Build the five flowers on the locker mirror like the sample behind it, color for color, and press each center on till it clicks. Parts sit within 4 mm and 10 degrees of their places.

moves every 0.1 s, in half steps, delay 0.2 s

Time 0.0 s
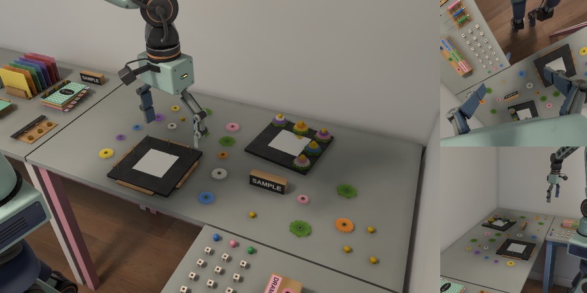C538 R473627418500600499421500561138e396519399

hold
B502498502
B507492509
B514485517
B520479525
B525474531
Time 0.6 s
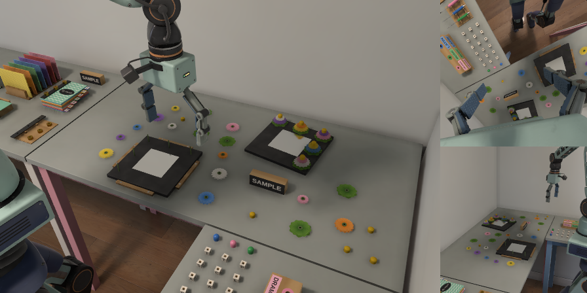C538 R475627420500600499420500559138e397519400

B528470536
B530468538
B530469537
B528471534
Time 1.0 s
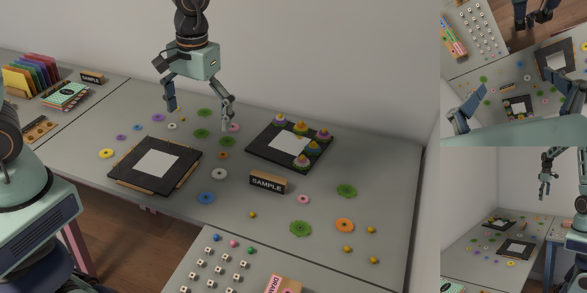C538 R487627432500600499414500551138e411519404

B524474530
B519479524
B513486517
B506494508
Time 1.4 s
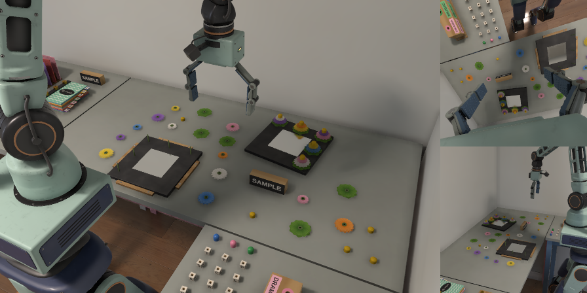C538 R499627446500600499409500542138e427519410

hold
hold
hold
hold
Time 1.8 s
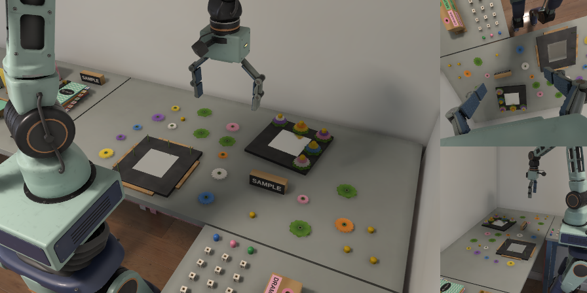C538 R501627449500600499409500540138e431519413

hold
R512514492500506500460
R528530481501512498460
R543546473503518500460
R550556466502524501460
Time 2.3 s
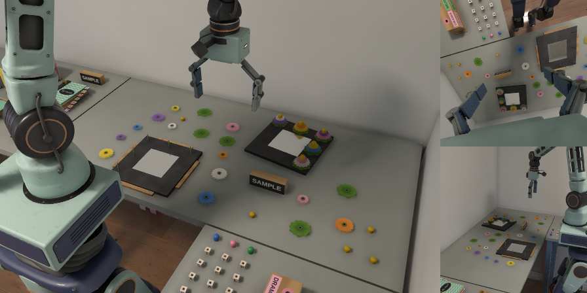C538 R502628448500600499409500542137e432519413

R559564462500526500460
R563568461498528499469
R564568459498528499500
R563568461501528498500
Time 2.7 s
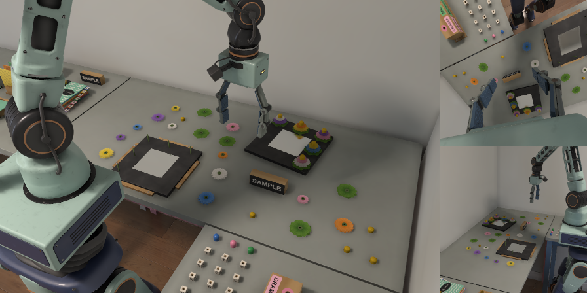C538 R512640441499600500417499556087e442523417

R562568458501528498500
R562568458500526497500
R563570461500526497500
R560570461500528497500
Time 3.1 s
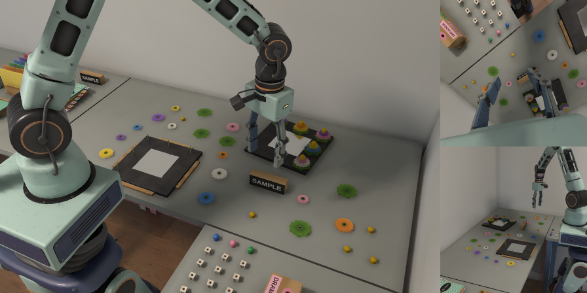C538 R526655432499600500432499573071e458531421

R558574460500528500500
R554578464500528500500
R547584471500526497500
R537584476500526497500
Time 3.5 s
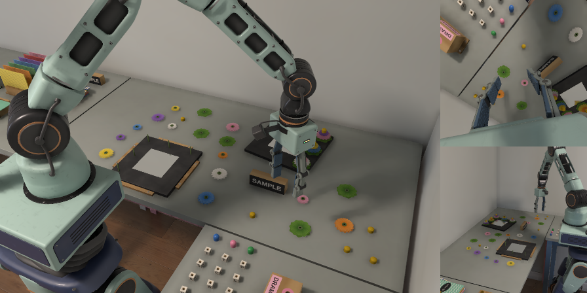C538 R539671423499600500448499585071e473544422

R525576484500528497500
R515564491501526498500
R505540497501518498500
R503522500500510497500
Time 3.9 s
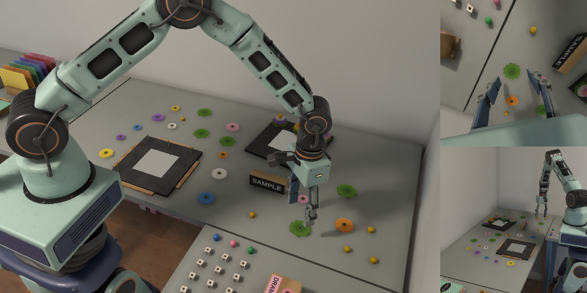C538 R548689418499600500467500594071e485558422

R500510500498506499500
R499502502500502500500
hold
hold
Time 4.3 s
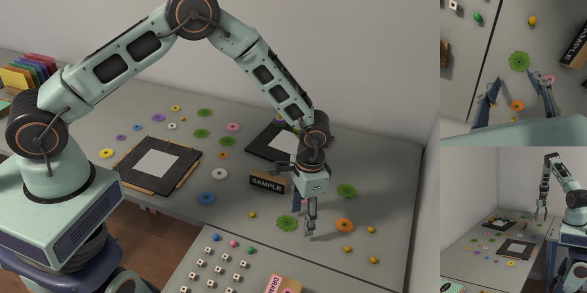C538 R548695417500600500476500597071e487562422

R480500509
R458500520
R447500527
R447500527
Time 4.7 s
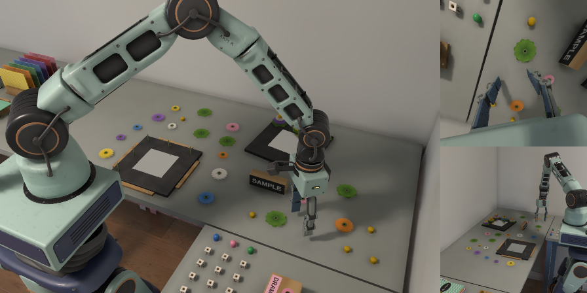C538 R547695418500600500476500597071e487561423

R459500519
R476500511
hold
R499500502
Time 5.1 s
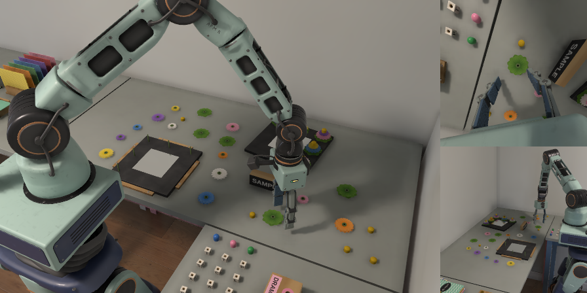C538 R536695423501600500476500597071e482556426

hold
hold
R489492507
R480490512
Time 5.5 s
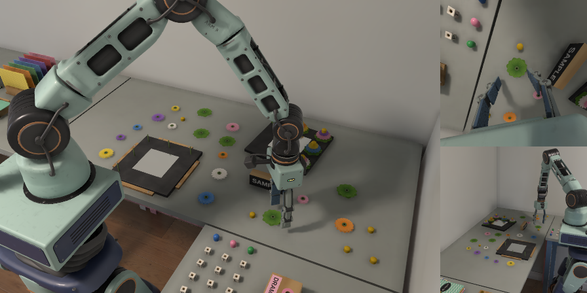C538 R535695424500600500476500597071e481555426

R478508511
R487530507
R492534504
R496522502
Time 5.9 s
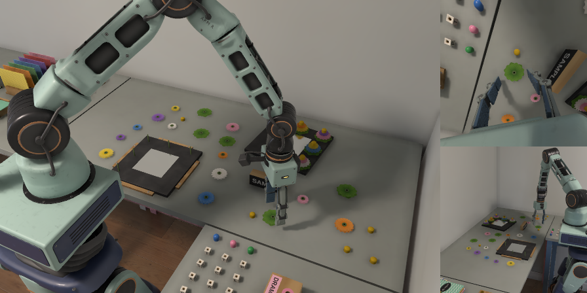C538 R532696426500600500476500597071e480554427

R499512502
R500506500
hold
hold
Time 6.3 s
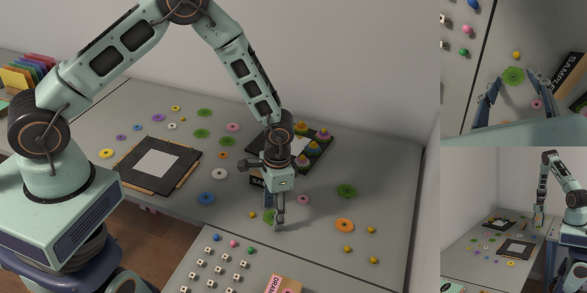C538 R531700426500600500476500597071e482557428

R500500500500500500475
hold
hold
hold
hold
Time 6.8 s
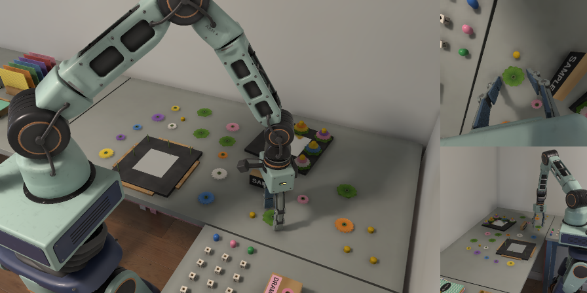C538 R531700426500600500476500597063e482557428

hold
hold
hold
hold
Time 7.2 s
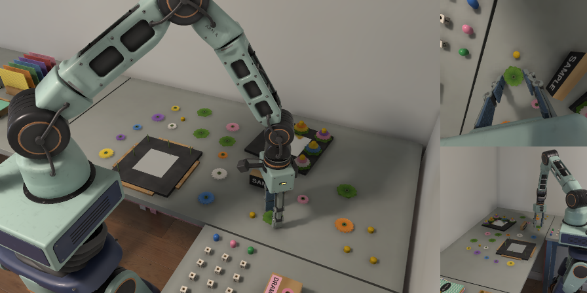C538 R531700426500600500476500597049e482557428

hold
hold
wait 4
R492482504
R482462509
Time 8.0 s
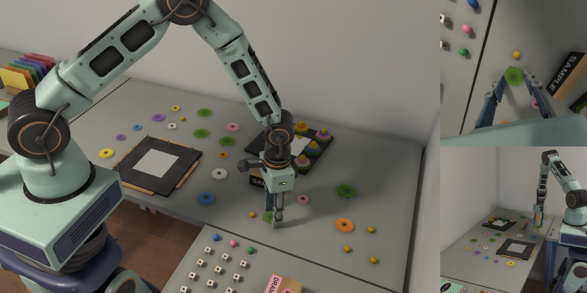C538 R531700426500600500476500597047e482557428

R459454519
R436460528
R420470536
R412480539
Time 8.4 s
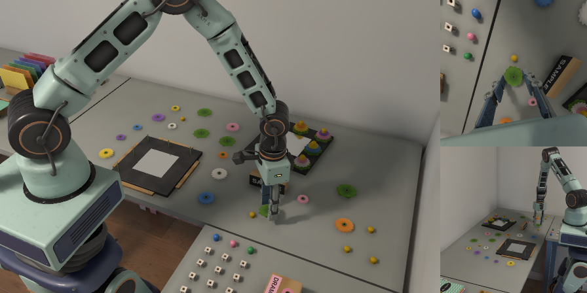C538 R526694428500600500476500597047e477551429

R406488540
R406492540
R403494540
R403494540
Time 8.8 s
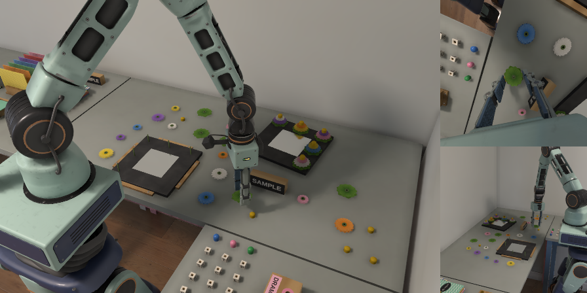C538 R508689437501600500476500597047e465541433

R405494539
R406494537
R406494537
R403494537
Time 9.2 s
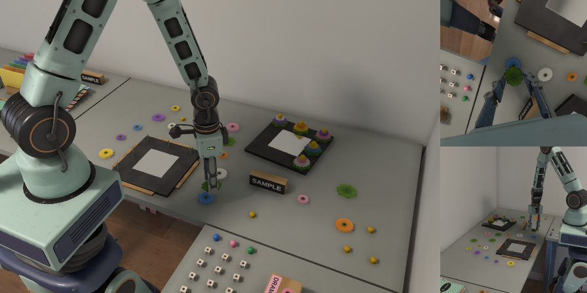C538 R486687446501600500476500597047e454536437

R404496536
R404494536
R403494535
R403494535
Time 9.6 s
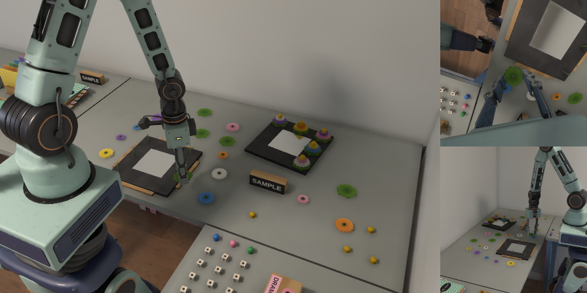C538 R466686454501600500476500597047e441532442

R401494533
R401494533
R401496533
R403498535
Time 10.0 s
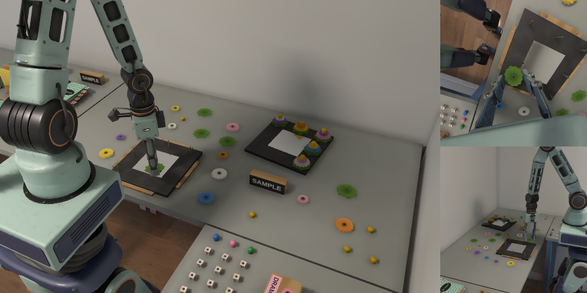C538 R444685462501600500476500597047e426530446

R415500529
R427504523500500503500
R450508514
R470508509
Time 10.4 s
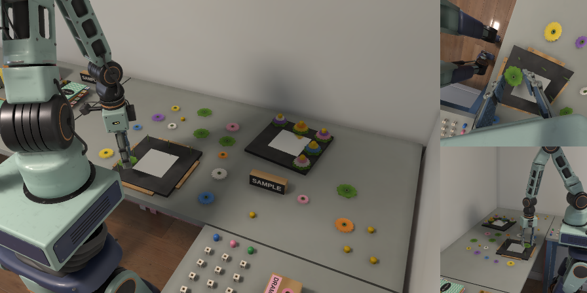C538 R424684469501600500476500597047e409530448

R488506506
R495506503
hold
hold
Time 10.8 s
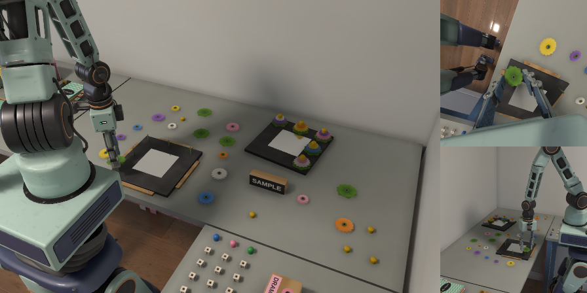C538 R416686471500600500476500597047e405532450

hold
R500502503
R499504507
R499504507
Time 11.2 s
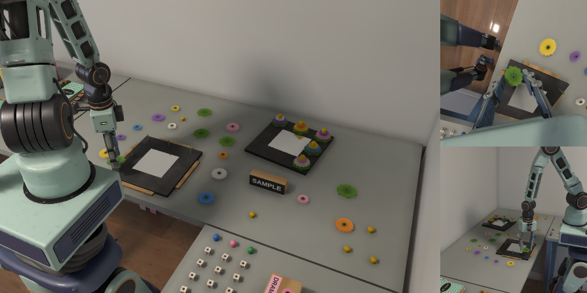C538 R416687471500600500476500597047e405532450

R497504503
hold
hold
hold
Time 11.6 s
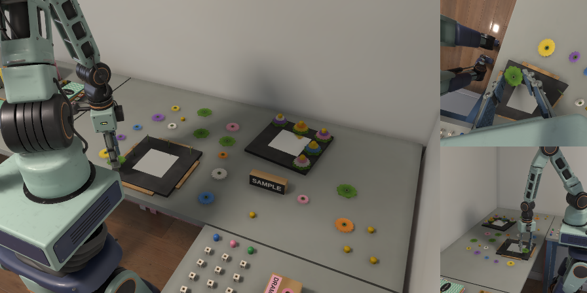C538 R416688472500600500476500597047e405533452

R503504500
R503508500
R500514500
R499516502
R500520500
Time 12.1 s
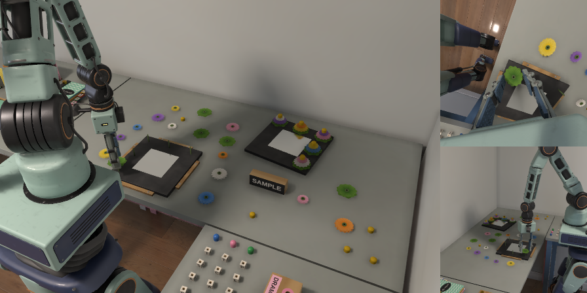C538 R416689472500600500476500597047e406533453

R500524500
R500526500
R500524500
R500518500
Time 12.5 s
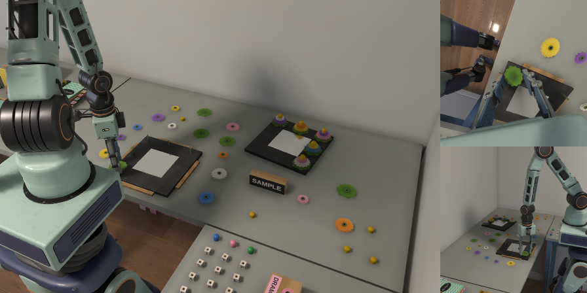C538 R416694472500600500476500597047e409537457

R500512500500500500517
hold
hold
hold
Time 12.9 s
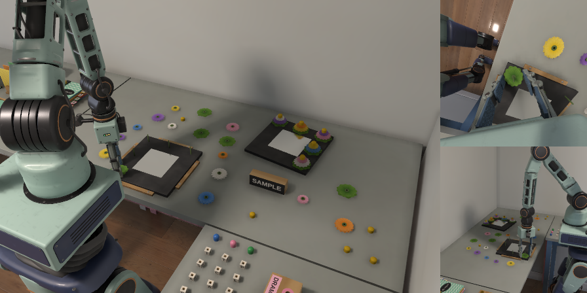C538 R416697472500600500476500597053e413540461

hold
hold
R504480501
R511456499
R529442495501500498500
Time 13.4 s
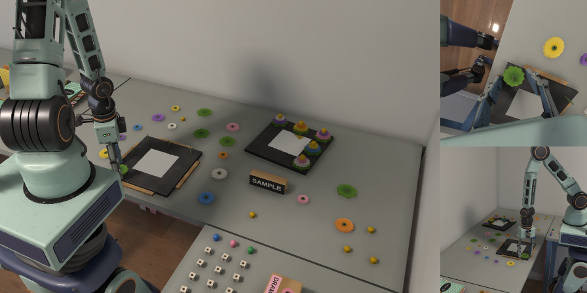C538 R416697472500600500476500597064e413540461

R552444493501500496506
R576458492
R591474489500500497500
R602488488500500497500
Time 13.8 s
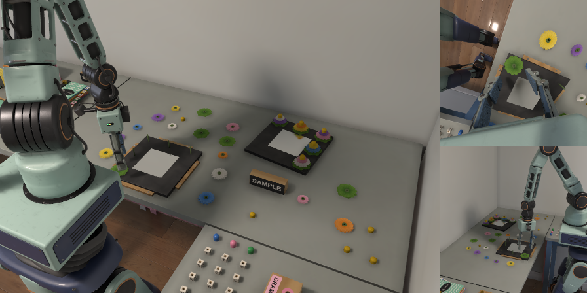C538 R423686472501600501476500597065e409532450

R602498488501500496500
R602504488
R604506489501500496500
R601506489e549514509
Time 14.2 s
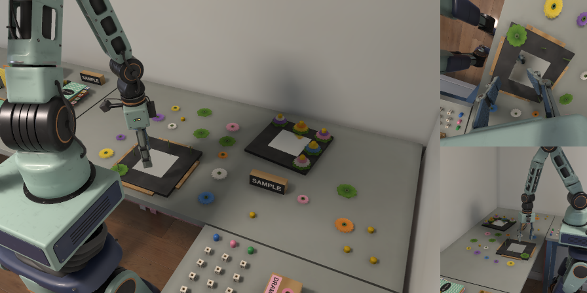C538 R443682469503600501476499597070e420530447

R601506489499500494500e548516508
R600506488e553516501
R600506488501500496500e554518500
R602504488
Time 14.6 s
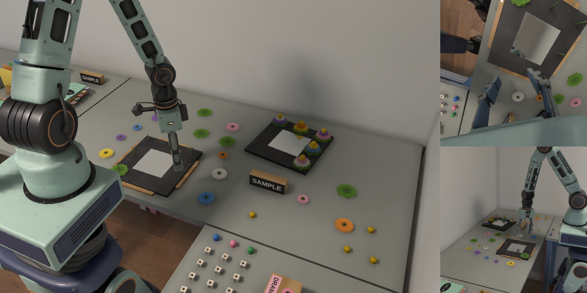C538 R466684466505600501476500597070e433533448

R601504489501500496500
R600506488
R600504488501500496500
R602504488
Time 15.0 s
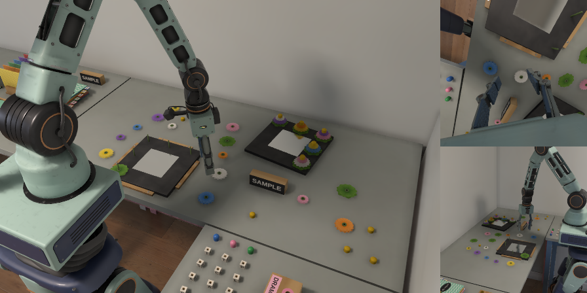C538 R488685463507600502476500597070e445537447

R601504489501500496500
R601506489
R600506488501500496500
R600504488501500496500
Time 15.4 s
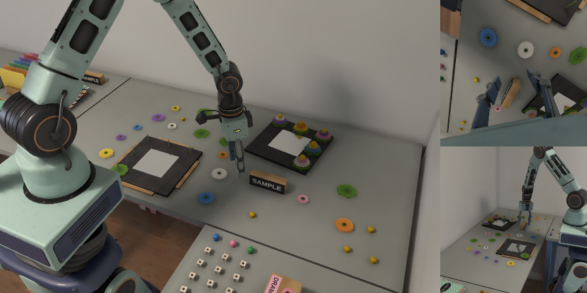C538 R510686460509600502476500597070e457543446

R600504488501502496500
R601504489501500496500
R601506489501500496500
R601504489
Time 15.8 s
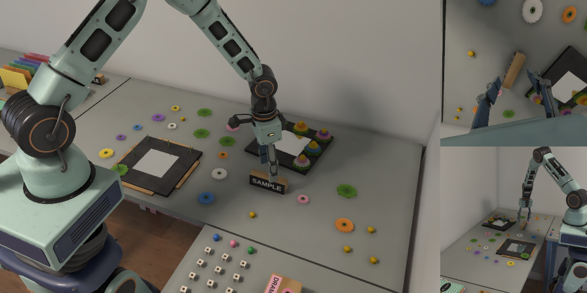C538 R533687457510599502476500597070e468552445

R602504488503500497500
R601506489
R601508489
R601510489
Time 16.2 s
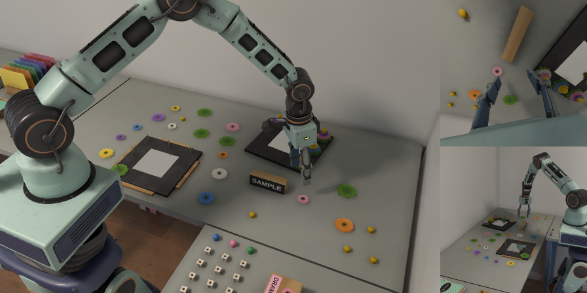C538 R555688455512599503476500597070e479563442

R598514489
R584518491
R565522493
R538520497
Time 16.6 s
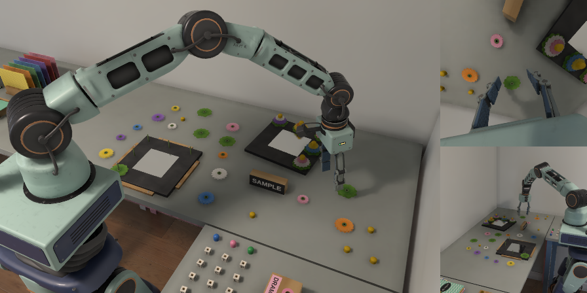C538 R577690452512599503476500597070e491582436

R517516501
R506508502
hold
hold
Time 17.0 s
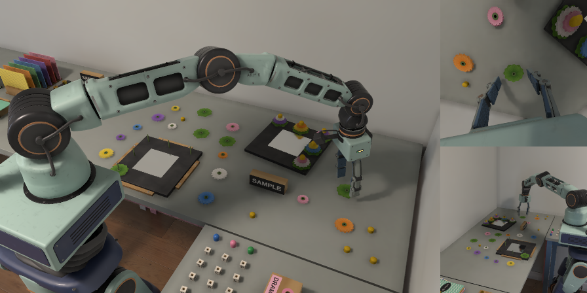C538 R586695451512599503476500597070e496596432

hold
R502514501
R502526501
R500526500
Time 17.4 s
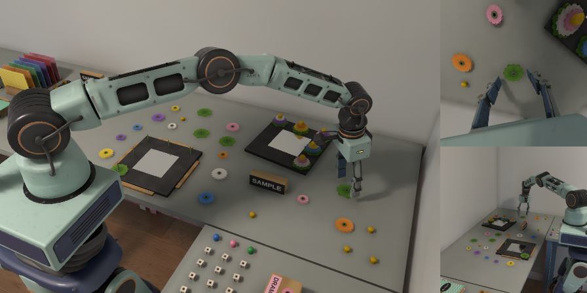C538 R586695451513599503476500597070e496596432

R502514501
R500508500
R500506500
hold
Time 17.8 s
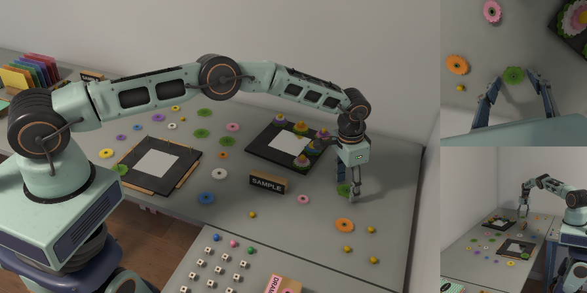C538 R586700451513599503476500597070e496600432

hold
R500500500500500500476
hold
hold
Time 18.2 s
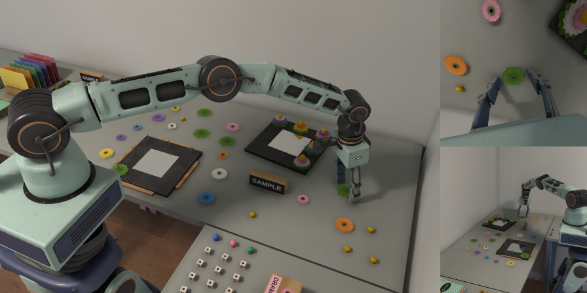C538 R586701451513599503476500597070e496601432

hold
R500500500
hold
hold
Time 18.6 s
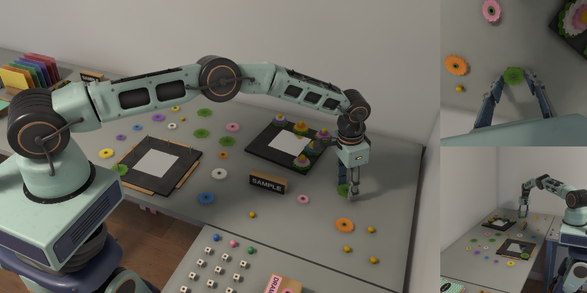C538 R586700451513599503476500597052e496601432

hold
hold
hold
hold
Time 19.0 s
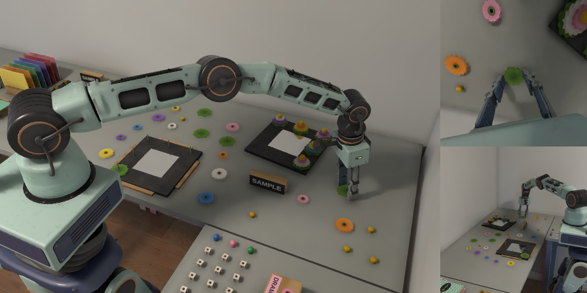C538 R586700451513599503476500597048e496601432

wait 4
R489484504
R475466508
R454460519
R429468525
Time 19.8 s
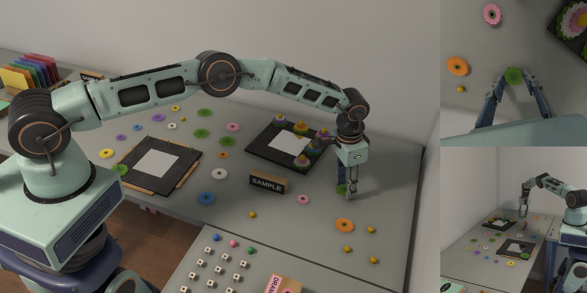C538 R584698451513599503476500597047e496598432

R414476531e451408545
R407484533
R404490530
R404492530
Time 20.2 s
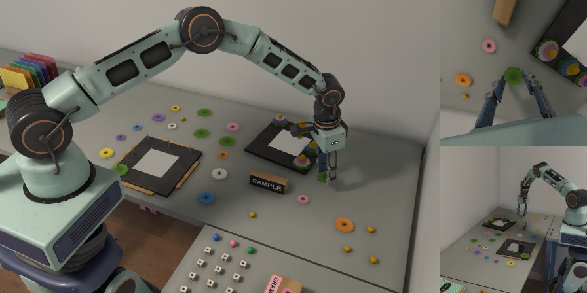C538 R569692457513599504476499597047e488578440

R402492532
R401494533
R404494533
R404492533
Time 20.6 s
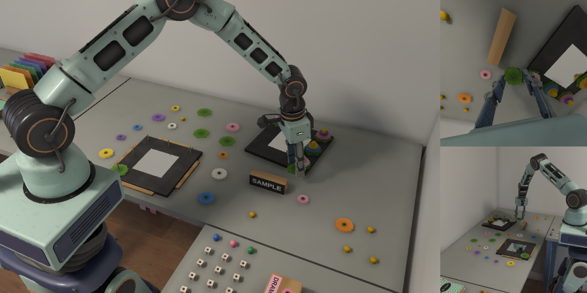C538 R548690465514599504476500597047e476563447

R404492533
R404492533
R404494533
R404494533
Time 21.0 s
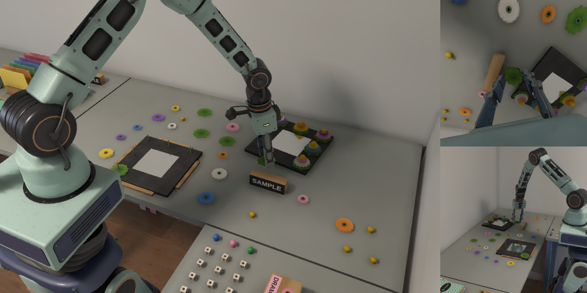C538 R527688472513599504476500597047e464553452

R404492533
R404492533
R404492533
R403492535
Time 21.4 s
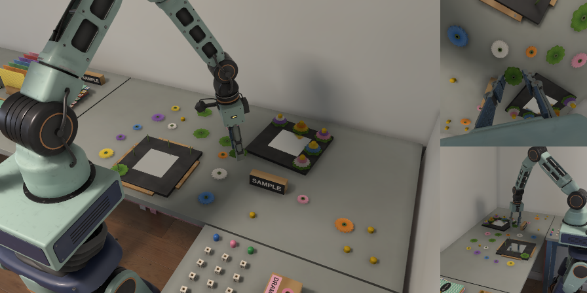C538 R506686480513599504476500597047e450547456

R404494533
R407496533
R417500530499500502500
R429504525
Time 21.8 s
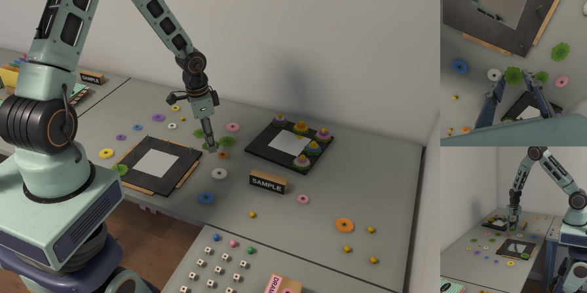C538 R485685487513599504476500597047e436542459

R451508517
R472510509
R488508506
R495506503
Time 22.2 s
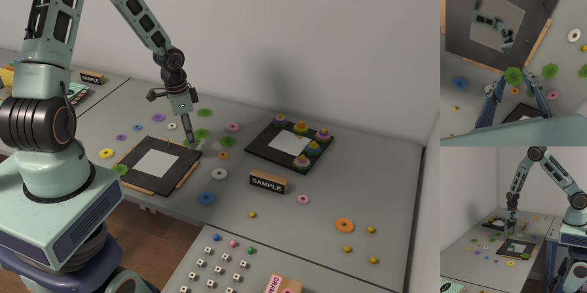C538 R471686492513599503476500597047e425542462

hold
hold
hold
R500506500
R498514499
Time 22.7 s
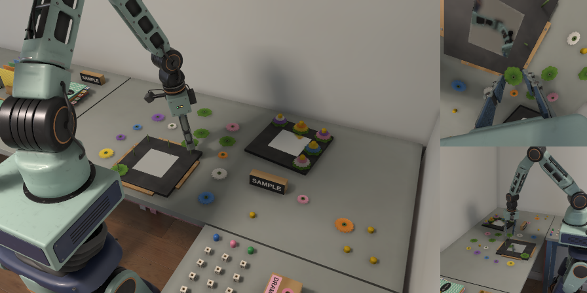C538 R470687492513599503476500597047e425543463

R498518499
R500518500
R502520501
R500524500
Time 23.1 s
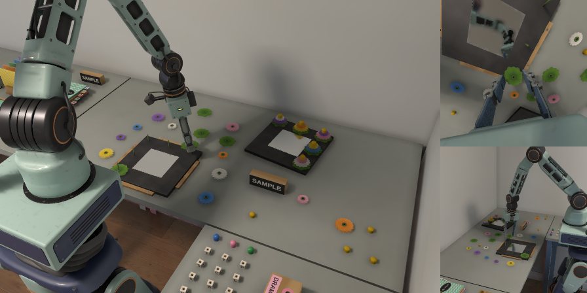C538 R470690492513599503476500597047e426544464

R500526500
R500526500
R500520500
R500512500500500500518
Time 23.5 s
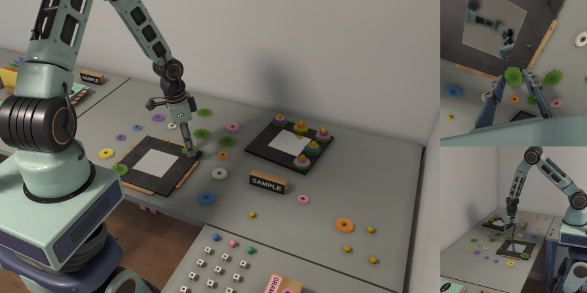C538 R470695492513599503476500597047e428547466

hold
hold
hold
hold
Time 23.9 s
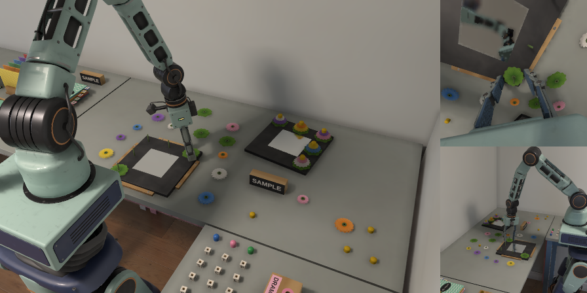C538 R470697492513599503476500597061e430549468

hold
R501480498500500503500
R507460495
R523450480499500504500
R538454466498500509496e520472465
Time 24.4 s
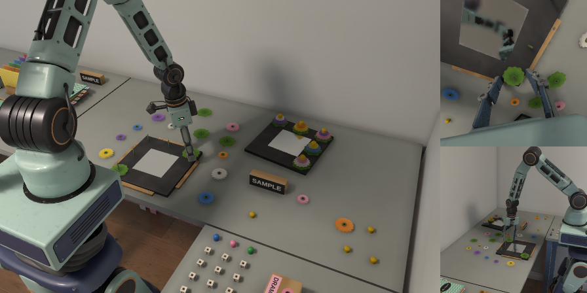C538 R470696492512599503476500597065e430548466

R555474451497500510500e545486470
R564498443497500510500e564500475
R572514440497500510500
R568522442498500509500
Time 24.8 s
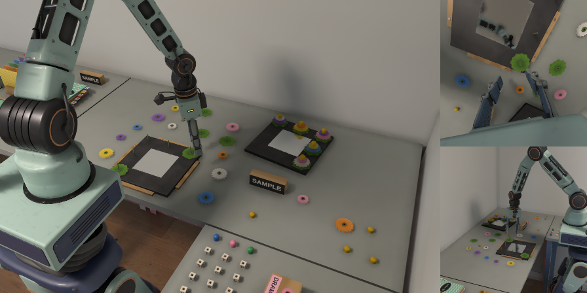C538 R478687485507600502476500597061e434542459

R553528453498500506500
R535532466
R519526482
R508518493
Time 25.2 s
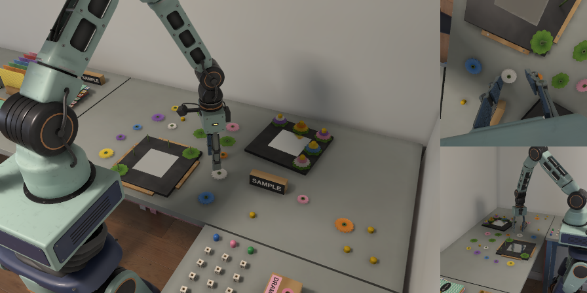C538 R491691473500600500476500597061e450546455

hold
hold
hold
R500500500
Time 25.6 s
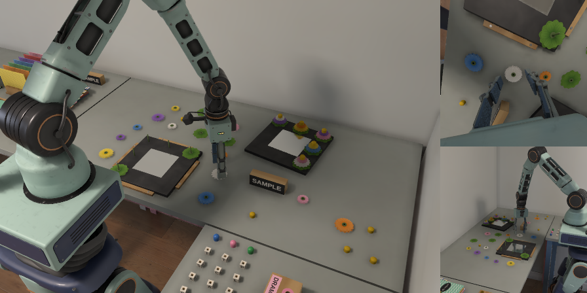C538 R494696470500600500476500597061e454549455

R500502500
R500514500
R500524500
R500524500
R499516502
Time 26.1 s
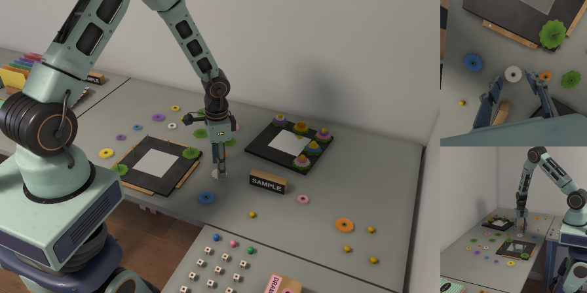C538 R494697470500600500476500597061e455549455

R500508500
R500504500
hold
hold
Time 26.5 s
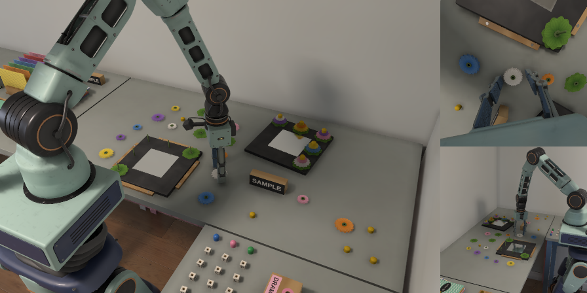C538 R494700471500600500476500597061e457552456

R500500500500500500478
hold
hold
hold
hold
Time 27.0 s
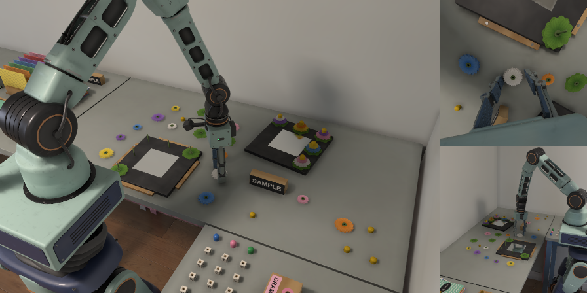C538 R494701471500600500476500597053e457552457

hold
hold
hold
hold
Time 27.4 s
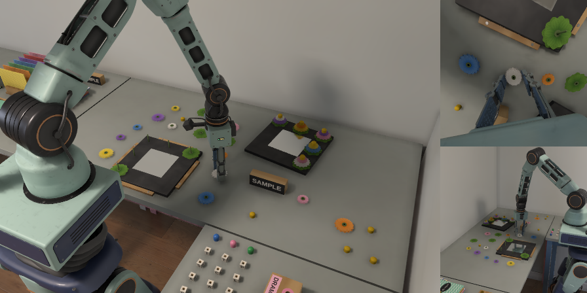C538 R494701471500600500476500597041e457552456

hold
R492484507
R481466518
R464458532
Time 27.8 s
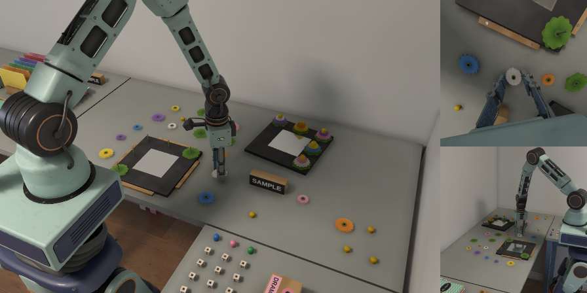C538 R494700471500600500476500597040e457552457

R448458548
R438462558
R433466561
R438472558
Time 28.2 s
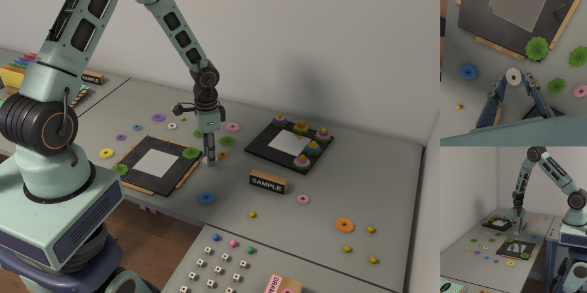C538 R485691479500600500476500597040e447546458

R447482550
R464494532
R478502518
R490506510
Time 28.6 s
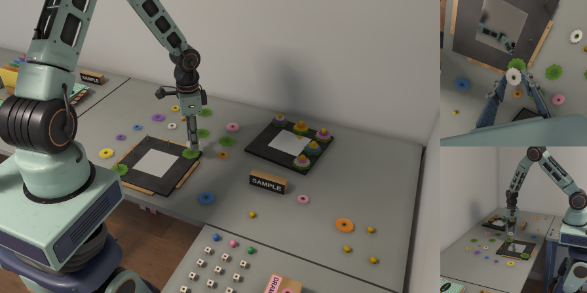C538 R472686491500600500476500597040e433543461

R496506505
R499504502
hold
hold
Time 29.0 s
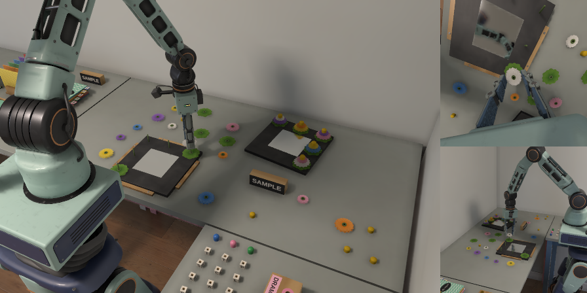C538 R470687493500600500476500597040e431544462

R500506500
R500512500
R502516501
R503518500
R501524498
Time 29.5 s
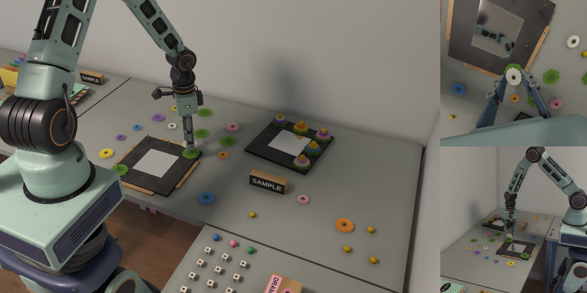C538 R470689493500600500476500597040e432545463

R500528500
R500524500
R500516500500500500515
hold
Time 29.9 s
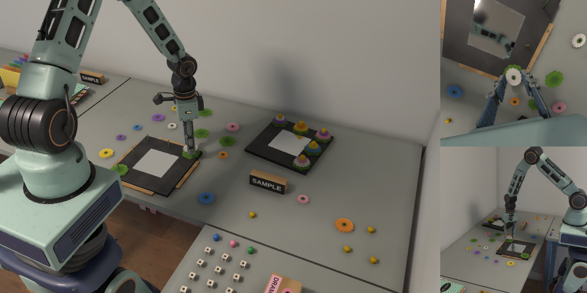C538 R470694493500600500476500597040e434548465

hold
hold
hold
hold
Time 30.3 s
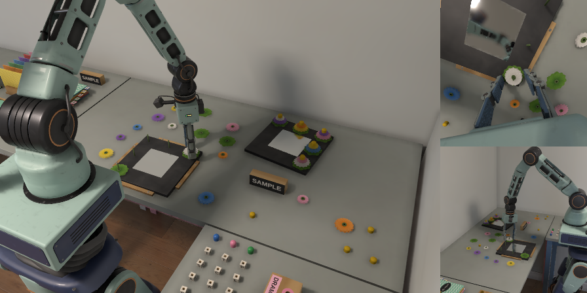C538 R471696493500600500476500597055e435550466

R501478498
R507456495
R528450484
R554458469500500500489
R576478456
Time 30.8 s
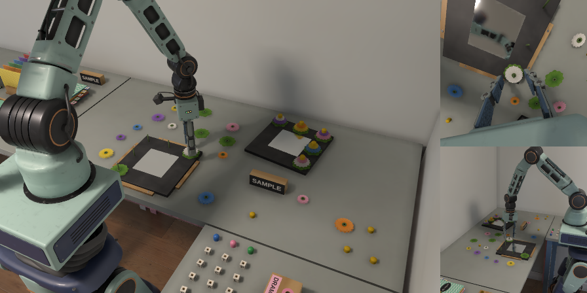C538 R471691492500600500476500597055e434546464

R591494448
R595504446
R596504444
R595504446
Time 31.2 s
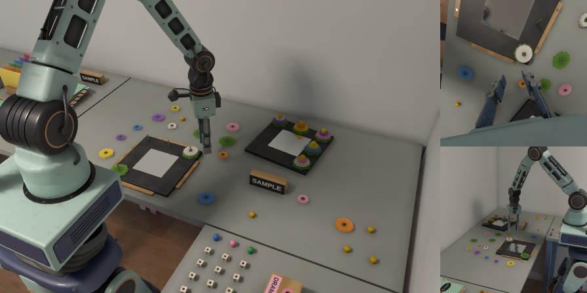C538 R486685483500600500476500597044e442544457

R594504444
R594504444e553522481
R596504444
R595504446
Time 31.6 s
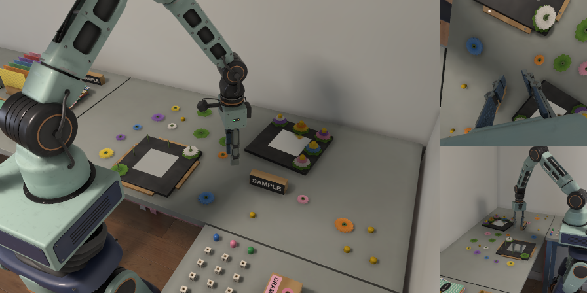C538 R507686471499600500476500597044e456547452

R592504446
R595504446
R595504446
R595504446
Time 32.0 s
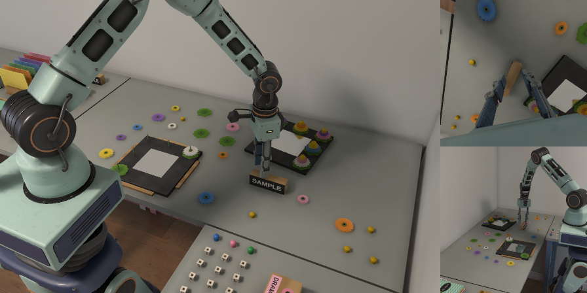C538 R528687458499600500476500597044e468554447

R591510448
R568526460
R544540474
R520534491
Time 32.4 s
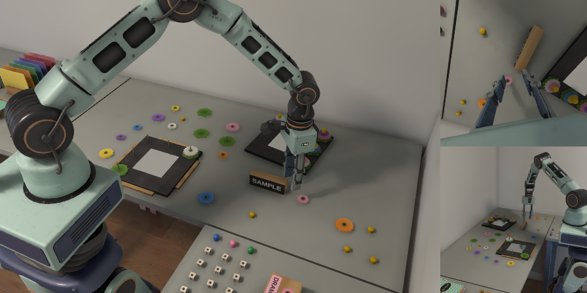C538 R548688446499600500476500597044e480563440

R507522498
R500510500
hold
hold
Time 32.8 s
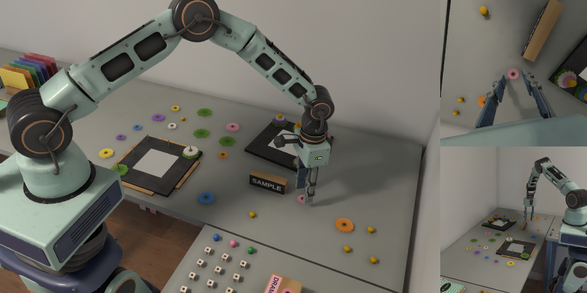C538 R554695443499600500476500597044e486570438

hold
R500514500
R500526500
R500524500
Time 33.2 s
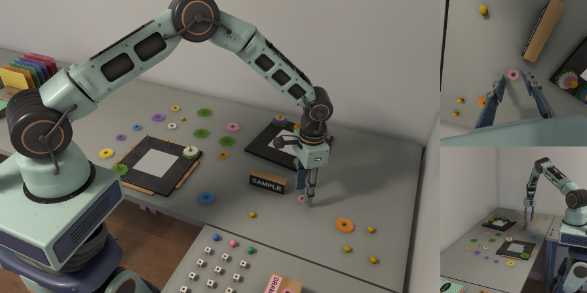C538 R554696443500600500476500597044e486570438

R500514500
R500508500
R500506500
hold
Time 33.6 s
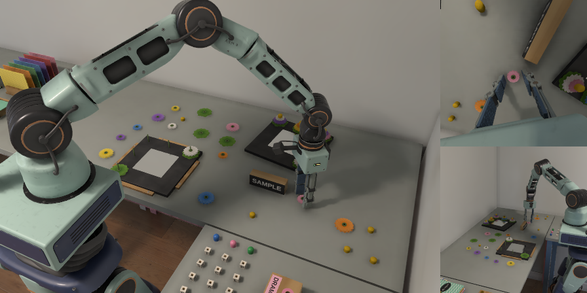C538 R554700443500600500476500597044e487573438

hold
R500500500500500500481
hold
hold
hold
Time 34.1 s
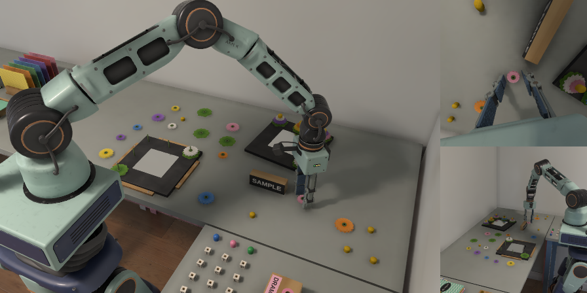C538 R554701443500600500476500597042e487574438

hold
hold
hold
hold
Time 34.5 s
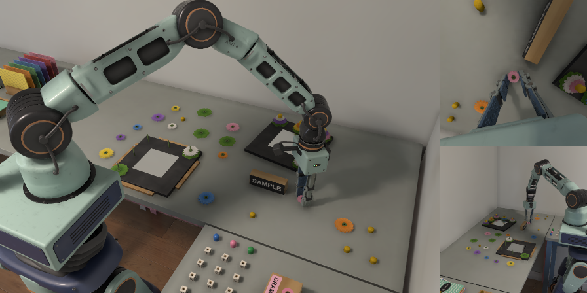C538 R554701443500600500476500597028e487574438

hold
hold
R496480502
R491456505
R475440516
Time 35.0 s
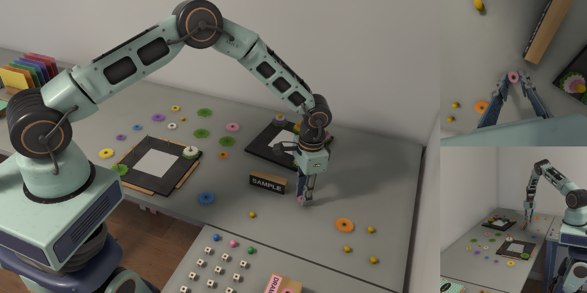C538 R554700443500600500476500597027e487574438

R456440526
R436450538
R421462547
R413478551e441456532
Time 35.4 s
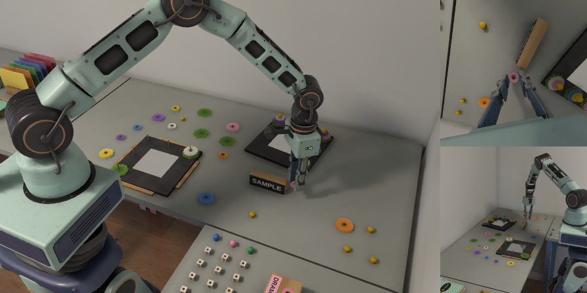C538 R547688447500600500476500597027e481563439

R409490552e442464533
R410496554e445468530
R410496554
R409498552
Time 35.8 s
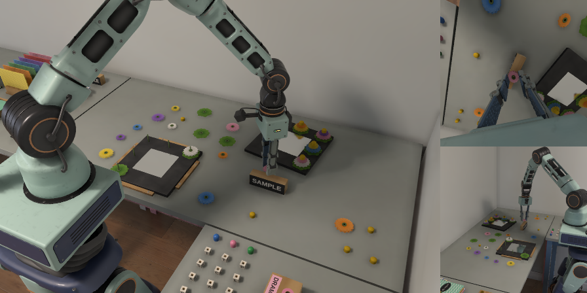C538 R527684459500600500476500597027e468552446

R409498552
R410496554
R410496554
R409496552
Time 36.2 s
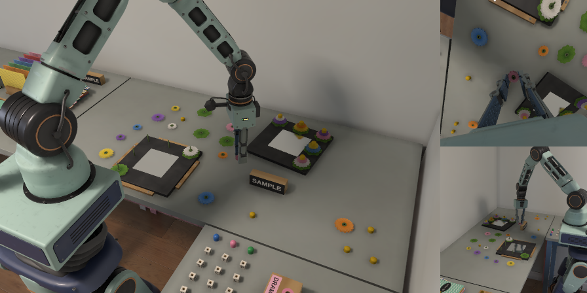C538 R508683470500600500476500597027e456546451

R409498552
R410500554
R413504551
R424508544
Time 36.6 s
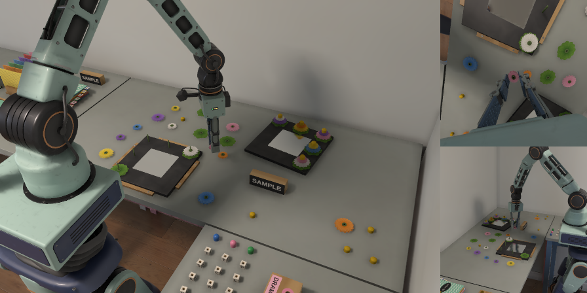C538 R488683482500600500476500597027e443543456

R436514538
R459518526
R479518514
R491512505
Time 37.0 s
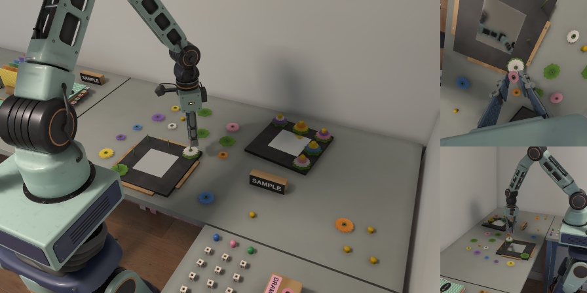C538 R472685492500600500476500597027e433542460

R496506502
R500504500
hold
hold
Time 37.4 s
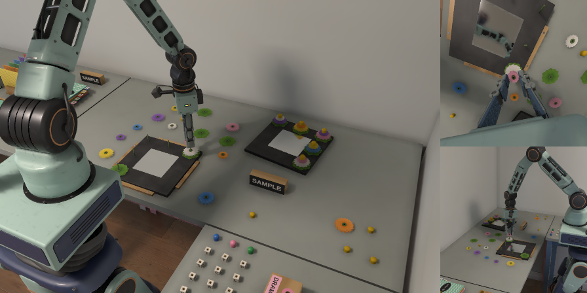C538 R470687493500600500476500597027e432544462

hold
R500504500
R500510500
R500516500
R500518500
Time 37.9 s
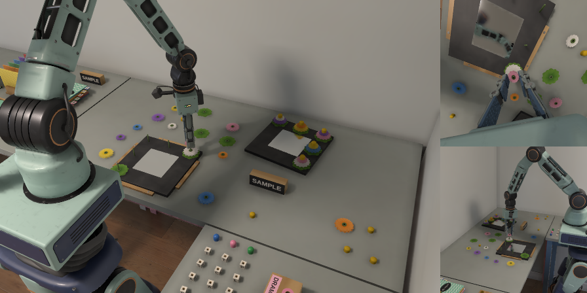C538 R471688493500600500476500597027e433544462

R500518500
R500516500
R500512500
R500508500500500500512
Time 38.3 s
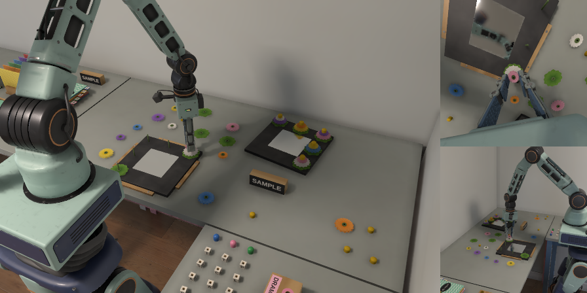C538 R471691493500600500476500597027e434547464

R500504500
R500502500
hold
hold
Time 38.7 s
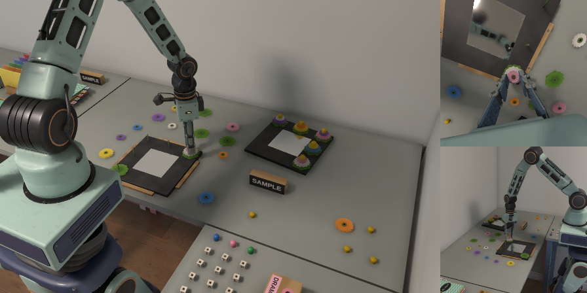C538 R471693493500600500476500597033e435548465

hold
R501478498
R507456495501500498500
R524444483
R543444473500500497489
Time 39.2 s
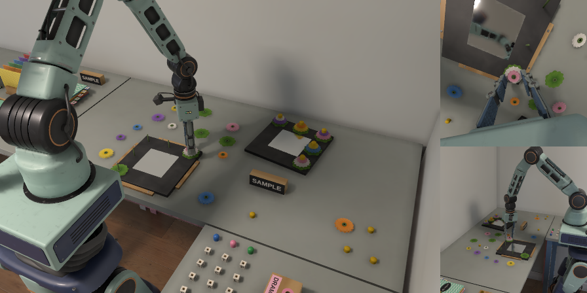C538 R471692493500600500476500597039e434547464

R565462460500500497500
R580486452501500496500
R590500446
R587504447501500496500e547510486
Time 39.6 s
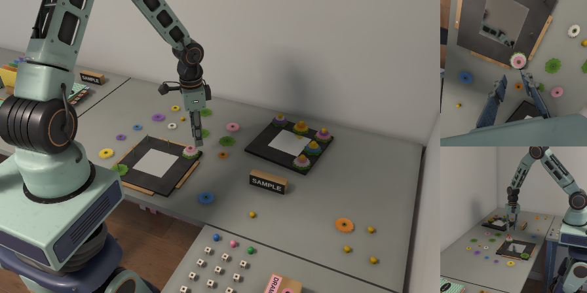C538 R479681487502600501476500597039e435540457

R587506447
R587506447499500494500
R587506447
R585506448501500496500
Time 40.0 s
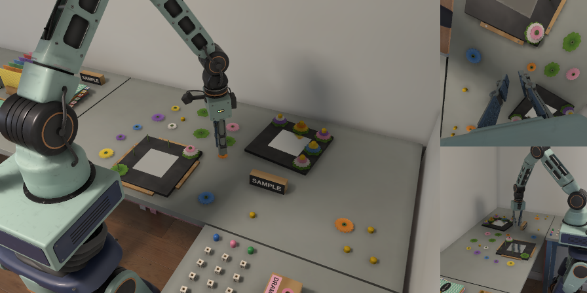C538 R498681475504600502476499597028e446542453

R588506445501500496500
R588506445501500496500
R584506447501500496500
R583506448501500496500
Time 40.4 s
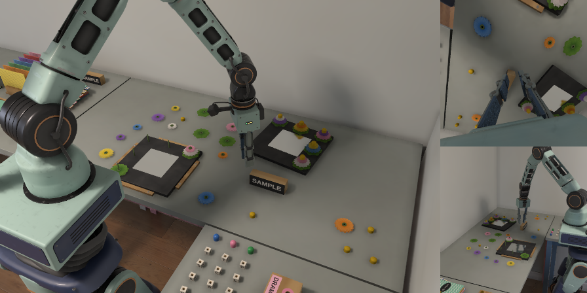C538 R518683463507600502476500597028e458545447

R587506447501500496500
R587506447501500496500
R587506447501500493500
R587506447
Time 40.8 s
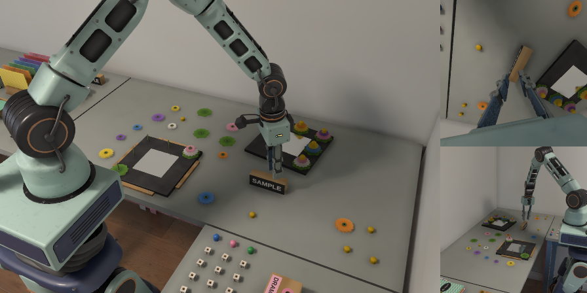C538 R536684451509600503476500597028e470550441

R587506447501500496500
R587506447501500496500
R585504448501500496500
R585504448501500496500
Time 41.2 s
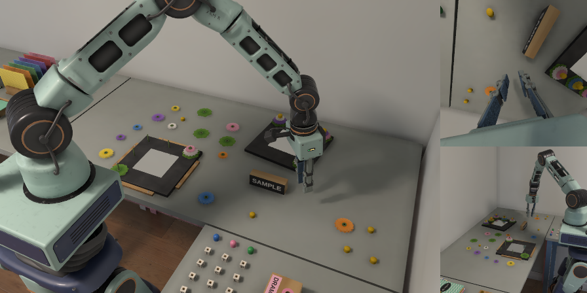C538 R555685439512599503476500597028e480558434

R587506447
R587508447
R587512447
R584516450
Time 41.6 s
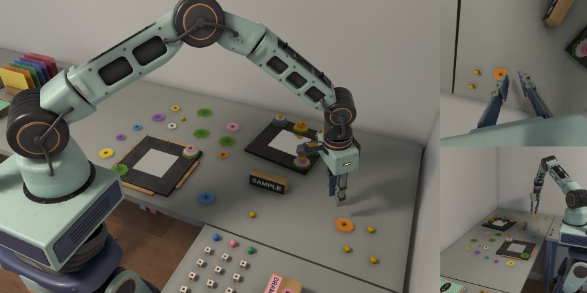C538 R574686427514599504476500597028e490569425

R565526460
R547536474
R524530489
R510520498
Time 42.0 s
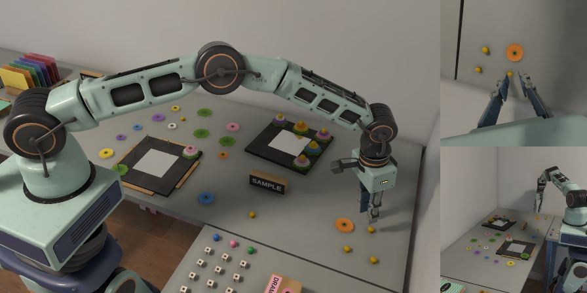C538 R590691416513599503476500597028e499589415

R504508501
hold
hold
hold
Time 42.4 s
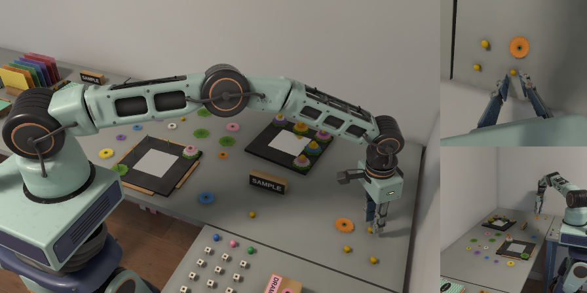C538 R594696415514599504476500597028e501597413

R499514502
R499526502
R500526500
R501516498
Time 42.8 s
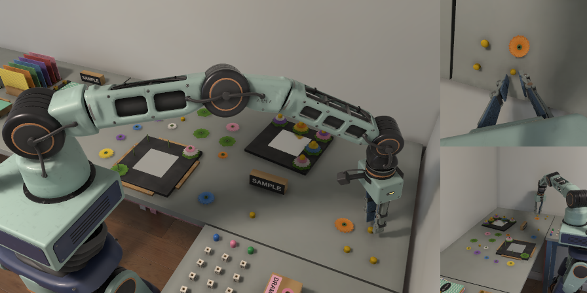C538 R594696415514599504476500597028e501598413

R500510500
hold
hold
R500502500500500500472
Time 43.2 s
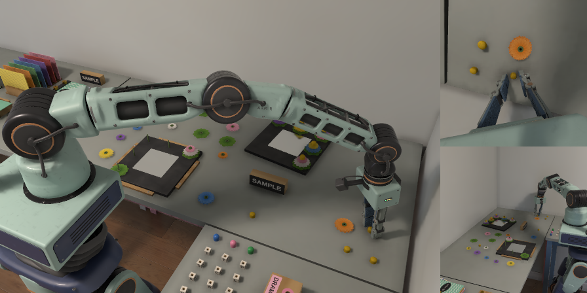C538 R594701415514599504476500597028e501601413

hold
hold
hold
hold
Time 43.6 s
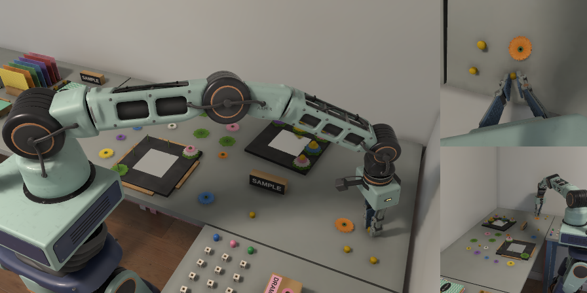C538 R594701415514599503476500597015e501601413

hold
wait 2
R492480504
R483462512
R461452525
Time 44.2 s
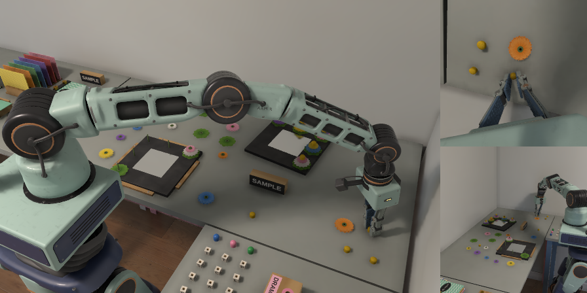C538 R594701415514599504476500597015e501601413

R440460536e470402547
R424470547e460404553
R415482552
R410490554
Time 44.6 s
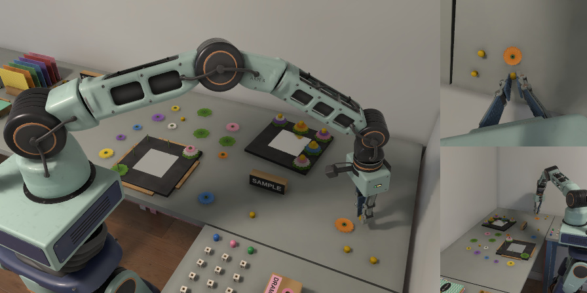C538 R586692420515599504476500597015e497583419

R412494552
R410496554
R410496554
R413496553
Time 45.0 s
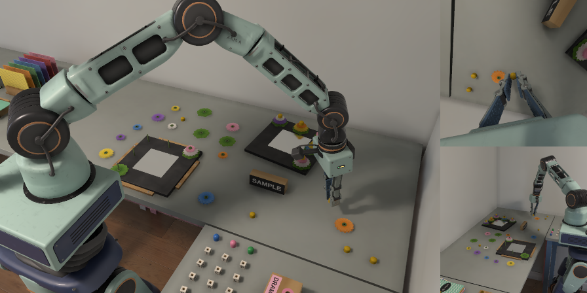C538 R567689432515599504476500597015e487566429

R412496555
R413496553
R413496553
R413496553
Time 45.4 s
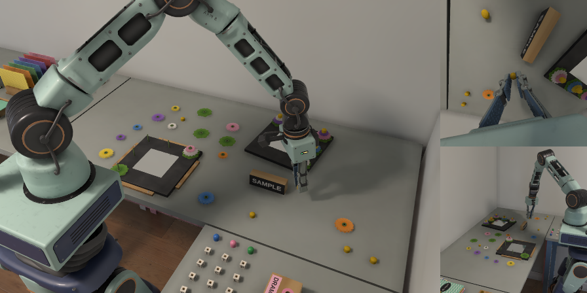C538 R548688444515599504476500597015e477555436

R412496555
R410496554
R413494553
R413496553
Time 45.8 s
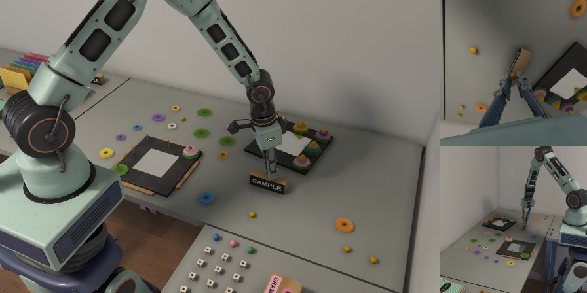C538 R529687456515599504476500597015e466548443

R412496555
R412496555
R413494553
R413496553
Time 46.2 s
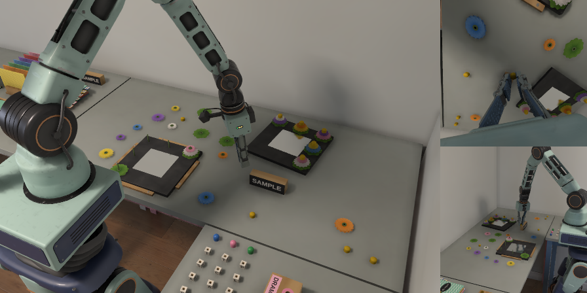C538 R510686468515599504476500597015e453544450

R412496555
R412496555
R415500552
R423504548
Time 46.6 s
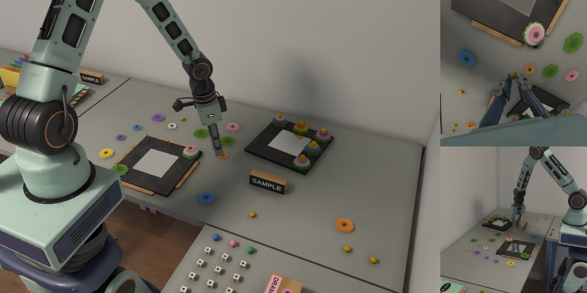C538 R491685480515599504476500597015e438541457

R437506539
R457508527e465508515
R475510516e480508512
R488508508
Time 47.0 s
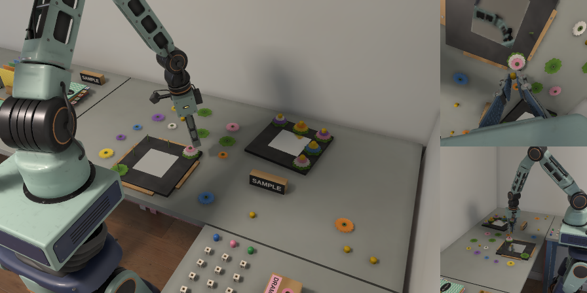C538 R474686490515599503476500597015e425542462

R495506503502500501500
hold
hold
hold
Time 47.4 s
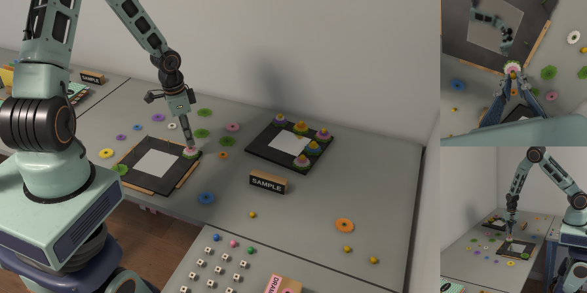C538 R470687493515599504476500597015e422543464

R500506500
R501514498
R501518498
R500516500
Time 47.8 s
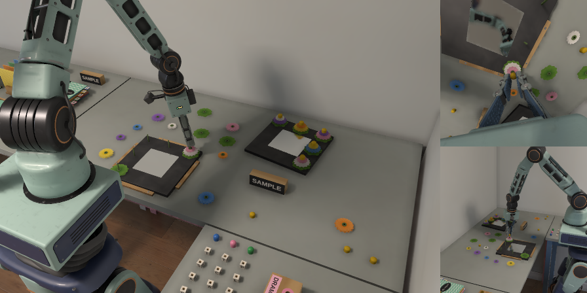C538 R470688493514599504476499597015e423543464

R500510500
hold
hold
R500512500
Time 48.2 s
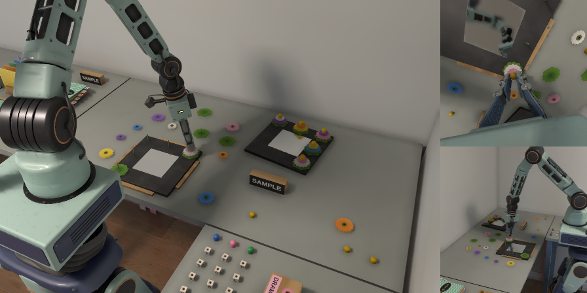C538 R470691493515599504476500597015e425545465

R500522500
R500524500
hold
hold
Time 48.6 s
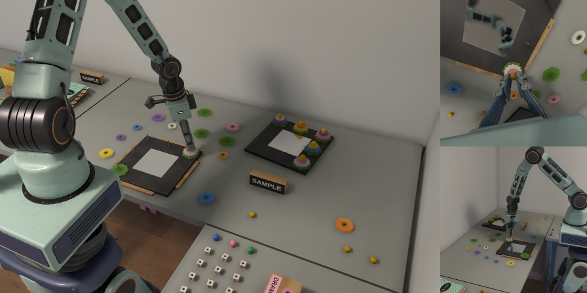C538 R471691493515599505476499597015e425546465

hold
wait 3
R499508502
R499496502
R499494502
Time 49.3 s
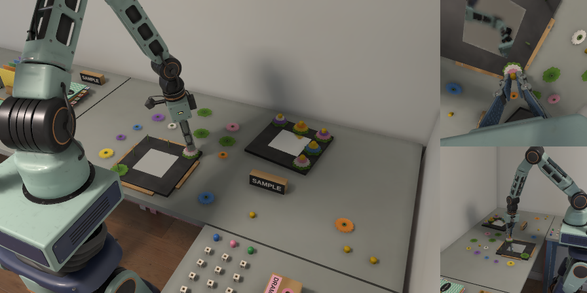C538 R471692493515599505476499597015e425546465

hold
R500496500
hold
hold
hold
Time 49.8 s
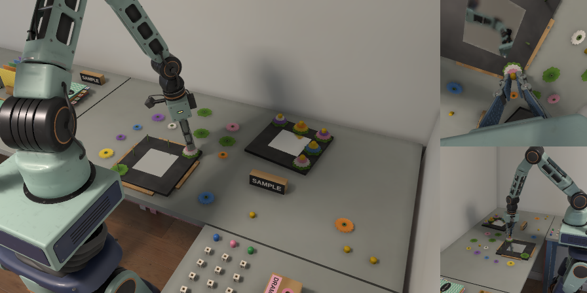C538 R470691493515599504476500597015e424545465

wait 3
R500500500
R500504500500500500510
R500504500500500500509
hold
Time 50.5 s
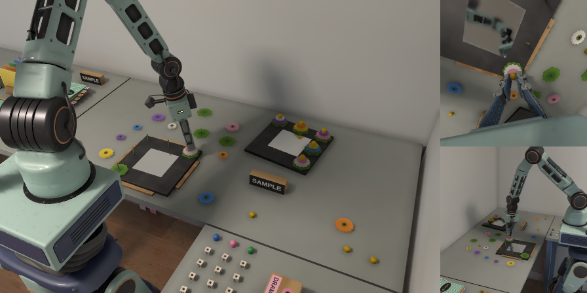C538 R471691493515599504476500597015e425545465

hold
hold
hold
R506484505499500502500
R517470511499500504540
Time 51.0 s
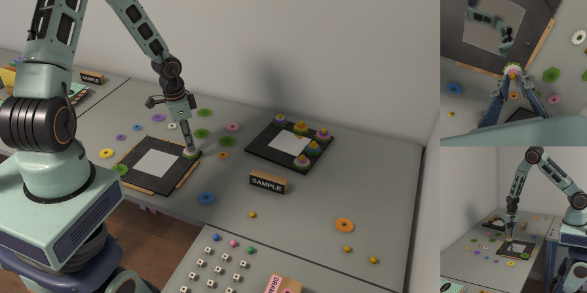C538 R471692493515599504476499597024e425546465

R537472524498500509540
R556484535497500510540
R570498546497500510535
R574510549497500510500
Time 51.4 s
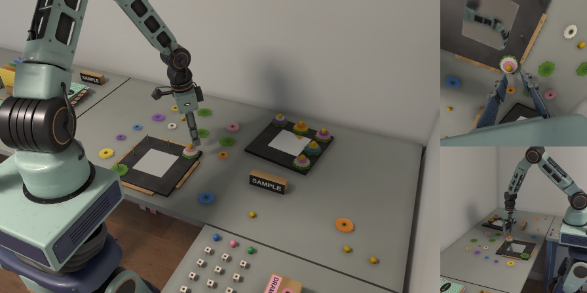C538 R476686497510599503476500597043e426545464

R574520549498500512500
R570526546500500510500
R558530536501500506500
R538532526
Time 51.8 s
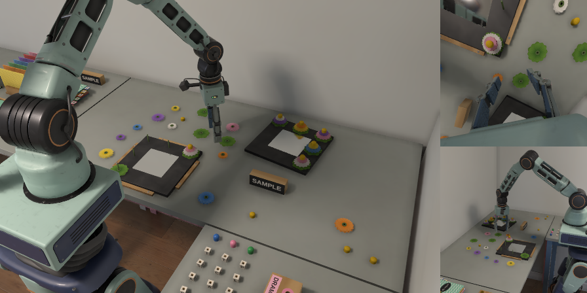C538 R492689507502600500476500597071e438555470

R519526515
R509516508
R503506503
R500502500500500500500
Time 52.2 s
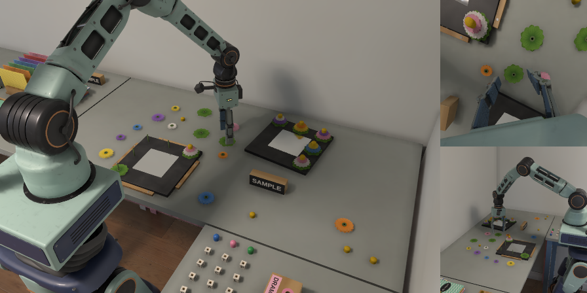C538 R500695512500600500476500597071e446566473

hold
hold
R500514500
R500526500
R500524500
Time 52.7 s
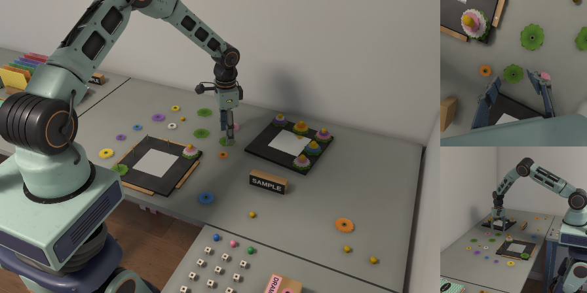C538 R500696512500600500476500597071e447567473

R500516500
R500508500
R500504500
hold
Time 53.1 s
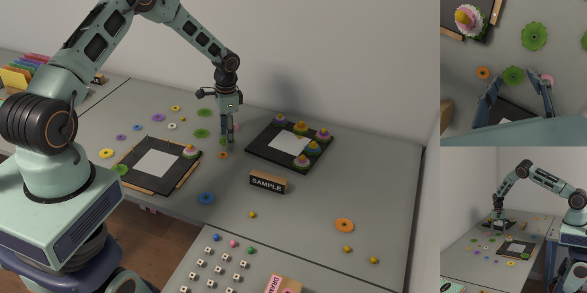C538 R500700512500600500476500597071e448570474

R500500500500500500475
hold
hold
hold
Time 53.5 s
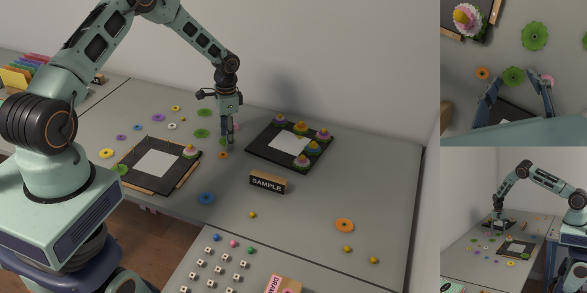C538 R500701512500600500476500597068e448570474

hold
hold
hold
hold
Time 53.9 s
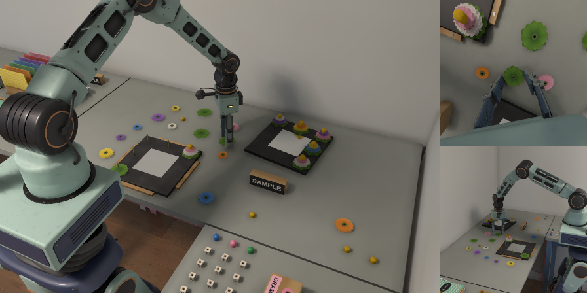C538 R500701512500600500476500597051e448570474

hold
hold
hold
hold
hold
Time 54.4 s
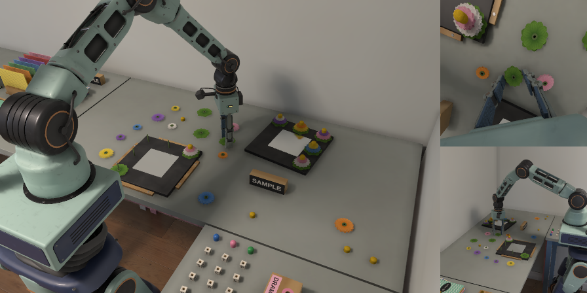C538 R500701512500600500476500597048e448570474

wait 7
R493484499
R484464497
R465454492
R442456486
R424464483e443446488
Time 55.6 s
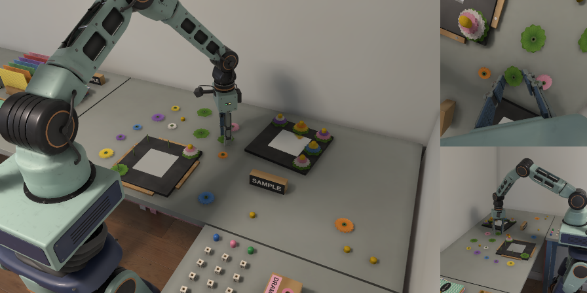C538 R498697511500600500476500597047e446567474

R415470481e440452488
R411478480
R411484480
R408490480
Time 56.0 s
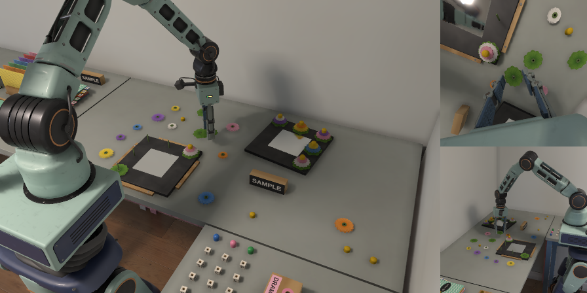C538 R483689508500600501476499597047e435555470

R408492480
R420496482
R436500484
R456504490
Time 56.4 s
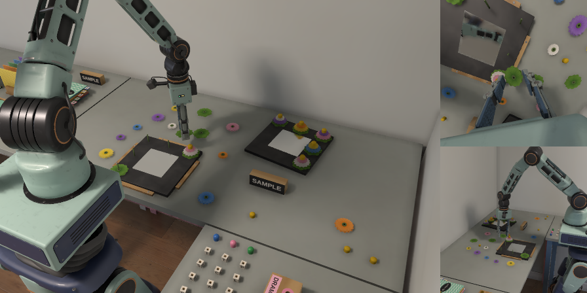C538 R463686504500600501476500597047e423546466

R474506494
R487506497
R496506499
hold
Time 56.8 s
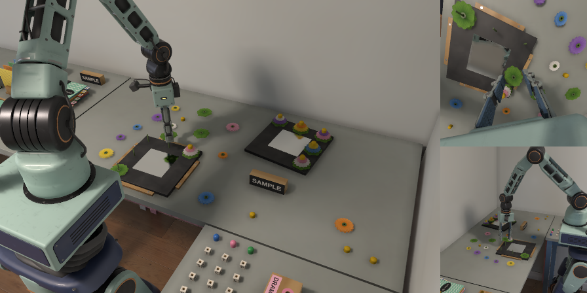C538 R452686501500600500476500597047e417544465

hold
hold
R500506500
R500512500
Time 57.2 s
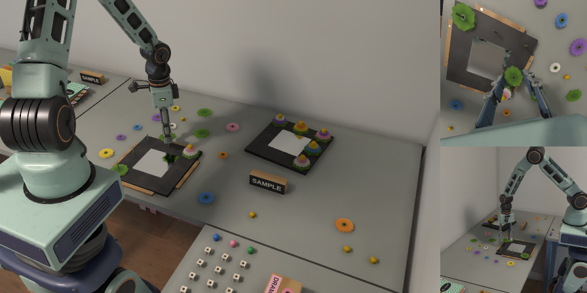C538 R452687501500600500476500597047e417544465

R500516500
R498518499
R498522499
R500524500
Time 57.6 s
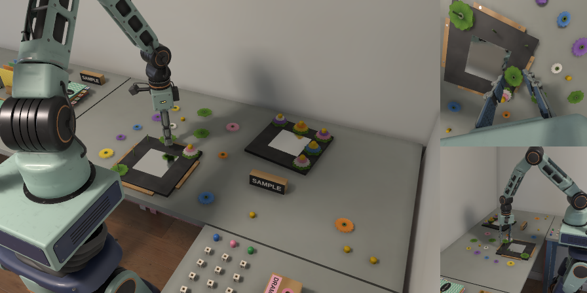C538 R452690501500600500476500597047e418546466

R500526500
R500526500
R500520500
R500512500500500500517
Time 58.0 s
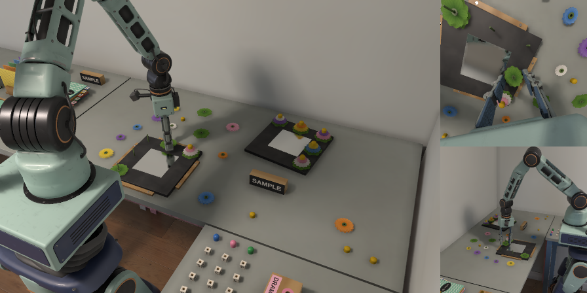C538 R452695501500600500476500597048e420549469

hold
hold
hold
hold
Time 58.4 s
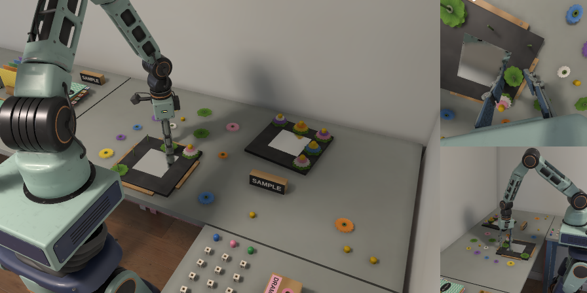C538 R452697501500600500476500597059e421551470

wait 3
R502480507
R506460515
R515452535
R526458557500500500506
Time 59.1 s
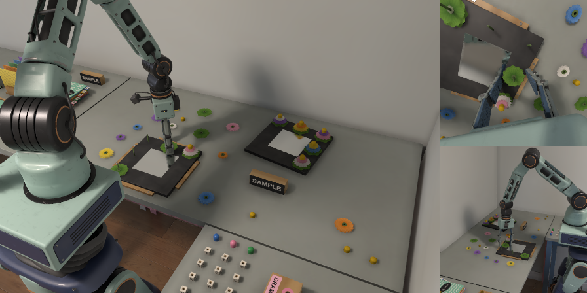C538 R452696502500600500476500597065e421550470

R538472577
R541488589
R546502593
R544508595
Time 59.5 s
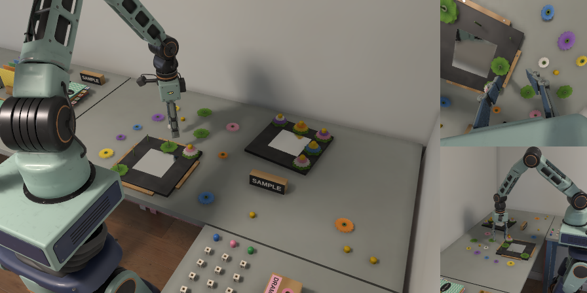C538 R457687513500600500476500597070e419550470

R544510595
R543512594e525580539
R546514593
R542518591
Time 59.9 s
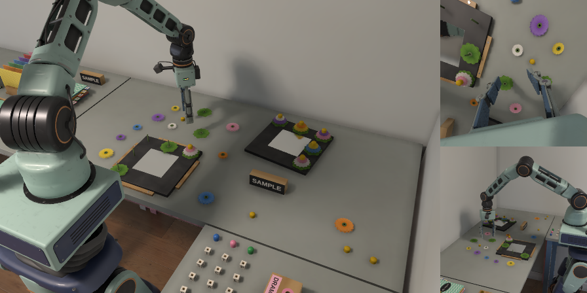C538 R467688534500600499476501597071e424565479

R537524576
R528528558
R516524534
R506516515
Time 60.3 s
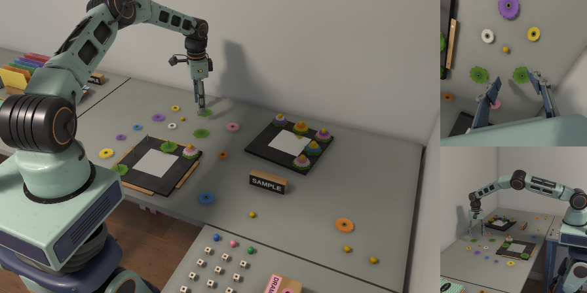C538 R476692552500600499476501597071e433586485

R501508506
hold
hold
hold
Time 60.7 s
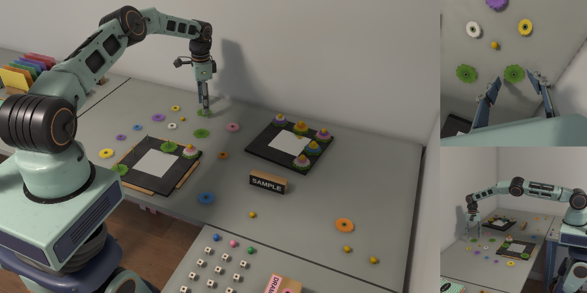C538 R478696556500600500476500597071e436594486

R500512500
R502526501
R502526501
R500516500
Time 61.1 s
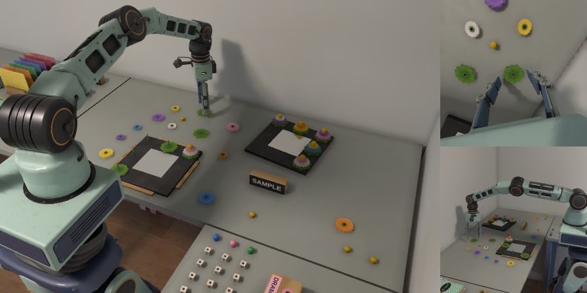C538 R478696557500600500476500597071e436595486

R500506500
R500504500
hold
hold
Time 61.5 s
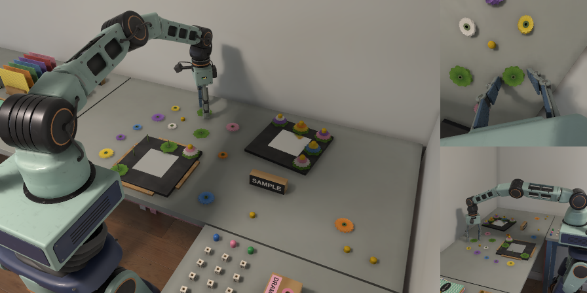C538 R478700557500600500476500597071e437598486

R500500500500500500476
hold
hold
hold
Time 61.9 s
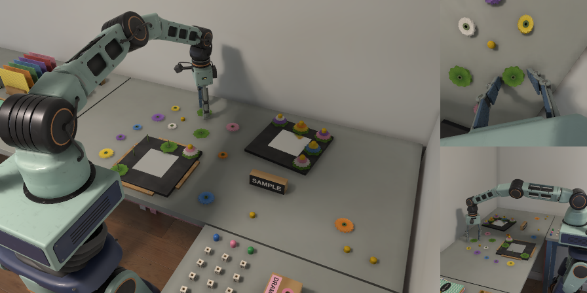C538 R478701557500600500476500597069e437598486

hold
hold
hold
hold
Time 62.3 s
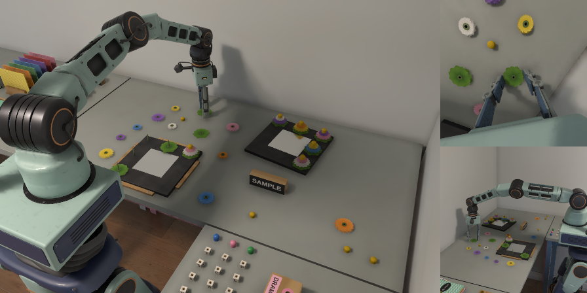C538 R479701557500600500476500597050e437598486

hold
hold
R500502500500500500497
R500502500500500500496
R500502500500500500509
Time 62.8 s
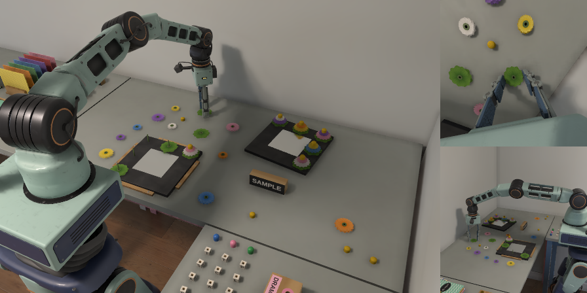C538 R478701557500600500476500597048e437598486

hold
hold
R490486490
R479472478
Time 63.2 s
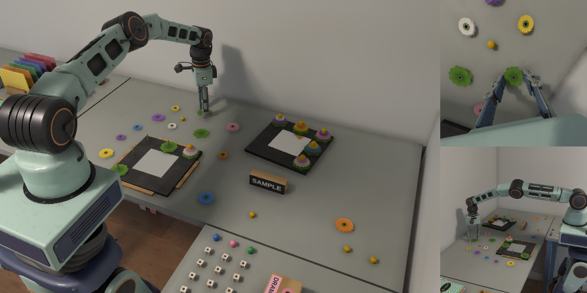C538 R478701557500600500476500597047e437598486

R462464464
R450470447
R441474437
R436476430
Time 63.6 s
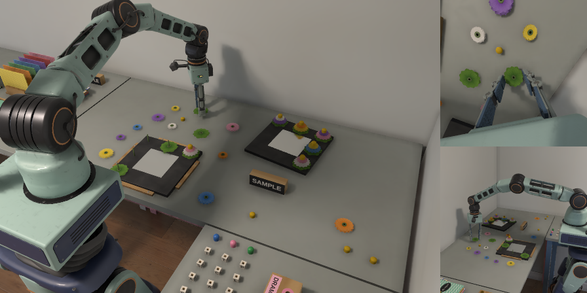C538 R474696552500600501476499597047e432586486

R432480428
R434482429e450434473
R434484429e453440470
R432484428e456442465
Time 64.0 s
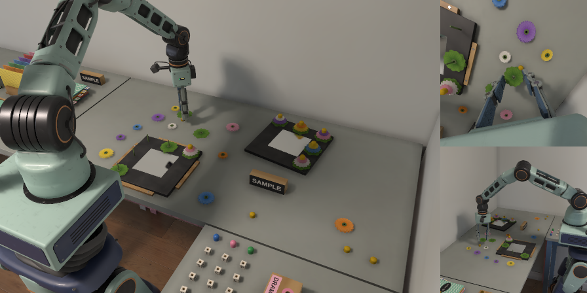C538 R460691538501600501476499597047e420566480

R434484426
R436486430
R441492437
R452496448
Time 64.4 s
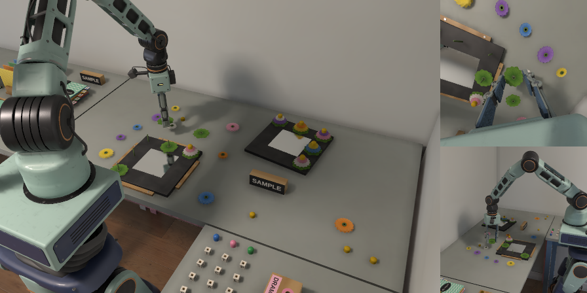C538 R445687522501600501476499597047e410553472

R466502465
R479506478
R490508490
R497506497
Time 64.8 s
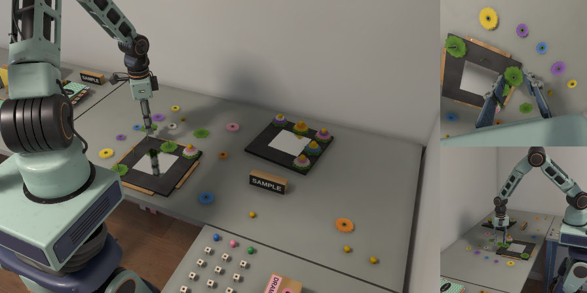C538 R435686511501600501476499597047e405546466

hold
R500502500499500502500
hold
hold
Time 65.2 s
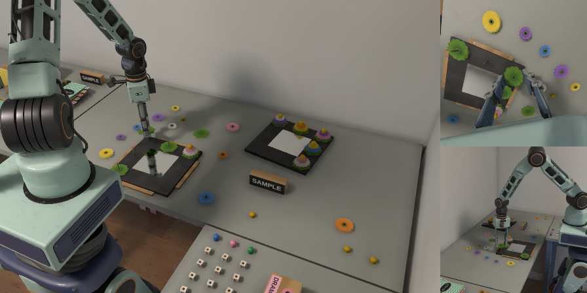C538 R433687510500600500476500597047e405546466

R500504500
R500510500
R500516500
R500518500
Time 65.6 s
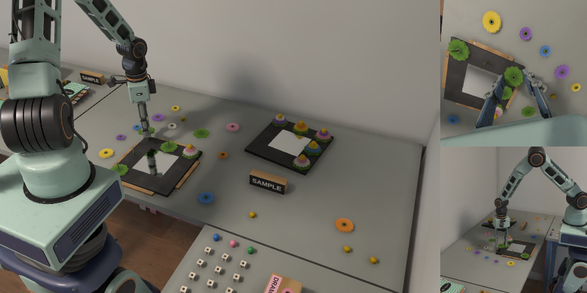C538 R433688510500600500476500597047e405546467

R500520500
R500522500
R500526500
R500526500
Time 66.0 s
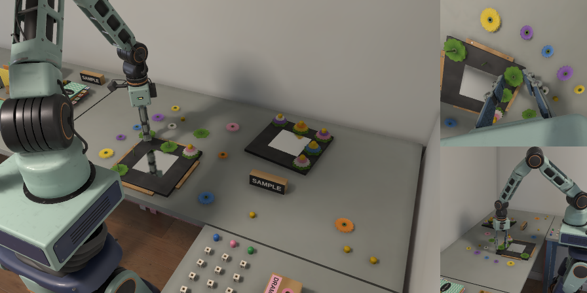C538 R433692510500600500476500597047e406548469

R500520500
R498512499500500500518
hold
R500502500
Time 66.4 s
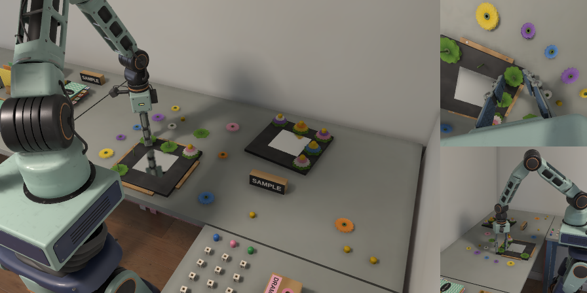C538 R433697510500600500476500597047e407552472

hold
hold
hold
hold
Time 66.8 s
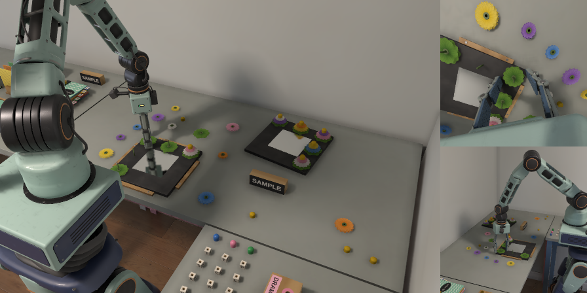C538 R433697510500600500476500597065e408552472

hold
R500480503
R499462507
R501448521
R503448541500500500497
R504462565
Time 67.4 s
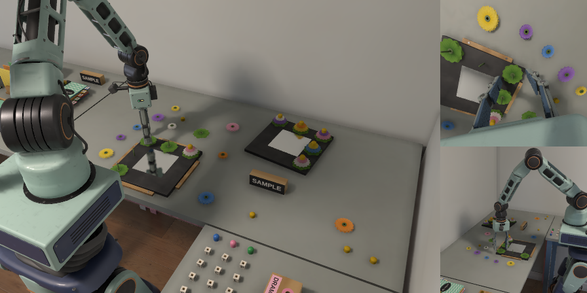C538 R433692511500600500476500597065e407550470

R502482581
R504504588
R505516589
R505524586
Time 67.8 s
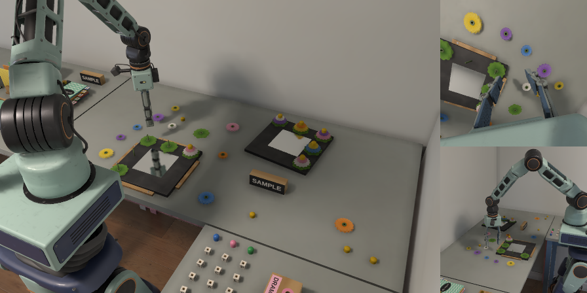C538 R434685526500600500476500597062e404551471

R503528582
R503532567
R504532547
R501526524
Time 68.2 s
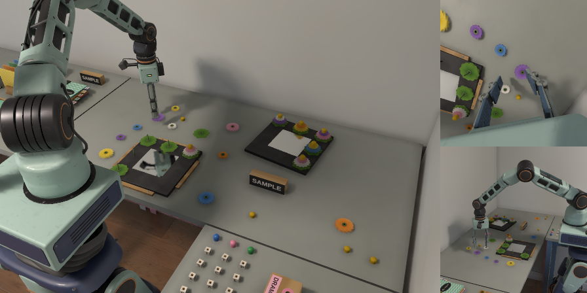C538 R435690544500600499476501597062e405565480

R500516510
R499508504
hold
hold
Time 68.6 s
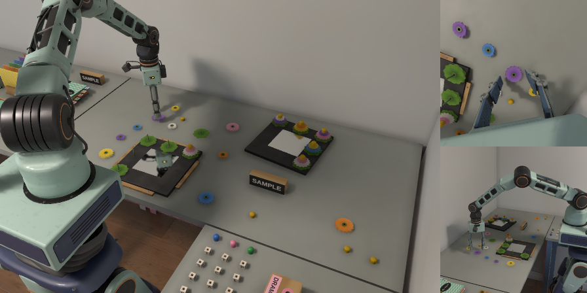C538 R435695549500600500476500597062e407573484

hold
R501512498e495510503
R501526498
R500526500
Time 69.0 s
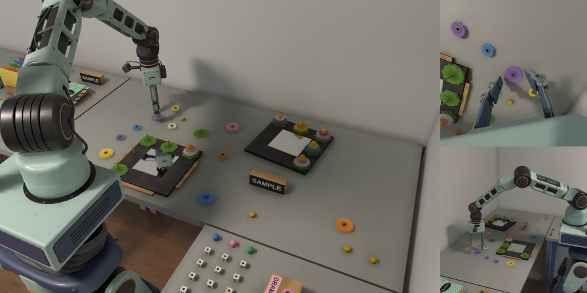C538 R435696549500600500476500597062e407574484

R500514503
R500508500
hold
hold
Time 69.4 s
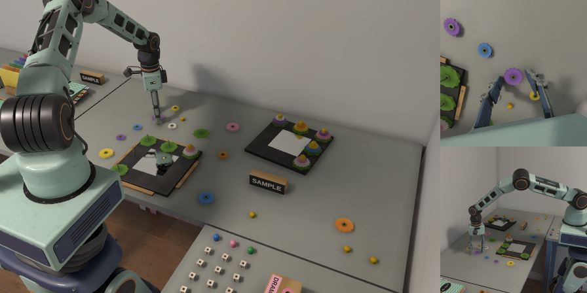C538 R435700549500600500476500597062e407577485

hold
R500500500500500500477
hold
hold
hold
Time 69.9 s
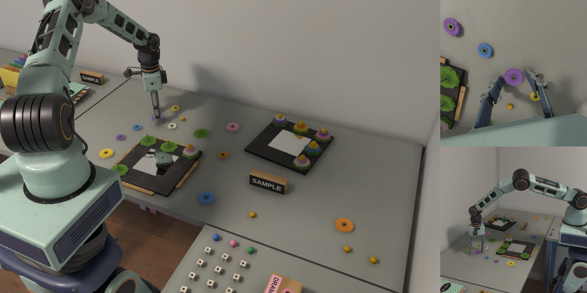C538 R435701549500600500476500597059e407577485

hold
hold
hold
hold
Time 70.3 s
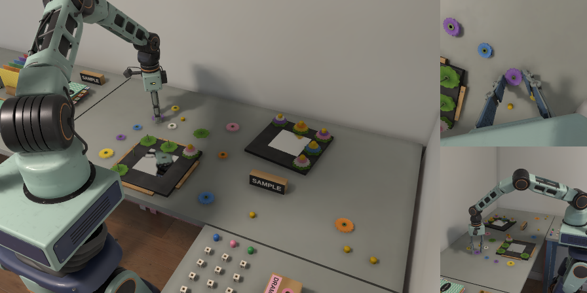C538 R435701549500600500476500597043e407577485

hold
hold
hold
hold
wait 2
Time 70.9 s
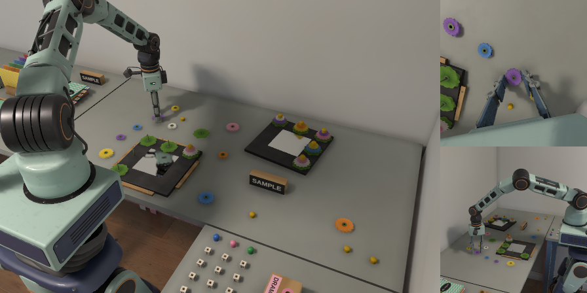C538 R435701549500600500476500597040e407577485

hold
R498482493
R495462481
R490452458
R484456433
R479466414
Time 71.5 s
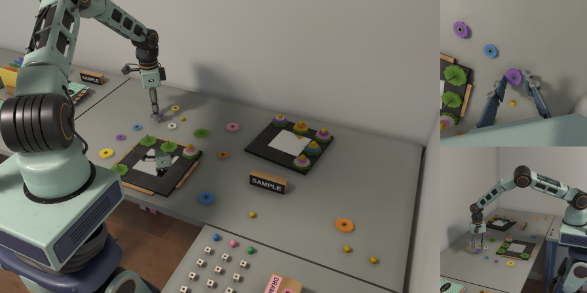C538 R435695546500600500476500597040e406573483

R475478403
R475486397
R475488397
R476490399
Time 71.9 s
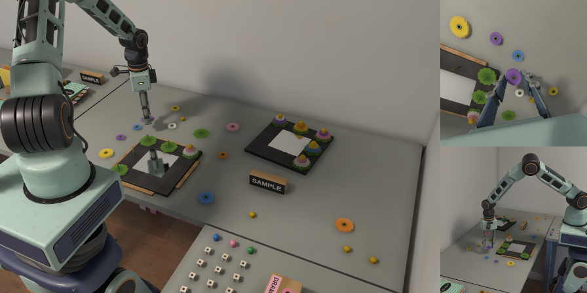C538 R430689527500600501476499597040e402556474

R475492397
R475492397
R475492397
R476492399
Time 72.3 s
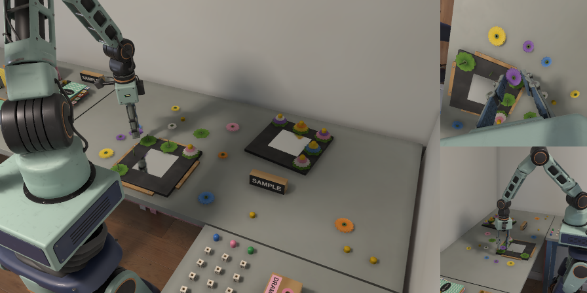C538 R424687504500600501476499597040e401544464

R477494402498500499500
R479498411
R484504428
R489508450
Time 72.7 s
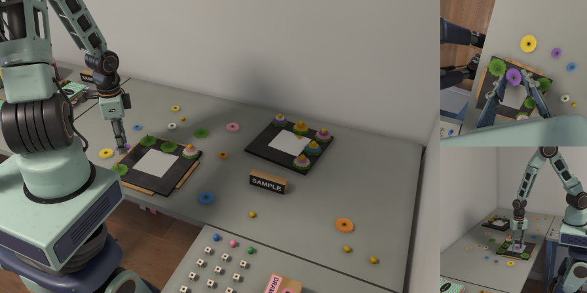C538 R418685482500600501476499597040e402534453

R492508468
R496508486
R499508494
hold
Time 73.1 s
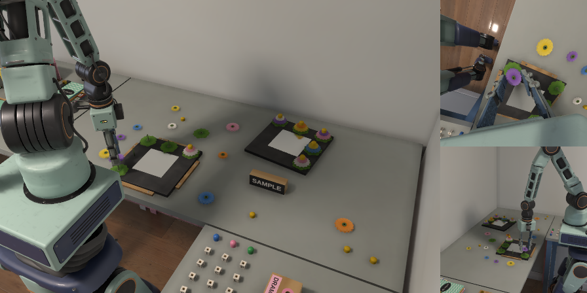C538 R416686473500600501476499597040e404532450

hold
hold
R500506500
R500512500
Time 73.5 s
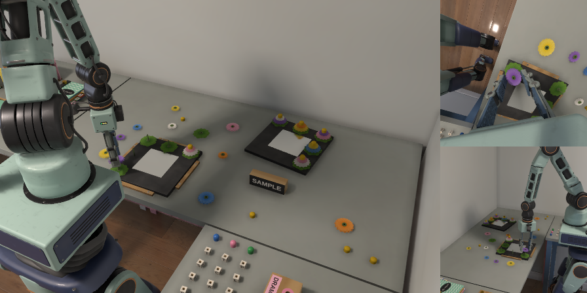C538 R416687472500600500476500597040e405532451

R500516500
R500518500
R500524500
R500530500
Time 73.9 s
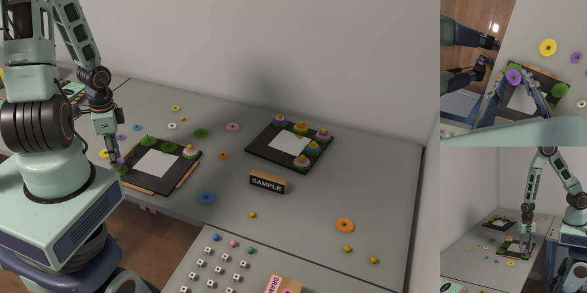C538 R416690472500600500476500597040e407534453

R500524500
R500514500500500500516
R500506500
hold
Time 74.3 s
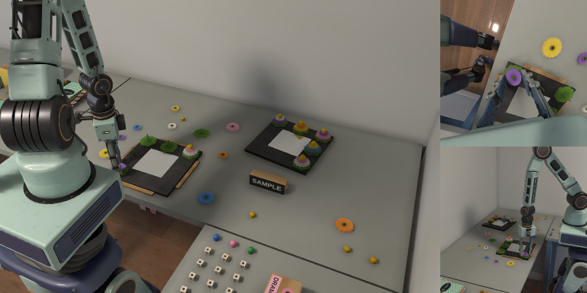C538 R416695472500600500476500597040e411538459

hold
hold
hold
R503478500
R510454498
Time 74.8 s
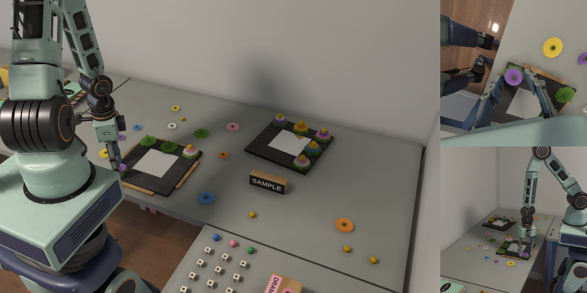C538 R416696472500600500476500597056e412539459

R530444488
R555448480500500500506
R578470473
R596494467
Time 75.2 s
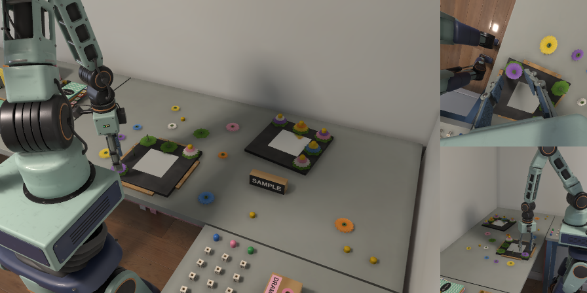C538 R419687471500600501476499597056e408532451

R604508463
R605512462e576510502
R603514462498500499500e574512498
R601514461e577514490
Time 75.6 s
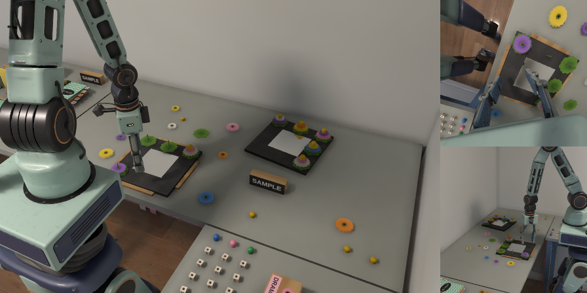C538 R438684464500600501476499597062e422530446

R602514459
R602512459
R599514459
R595518458
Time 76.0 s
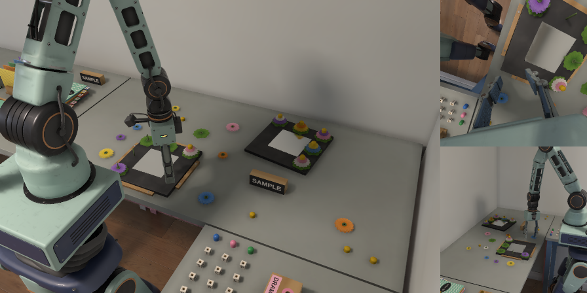C538 R461687455499600500476499597062e440533444

R577524465
R556530476
R531526487
R514518496
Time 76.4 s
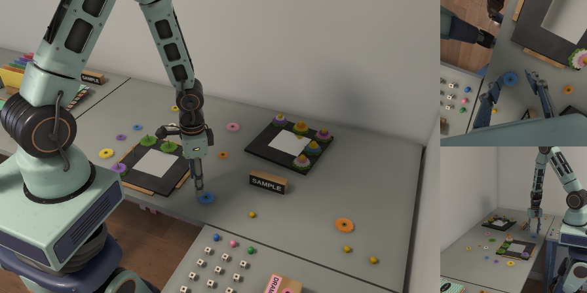C538 R481691447499600500476499597062e455537439

R503508500
hold
hold
hold
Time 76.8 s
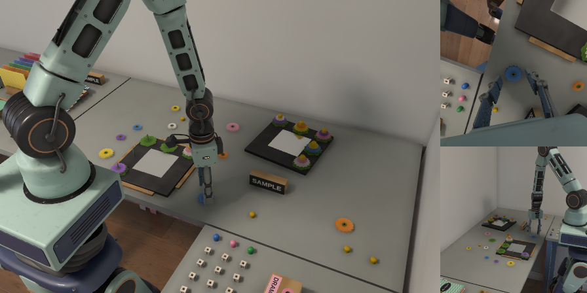C538 R485695445500600500476500597062e461541439

R500514500
R500526500
R500524500
R500516500
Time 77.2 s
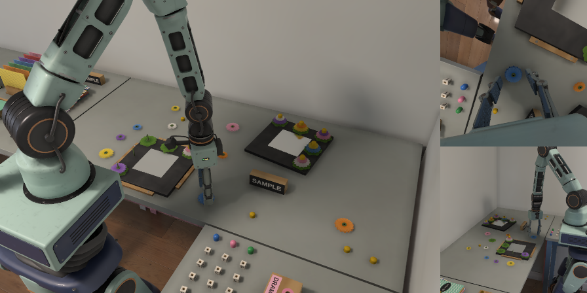C538 R485697445500600500476500597062e461542439

R499508502
R500504500
R500502500
hold
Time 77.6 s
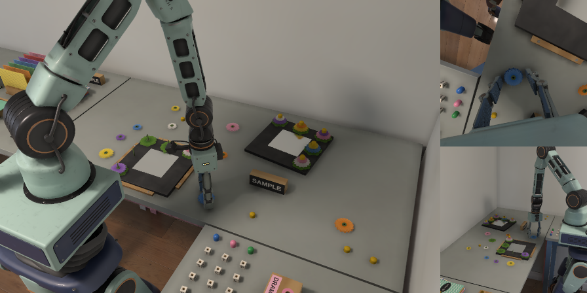C538 R485701445500600500476500597062e465545440

hold
R500500500500500500477
hold
hold
hold
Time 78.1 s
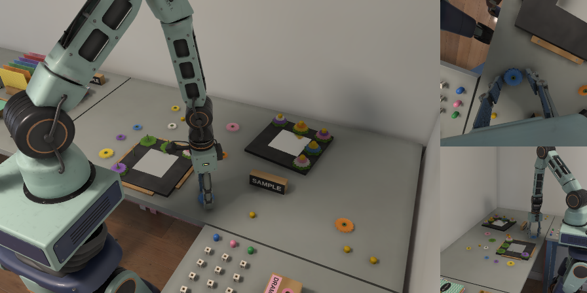C538 R485701445500600500476500597060e465545439

hold
hold
hold
hold
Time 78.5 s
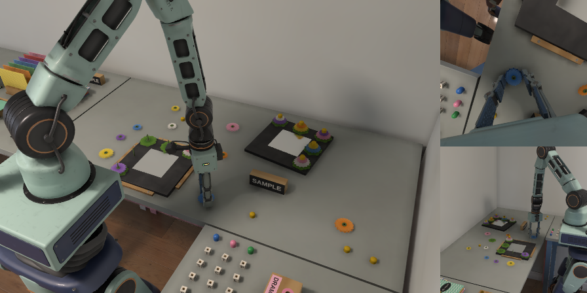C538 R485701445500600500476500597044e465545439

hold
hold
hold
hold
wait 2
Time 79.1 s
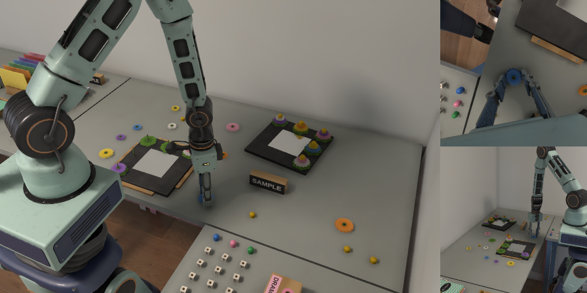C538 R485701445500600500476500597040e465545439

hold
R493486512
R484472526
R471468546
R463472562
R455474575
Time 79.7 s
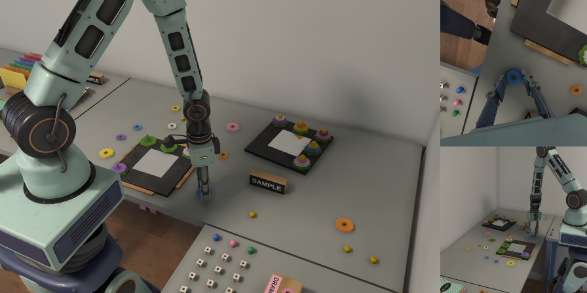C538 R483697449500600500476500597040e461543441

R450478581
R449480582
R451482584
R451484584
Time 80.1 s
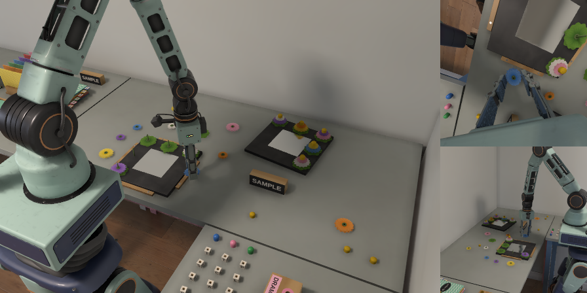C538 R473691465500600500476500597040e446540450

R451484584
R448484584
R449486582
R455492575
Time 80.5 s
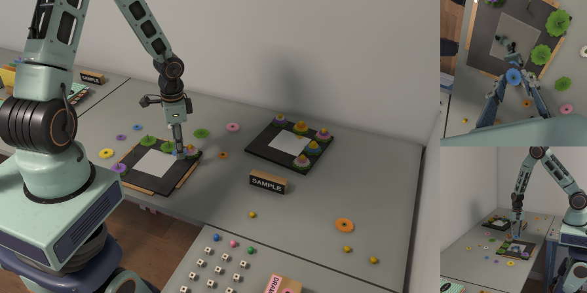C538 R462688484500600500476500597040e430540458

R463498562502500501500
R475502541
R486504524
R494506511
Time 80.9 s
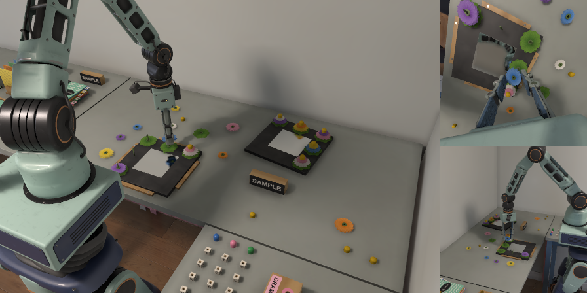C538 R453686499500600500476500597040e420543463

R498506506
hold
R500502500
hold
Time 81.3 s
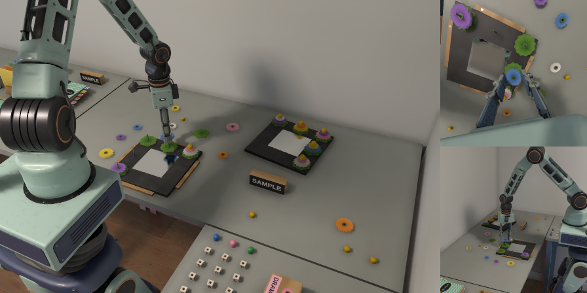C538 R452687501500600500476500597040e419544465

hold
R501504498
R501510498
R500516500
R500520500
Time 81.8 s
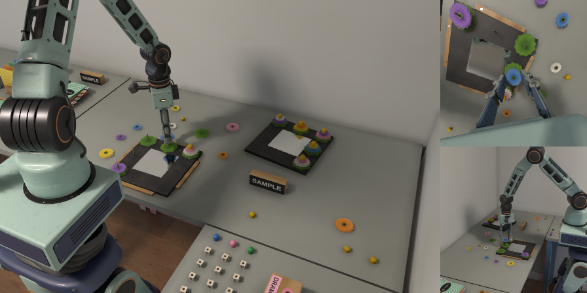C538 R452688501500600500476500597040e419544465

R500526500
R500528500
R500522500
R500516500500500500516
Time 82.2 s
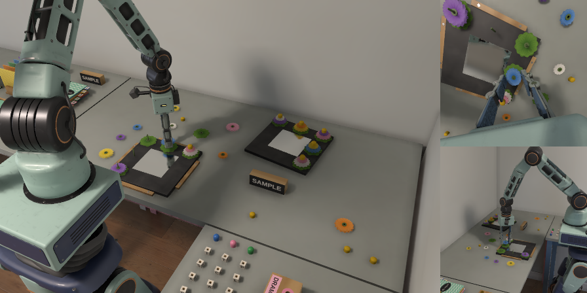C538 R452693501500600500476500597040e421547467

hold
hold
hold
hold
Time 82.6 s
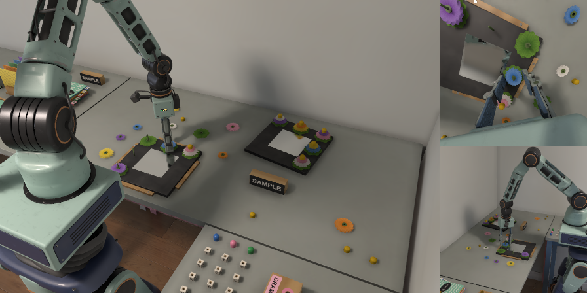C538 R452696501500600500476500597052e422549469

hold
R506480502
R515462510
R538458523
R559468535500500500506
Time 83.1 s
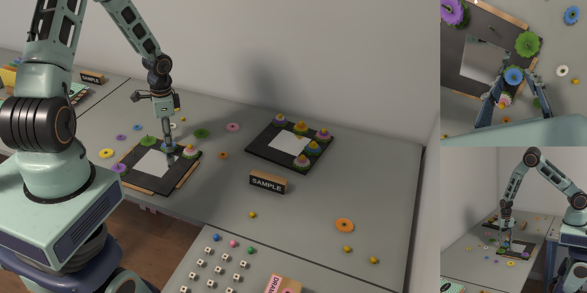C538 R452694501500600500476500597056e422549468

R576480546e523522516
R584492549
R587502552
R588508553
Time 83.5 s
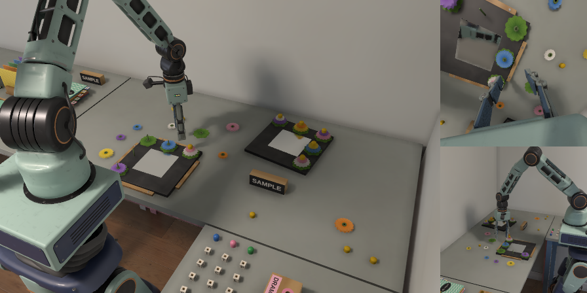C538 R464687508500600500476500597062e424549468

R587510552
R587510552
R587514552
R582518551
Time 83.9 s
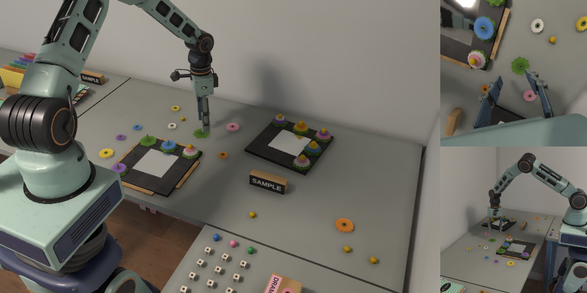C538 R483688519500600499476501597062e435561474

R569524542
R552526531
R528522520
R511516509
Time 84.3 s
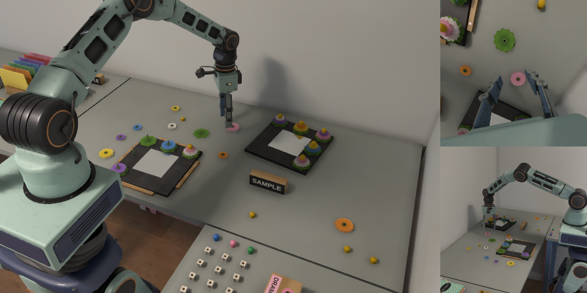C538 R501692529499600499476501597062e446577478

R503508503
hold
hold
hold
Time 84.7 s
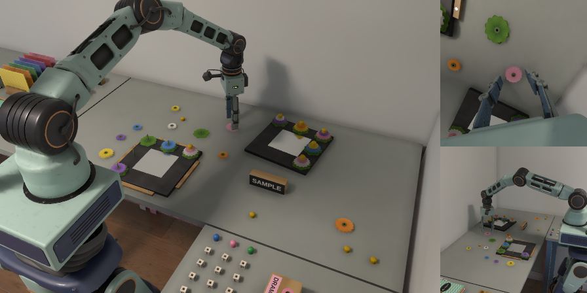C538 R505696532500600500476500597062e450583478

R500514500
R500526500
R502524501
R502514501
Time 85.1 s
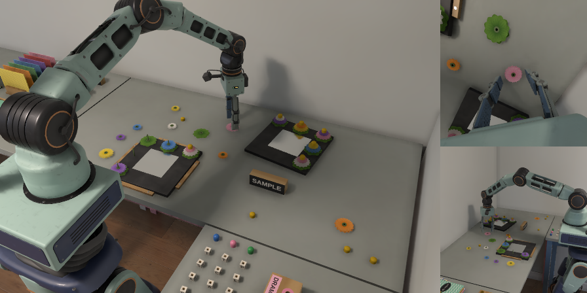C538 R505697532500600500476500597062e450583478

R500508500
R500504500
R500502500
R500500500500500500477
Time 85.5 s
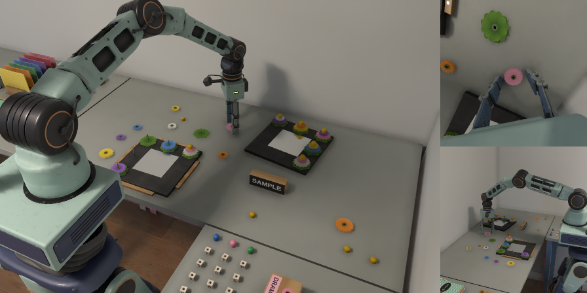C538 R505701532500600500476500597062e450586479

hold
hold
hold
hold
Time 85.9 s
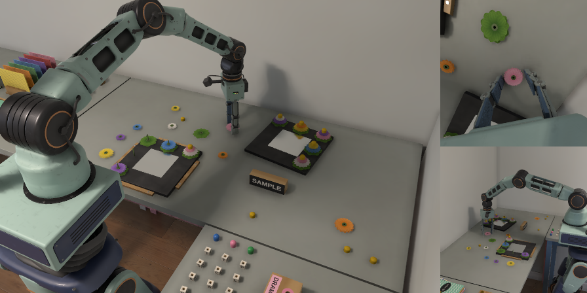C538 R505701532500600500476500597051e451586479

hold
hold
R500502500
hold
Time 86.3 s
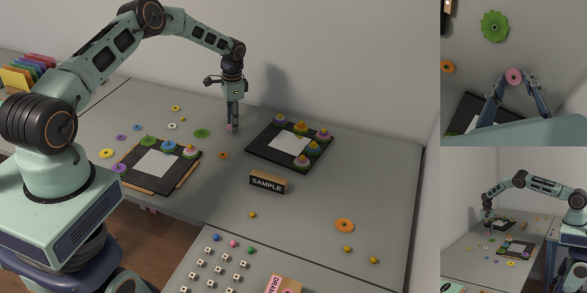C538 R505701532500600500476500597042e450586479

hold
hold
R487488497
R471474492
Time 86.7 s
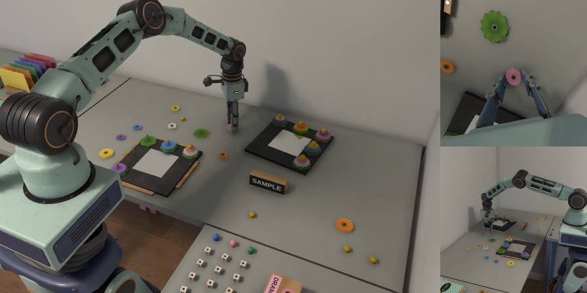C538 R505701532500600500476500597040e451586479

R449466484
R432472476
R419478473
R412480473
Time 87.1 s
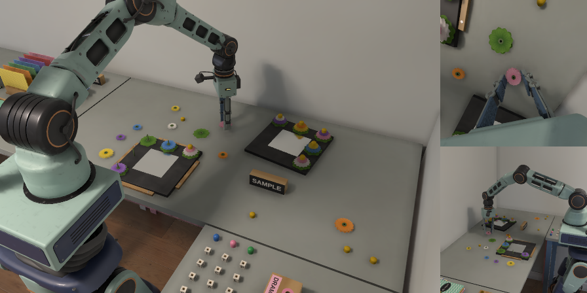C538 R497695529500600501476500597040e446578479

R407482472
R407484472
R409484470e439454487
R409484470
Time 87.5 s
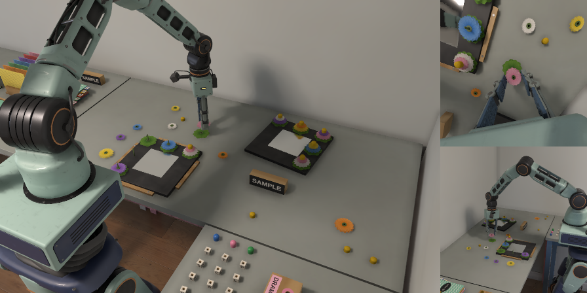C538 R477691523500600501476499597040e433563476

R409484470
R409486470
R410488471
R410490471
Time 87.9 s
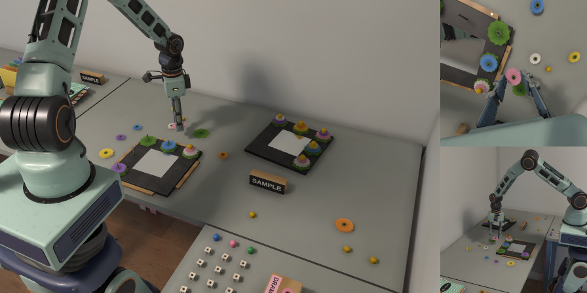C538 R457688517500600501476499597040e420553472

R422492473
R435498479
R454504486
R473506491
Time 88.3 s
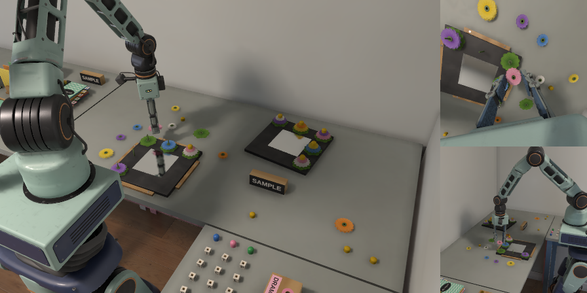C538 R439686511501600501476499597040e409546467

R488508496
R494506498
hold
hold
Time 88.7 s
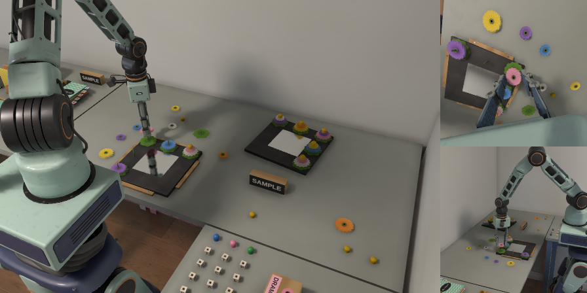C538 R433687509500600500476500597040e406545466

hold
R500506500
R500514500
R500516500
R502518501
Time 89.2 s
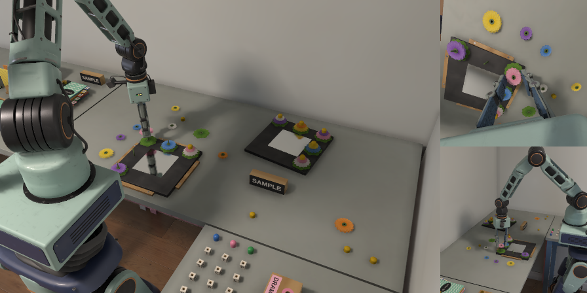C538 R433688509500600500476500597040e406546466

R502524501
R500530500
R500524500
R500514500500500500516
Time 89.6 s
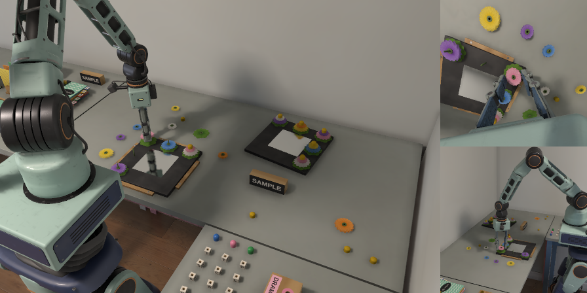C538 R433693509500600500476500597040e407548469

R500506500
hold
hold
hold
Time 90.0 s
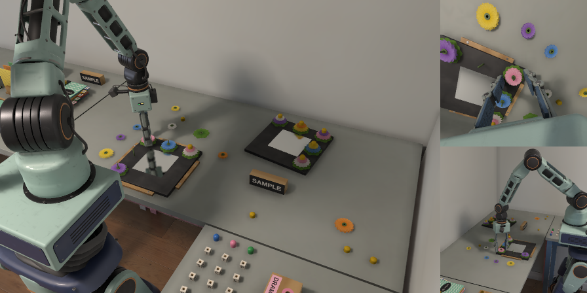C538 R433696509500600500476500597056e408551471

hold
R500480503
R504460511
R509452533
R514456555500500500488
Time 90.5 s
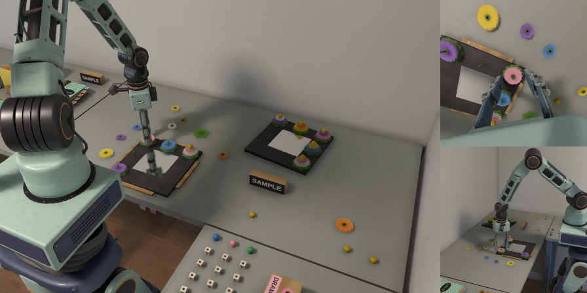C538 R433693510500600500476500597056e408550470

R523472577
R527488588
R530504593
R529510595
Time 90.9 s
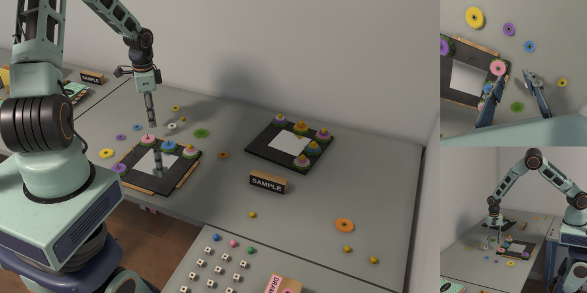C538 R437685523500600500476500597045e407550470

R528514592
R528516592
R527520591
R525524590
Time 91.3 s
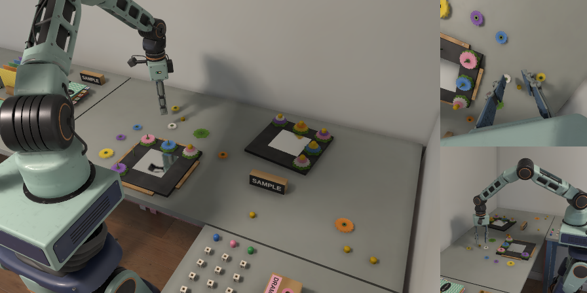C538 R444687544500600499476501597044e411564479

R521528576
R516530557
R508524532
R504516514
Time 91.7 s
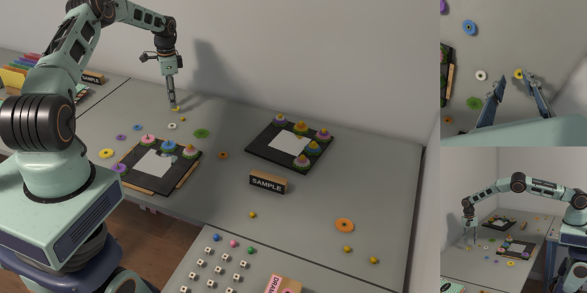C538 R449693561500600499476501597044e418584487

R501508506
hold
hold
hold
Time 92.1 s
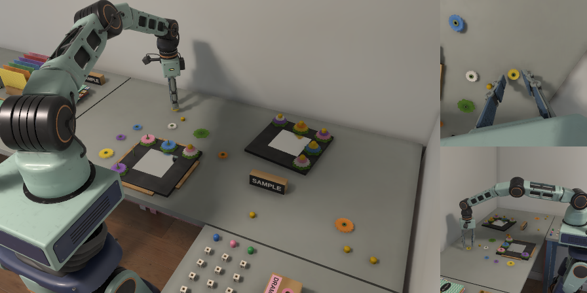C538 R450696564500600500477500597044e421591488

R500514500
R502526501
R502526501
R500516500
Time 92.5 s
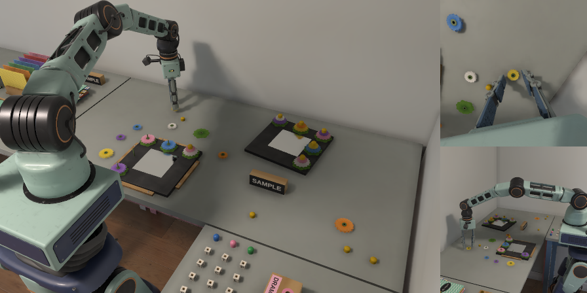C538 R450698564500600500476500597044e421592488

R500506500
R500504500
R500502500500500500481
hold
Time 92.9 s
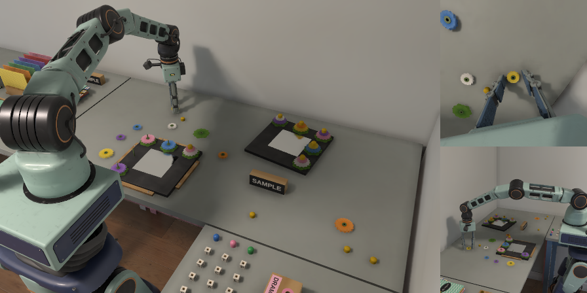C538 R450701564500600500476500597044e421595489

hold
hold
hold
hold
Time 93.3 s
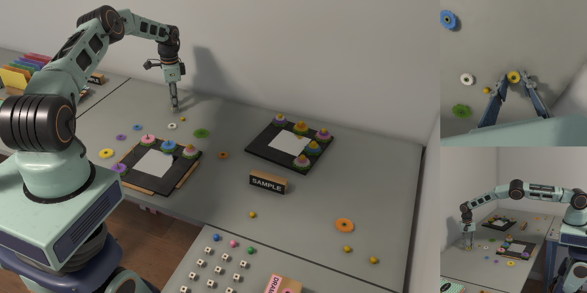C538 R450701564500600500476500597030e421595489

hold
hold
hold
hold
R502486488
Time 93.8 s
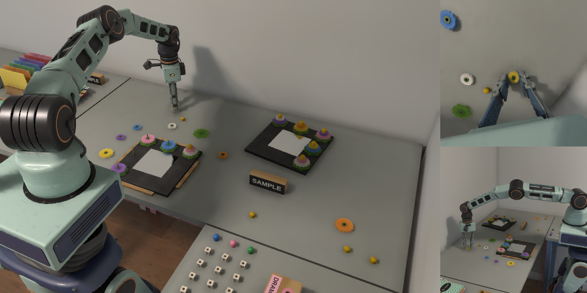C538 R450701564500600500476500597026e421595489

R503472471e481446492
R502466450
R501472432
R504474416
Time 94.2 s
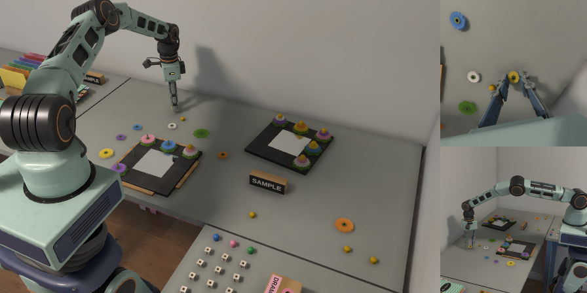C538 R451697560500600500476500597026e420589488

R503476407
R501480406
R503482404
R503484404
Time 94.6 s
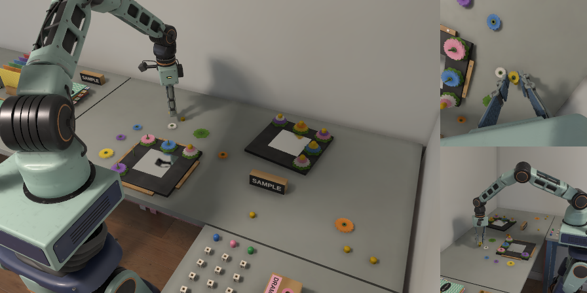C538 R451691541500600501476499597026e416569482

R504484403
R504484406
R504486408
R502492417
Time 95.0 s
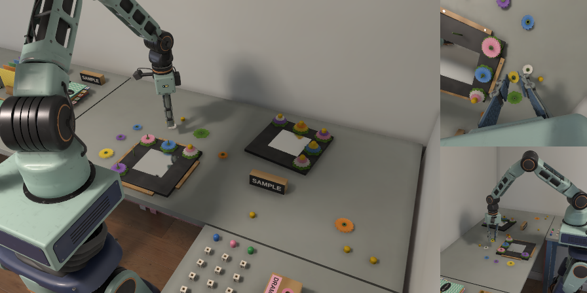C538 R451688520500600501476499597026e416554473

R502498430
R502502453
R501506470
R500506487
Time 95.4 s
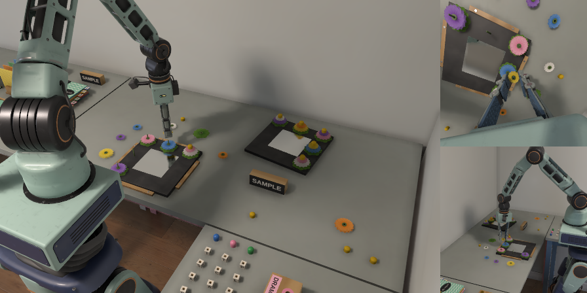C538 R452686504500600501476499597026e418545466

R499506494
hold
hold
hold
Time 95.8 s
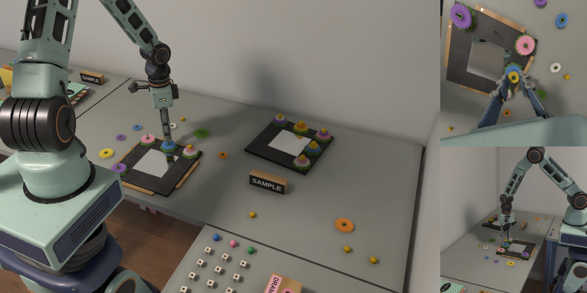C538 R452687501500600500476500597026e419544465

R500506500
R503512500
R503516500
R500518500
R500518500
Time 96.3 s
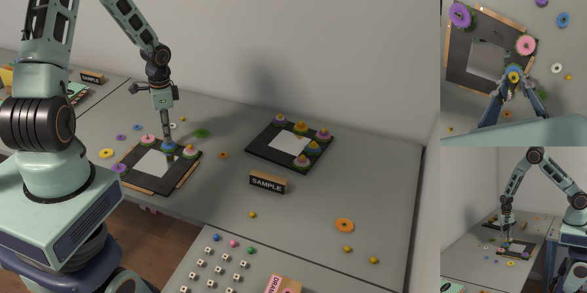C538 R452689501500600500476500597026e420545466

R500518500
R500514500
R500508500500500500512
hold
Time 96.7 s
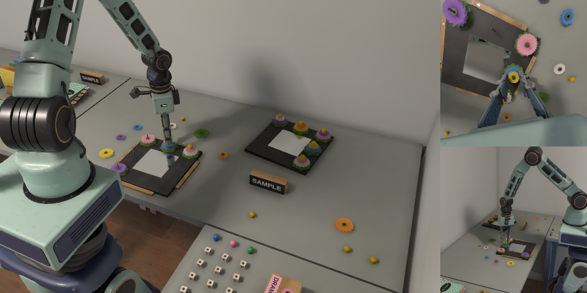C538 R452693501500600500476500597026e421547468

hold
R500500500
hold
hold
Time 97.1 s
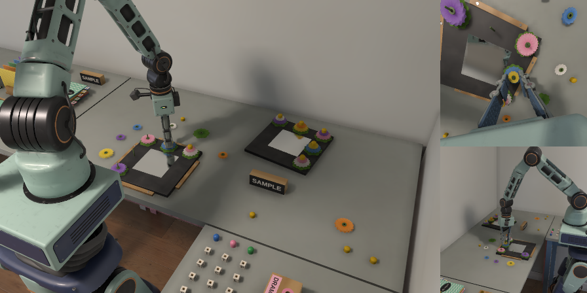C538 R452694501500600500476500597026e421548468

hold
hold
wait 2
R500478500e485488490
R505456497501500498500
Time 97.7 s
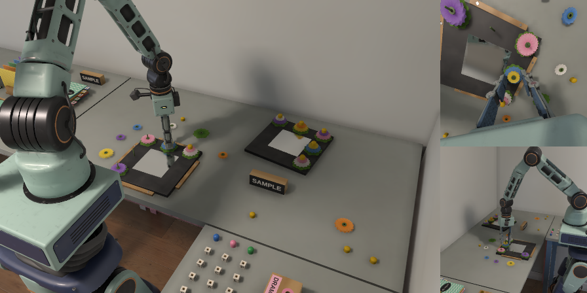C538 R452694501500600500476500597038e421548468

R523450480
R547458461500500497489
R568478447500500497500
R577494439500500497500
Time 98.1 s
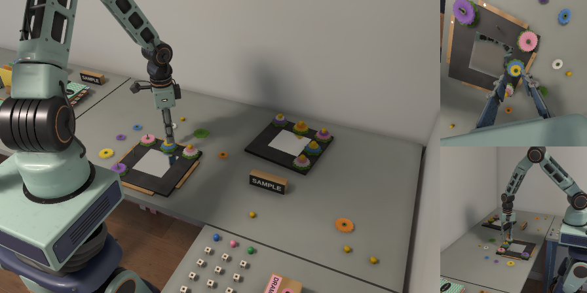C538 R455685498501600501476499597038e419543464

R584504437501500496500
R583504436
R581504434500500497500
R583506436498500496500
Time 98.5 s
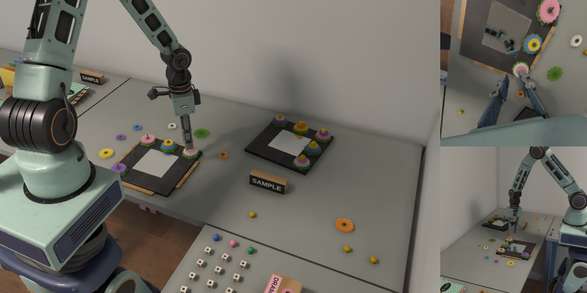C538 R472684485503600502476499597028e429540458

R583506436499500494500
R583504436
R584504434501500496500
R583504436
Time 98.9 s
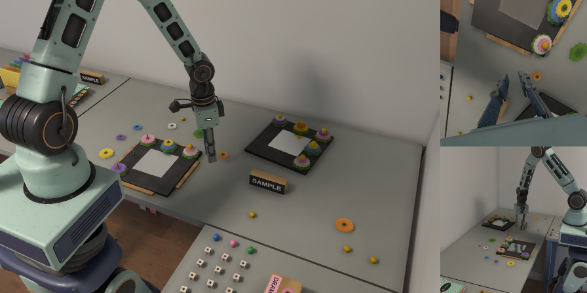C538 R490685470506600502476500597027e442540452

R583504436501500496500
R583504436
R583504436500500497500
R584504434501500496500
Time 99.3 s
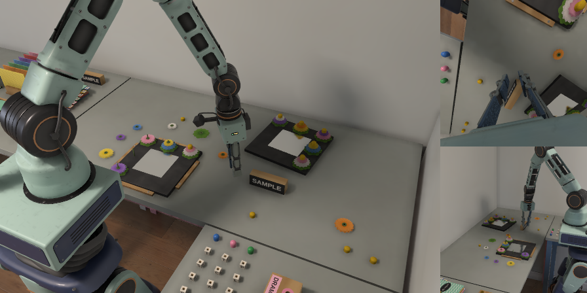C538 R508686456508600503476499597028e456541444

R583504436501500496500
R580504436501500496500e544522471
R581504437e541524471
R583504436499500494500e544526464
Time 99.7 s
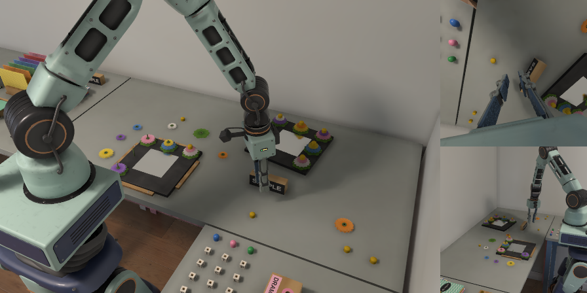C538 R526687441510599503476499597027e467545436

R583504436
R581504437501502496500
R583504436501500496500
R583504436501500496500
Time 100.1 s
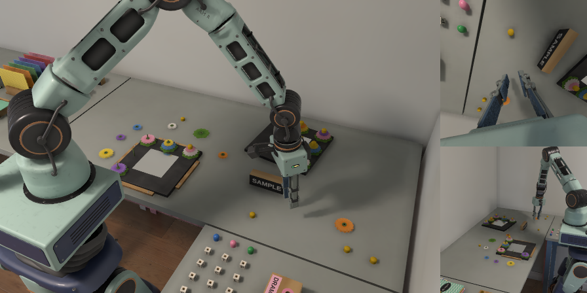C538 R544688427512599503476500597027e477551428

R584504434
R583504436
R583504436
R583504436
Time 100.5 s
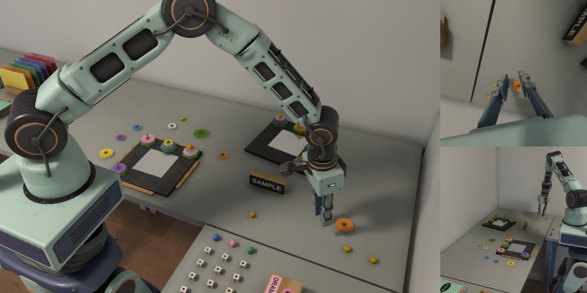C538 R562689413514599504476499597027e487559419

R583504436
R580508439
R565518452
R546526465
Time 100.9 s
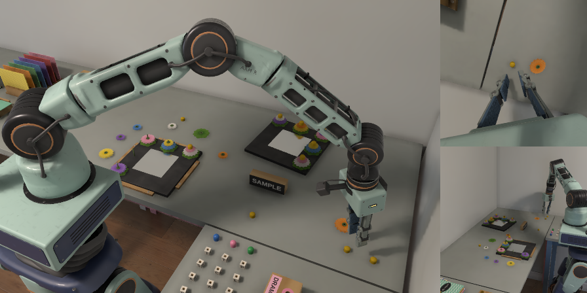C538 R580690398513599504476500597027e495573410

R527526483
R511520496
R503510500
hold
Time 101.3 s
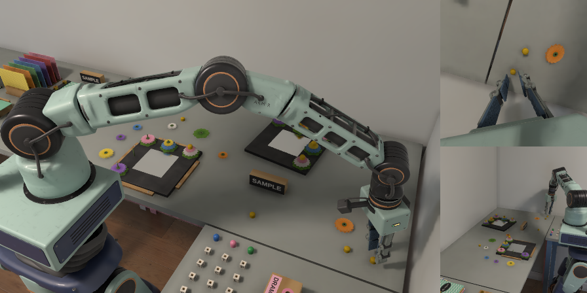C538 R589695392513599504476499597027e500588403

hold
hold
R500514500
R500526500
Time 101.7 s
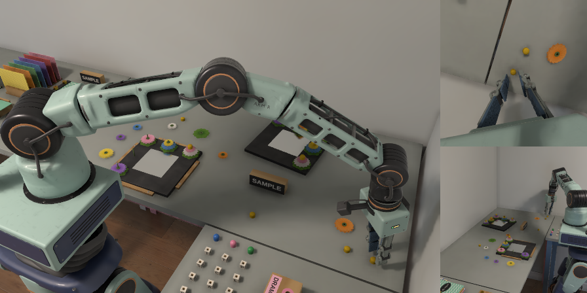C538 R589696391514599504476500597027e501589402

R500526500
R502516501
R500508500
R500504500
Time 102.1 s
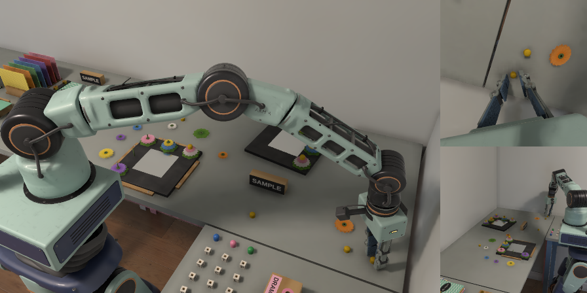C538 R589700392514599504476500597027e501592402

hold
R500502500500500500472
hold
hold
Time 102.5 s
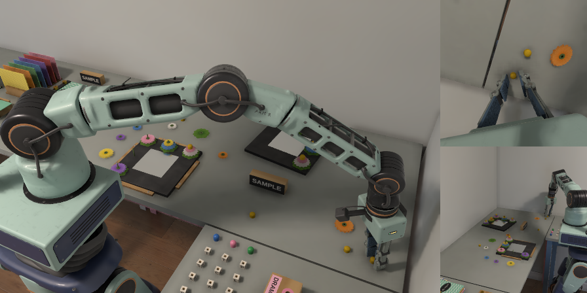C538 R589701392514599504476500597027e501592402

hold
hold
hold
hold
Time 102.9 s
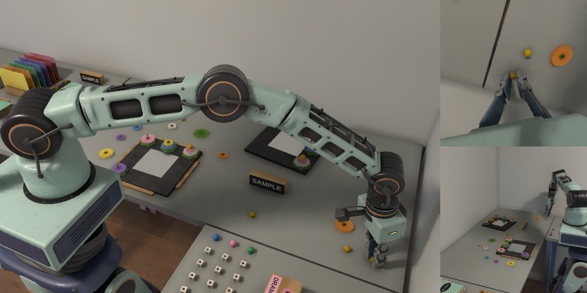C538 R589701392514599504476500597014e501593402

hold
R488486508
R472474521
R451470538
R436478551
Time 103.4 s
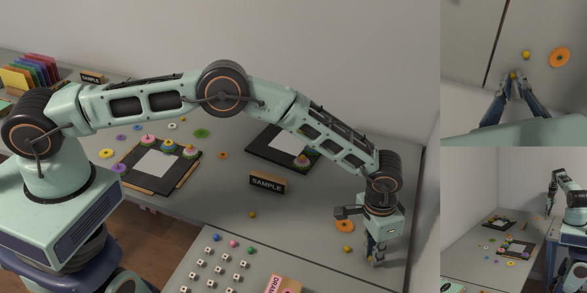C538 R587699393515599504476500597014e501590403

R424484559e466422552
R417490564
R416492566
R416492566
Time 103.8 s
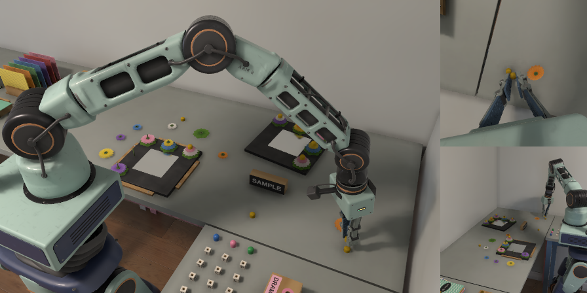C538 R573694404515599504476500597014e495573412

R416494563
R416494563
R416494566
R419494566
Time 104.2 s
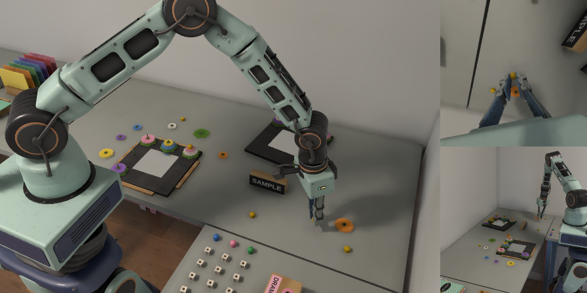C538 R555693419515599504476500597014e486560421

R416494566
R417492564
R417492564
R419494563
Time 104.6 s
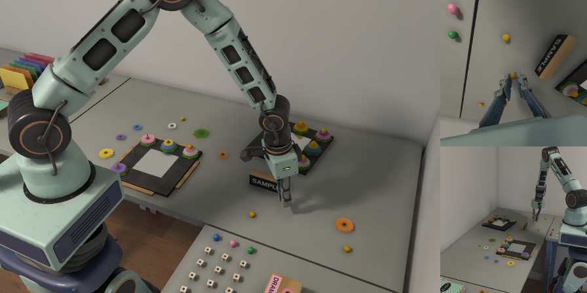C538 R536691433515599504476500597014e477551429

R417494564
R416494566
R416494566
R419494566
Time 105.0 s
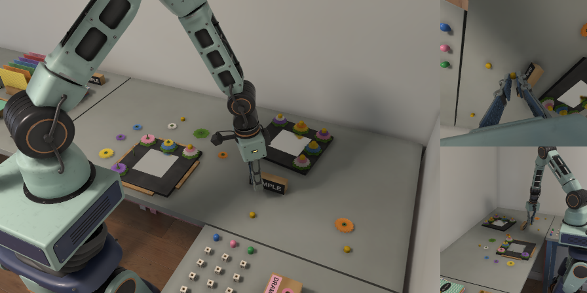C538 R518690448515599504476500597014e466545438

R417494564
R417492564
R417492564
R419494566
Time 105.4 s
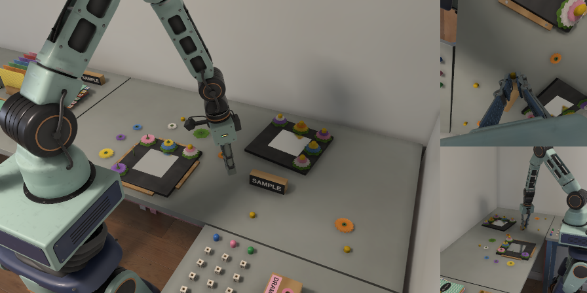C538 R500688462515599504476500597014e453541447

R416494566
R417494564
R416494566
R416494566
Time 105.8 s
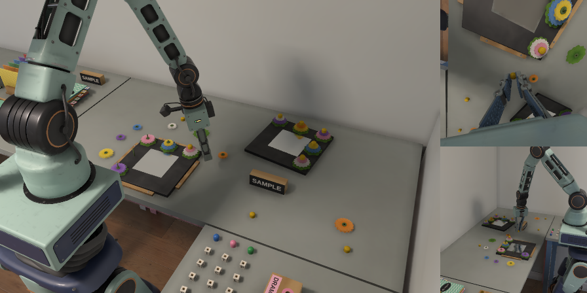C538 R482687477515599504476500597014e437540455

R417494564
R419496563e417512520
R429500556e429516518
R440504549e445516514
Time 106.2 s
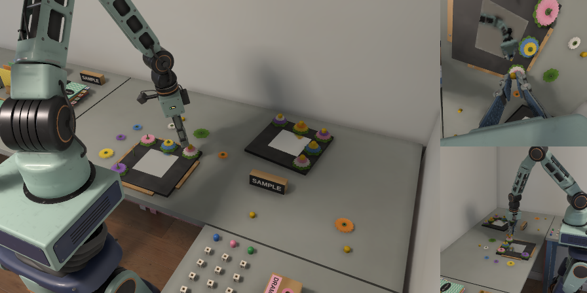C538 R464685491515599504476500597014e419541461

R458508533
R475510518
R488510508
R496506505
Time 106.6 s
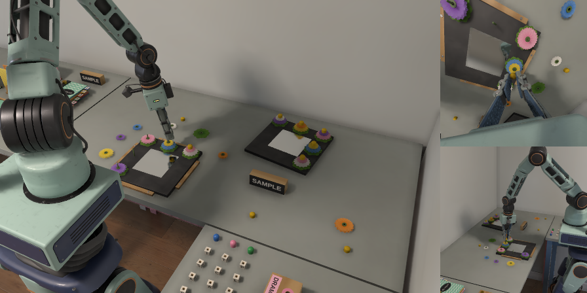C538 R453686500515599503476500597014e405544465

hold
R500500500
hold
hold
R500506500
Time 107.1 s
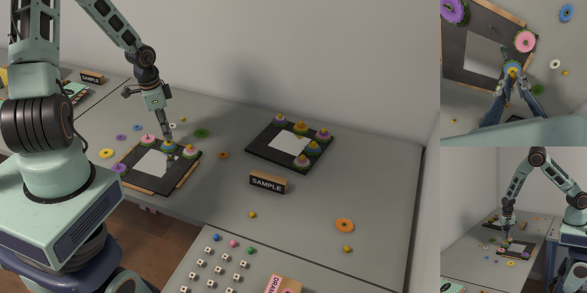C538 R452688501515599504476500597014e405545466

R502512501
R502516501
R500516500
R501512498
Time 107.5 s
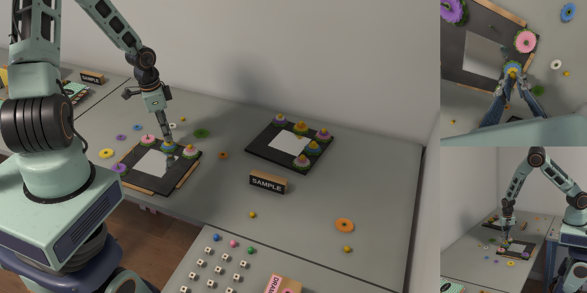C538 R452689501515599504476500597014e405546467

hold
hold
hold
R500514500
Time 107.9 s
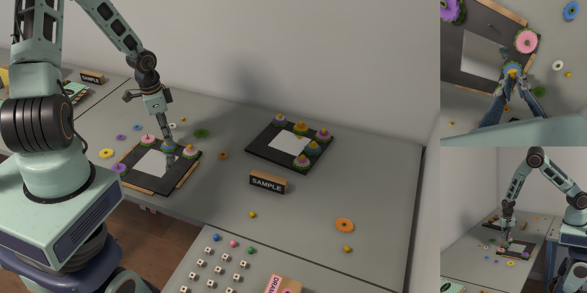C538 R452691501515599504476500597014e407547468

R500524500
R498524499
hold
hold
hold
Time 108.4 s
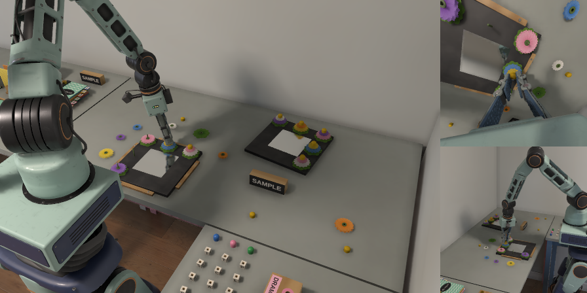C538 R452692501515599504476499597014e407548468

hold
hold
hold
R500508500
R500498500
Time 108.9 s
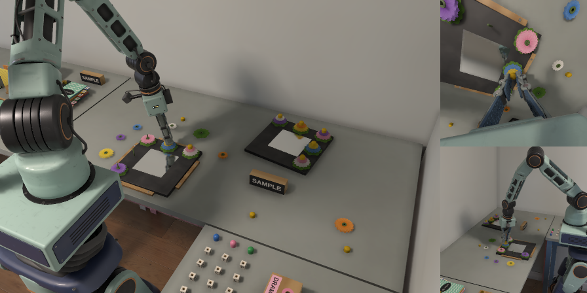C538 R452692501515599504476499597014e407548468

R498494499
hold
hold
hold
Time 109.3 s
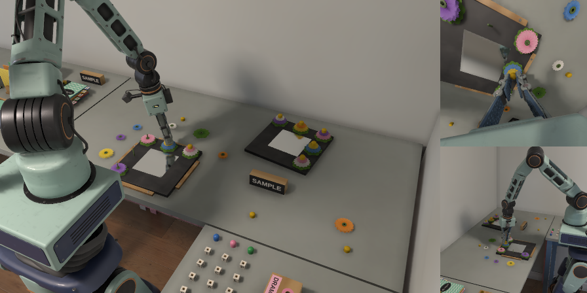C538 R452691501515599504476500597014e407547468

R499498502
hold
hold
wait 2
R499500502
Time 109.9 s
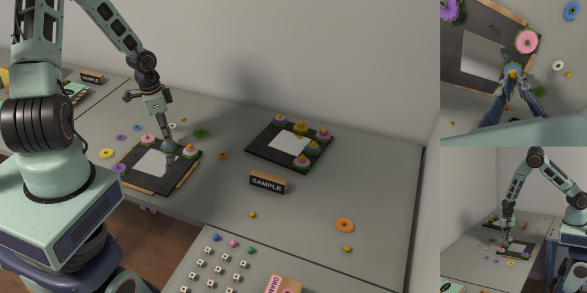C538 R452691501515599504476500597014e406547468

R499502502500500500510
R500504500
hold
hold
R500500500
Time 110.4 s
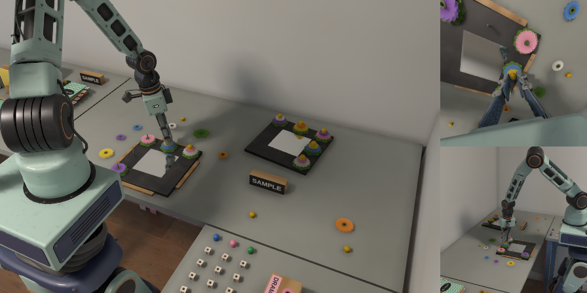C538 R452692501515599504476500597022e406548468

hold
hold
hold
R506484505500500503500
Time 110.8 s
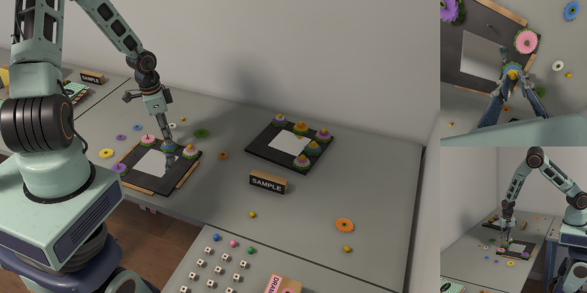C538 R452692501515599504476500597024e407548468

R514470511499500504540
R533472526498500509540
R549484545497500510540
R561500555497500510537
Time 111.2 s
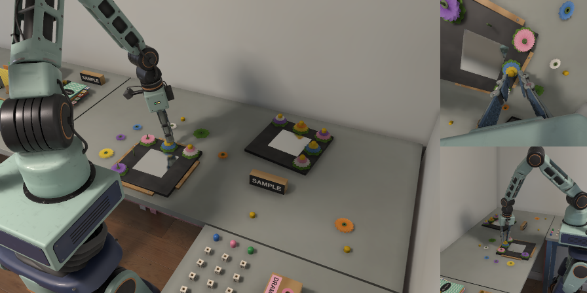C538 R453688502513599503476500597025e407546467

R563510559497500510500
R563520559498500512500
R561526555500500510500
R549530542501500506500
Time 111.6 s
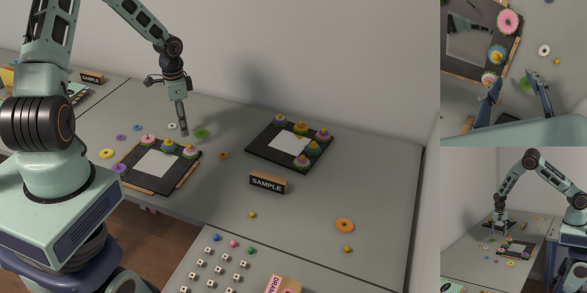C538 R465687513505600501476501597064e418553472

R533530532
R516526518
R508518506
hold
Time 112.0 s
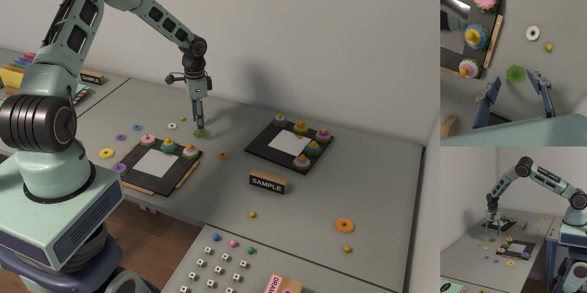C538 R476693523500600499476501597071e428565478

hold
hold
hold
R499514502e498512506
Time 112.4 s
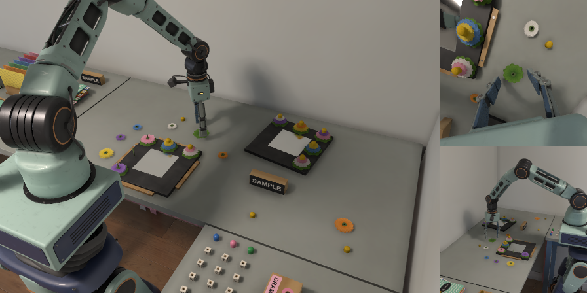C538 R477696523500600500476500597071e429567479

R499526502e500520510
R500526500e504518508
R501516498e505510504
R500508500e503506503
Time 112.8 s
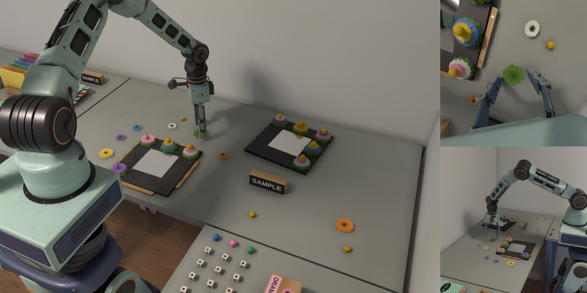C538 R477699524500600500476500597071e429569480

Re502502501
R500502500
hold
R500500500499500502475
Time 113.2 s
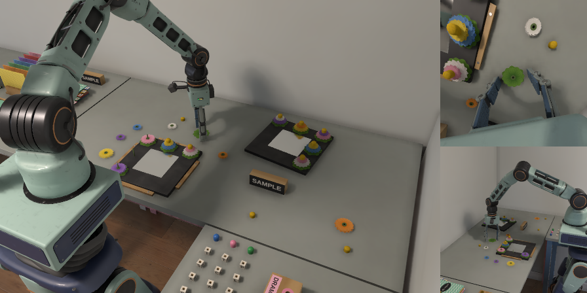C538 R477701524501600500476500597071e430570481

hold
R500500500
hold
hold
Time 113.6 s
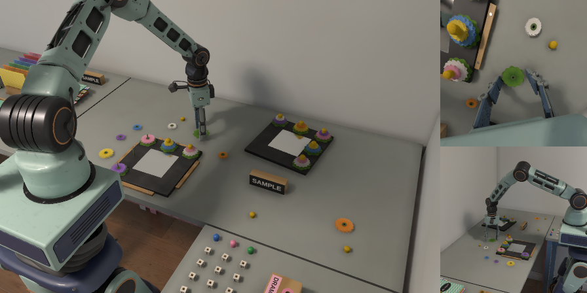C538 R477701524500600500476500597059e430570481

hold
hold
hold
hold
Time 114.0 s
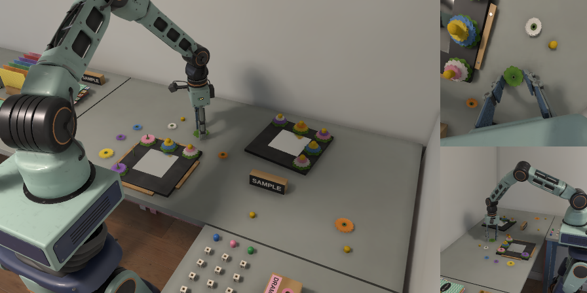C538 R477701523500600500476500597050e430570481

hold
hold
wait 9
R495482496
R488460493
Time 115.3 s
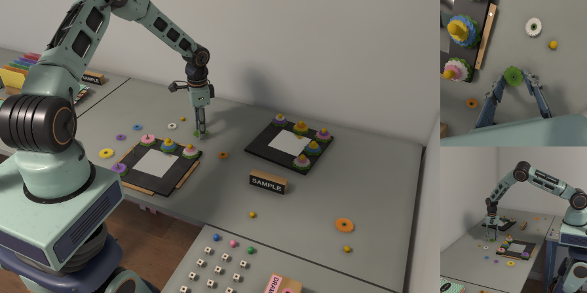C538 R477701523500600500476500597048e430570481

R471446485
R453448470
R436458459
R424470451
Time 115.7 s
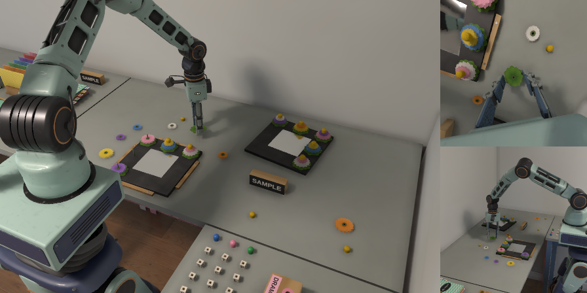C538 R474694522500600500476500597048e427564478

R418482449
R417490446e448458469
R416492445
R416494448
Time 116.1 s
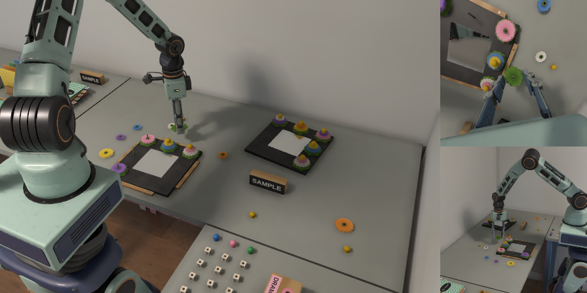C538 R458687512500600501476500597048e417550471

R415496447
R416498448
R427502454
R440506462
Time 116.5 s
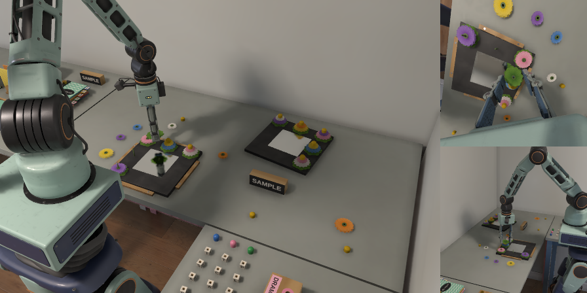C538 R439685500500600500476500597048e407542463

R460508473
R475508483
R488508493
R496506499
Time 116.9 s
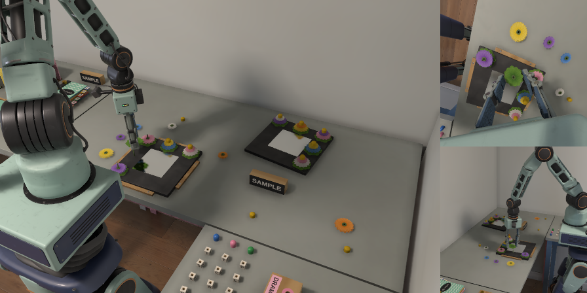C538 R426686492500600500476500597048e401539458

R500504500
hold
hold
hold
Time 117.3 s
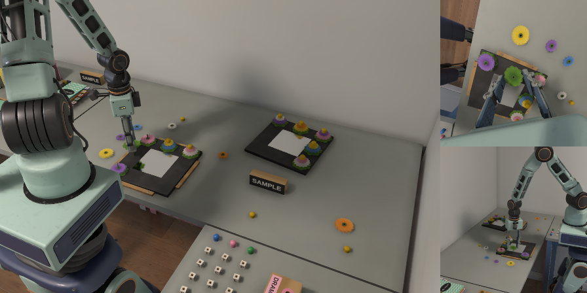C538 R424687491500600500476500597048e401539459

R500506500
R500512500
R500516500
R500518500
R500520500
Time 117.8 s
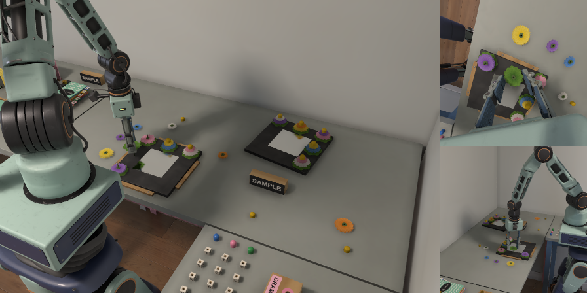C538 R424689491500600500476500597048e401540460

R500522500
R500526500
R500526500
R500520500
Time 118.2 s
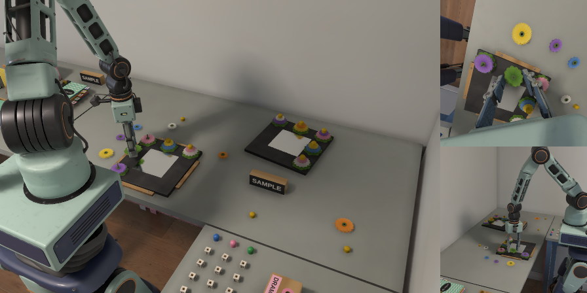C538 R425693491500600500476500597048e403543463

R500510500500500500517
R500504500
hold
hold
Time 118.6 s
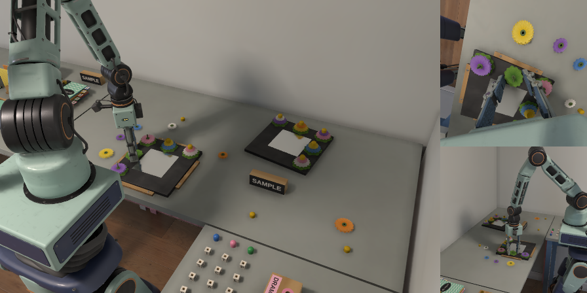C538 R425697491500600500476500597048e405545466

hold
hold
R494480501
R486462504
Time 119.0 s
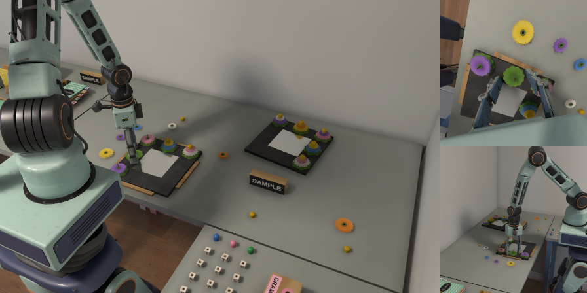C538 R425698491500600500476500597064e405545466

R462458508
R437468514
R418488519
R412506519500500500497
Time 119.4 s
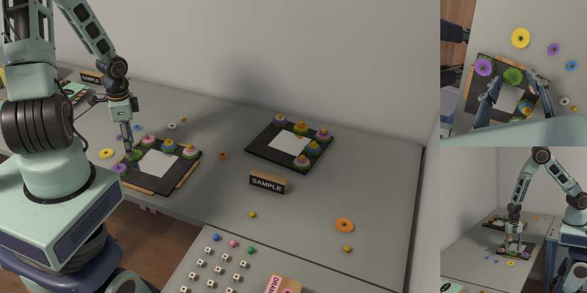C538 R421691492500600500476500597064e400541461

R427522518
R446528513
R471526507
R490518502
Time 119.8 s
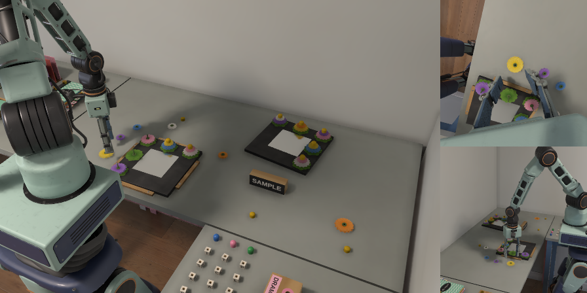C538 R403691496501600500476500597061e386543459

hold
R500502500
hold
hold
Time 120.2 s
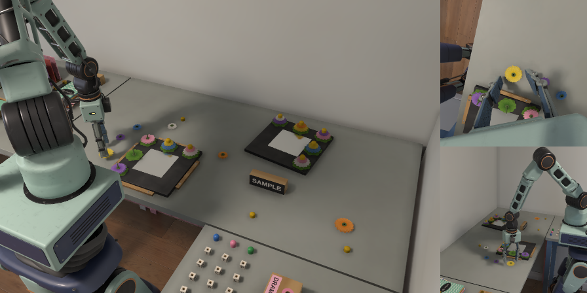C538 R400696497500600500476500597061e385546461

R500514500
R500526500
R500524500
R500514500
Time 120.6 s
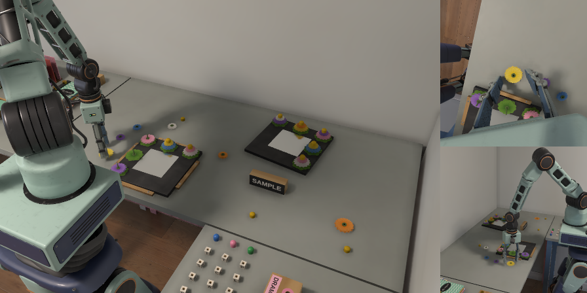C538 R399698497500600500476500597061e385547462

R500506500
R500504500
hold
hold
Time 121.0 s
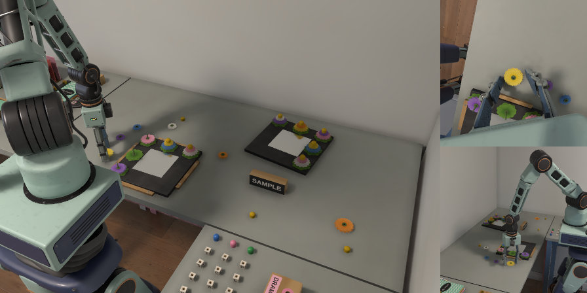C538 R400701497500600500476500597061e386550465

R500500500500500500478
hold
hold
hold
hold
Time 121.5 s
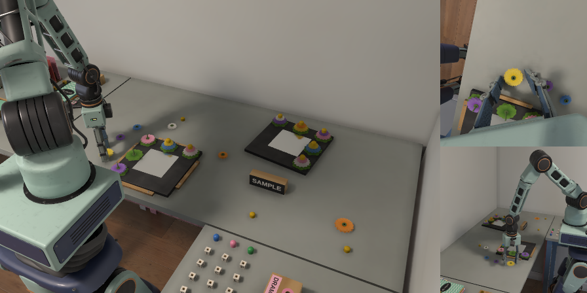C538 R399701497500600500476500597054e386550465

hold
hold
hold
hold
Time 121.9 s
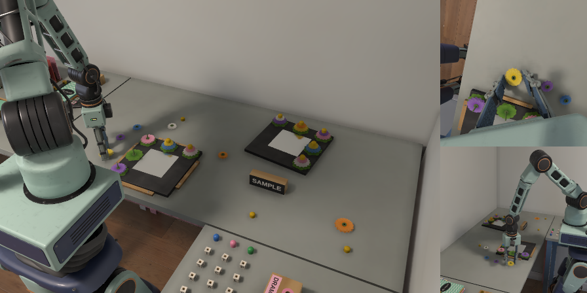C538 R399701497500600500476500597043e386550465

hold
hold
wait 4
R508486499
R519468495e499478482
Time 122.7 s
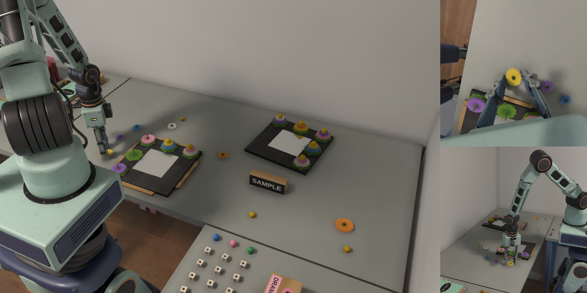C538 R399701497500600500476500597040e386550465

R536458490
R550458486
R565460486
R572464484
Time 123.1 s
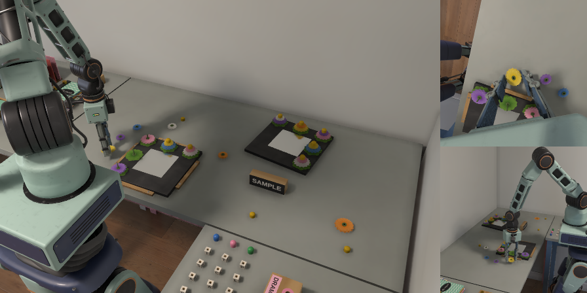C538 R404695496500600500476500597040e387545462

R567474484
R557482487
R539494490
R523502493
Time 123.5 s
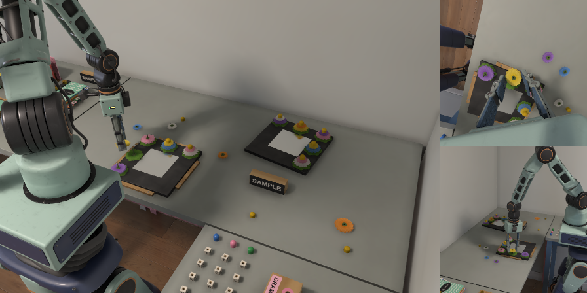C538 R418687492499600500476499597040e396539458

R511506499
R504506501
hold
hold
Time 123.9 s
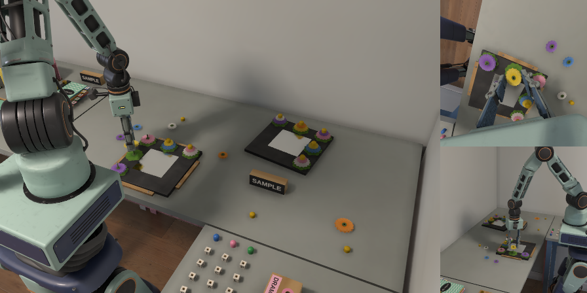C538 R424687491500600500476500597040e401539458

hold
R500506500
R500514500
R500516500
R500518500
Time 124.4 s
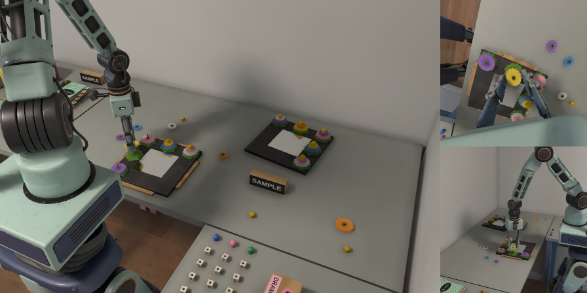C538 R424688491500600500476500597040e401539459

R500524500
R500528500
R500524500
R500514500500500500515
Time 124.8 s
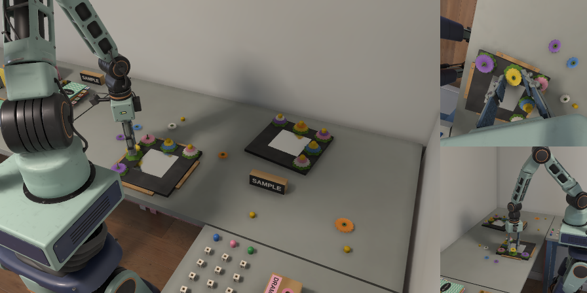C538 R424692491500600500476500597040e402542462

R500506500
R500502500
hold
hold
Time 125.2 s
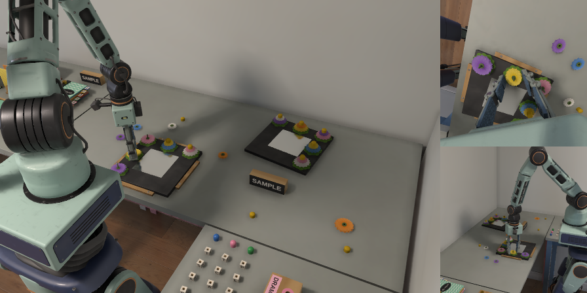C538 R424696491500600500476500597048e404544465

hold
R503478500
R510456500
R530442501
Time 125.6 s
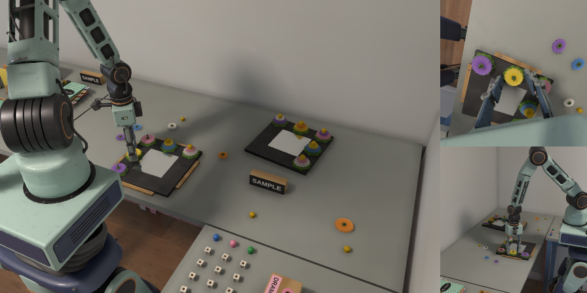C538 R424695491500600500476500597056e404544465

R556444501500500500489
R580460503
R597482504
R604500504
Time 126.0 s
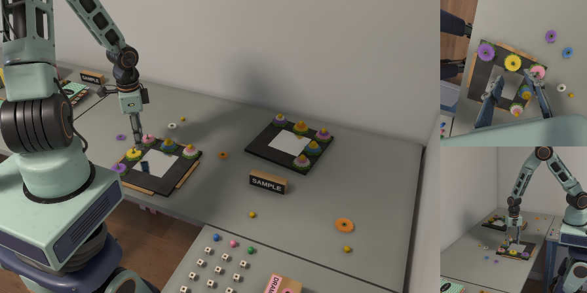C538 R433684491500600500476499597050e404538458

R606512506
R606516506e558530526
R606518503e557532525
R606516503
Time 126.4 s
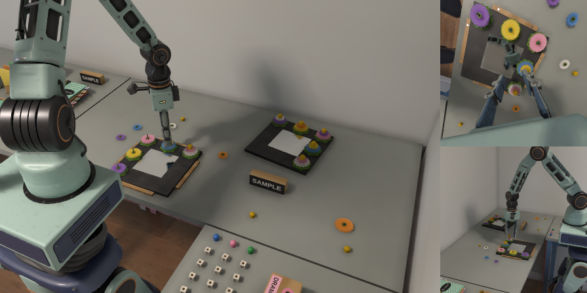C538 R456684492499600500476500597045e417540461

R604518504
R604522504
R601526505
R583528502
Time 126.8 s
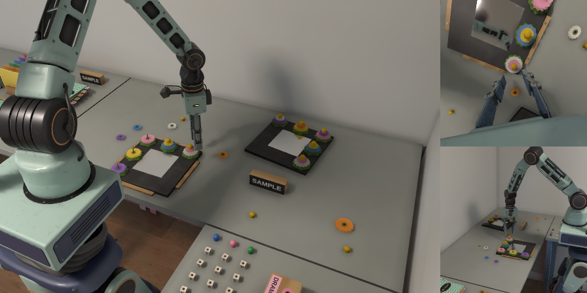C538 R479688492499600500476500597045e431547465

R560530502
R534524502
R514518501
R503508503
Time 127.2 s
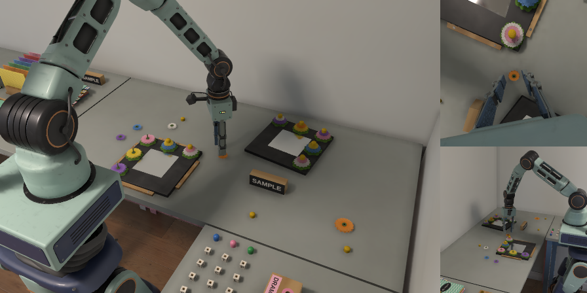C538 R495694493499600500476500597045e443557468

hold
R500500500
hold
R500502500
R500514500
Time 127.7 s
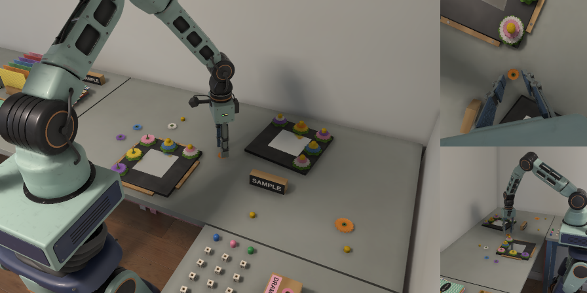C538 R496696493500600500476500597045e445559469

R500524500
R500524500
R500516500
hold
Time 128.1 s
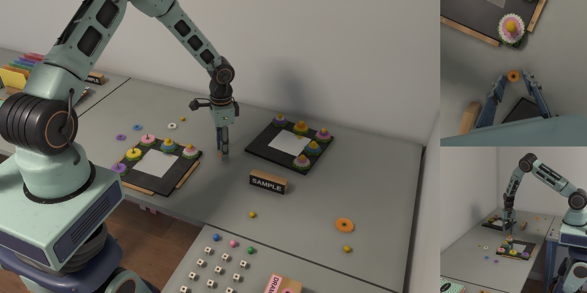C538 R496699493500600500476500597045e446560470

R500504500
R500502500500500500481
hold
hold
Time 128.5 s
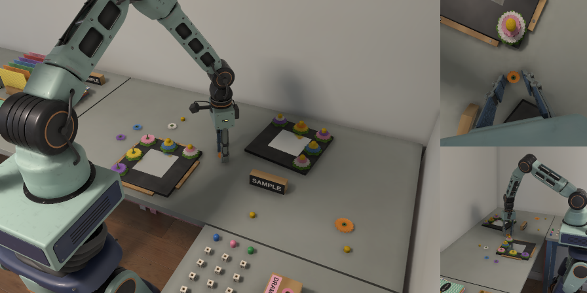C538 R496701493500600500476500597045e447562470

hold
hold
hold
hold
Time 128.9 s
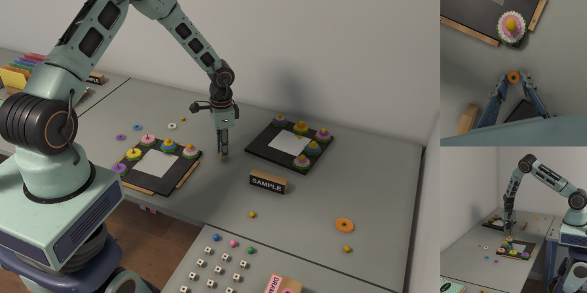C538 R496701493500600500476500597030e447562470

hold
hold
hold
hold
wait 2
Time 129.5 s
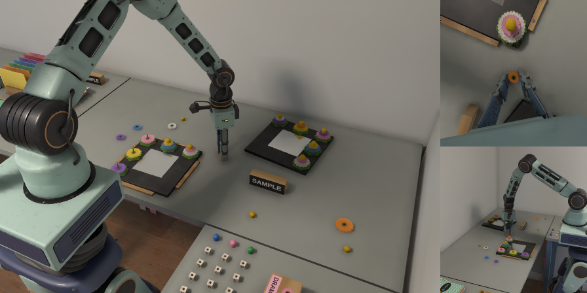C538 R496701493500600500476500597027e447562470

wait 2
R494480501
R487460500
R466448498
R446448497
R424456498
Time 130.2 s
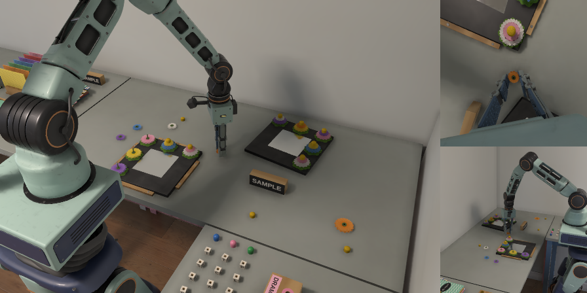C538 R494695493500600500476500597027e445559469

R410468497
R401480495
R401488495e435470489
R400492497
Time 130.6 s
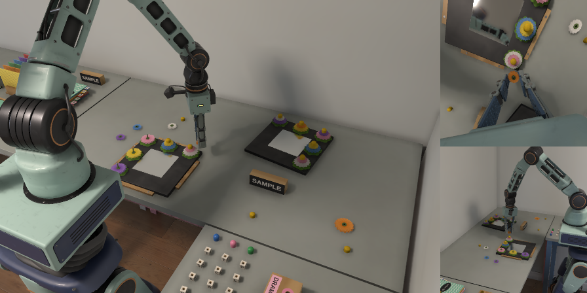C538 R477686492500600500476500597027e433548465

R402492498
R402492498
R401492495
R401496495
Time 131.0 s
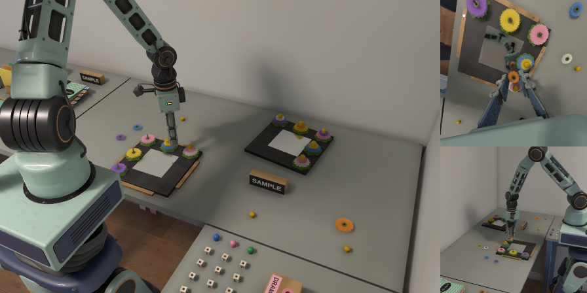C538 R455684492500600500476500597027e419541462

R403500496
R414504498
R430510498
R453514498
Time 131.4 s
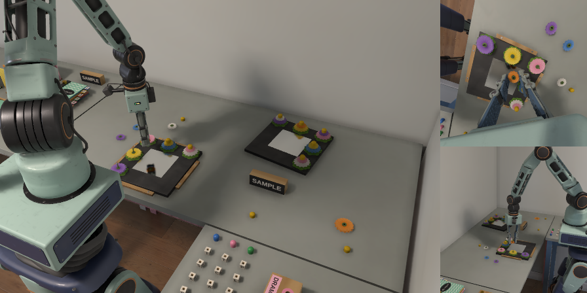C538 R434684491500600500476500597027e406538458

R476516498
R490512500
R497508500
hold
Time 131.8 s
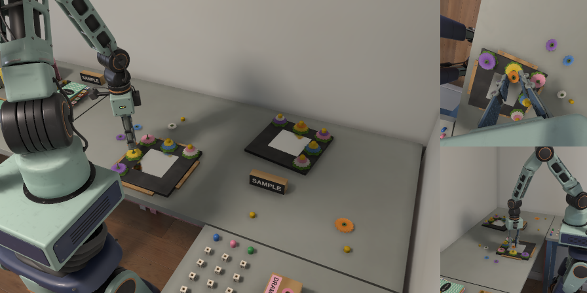C538 R425687491500600500476500597027e401538458

hold
hold
R500506500
R500512500
R500516500
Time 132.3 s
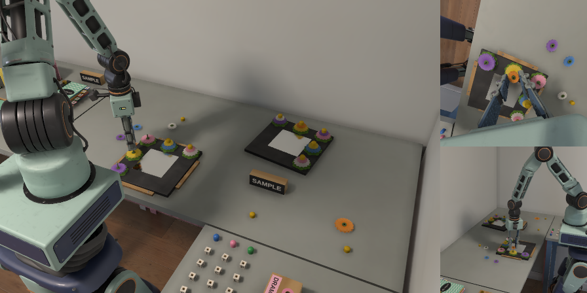C538 R425687491500600500476500597027e401539459

R500518500
R500518500
R500516500
R500512500
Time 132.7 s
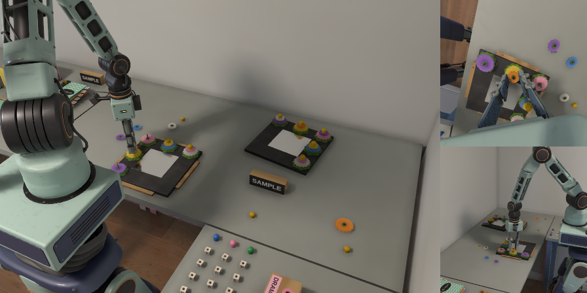C538 R425691491500600500476500597027e402541461

R500508500500500500512
hold
R500502500
hold
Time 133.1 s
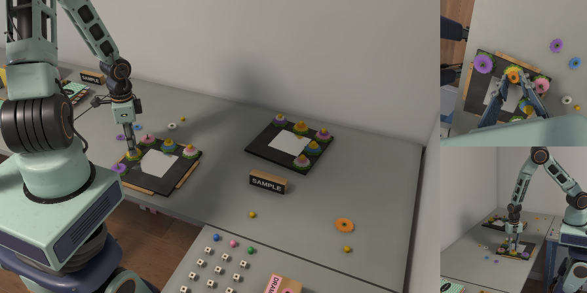C538 R425694491500600500476500597029e403543463

hold
hold
R501478498
R508456496
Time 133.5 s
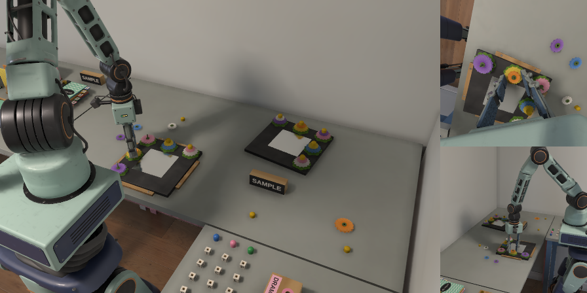C538 R425694491500600500476500597039e404543463

R525442484
R545442472500500500489
R568462460e531472468
R584488450
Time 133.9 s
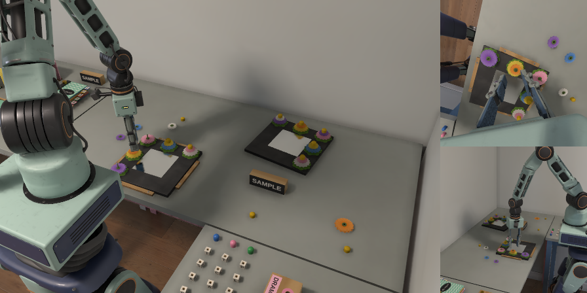C538 R428684488500600500476500597039e403538457

R591502448
R592506446
R591506445
R591506448
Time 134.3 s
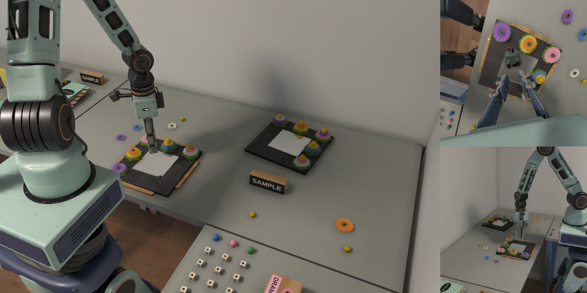C538 R446681478499600500476499597028e413533452

R592506446
R592508446
R590508446
R590506446
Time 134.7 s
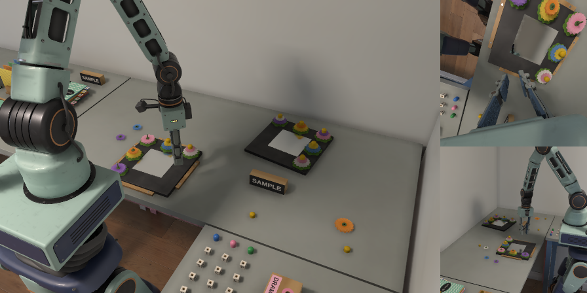C538 R466683465499600501476499597028e429533450

R591506448500500497500
R592506446
R591506445e556520488
R590506446
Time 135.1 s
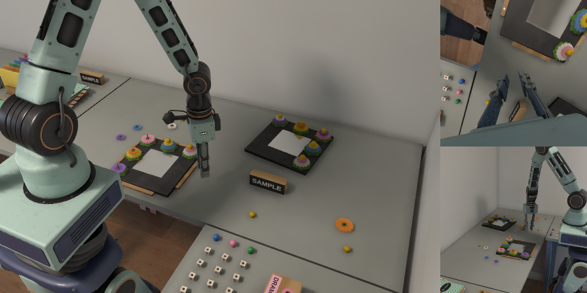C538 R486684453500600501476499597028e444536446

R588506448
R591506448
R591506448
R590506446
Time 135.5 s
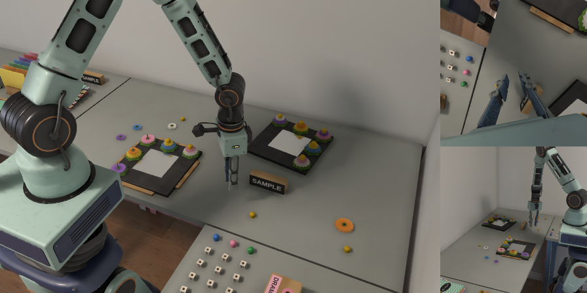C538 R506685441499600500476499597028e457541443

R591506445
R590506446
R591506448
R591506448
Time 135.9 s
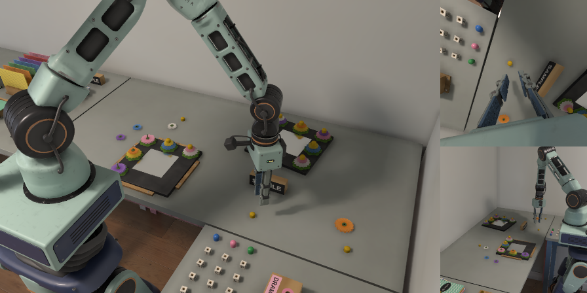C538 R526687429499600500476500597028e469548437

R592506446
R591508448e548552472
R590508446e547556471
R591506448
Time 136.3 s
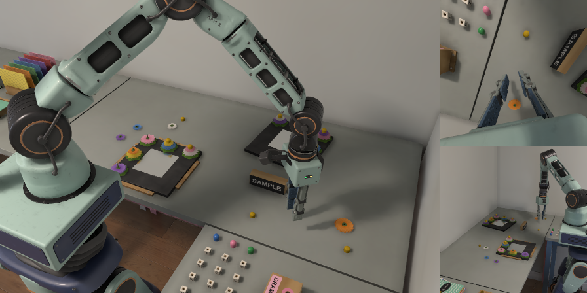C538 R546688417499600500476500597028e481557431

R592508446
R588512448
R571520457
R551526472
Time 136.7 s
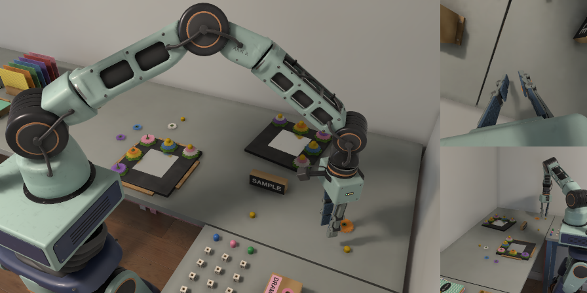C538 R565690405499600500476500597028e492571423

R530524485
R512518494
R504510498
hold
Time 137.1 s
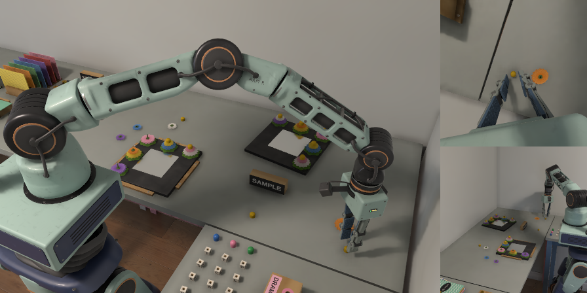C538 R575695400499600500476500597028e498584415

hold
hold
R499512502
R500526500
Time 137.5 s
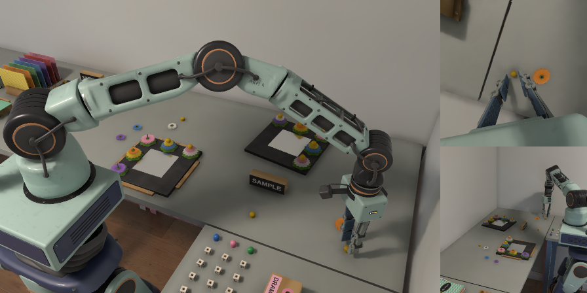C538 R575696399500600500476500597028e498585415

R500526500
R500516500
R500508500
R502504501
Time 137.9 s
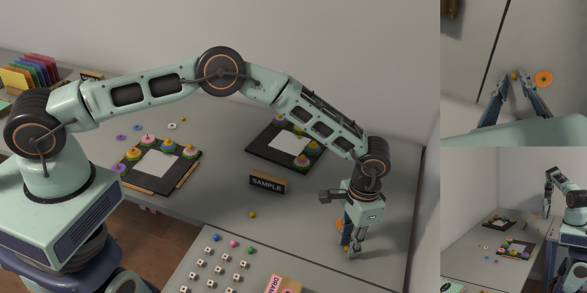C538 R575700400500600500476500597028e499588415

R502502501
hold
R500502500500500500472
hold
hold
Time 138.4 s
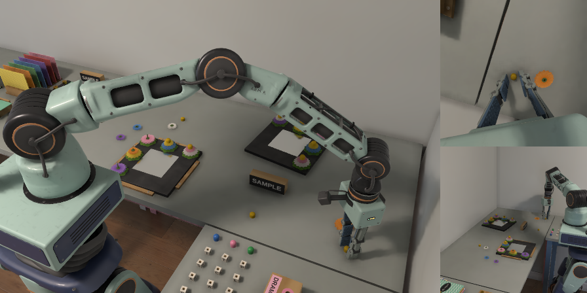C538 R575701400500600500476500597028e499589414

hold
hold
hold
hold
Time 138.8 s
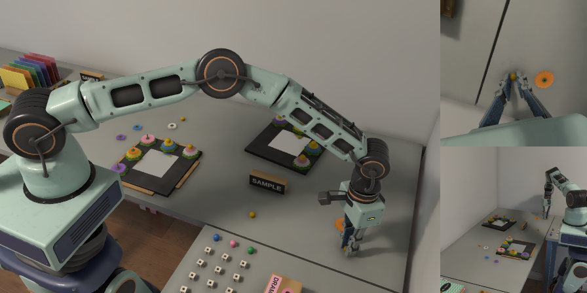C538 R575701400500600500476500597015e499589414

hold
R485486509
R469474519
R448470533
R431478542
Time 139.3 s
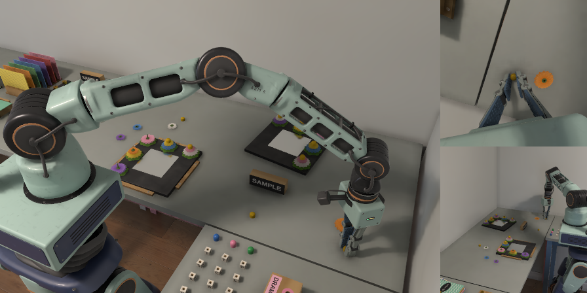C538 R574700400500600500476500597014e499587415

R418484547e460432550
R410488551
R409492552
R409494552
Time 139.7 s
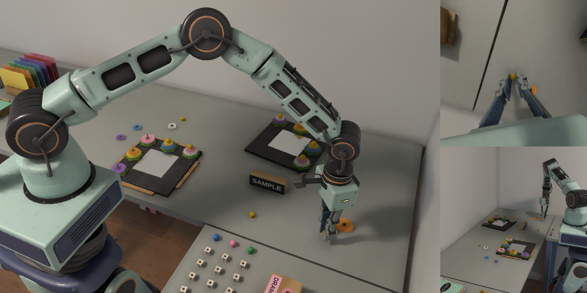C538 R560695409501600500476500597014e491571424

R408494554
R408492554
R409492555
R409494555
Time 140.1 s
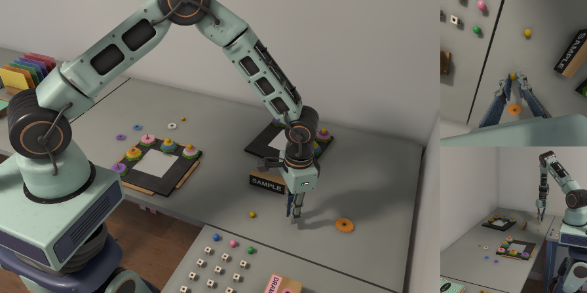C538 R540693421501600500476500597014e481558432

R408494554
R409494552
R410492554
R410492554e444474532
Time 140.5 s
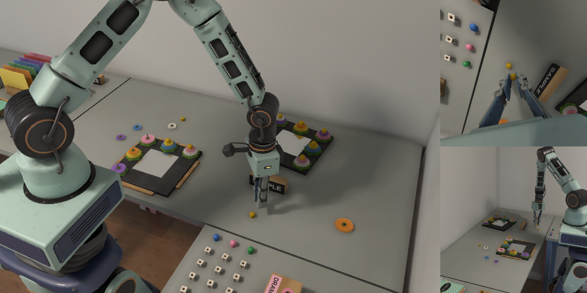C538 R520692433501600500476500597014e470549438

R410494554
R409494555
R408494554
R408492554
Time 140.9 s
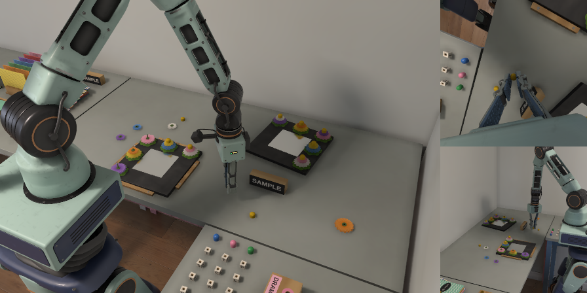C538 R500690445501600500476500597014e458543445

R410492554
R410494554
R408494554
R409492555
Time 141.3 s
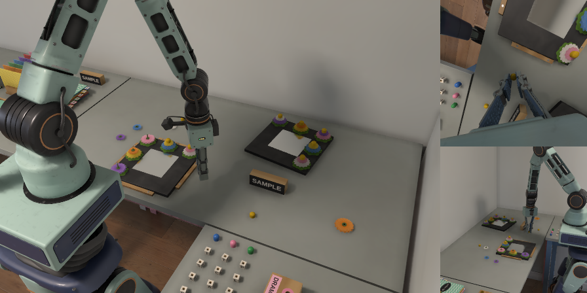C538 R480688457501600500476500597014e444538450

R410492554
R409494552
R408494554
R409494555
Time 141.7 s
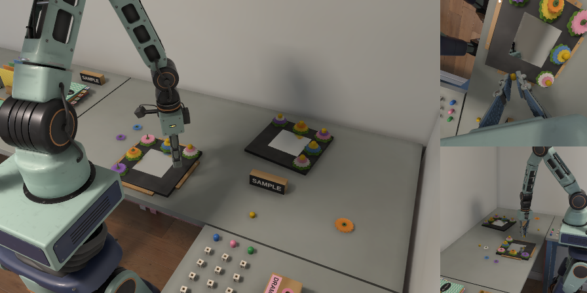C538 R460687469501600500476500597014e429536454

R410494554
R412496552
R421500547
R435504540e448512507
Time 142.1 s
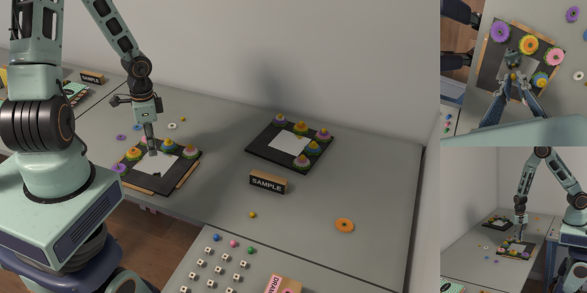C538 R441686481501600500476500597014e412536457

R455508528e467512506
R473508517e484510507
R488508508e498506506
R496506502e503504505
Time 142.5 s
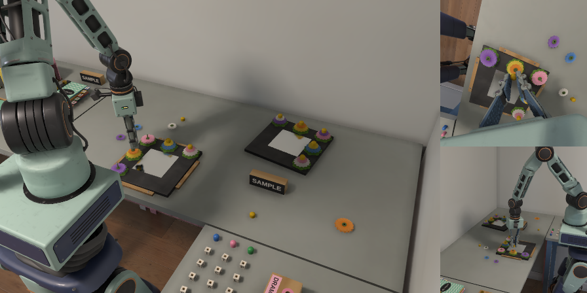C538 R426687490501600500476500597014e400539458

Re503502503
R500500500
hold
hold
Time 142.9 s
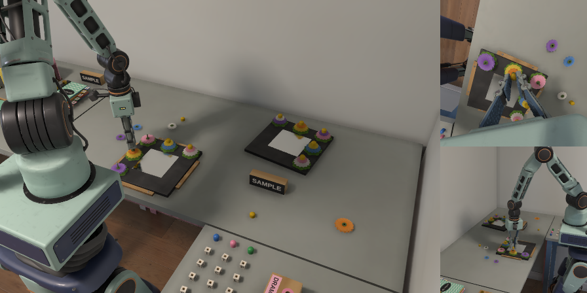C538 R425688491500600500476500597014e399540459

R500506500
R501512498
R503516500
R500516500
R500512500
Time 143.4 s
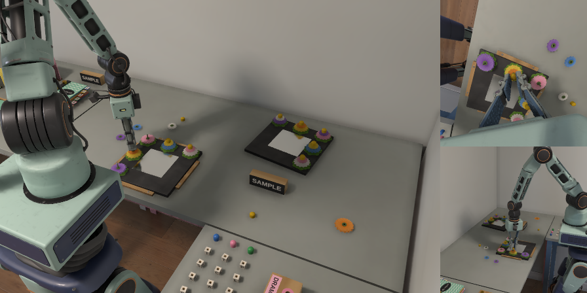C538 R425689491500600500476500597014e400540460

hold
hold
hold
R500512500
R498522499
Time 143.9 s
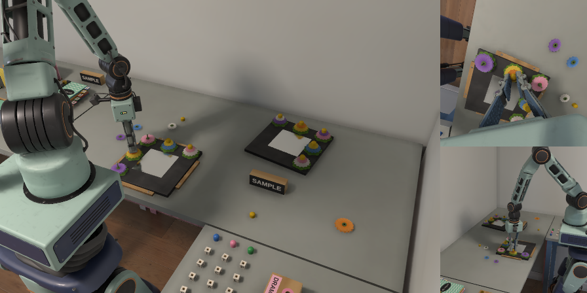C538 R425691491500600500476500597014e401542462

R498524499
hold
hold
hold
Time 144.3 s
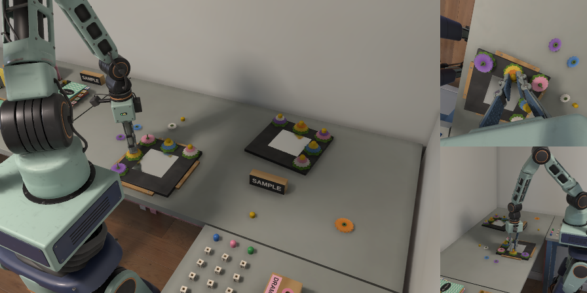C538 R425692491500600501476499597015e401542463

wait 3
R498506499
R498496499
R498494499
hold
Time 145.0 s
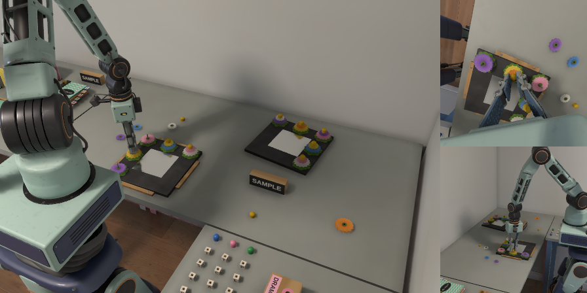C538 R425692491501600500476500597014e401542462

R499496502
hold
hold
hold
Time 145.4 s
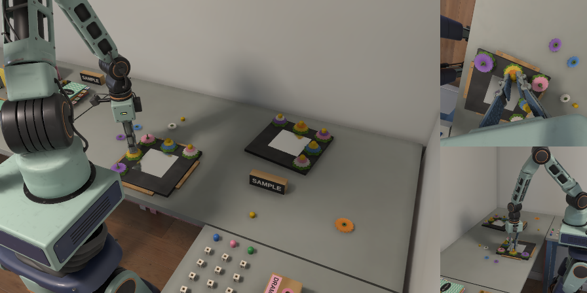C538 R425692491500600500476500597014e401542462

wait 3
R500500500
R500502500500500500510
R500502500500500500509
hold
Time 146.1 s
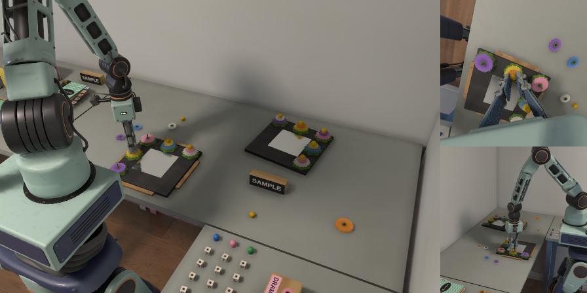C538 R425692491500600500476500597015e401542462

hold
hold
hold
R497482503
R491466511500500500521
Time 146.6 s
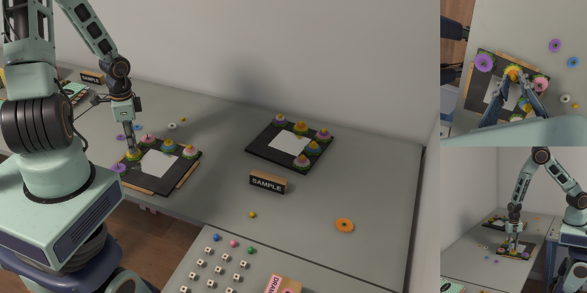C538 R425692491500600500476500597024e401542462

R479464529
R467474550
R458492569
R451512574
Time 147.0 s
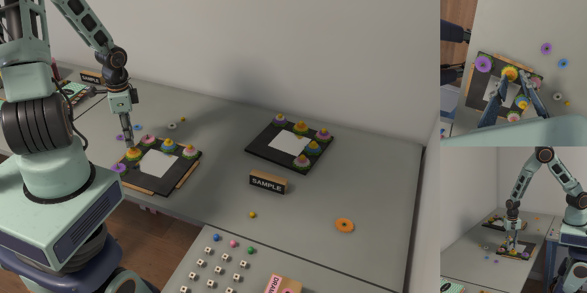C538 R422685495500600500476500597037e397540459

R451526574
R454532570
R462534557502500501500
R473534540
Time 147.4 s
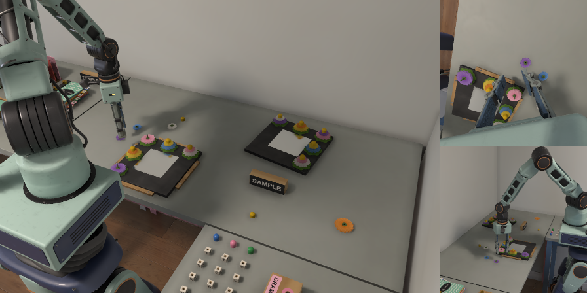C538 R412688511501600499476501597045e388547463

R488528521e493526518
R497518507e497514510
R499508502e500504503
Re503500500
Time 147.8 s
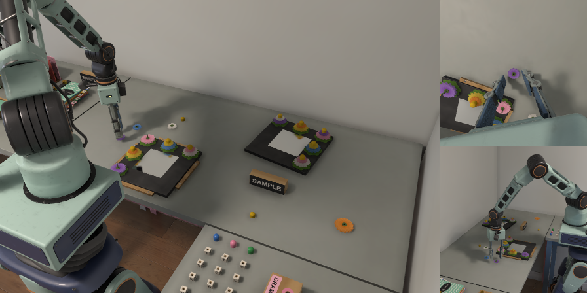C538 R407695519501600500476501597045e384556469

hold
hold
R500514500
R500526500
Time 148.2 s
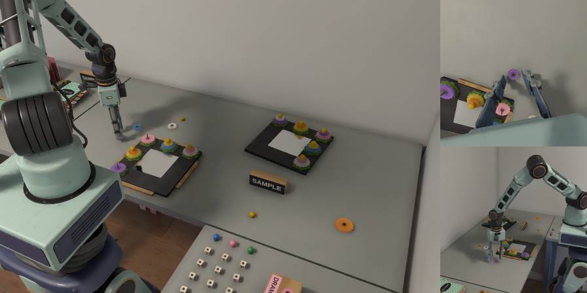C538 R407696519500600500476500597045e384556470

R500524500
R500514500
R500508500
R500506500
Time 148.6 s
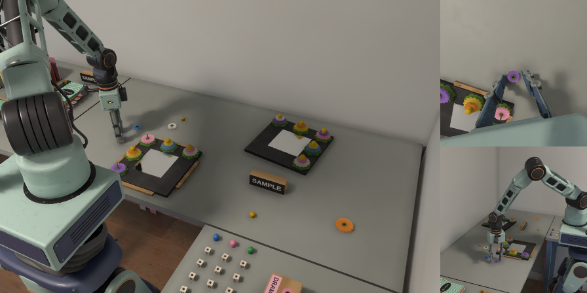C538 R407700519500600500476500597045e385559471

hold
hold
R500502500500500500481
hold
hold
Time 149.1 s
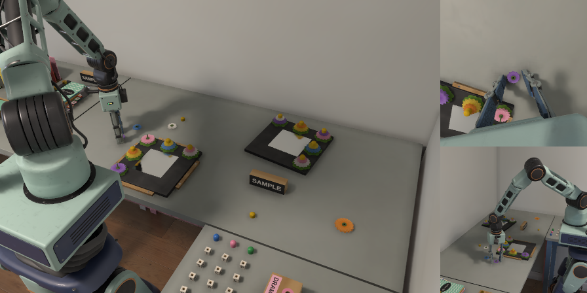C538 R407701519500600500476500597045e385560472

hold
hold
hold
hold
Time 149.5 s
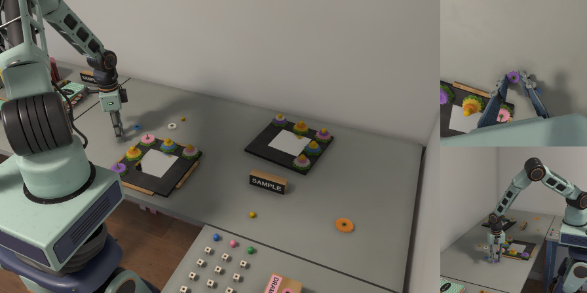C538 R407701519500600500476500597029e385560472

hold
hold
hold
R508484496
R521468494
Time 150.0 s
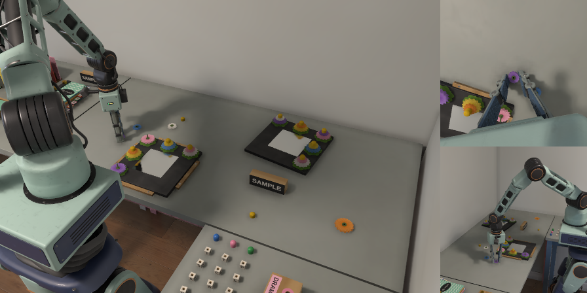C538 R407701519500600500476500597027e385560472

R538458487
R556458481
R568460476
R577464472
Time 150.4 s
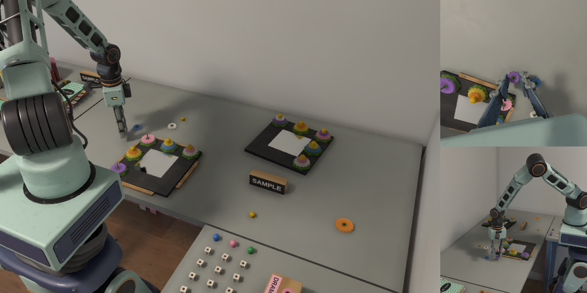C538 R413694517500600500476500597027e387555470

R570474474
R558482480e529486495
R541494487e517496501
R525502492
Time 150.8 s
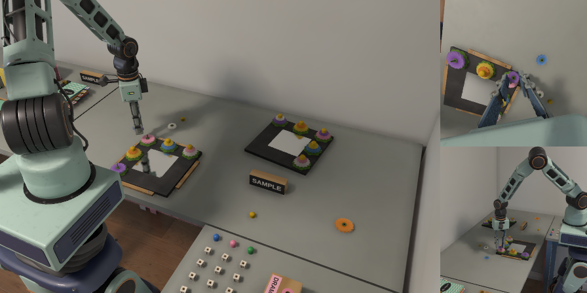C538 R428687511500600500476499597027e397548467

R512506494
R504506498
hold
hold
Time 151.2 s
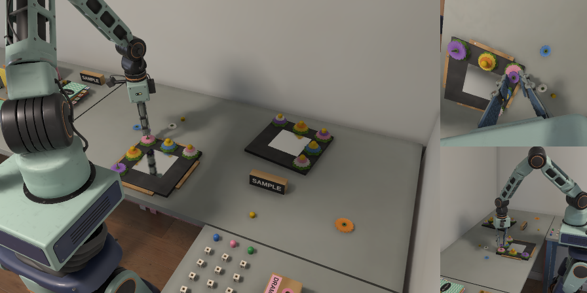C538 R433687509500600500476500597027e400547467

hold
R502506501
R502512501
R502516501
R500518500
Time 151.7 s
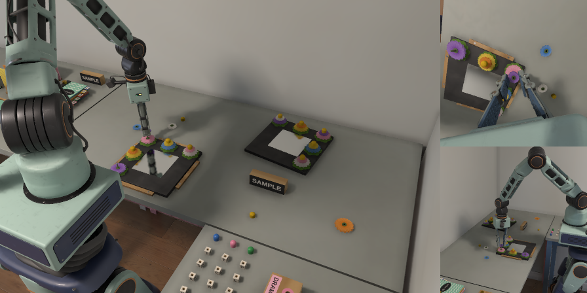C538 R433688509500600500476500597027e400548467

R500518500
R500518500
R500512500
R500508500500500500512
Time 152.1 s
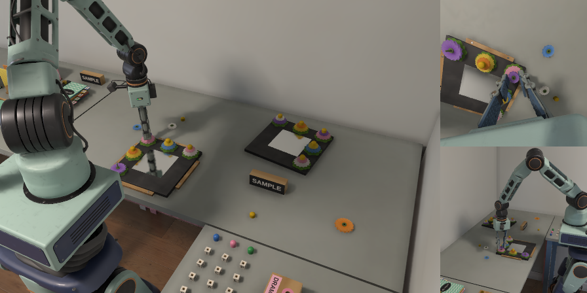C538 R433692509500600500476500597027e401550470

hold
hold
hold
hold
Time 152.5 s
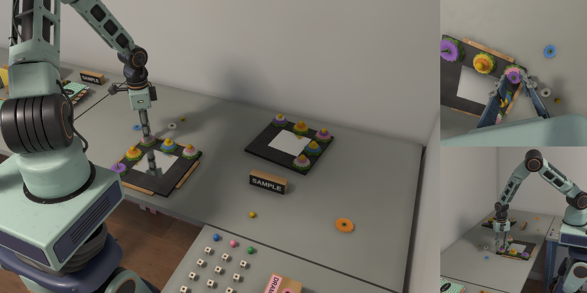C538 R433694509500600500476500597038e402551471

hold
R502480504
R507460511
R519452528
R532460546500500500489
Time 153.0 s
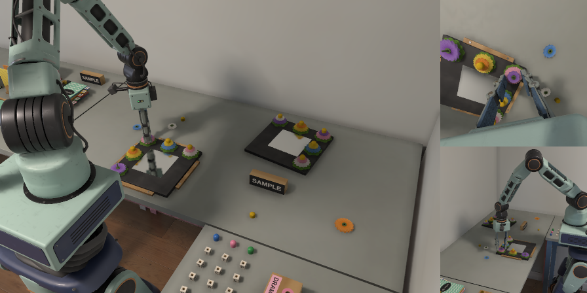C538 R433692510500600500476500597039e401550470

R545478565
R552498573
R555512578
R554520577
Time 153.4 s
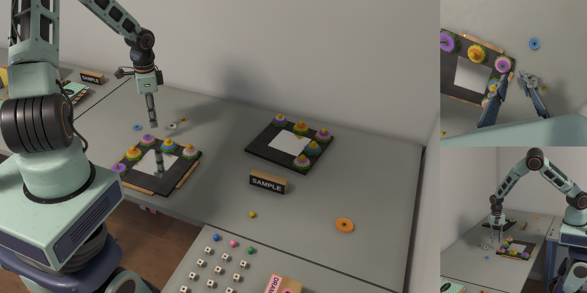C538 R440684519500600500476500597028e403551470

R552528575e536570542
R552532573e537574540
R542534559e535566530
R530532542e529552521
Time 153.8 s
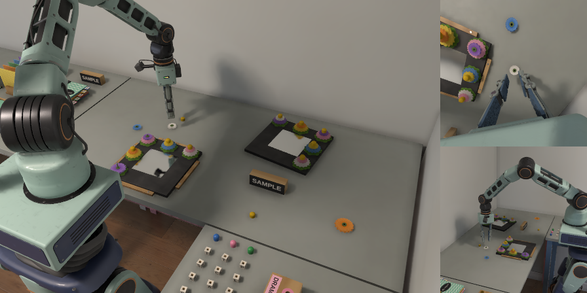C538 R452688536500600499476501597028e410565480

R515526523e516534513
R504516511
R502508504
hold
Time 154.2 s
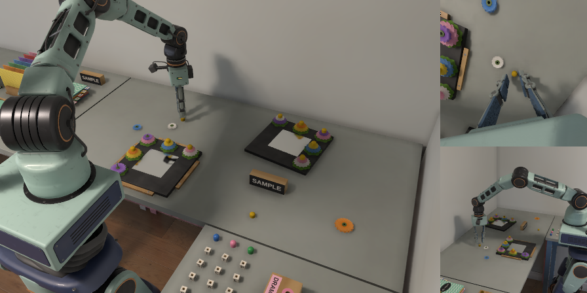C538 R459695545500600499476501597028e417577485

hold
hold
R498514499
R498526499
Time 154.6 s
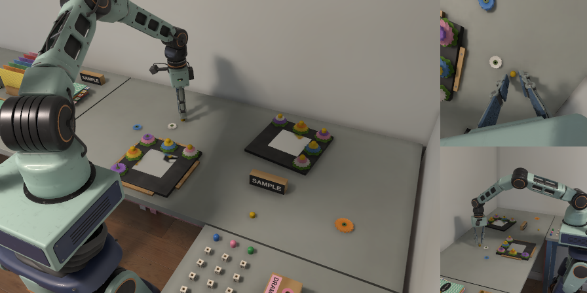C538 R459696546500600500476500597028e417578485

R500526500
R500516500
R500508500
R500504500
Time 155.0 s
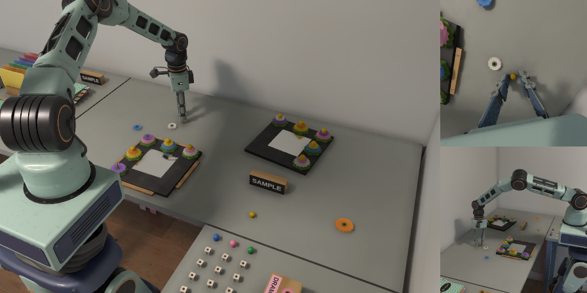C538 R459700546500600500476500597028e417580486

hold
R500502500500500500472
hold
hold
hold
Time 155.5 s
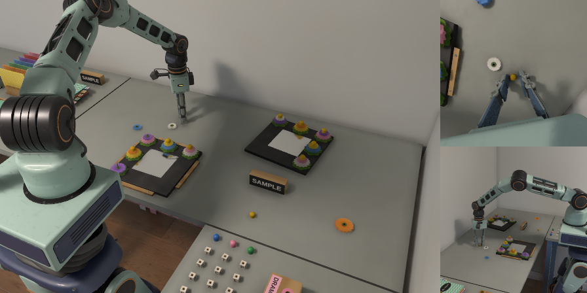C538 R459701546500600500476500597028e417581486

hold
hold
hold
hold
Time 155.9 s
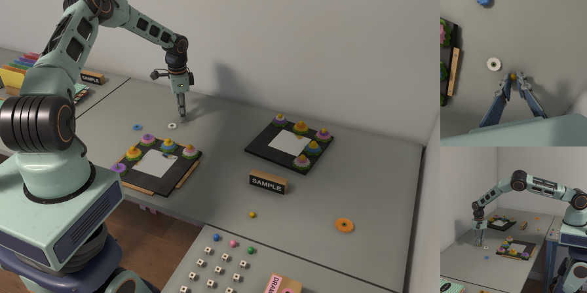C538 R459701546500600500476500597015e417581486

R492484488
R482468475
R470462458
R460466442
R451468430
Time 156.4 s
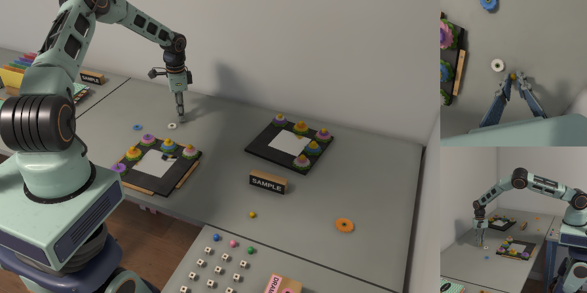C538 R457698543500600501476500597015e415576485

R445470422
R443474418
R444476419e461442459
R450482429e468454464
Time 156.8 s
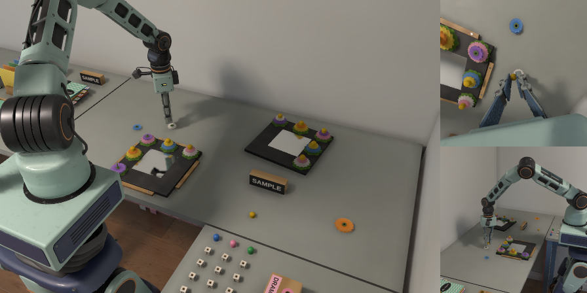C538 R447691528501600501476499597015e408560477

R458490441e478466470
R471500459e487482482
R483504476e493494492
R492506488e498500499
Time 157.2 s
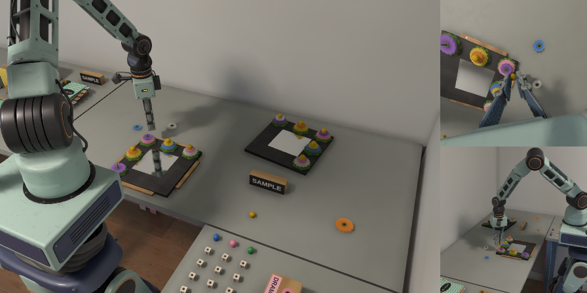C538 R436687513501600501476499597015e401548468

R497506495e499502502
hold
hold
hold
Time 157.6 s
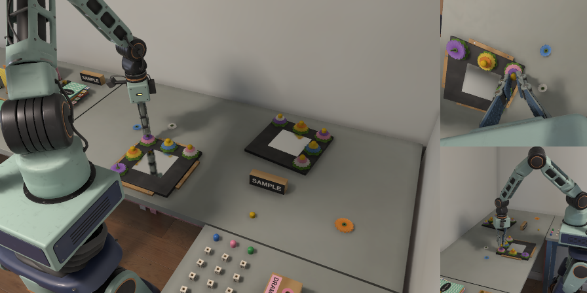C538 R433688509500600500476500597015e400548467

R500506500
R500512500
R500516500
R502516501
R502510501
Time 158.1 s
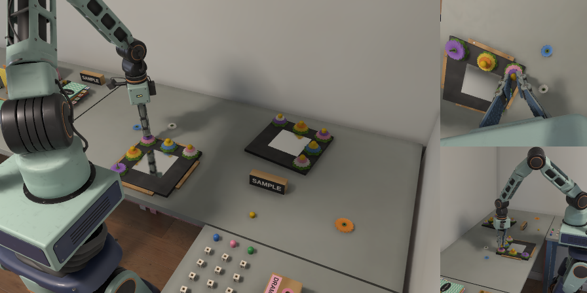C538 R433689509500600500476500597015e400549468

hold
hold
R500512500
R500524500
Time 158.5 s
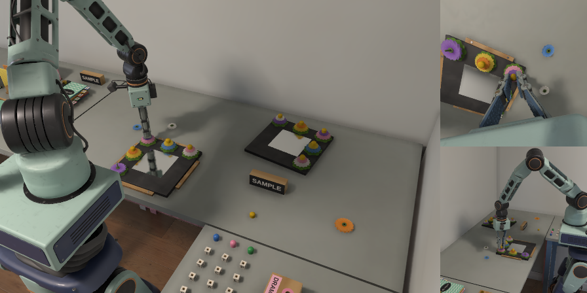C538 R433691509500600500476500597015e401550469

R498522499
R498522499
hold
hold
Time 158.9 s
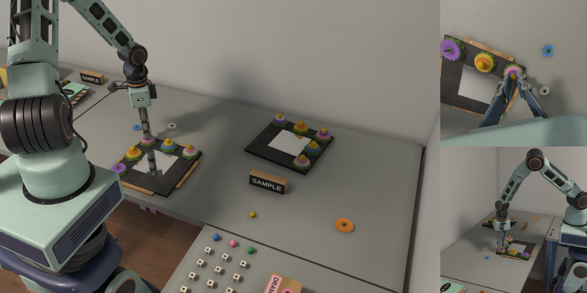C538 R433692509500600501476499597015e401550470

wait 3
R498508499
R498498499
R498494499
hold
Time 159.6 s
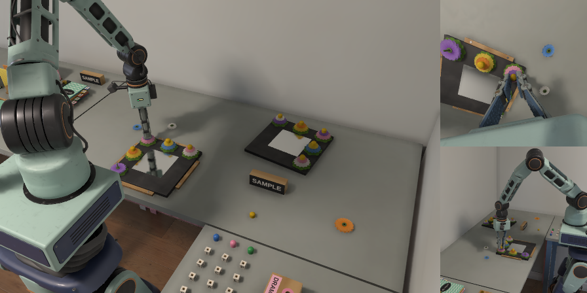C538 R433692509500600500476500597015e401550470

hold
hold
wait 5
R500500500
R500504500499500502510
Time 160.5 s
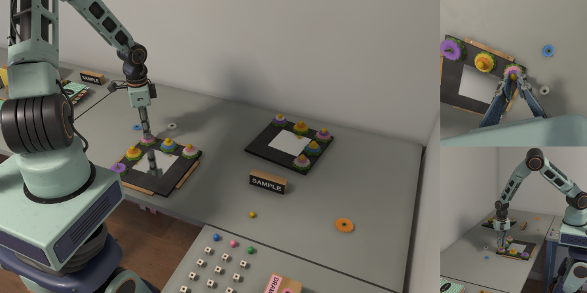C538 R433691509500600501476500597015e401550469

R500504500499500502509
R500500500
hold
hold
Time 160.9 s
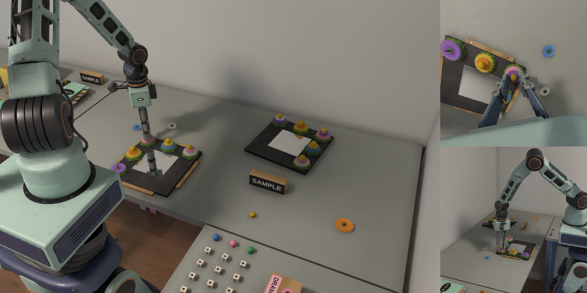C538 R433692509500600500476500597024e401550470

hold
R507482508
R514464521500500500521
R529472544
R544492566
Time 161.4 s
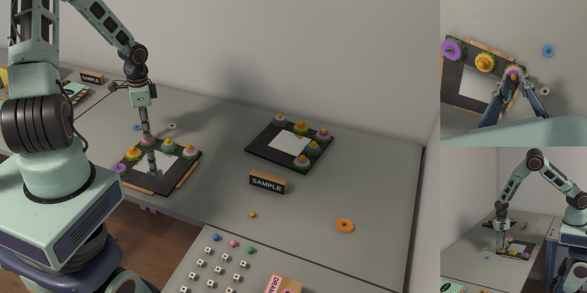C538 R434690510500600500476500597024e401550469

R556512581500500500500
R556522584
R547532569
R532536549
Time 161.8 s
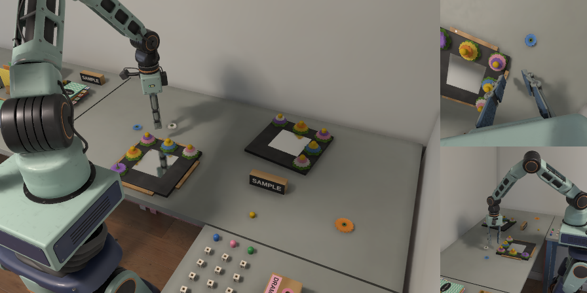C538 R442688523500600500476500597045e405555474

R517530527
R505520509
R500510503
hold
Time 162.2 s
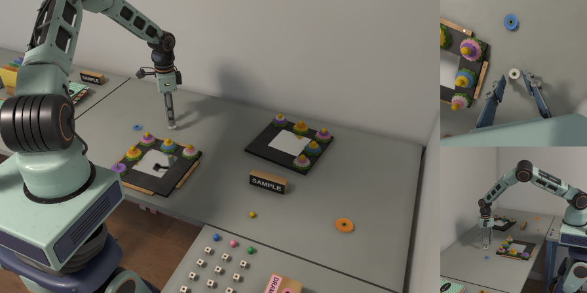C538 R450694534500600499476501597045e411567481

hold
hold
R500514500
R500526500e498520509
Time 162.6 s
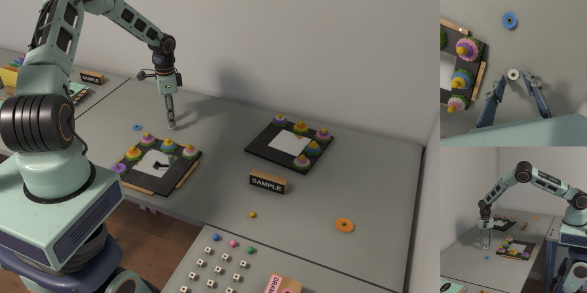C538 R450696535500600500476500597045e411568481

R501524498
R500516500
R500508500
R500506500
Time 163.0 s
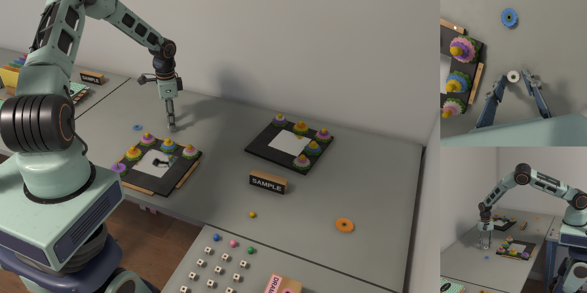C538 R450700534500600500476500597045e411571483

hold
hold
R500502500500500500481
hold
hold
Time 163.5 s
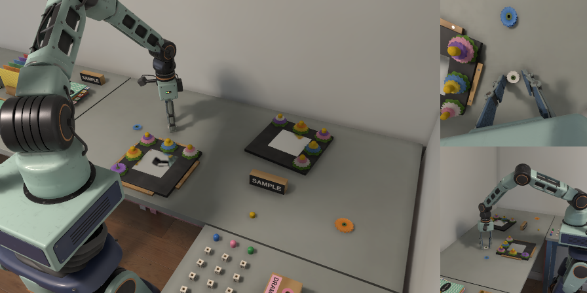C538 R450701535500600500476500597045e411571483

hold
hold
hold
hold
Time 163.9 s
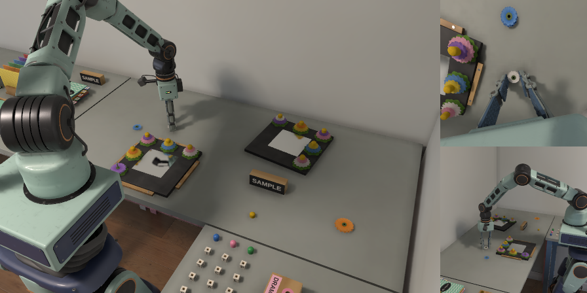C538 R450701534500600500476500597029e411571483

hold
hold
hold
R498482496
R494460488
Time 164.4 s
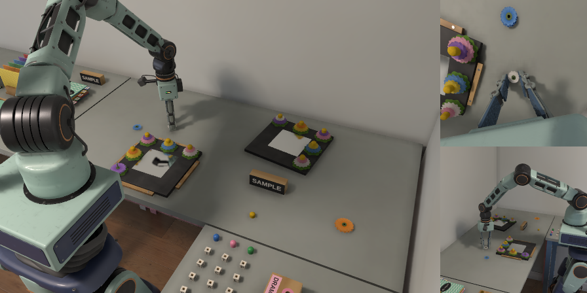C538 R450701535500600500476500597027e411571483

R484446472
R473448450
R463460434
R457472422
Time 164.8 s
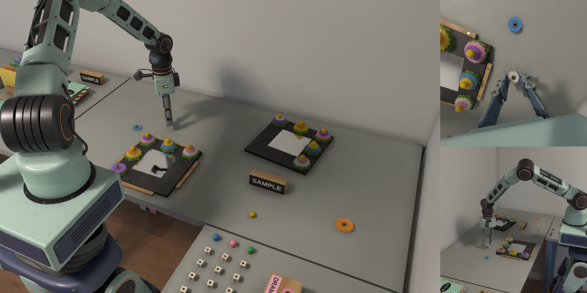C538 R448692530500600501476499597027e409564479

R454482417
R455488415
R454494414e476456460
R454494414
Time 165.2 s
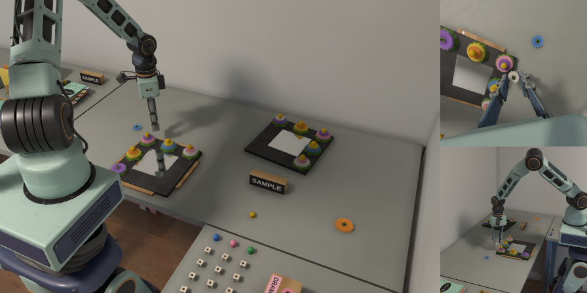C538 R438687513500600501476499597027e404550470

R454496414
R455496415
R455496415
R454498417
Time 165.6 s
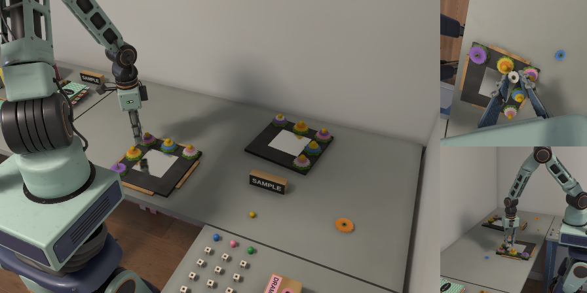C538 R428685494500600501476499597027e400540460

R459502426
R468506438
R478510457497500500500
R487510474
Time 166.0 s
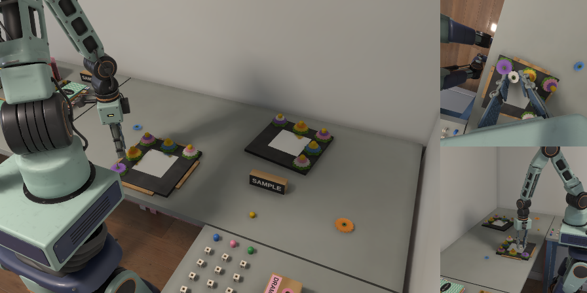C538 R419685477500600501476499597027e400533452

R493510489
R498506496
R498504499
hold
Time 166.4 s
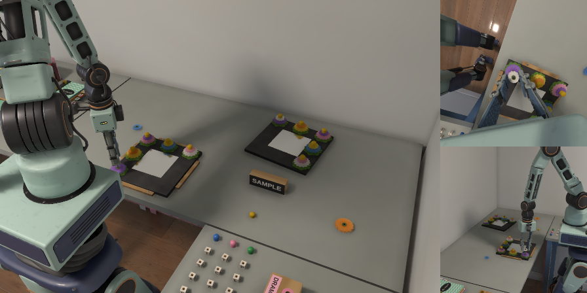C538 R416687472500600500476500597027e401533451

R500500500
hold
R500500500
R500506500
R500512500
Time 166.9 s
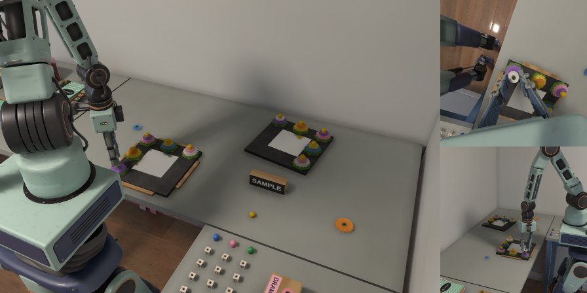C538 R416687472500600500476500597027e401533452

R500516500
R500516500
R500516500
R500518500
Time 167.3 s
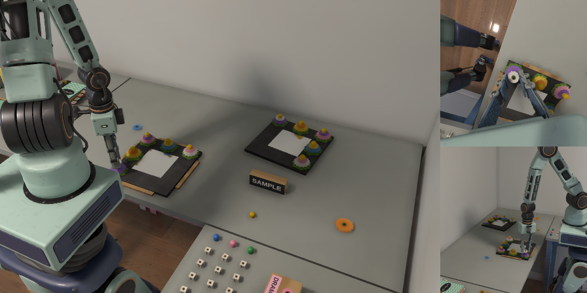C538 R416690472500600500476500597027e403535454

R500514500
R500508500500500500512
hold
R500502500
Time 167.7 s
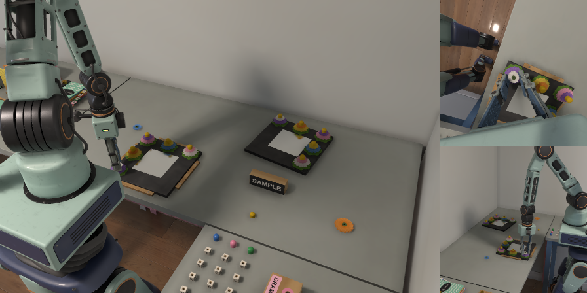C538 R416693472500600500476500597027e407537457

hold
hold
hold
R503478500
R507456498
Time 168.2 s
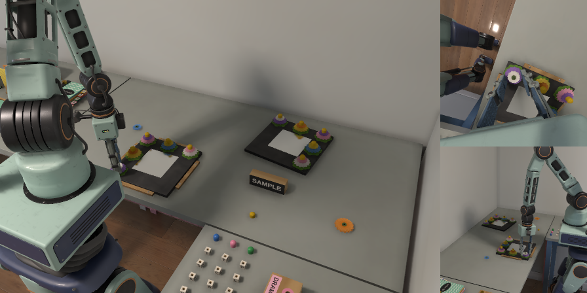C538 R416694472500600500476500597039e407537458

R519440492
R537434486500500500489
R562446478
R582466471
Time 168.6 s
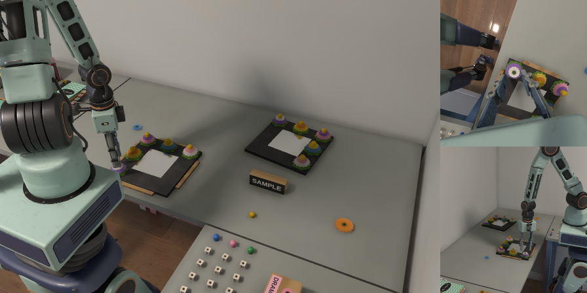C538 R418685471500600500476500597039e402532450

R593488467
R597502465e552502509
R596512464e557510518
R594516466e567512516
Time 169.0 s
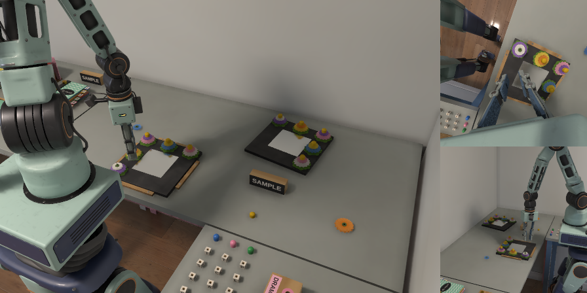C538 R434677465499600501476499597028e409526441

R596516464
R593516462
R593514462
R594514460
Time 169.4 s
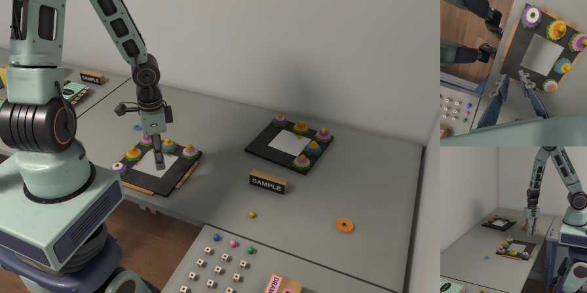C538 R455680457499600500476499597028e424529444

R593514462
R591516460
R591516460
R592514459
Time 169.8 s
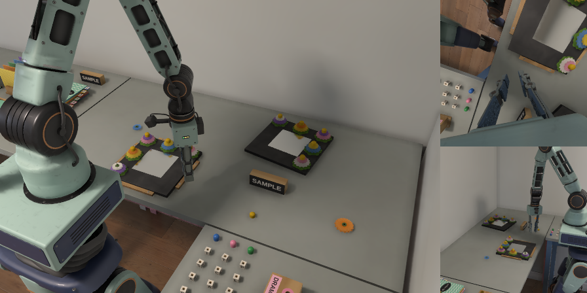C538 R475683449499600501476499597028e440533443

R589514459
R591516458500500497500
R589520456e557536492
R587524459
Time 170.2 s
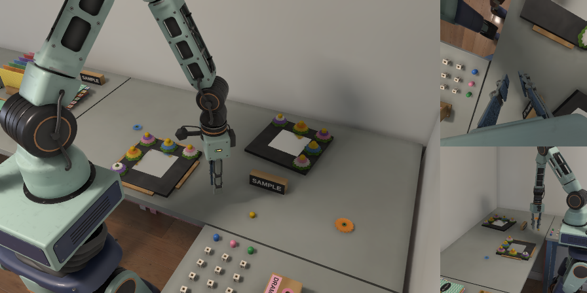C538 R495686439499600501476499597028e455539441

R572528465
R553528473
R530524485
R512518494
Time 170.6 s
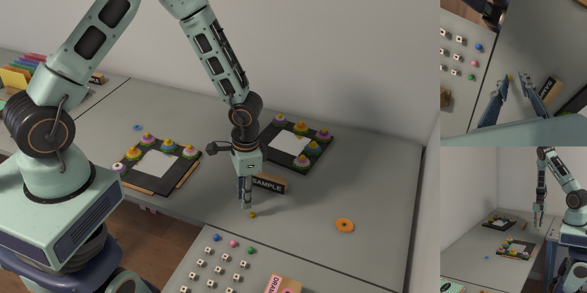C538 R513692431499600500476499597028e468547439

hold
hold
hold
hold
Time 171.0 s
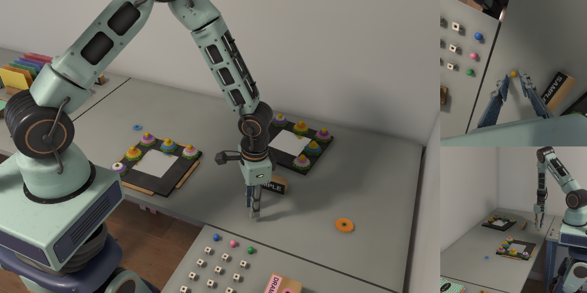C538 R517696428500600500476500597028e472551438

R502514501
R502528501
R500526500
R498516499
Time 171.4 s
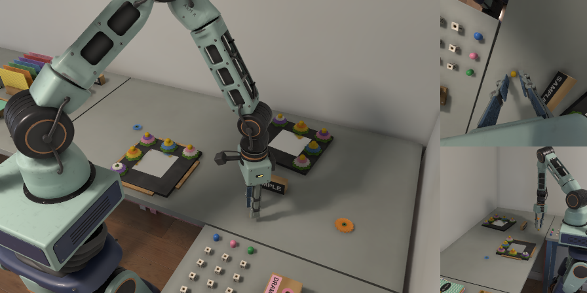C538 R517697428500600500476500597028e473552438

R500508500
R500504500
R500502500
R500502500500500500472
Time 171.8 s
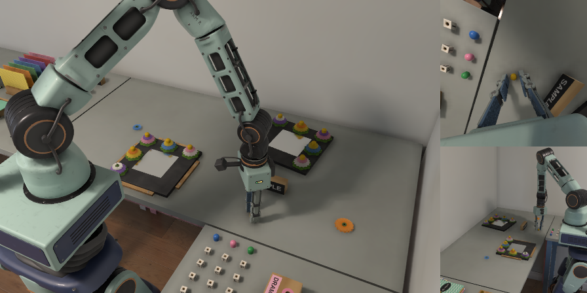C538 R517701428500600500476500597028e475554438

hold
hold
hold
hold
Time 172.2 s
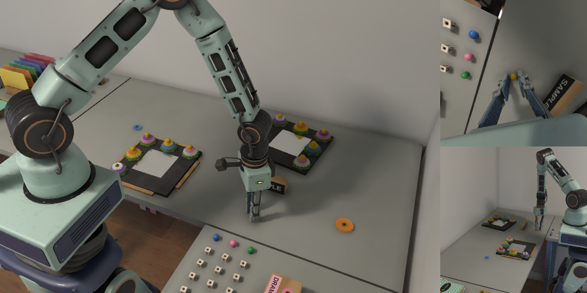C538 R517701428500600500476500597016e475554438

hold
hold
hold
R484486507
R466472516
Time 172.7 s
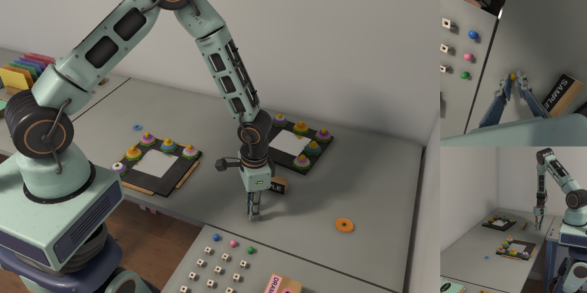C538 R517701429500600500476500597014e475554438

R445468527
R426474535
R411482544
R403486547
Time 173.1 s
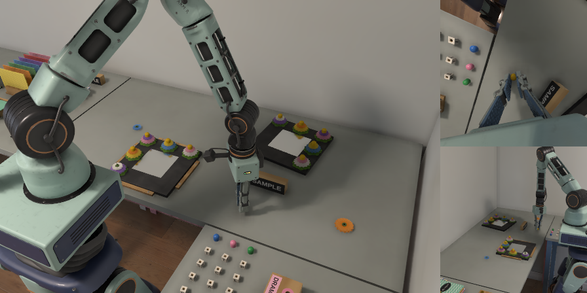C538 R509696433501600501476500597014e469549439

R400488548
R401488543
R401488543
R400488545
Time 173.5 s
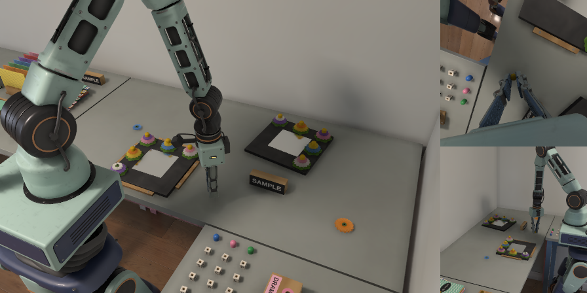C538 R488692443501600500476500597014e457541443

R398490544
R398490544
R399488542
R396488542
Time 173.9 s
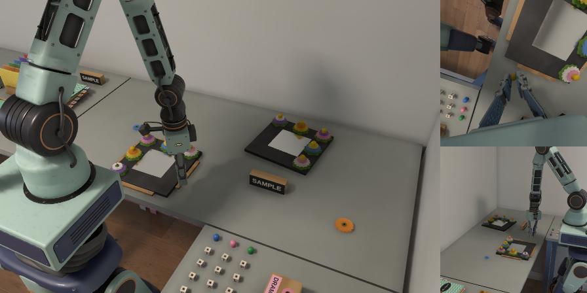C538 R465690453501600500476500597014e443536446

R398488541
R398488541
R397490538
R399492537e403498502
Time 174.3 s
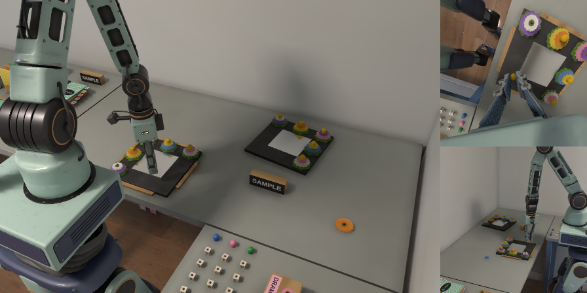C538 R443687462501600500476500597014e425533450

R408496534e413502499
R422500527
R448504517
R468506511
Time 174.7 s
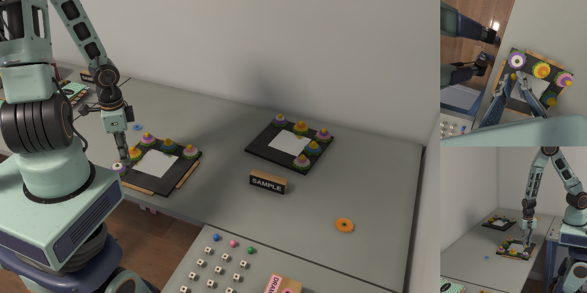C538 R422686470501600500476500597014e404532451

R485508506
R495506503
R499504502
hold
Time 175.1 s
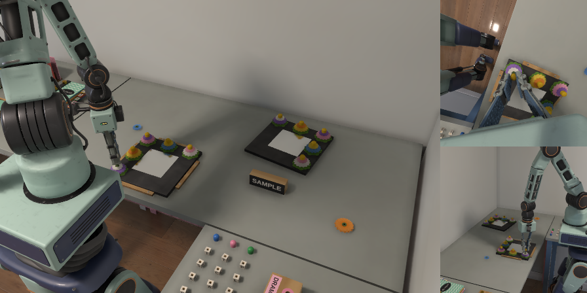C538 R416688472500600500476500597014e398534452

hold
hold
R500506500
R500512500
R500516500
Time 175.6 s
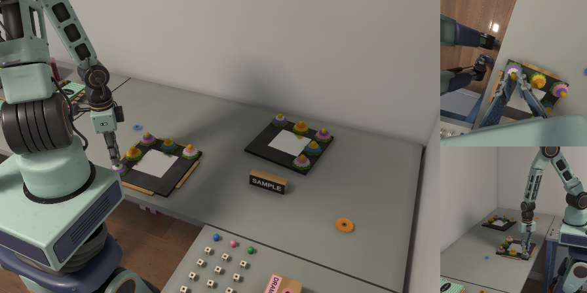C538 R416688472500600500476500597014e399534452

R500514500
R500510500
hold
hold
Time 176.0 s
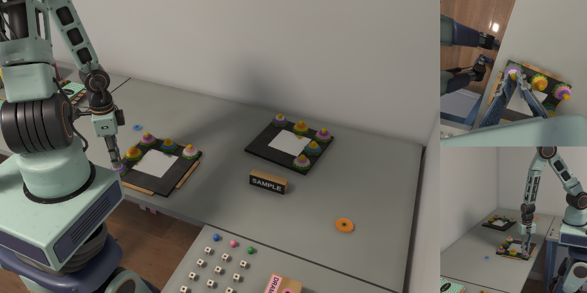C538 R416691472500600500476500597014e402536455

R500512500
R500522500
R500522500
hold
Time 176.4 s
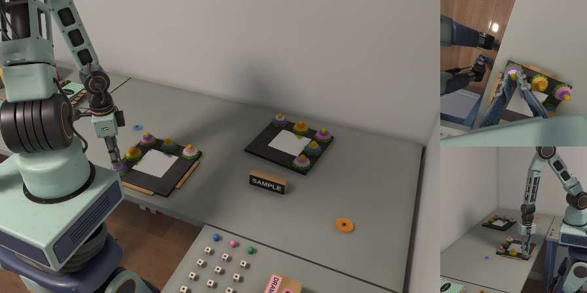C538 R416692472500600501476499597014e403536456

hold
hold
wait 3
R500506500
R500496500
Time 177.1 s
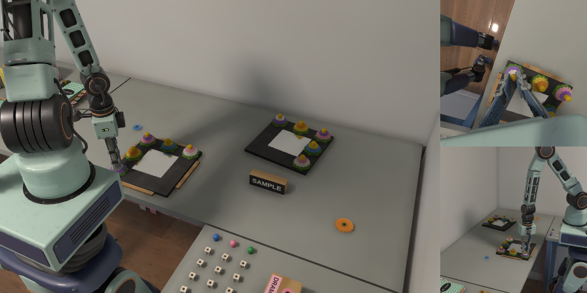C538 R416693472500600501476499597014e405537457

R500494500
hold
hold
hold
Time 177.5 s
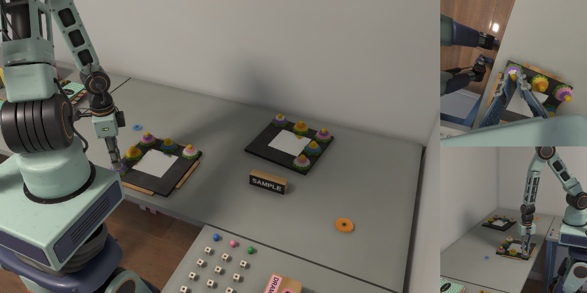C538 R416692472500600500476500597014e403537456

hold
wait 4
R500500500
R500504500500500500510
hold
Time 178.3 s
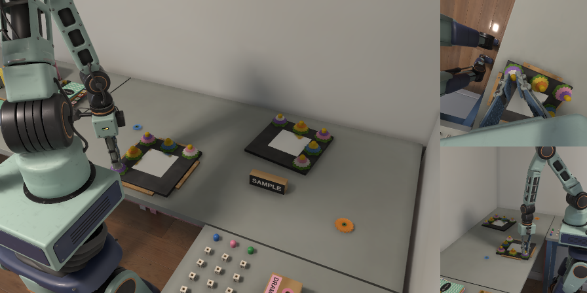C538 R416692472500600500476500597014e403536456

hold
hold
hold
hold
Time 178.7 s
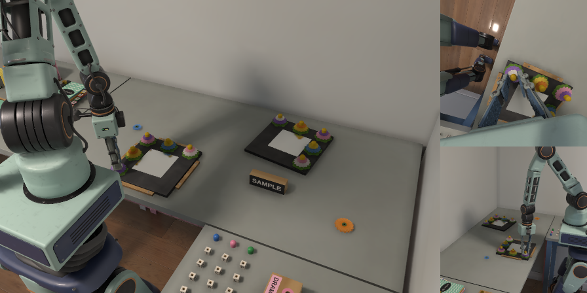C538 R416692472500600500476500597024e403537457

R500478500
R500452500
R497430500
R498418499500500500540
R500412500500500500540
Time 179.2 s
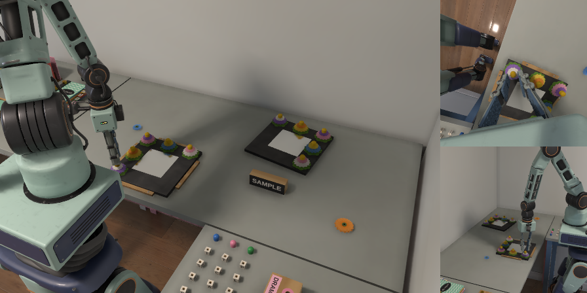C538 R416685472500600500476500597024e399533451

R501416498500500500540
R500434500498500499540
R500454500498500499540
R500478500498500499532
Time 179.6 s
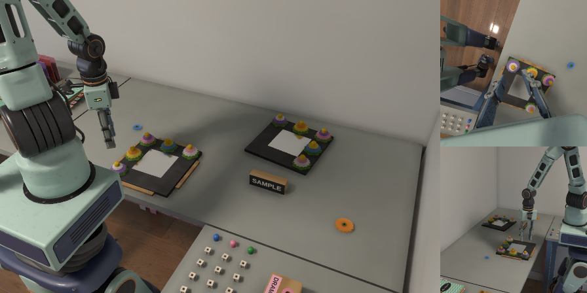C538 R416667472500600501476499597051e394524431

hold
R500500500
hold
hold
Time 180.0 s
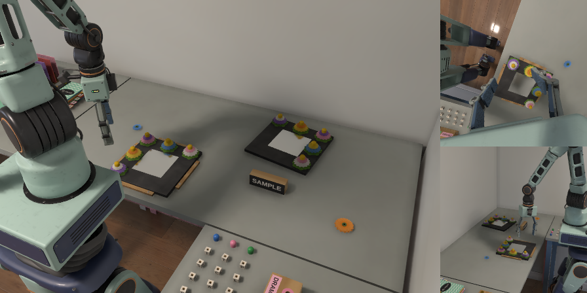C538 R416663472500600500476500597090e396521425

hold
hold
hold
hold
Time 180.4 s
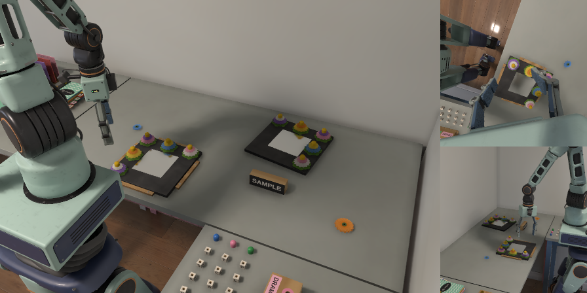C538 R416662472500600500476500597090e395521425

hold
hold
hold
hold
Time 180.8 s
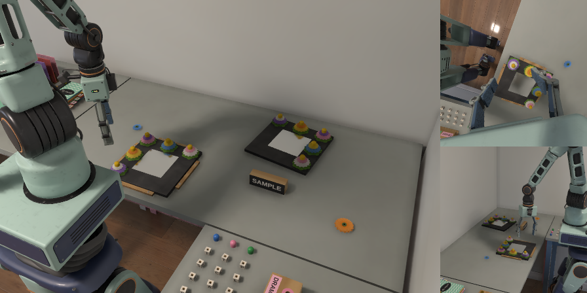C538 R416662472500600500476500597090e395521425

done
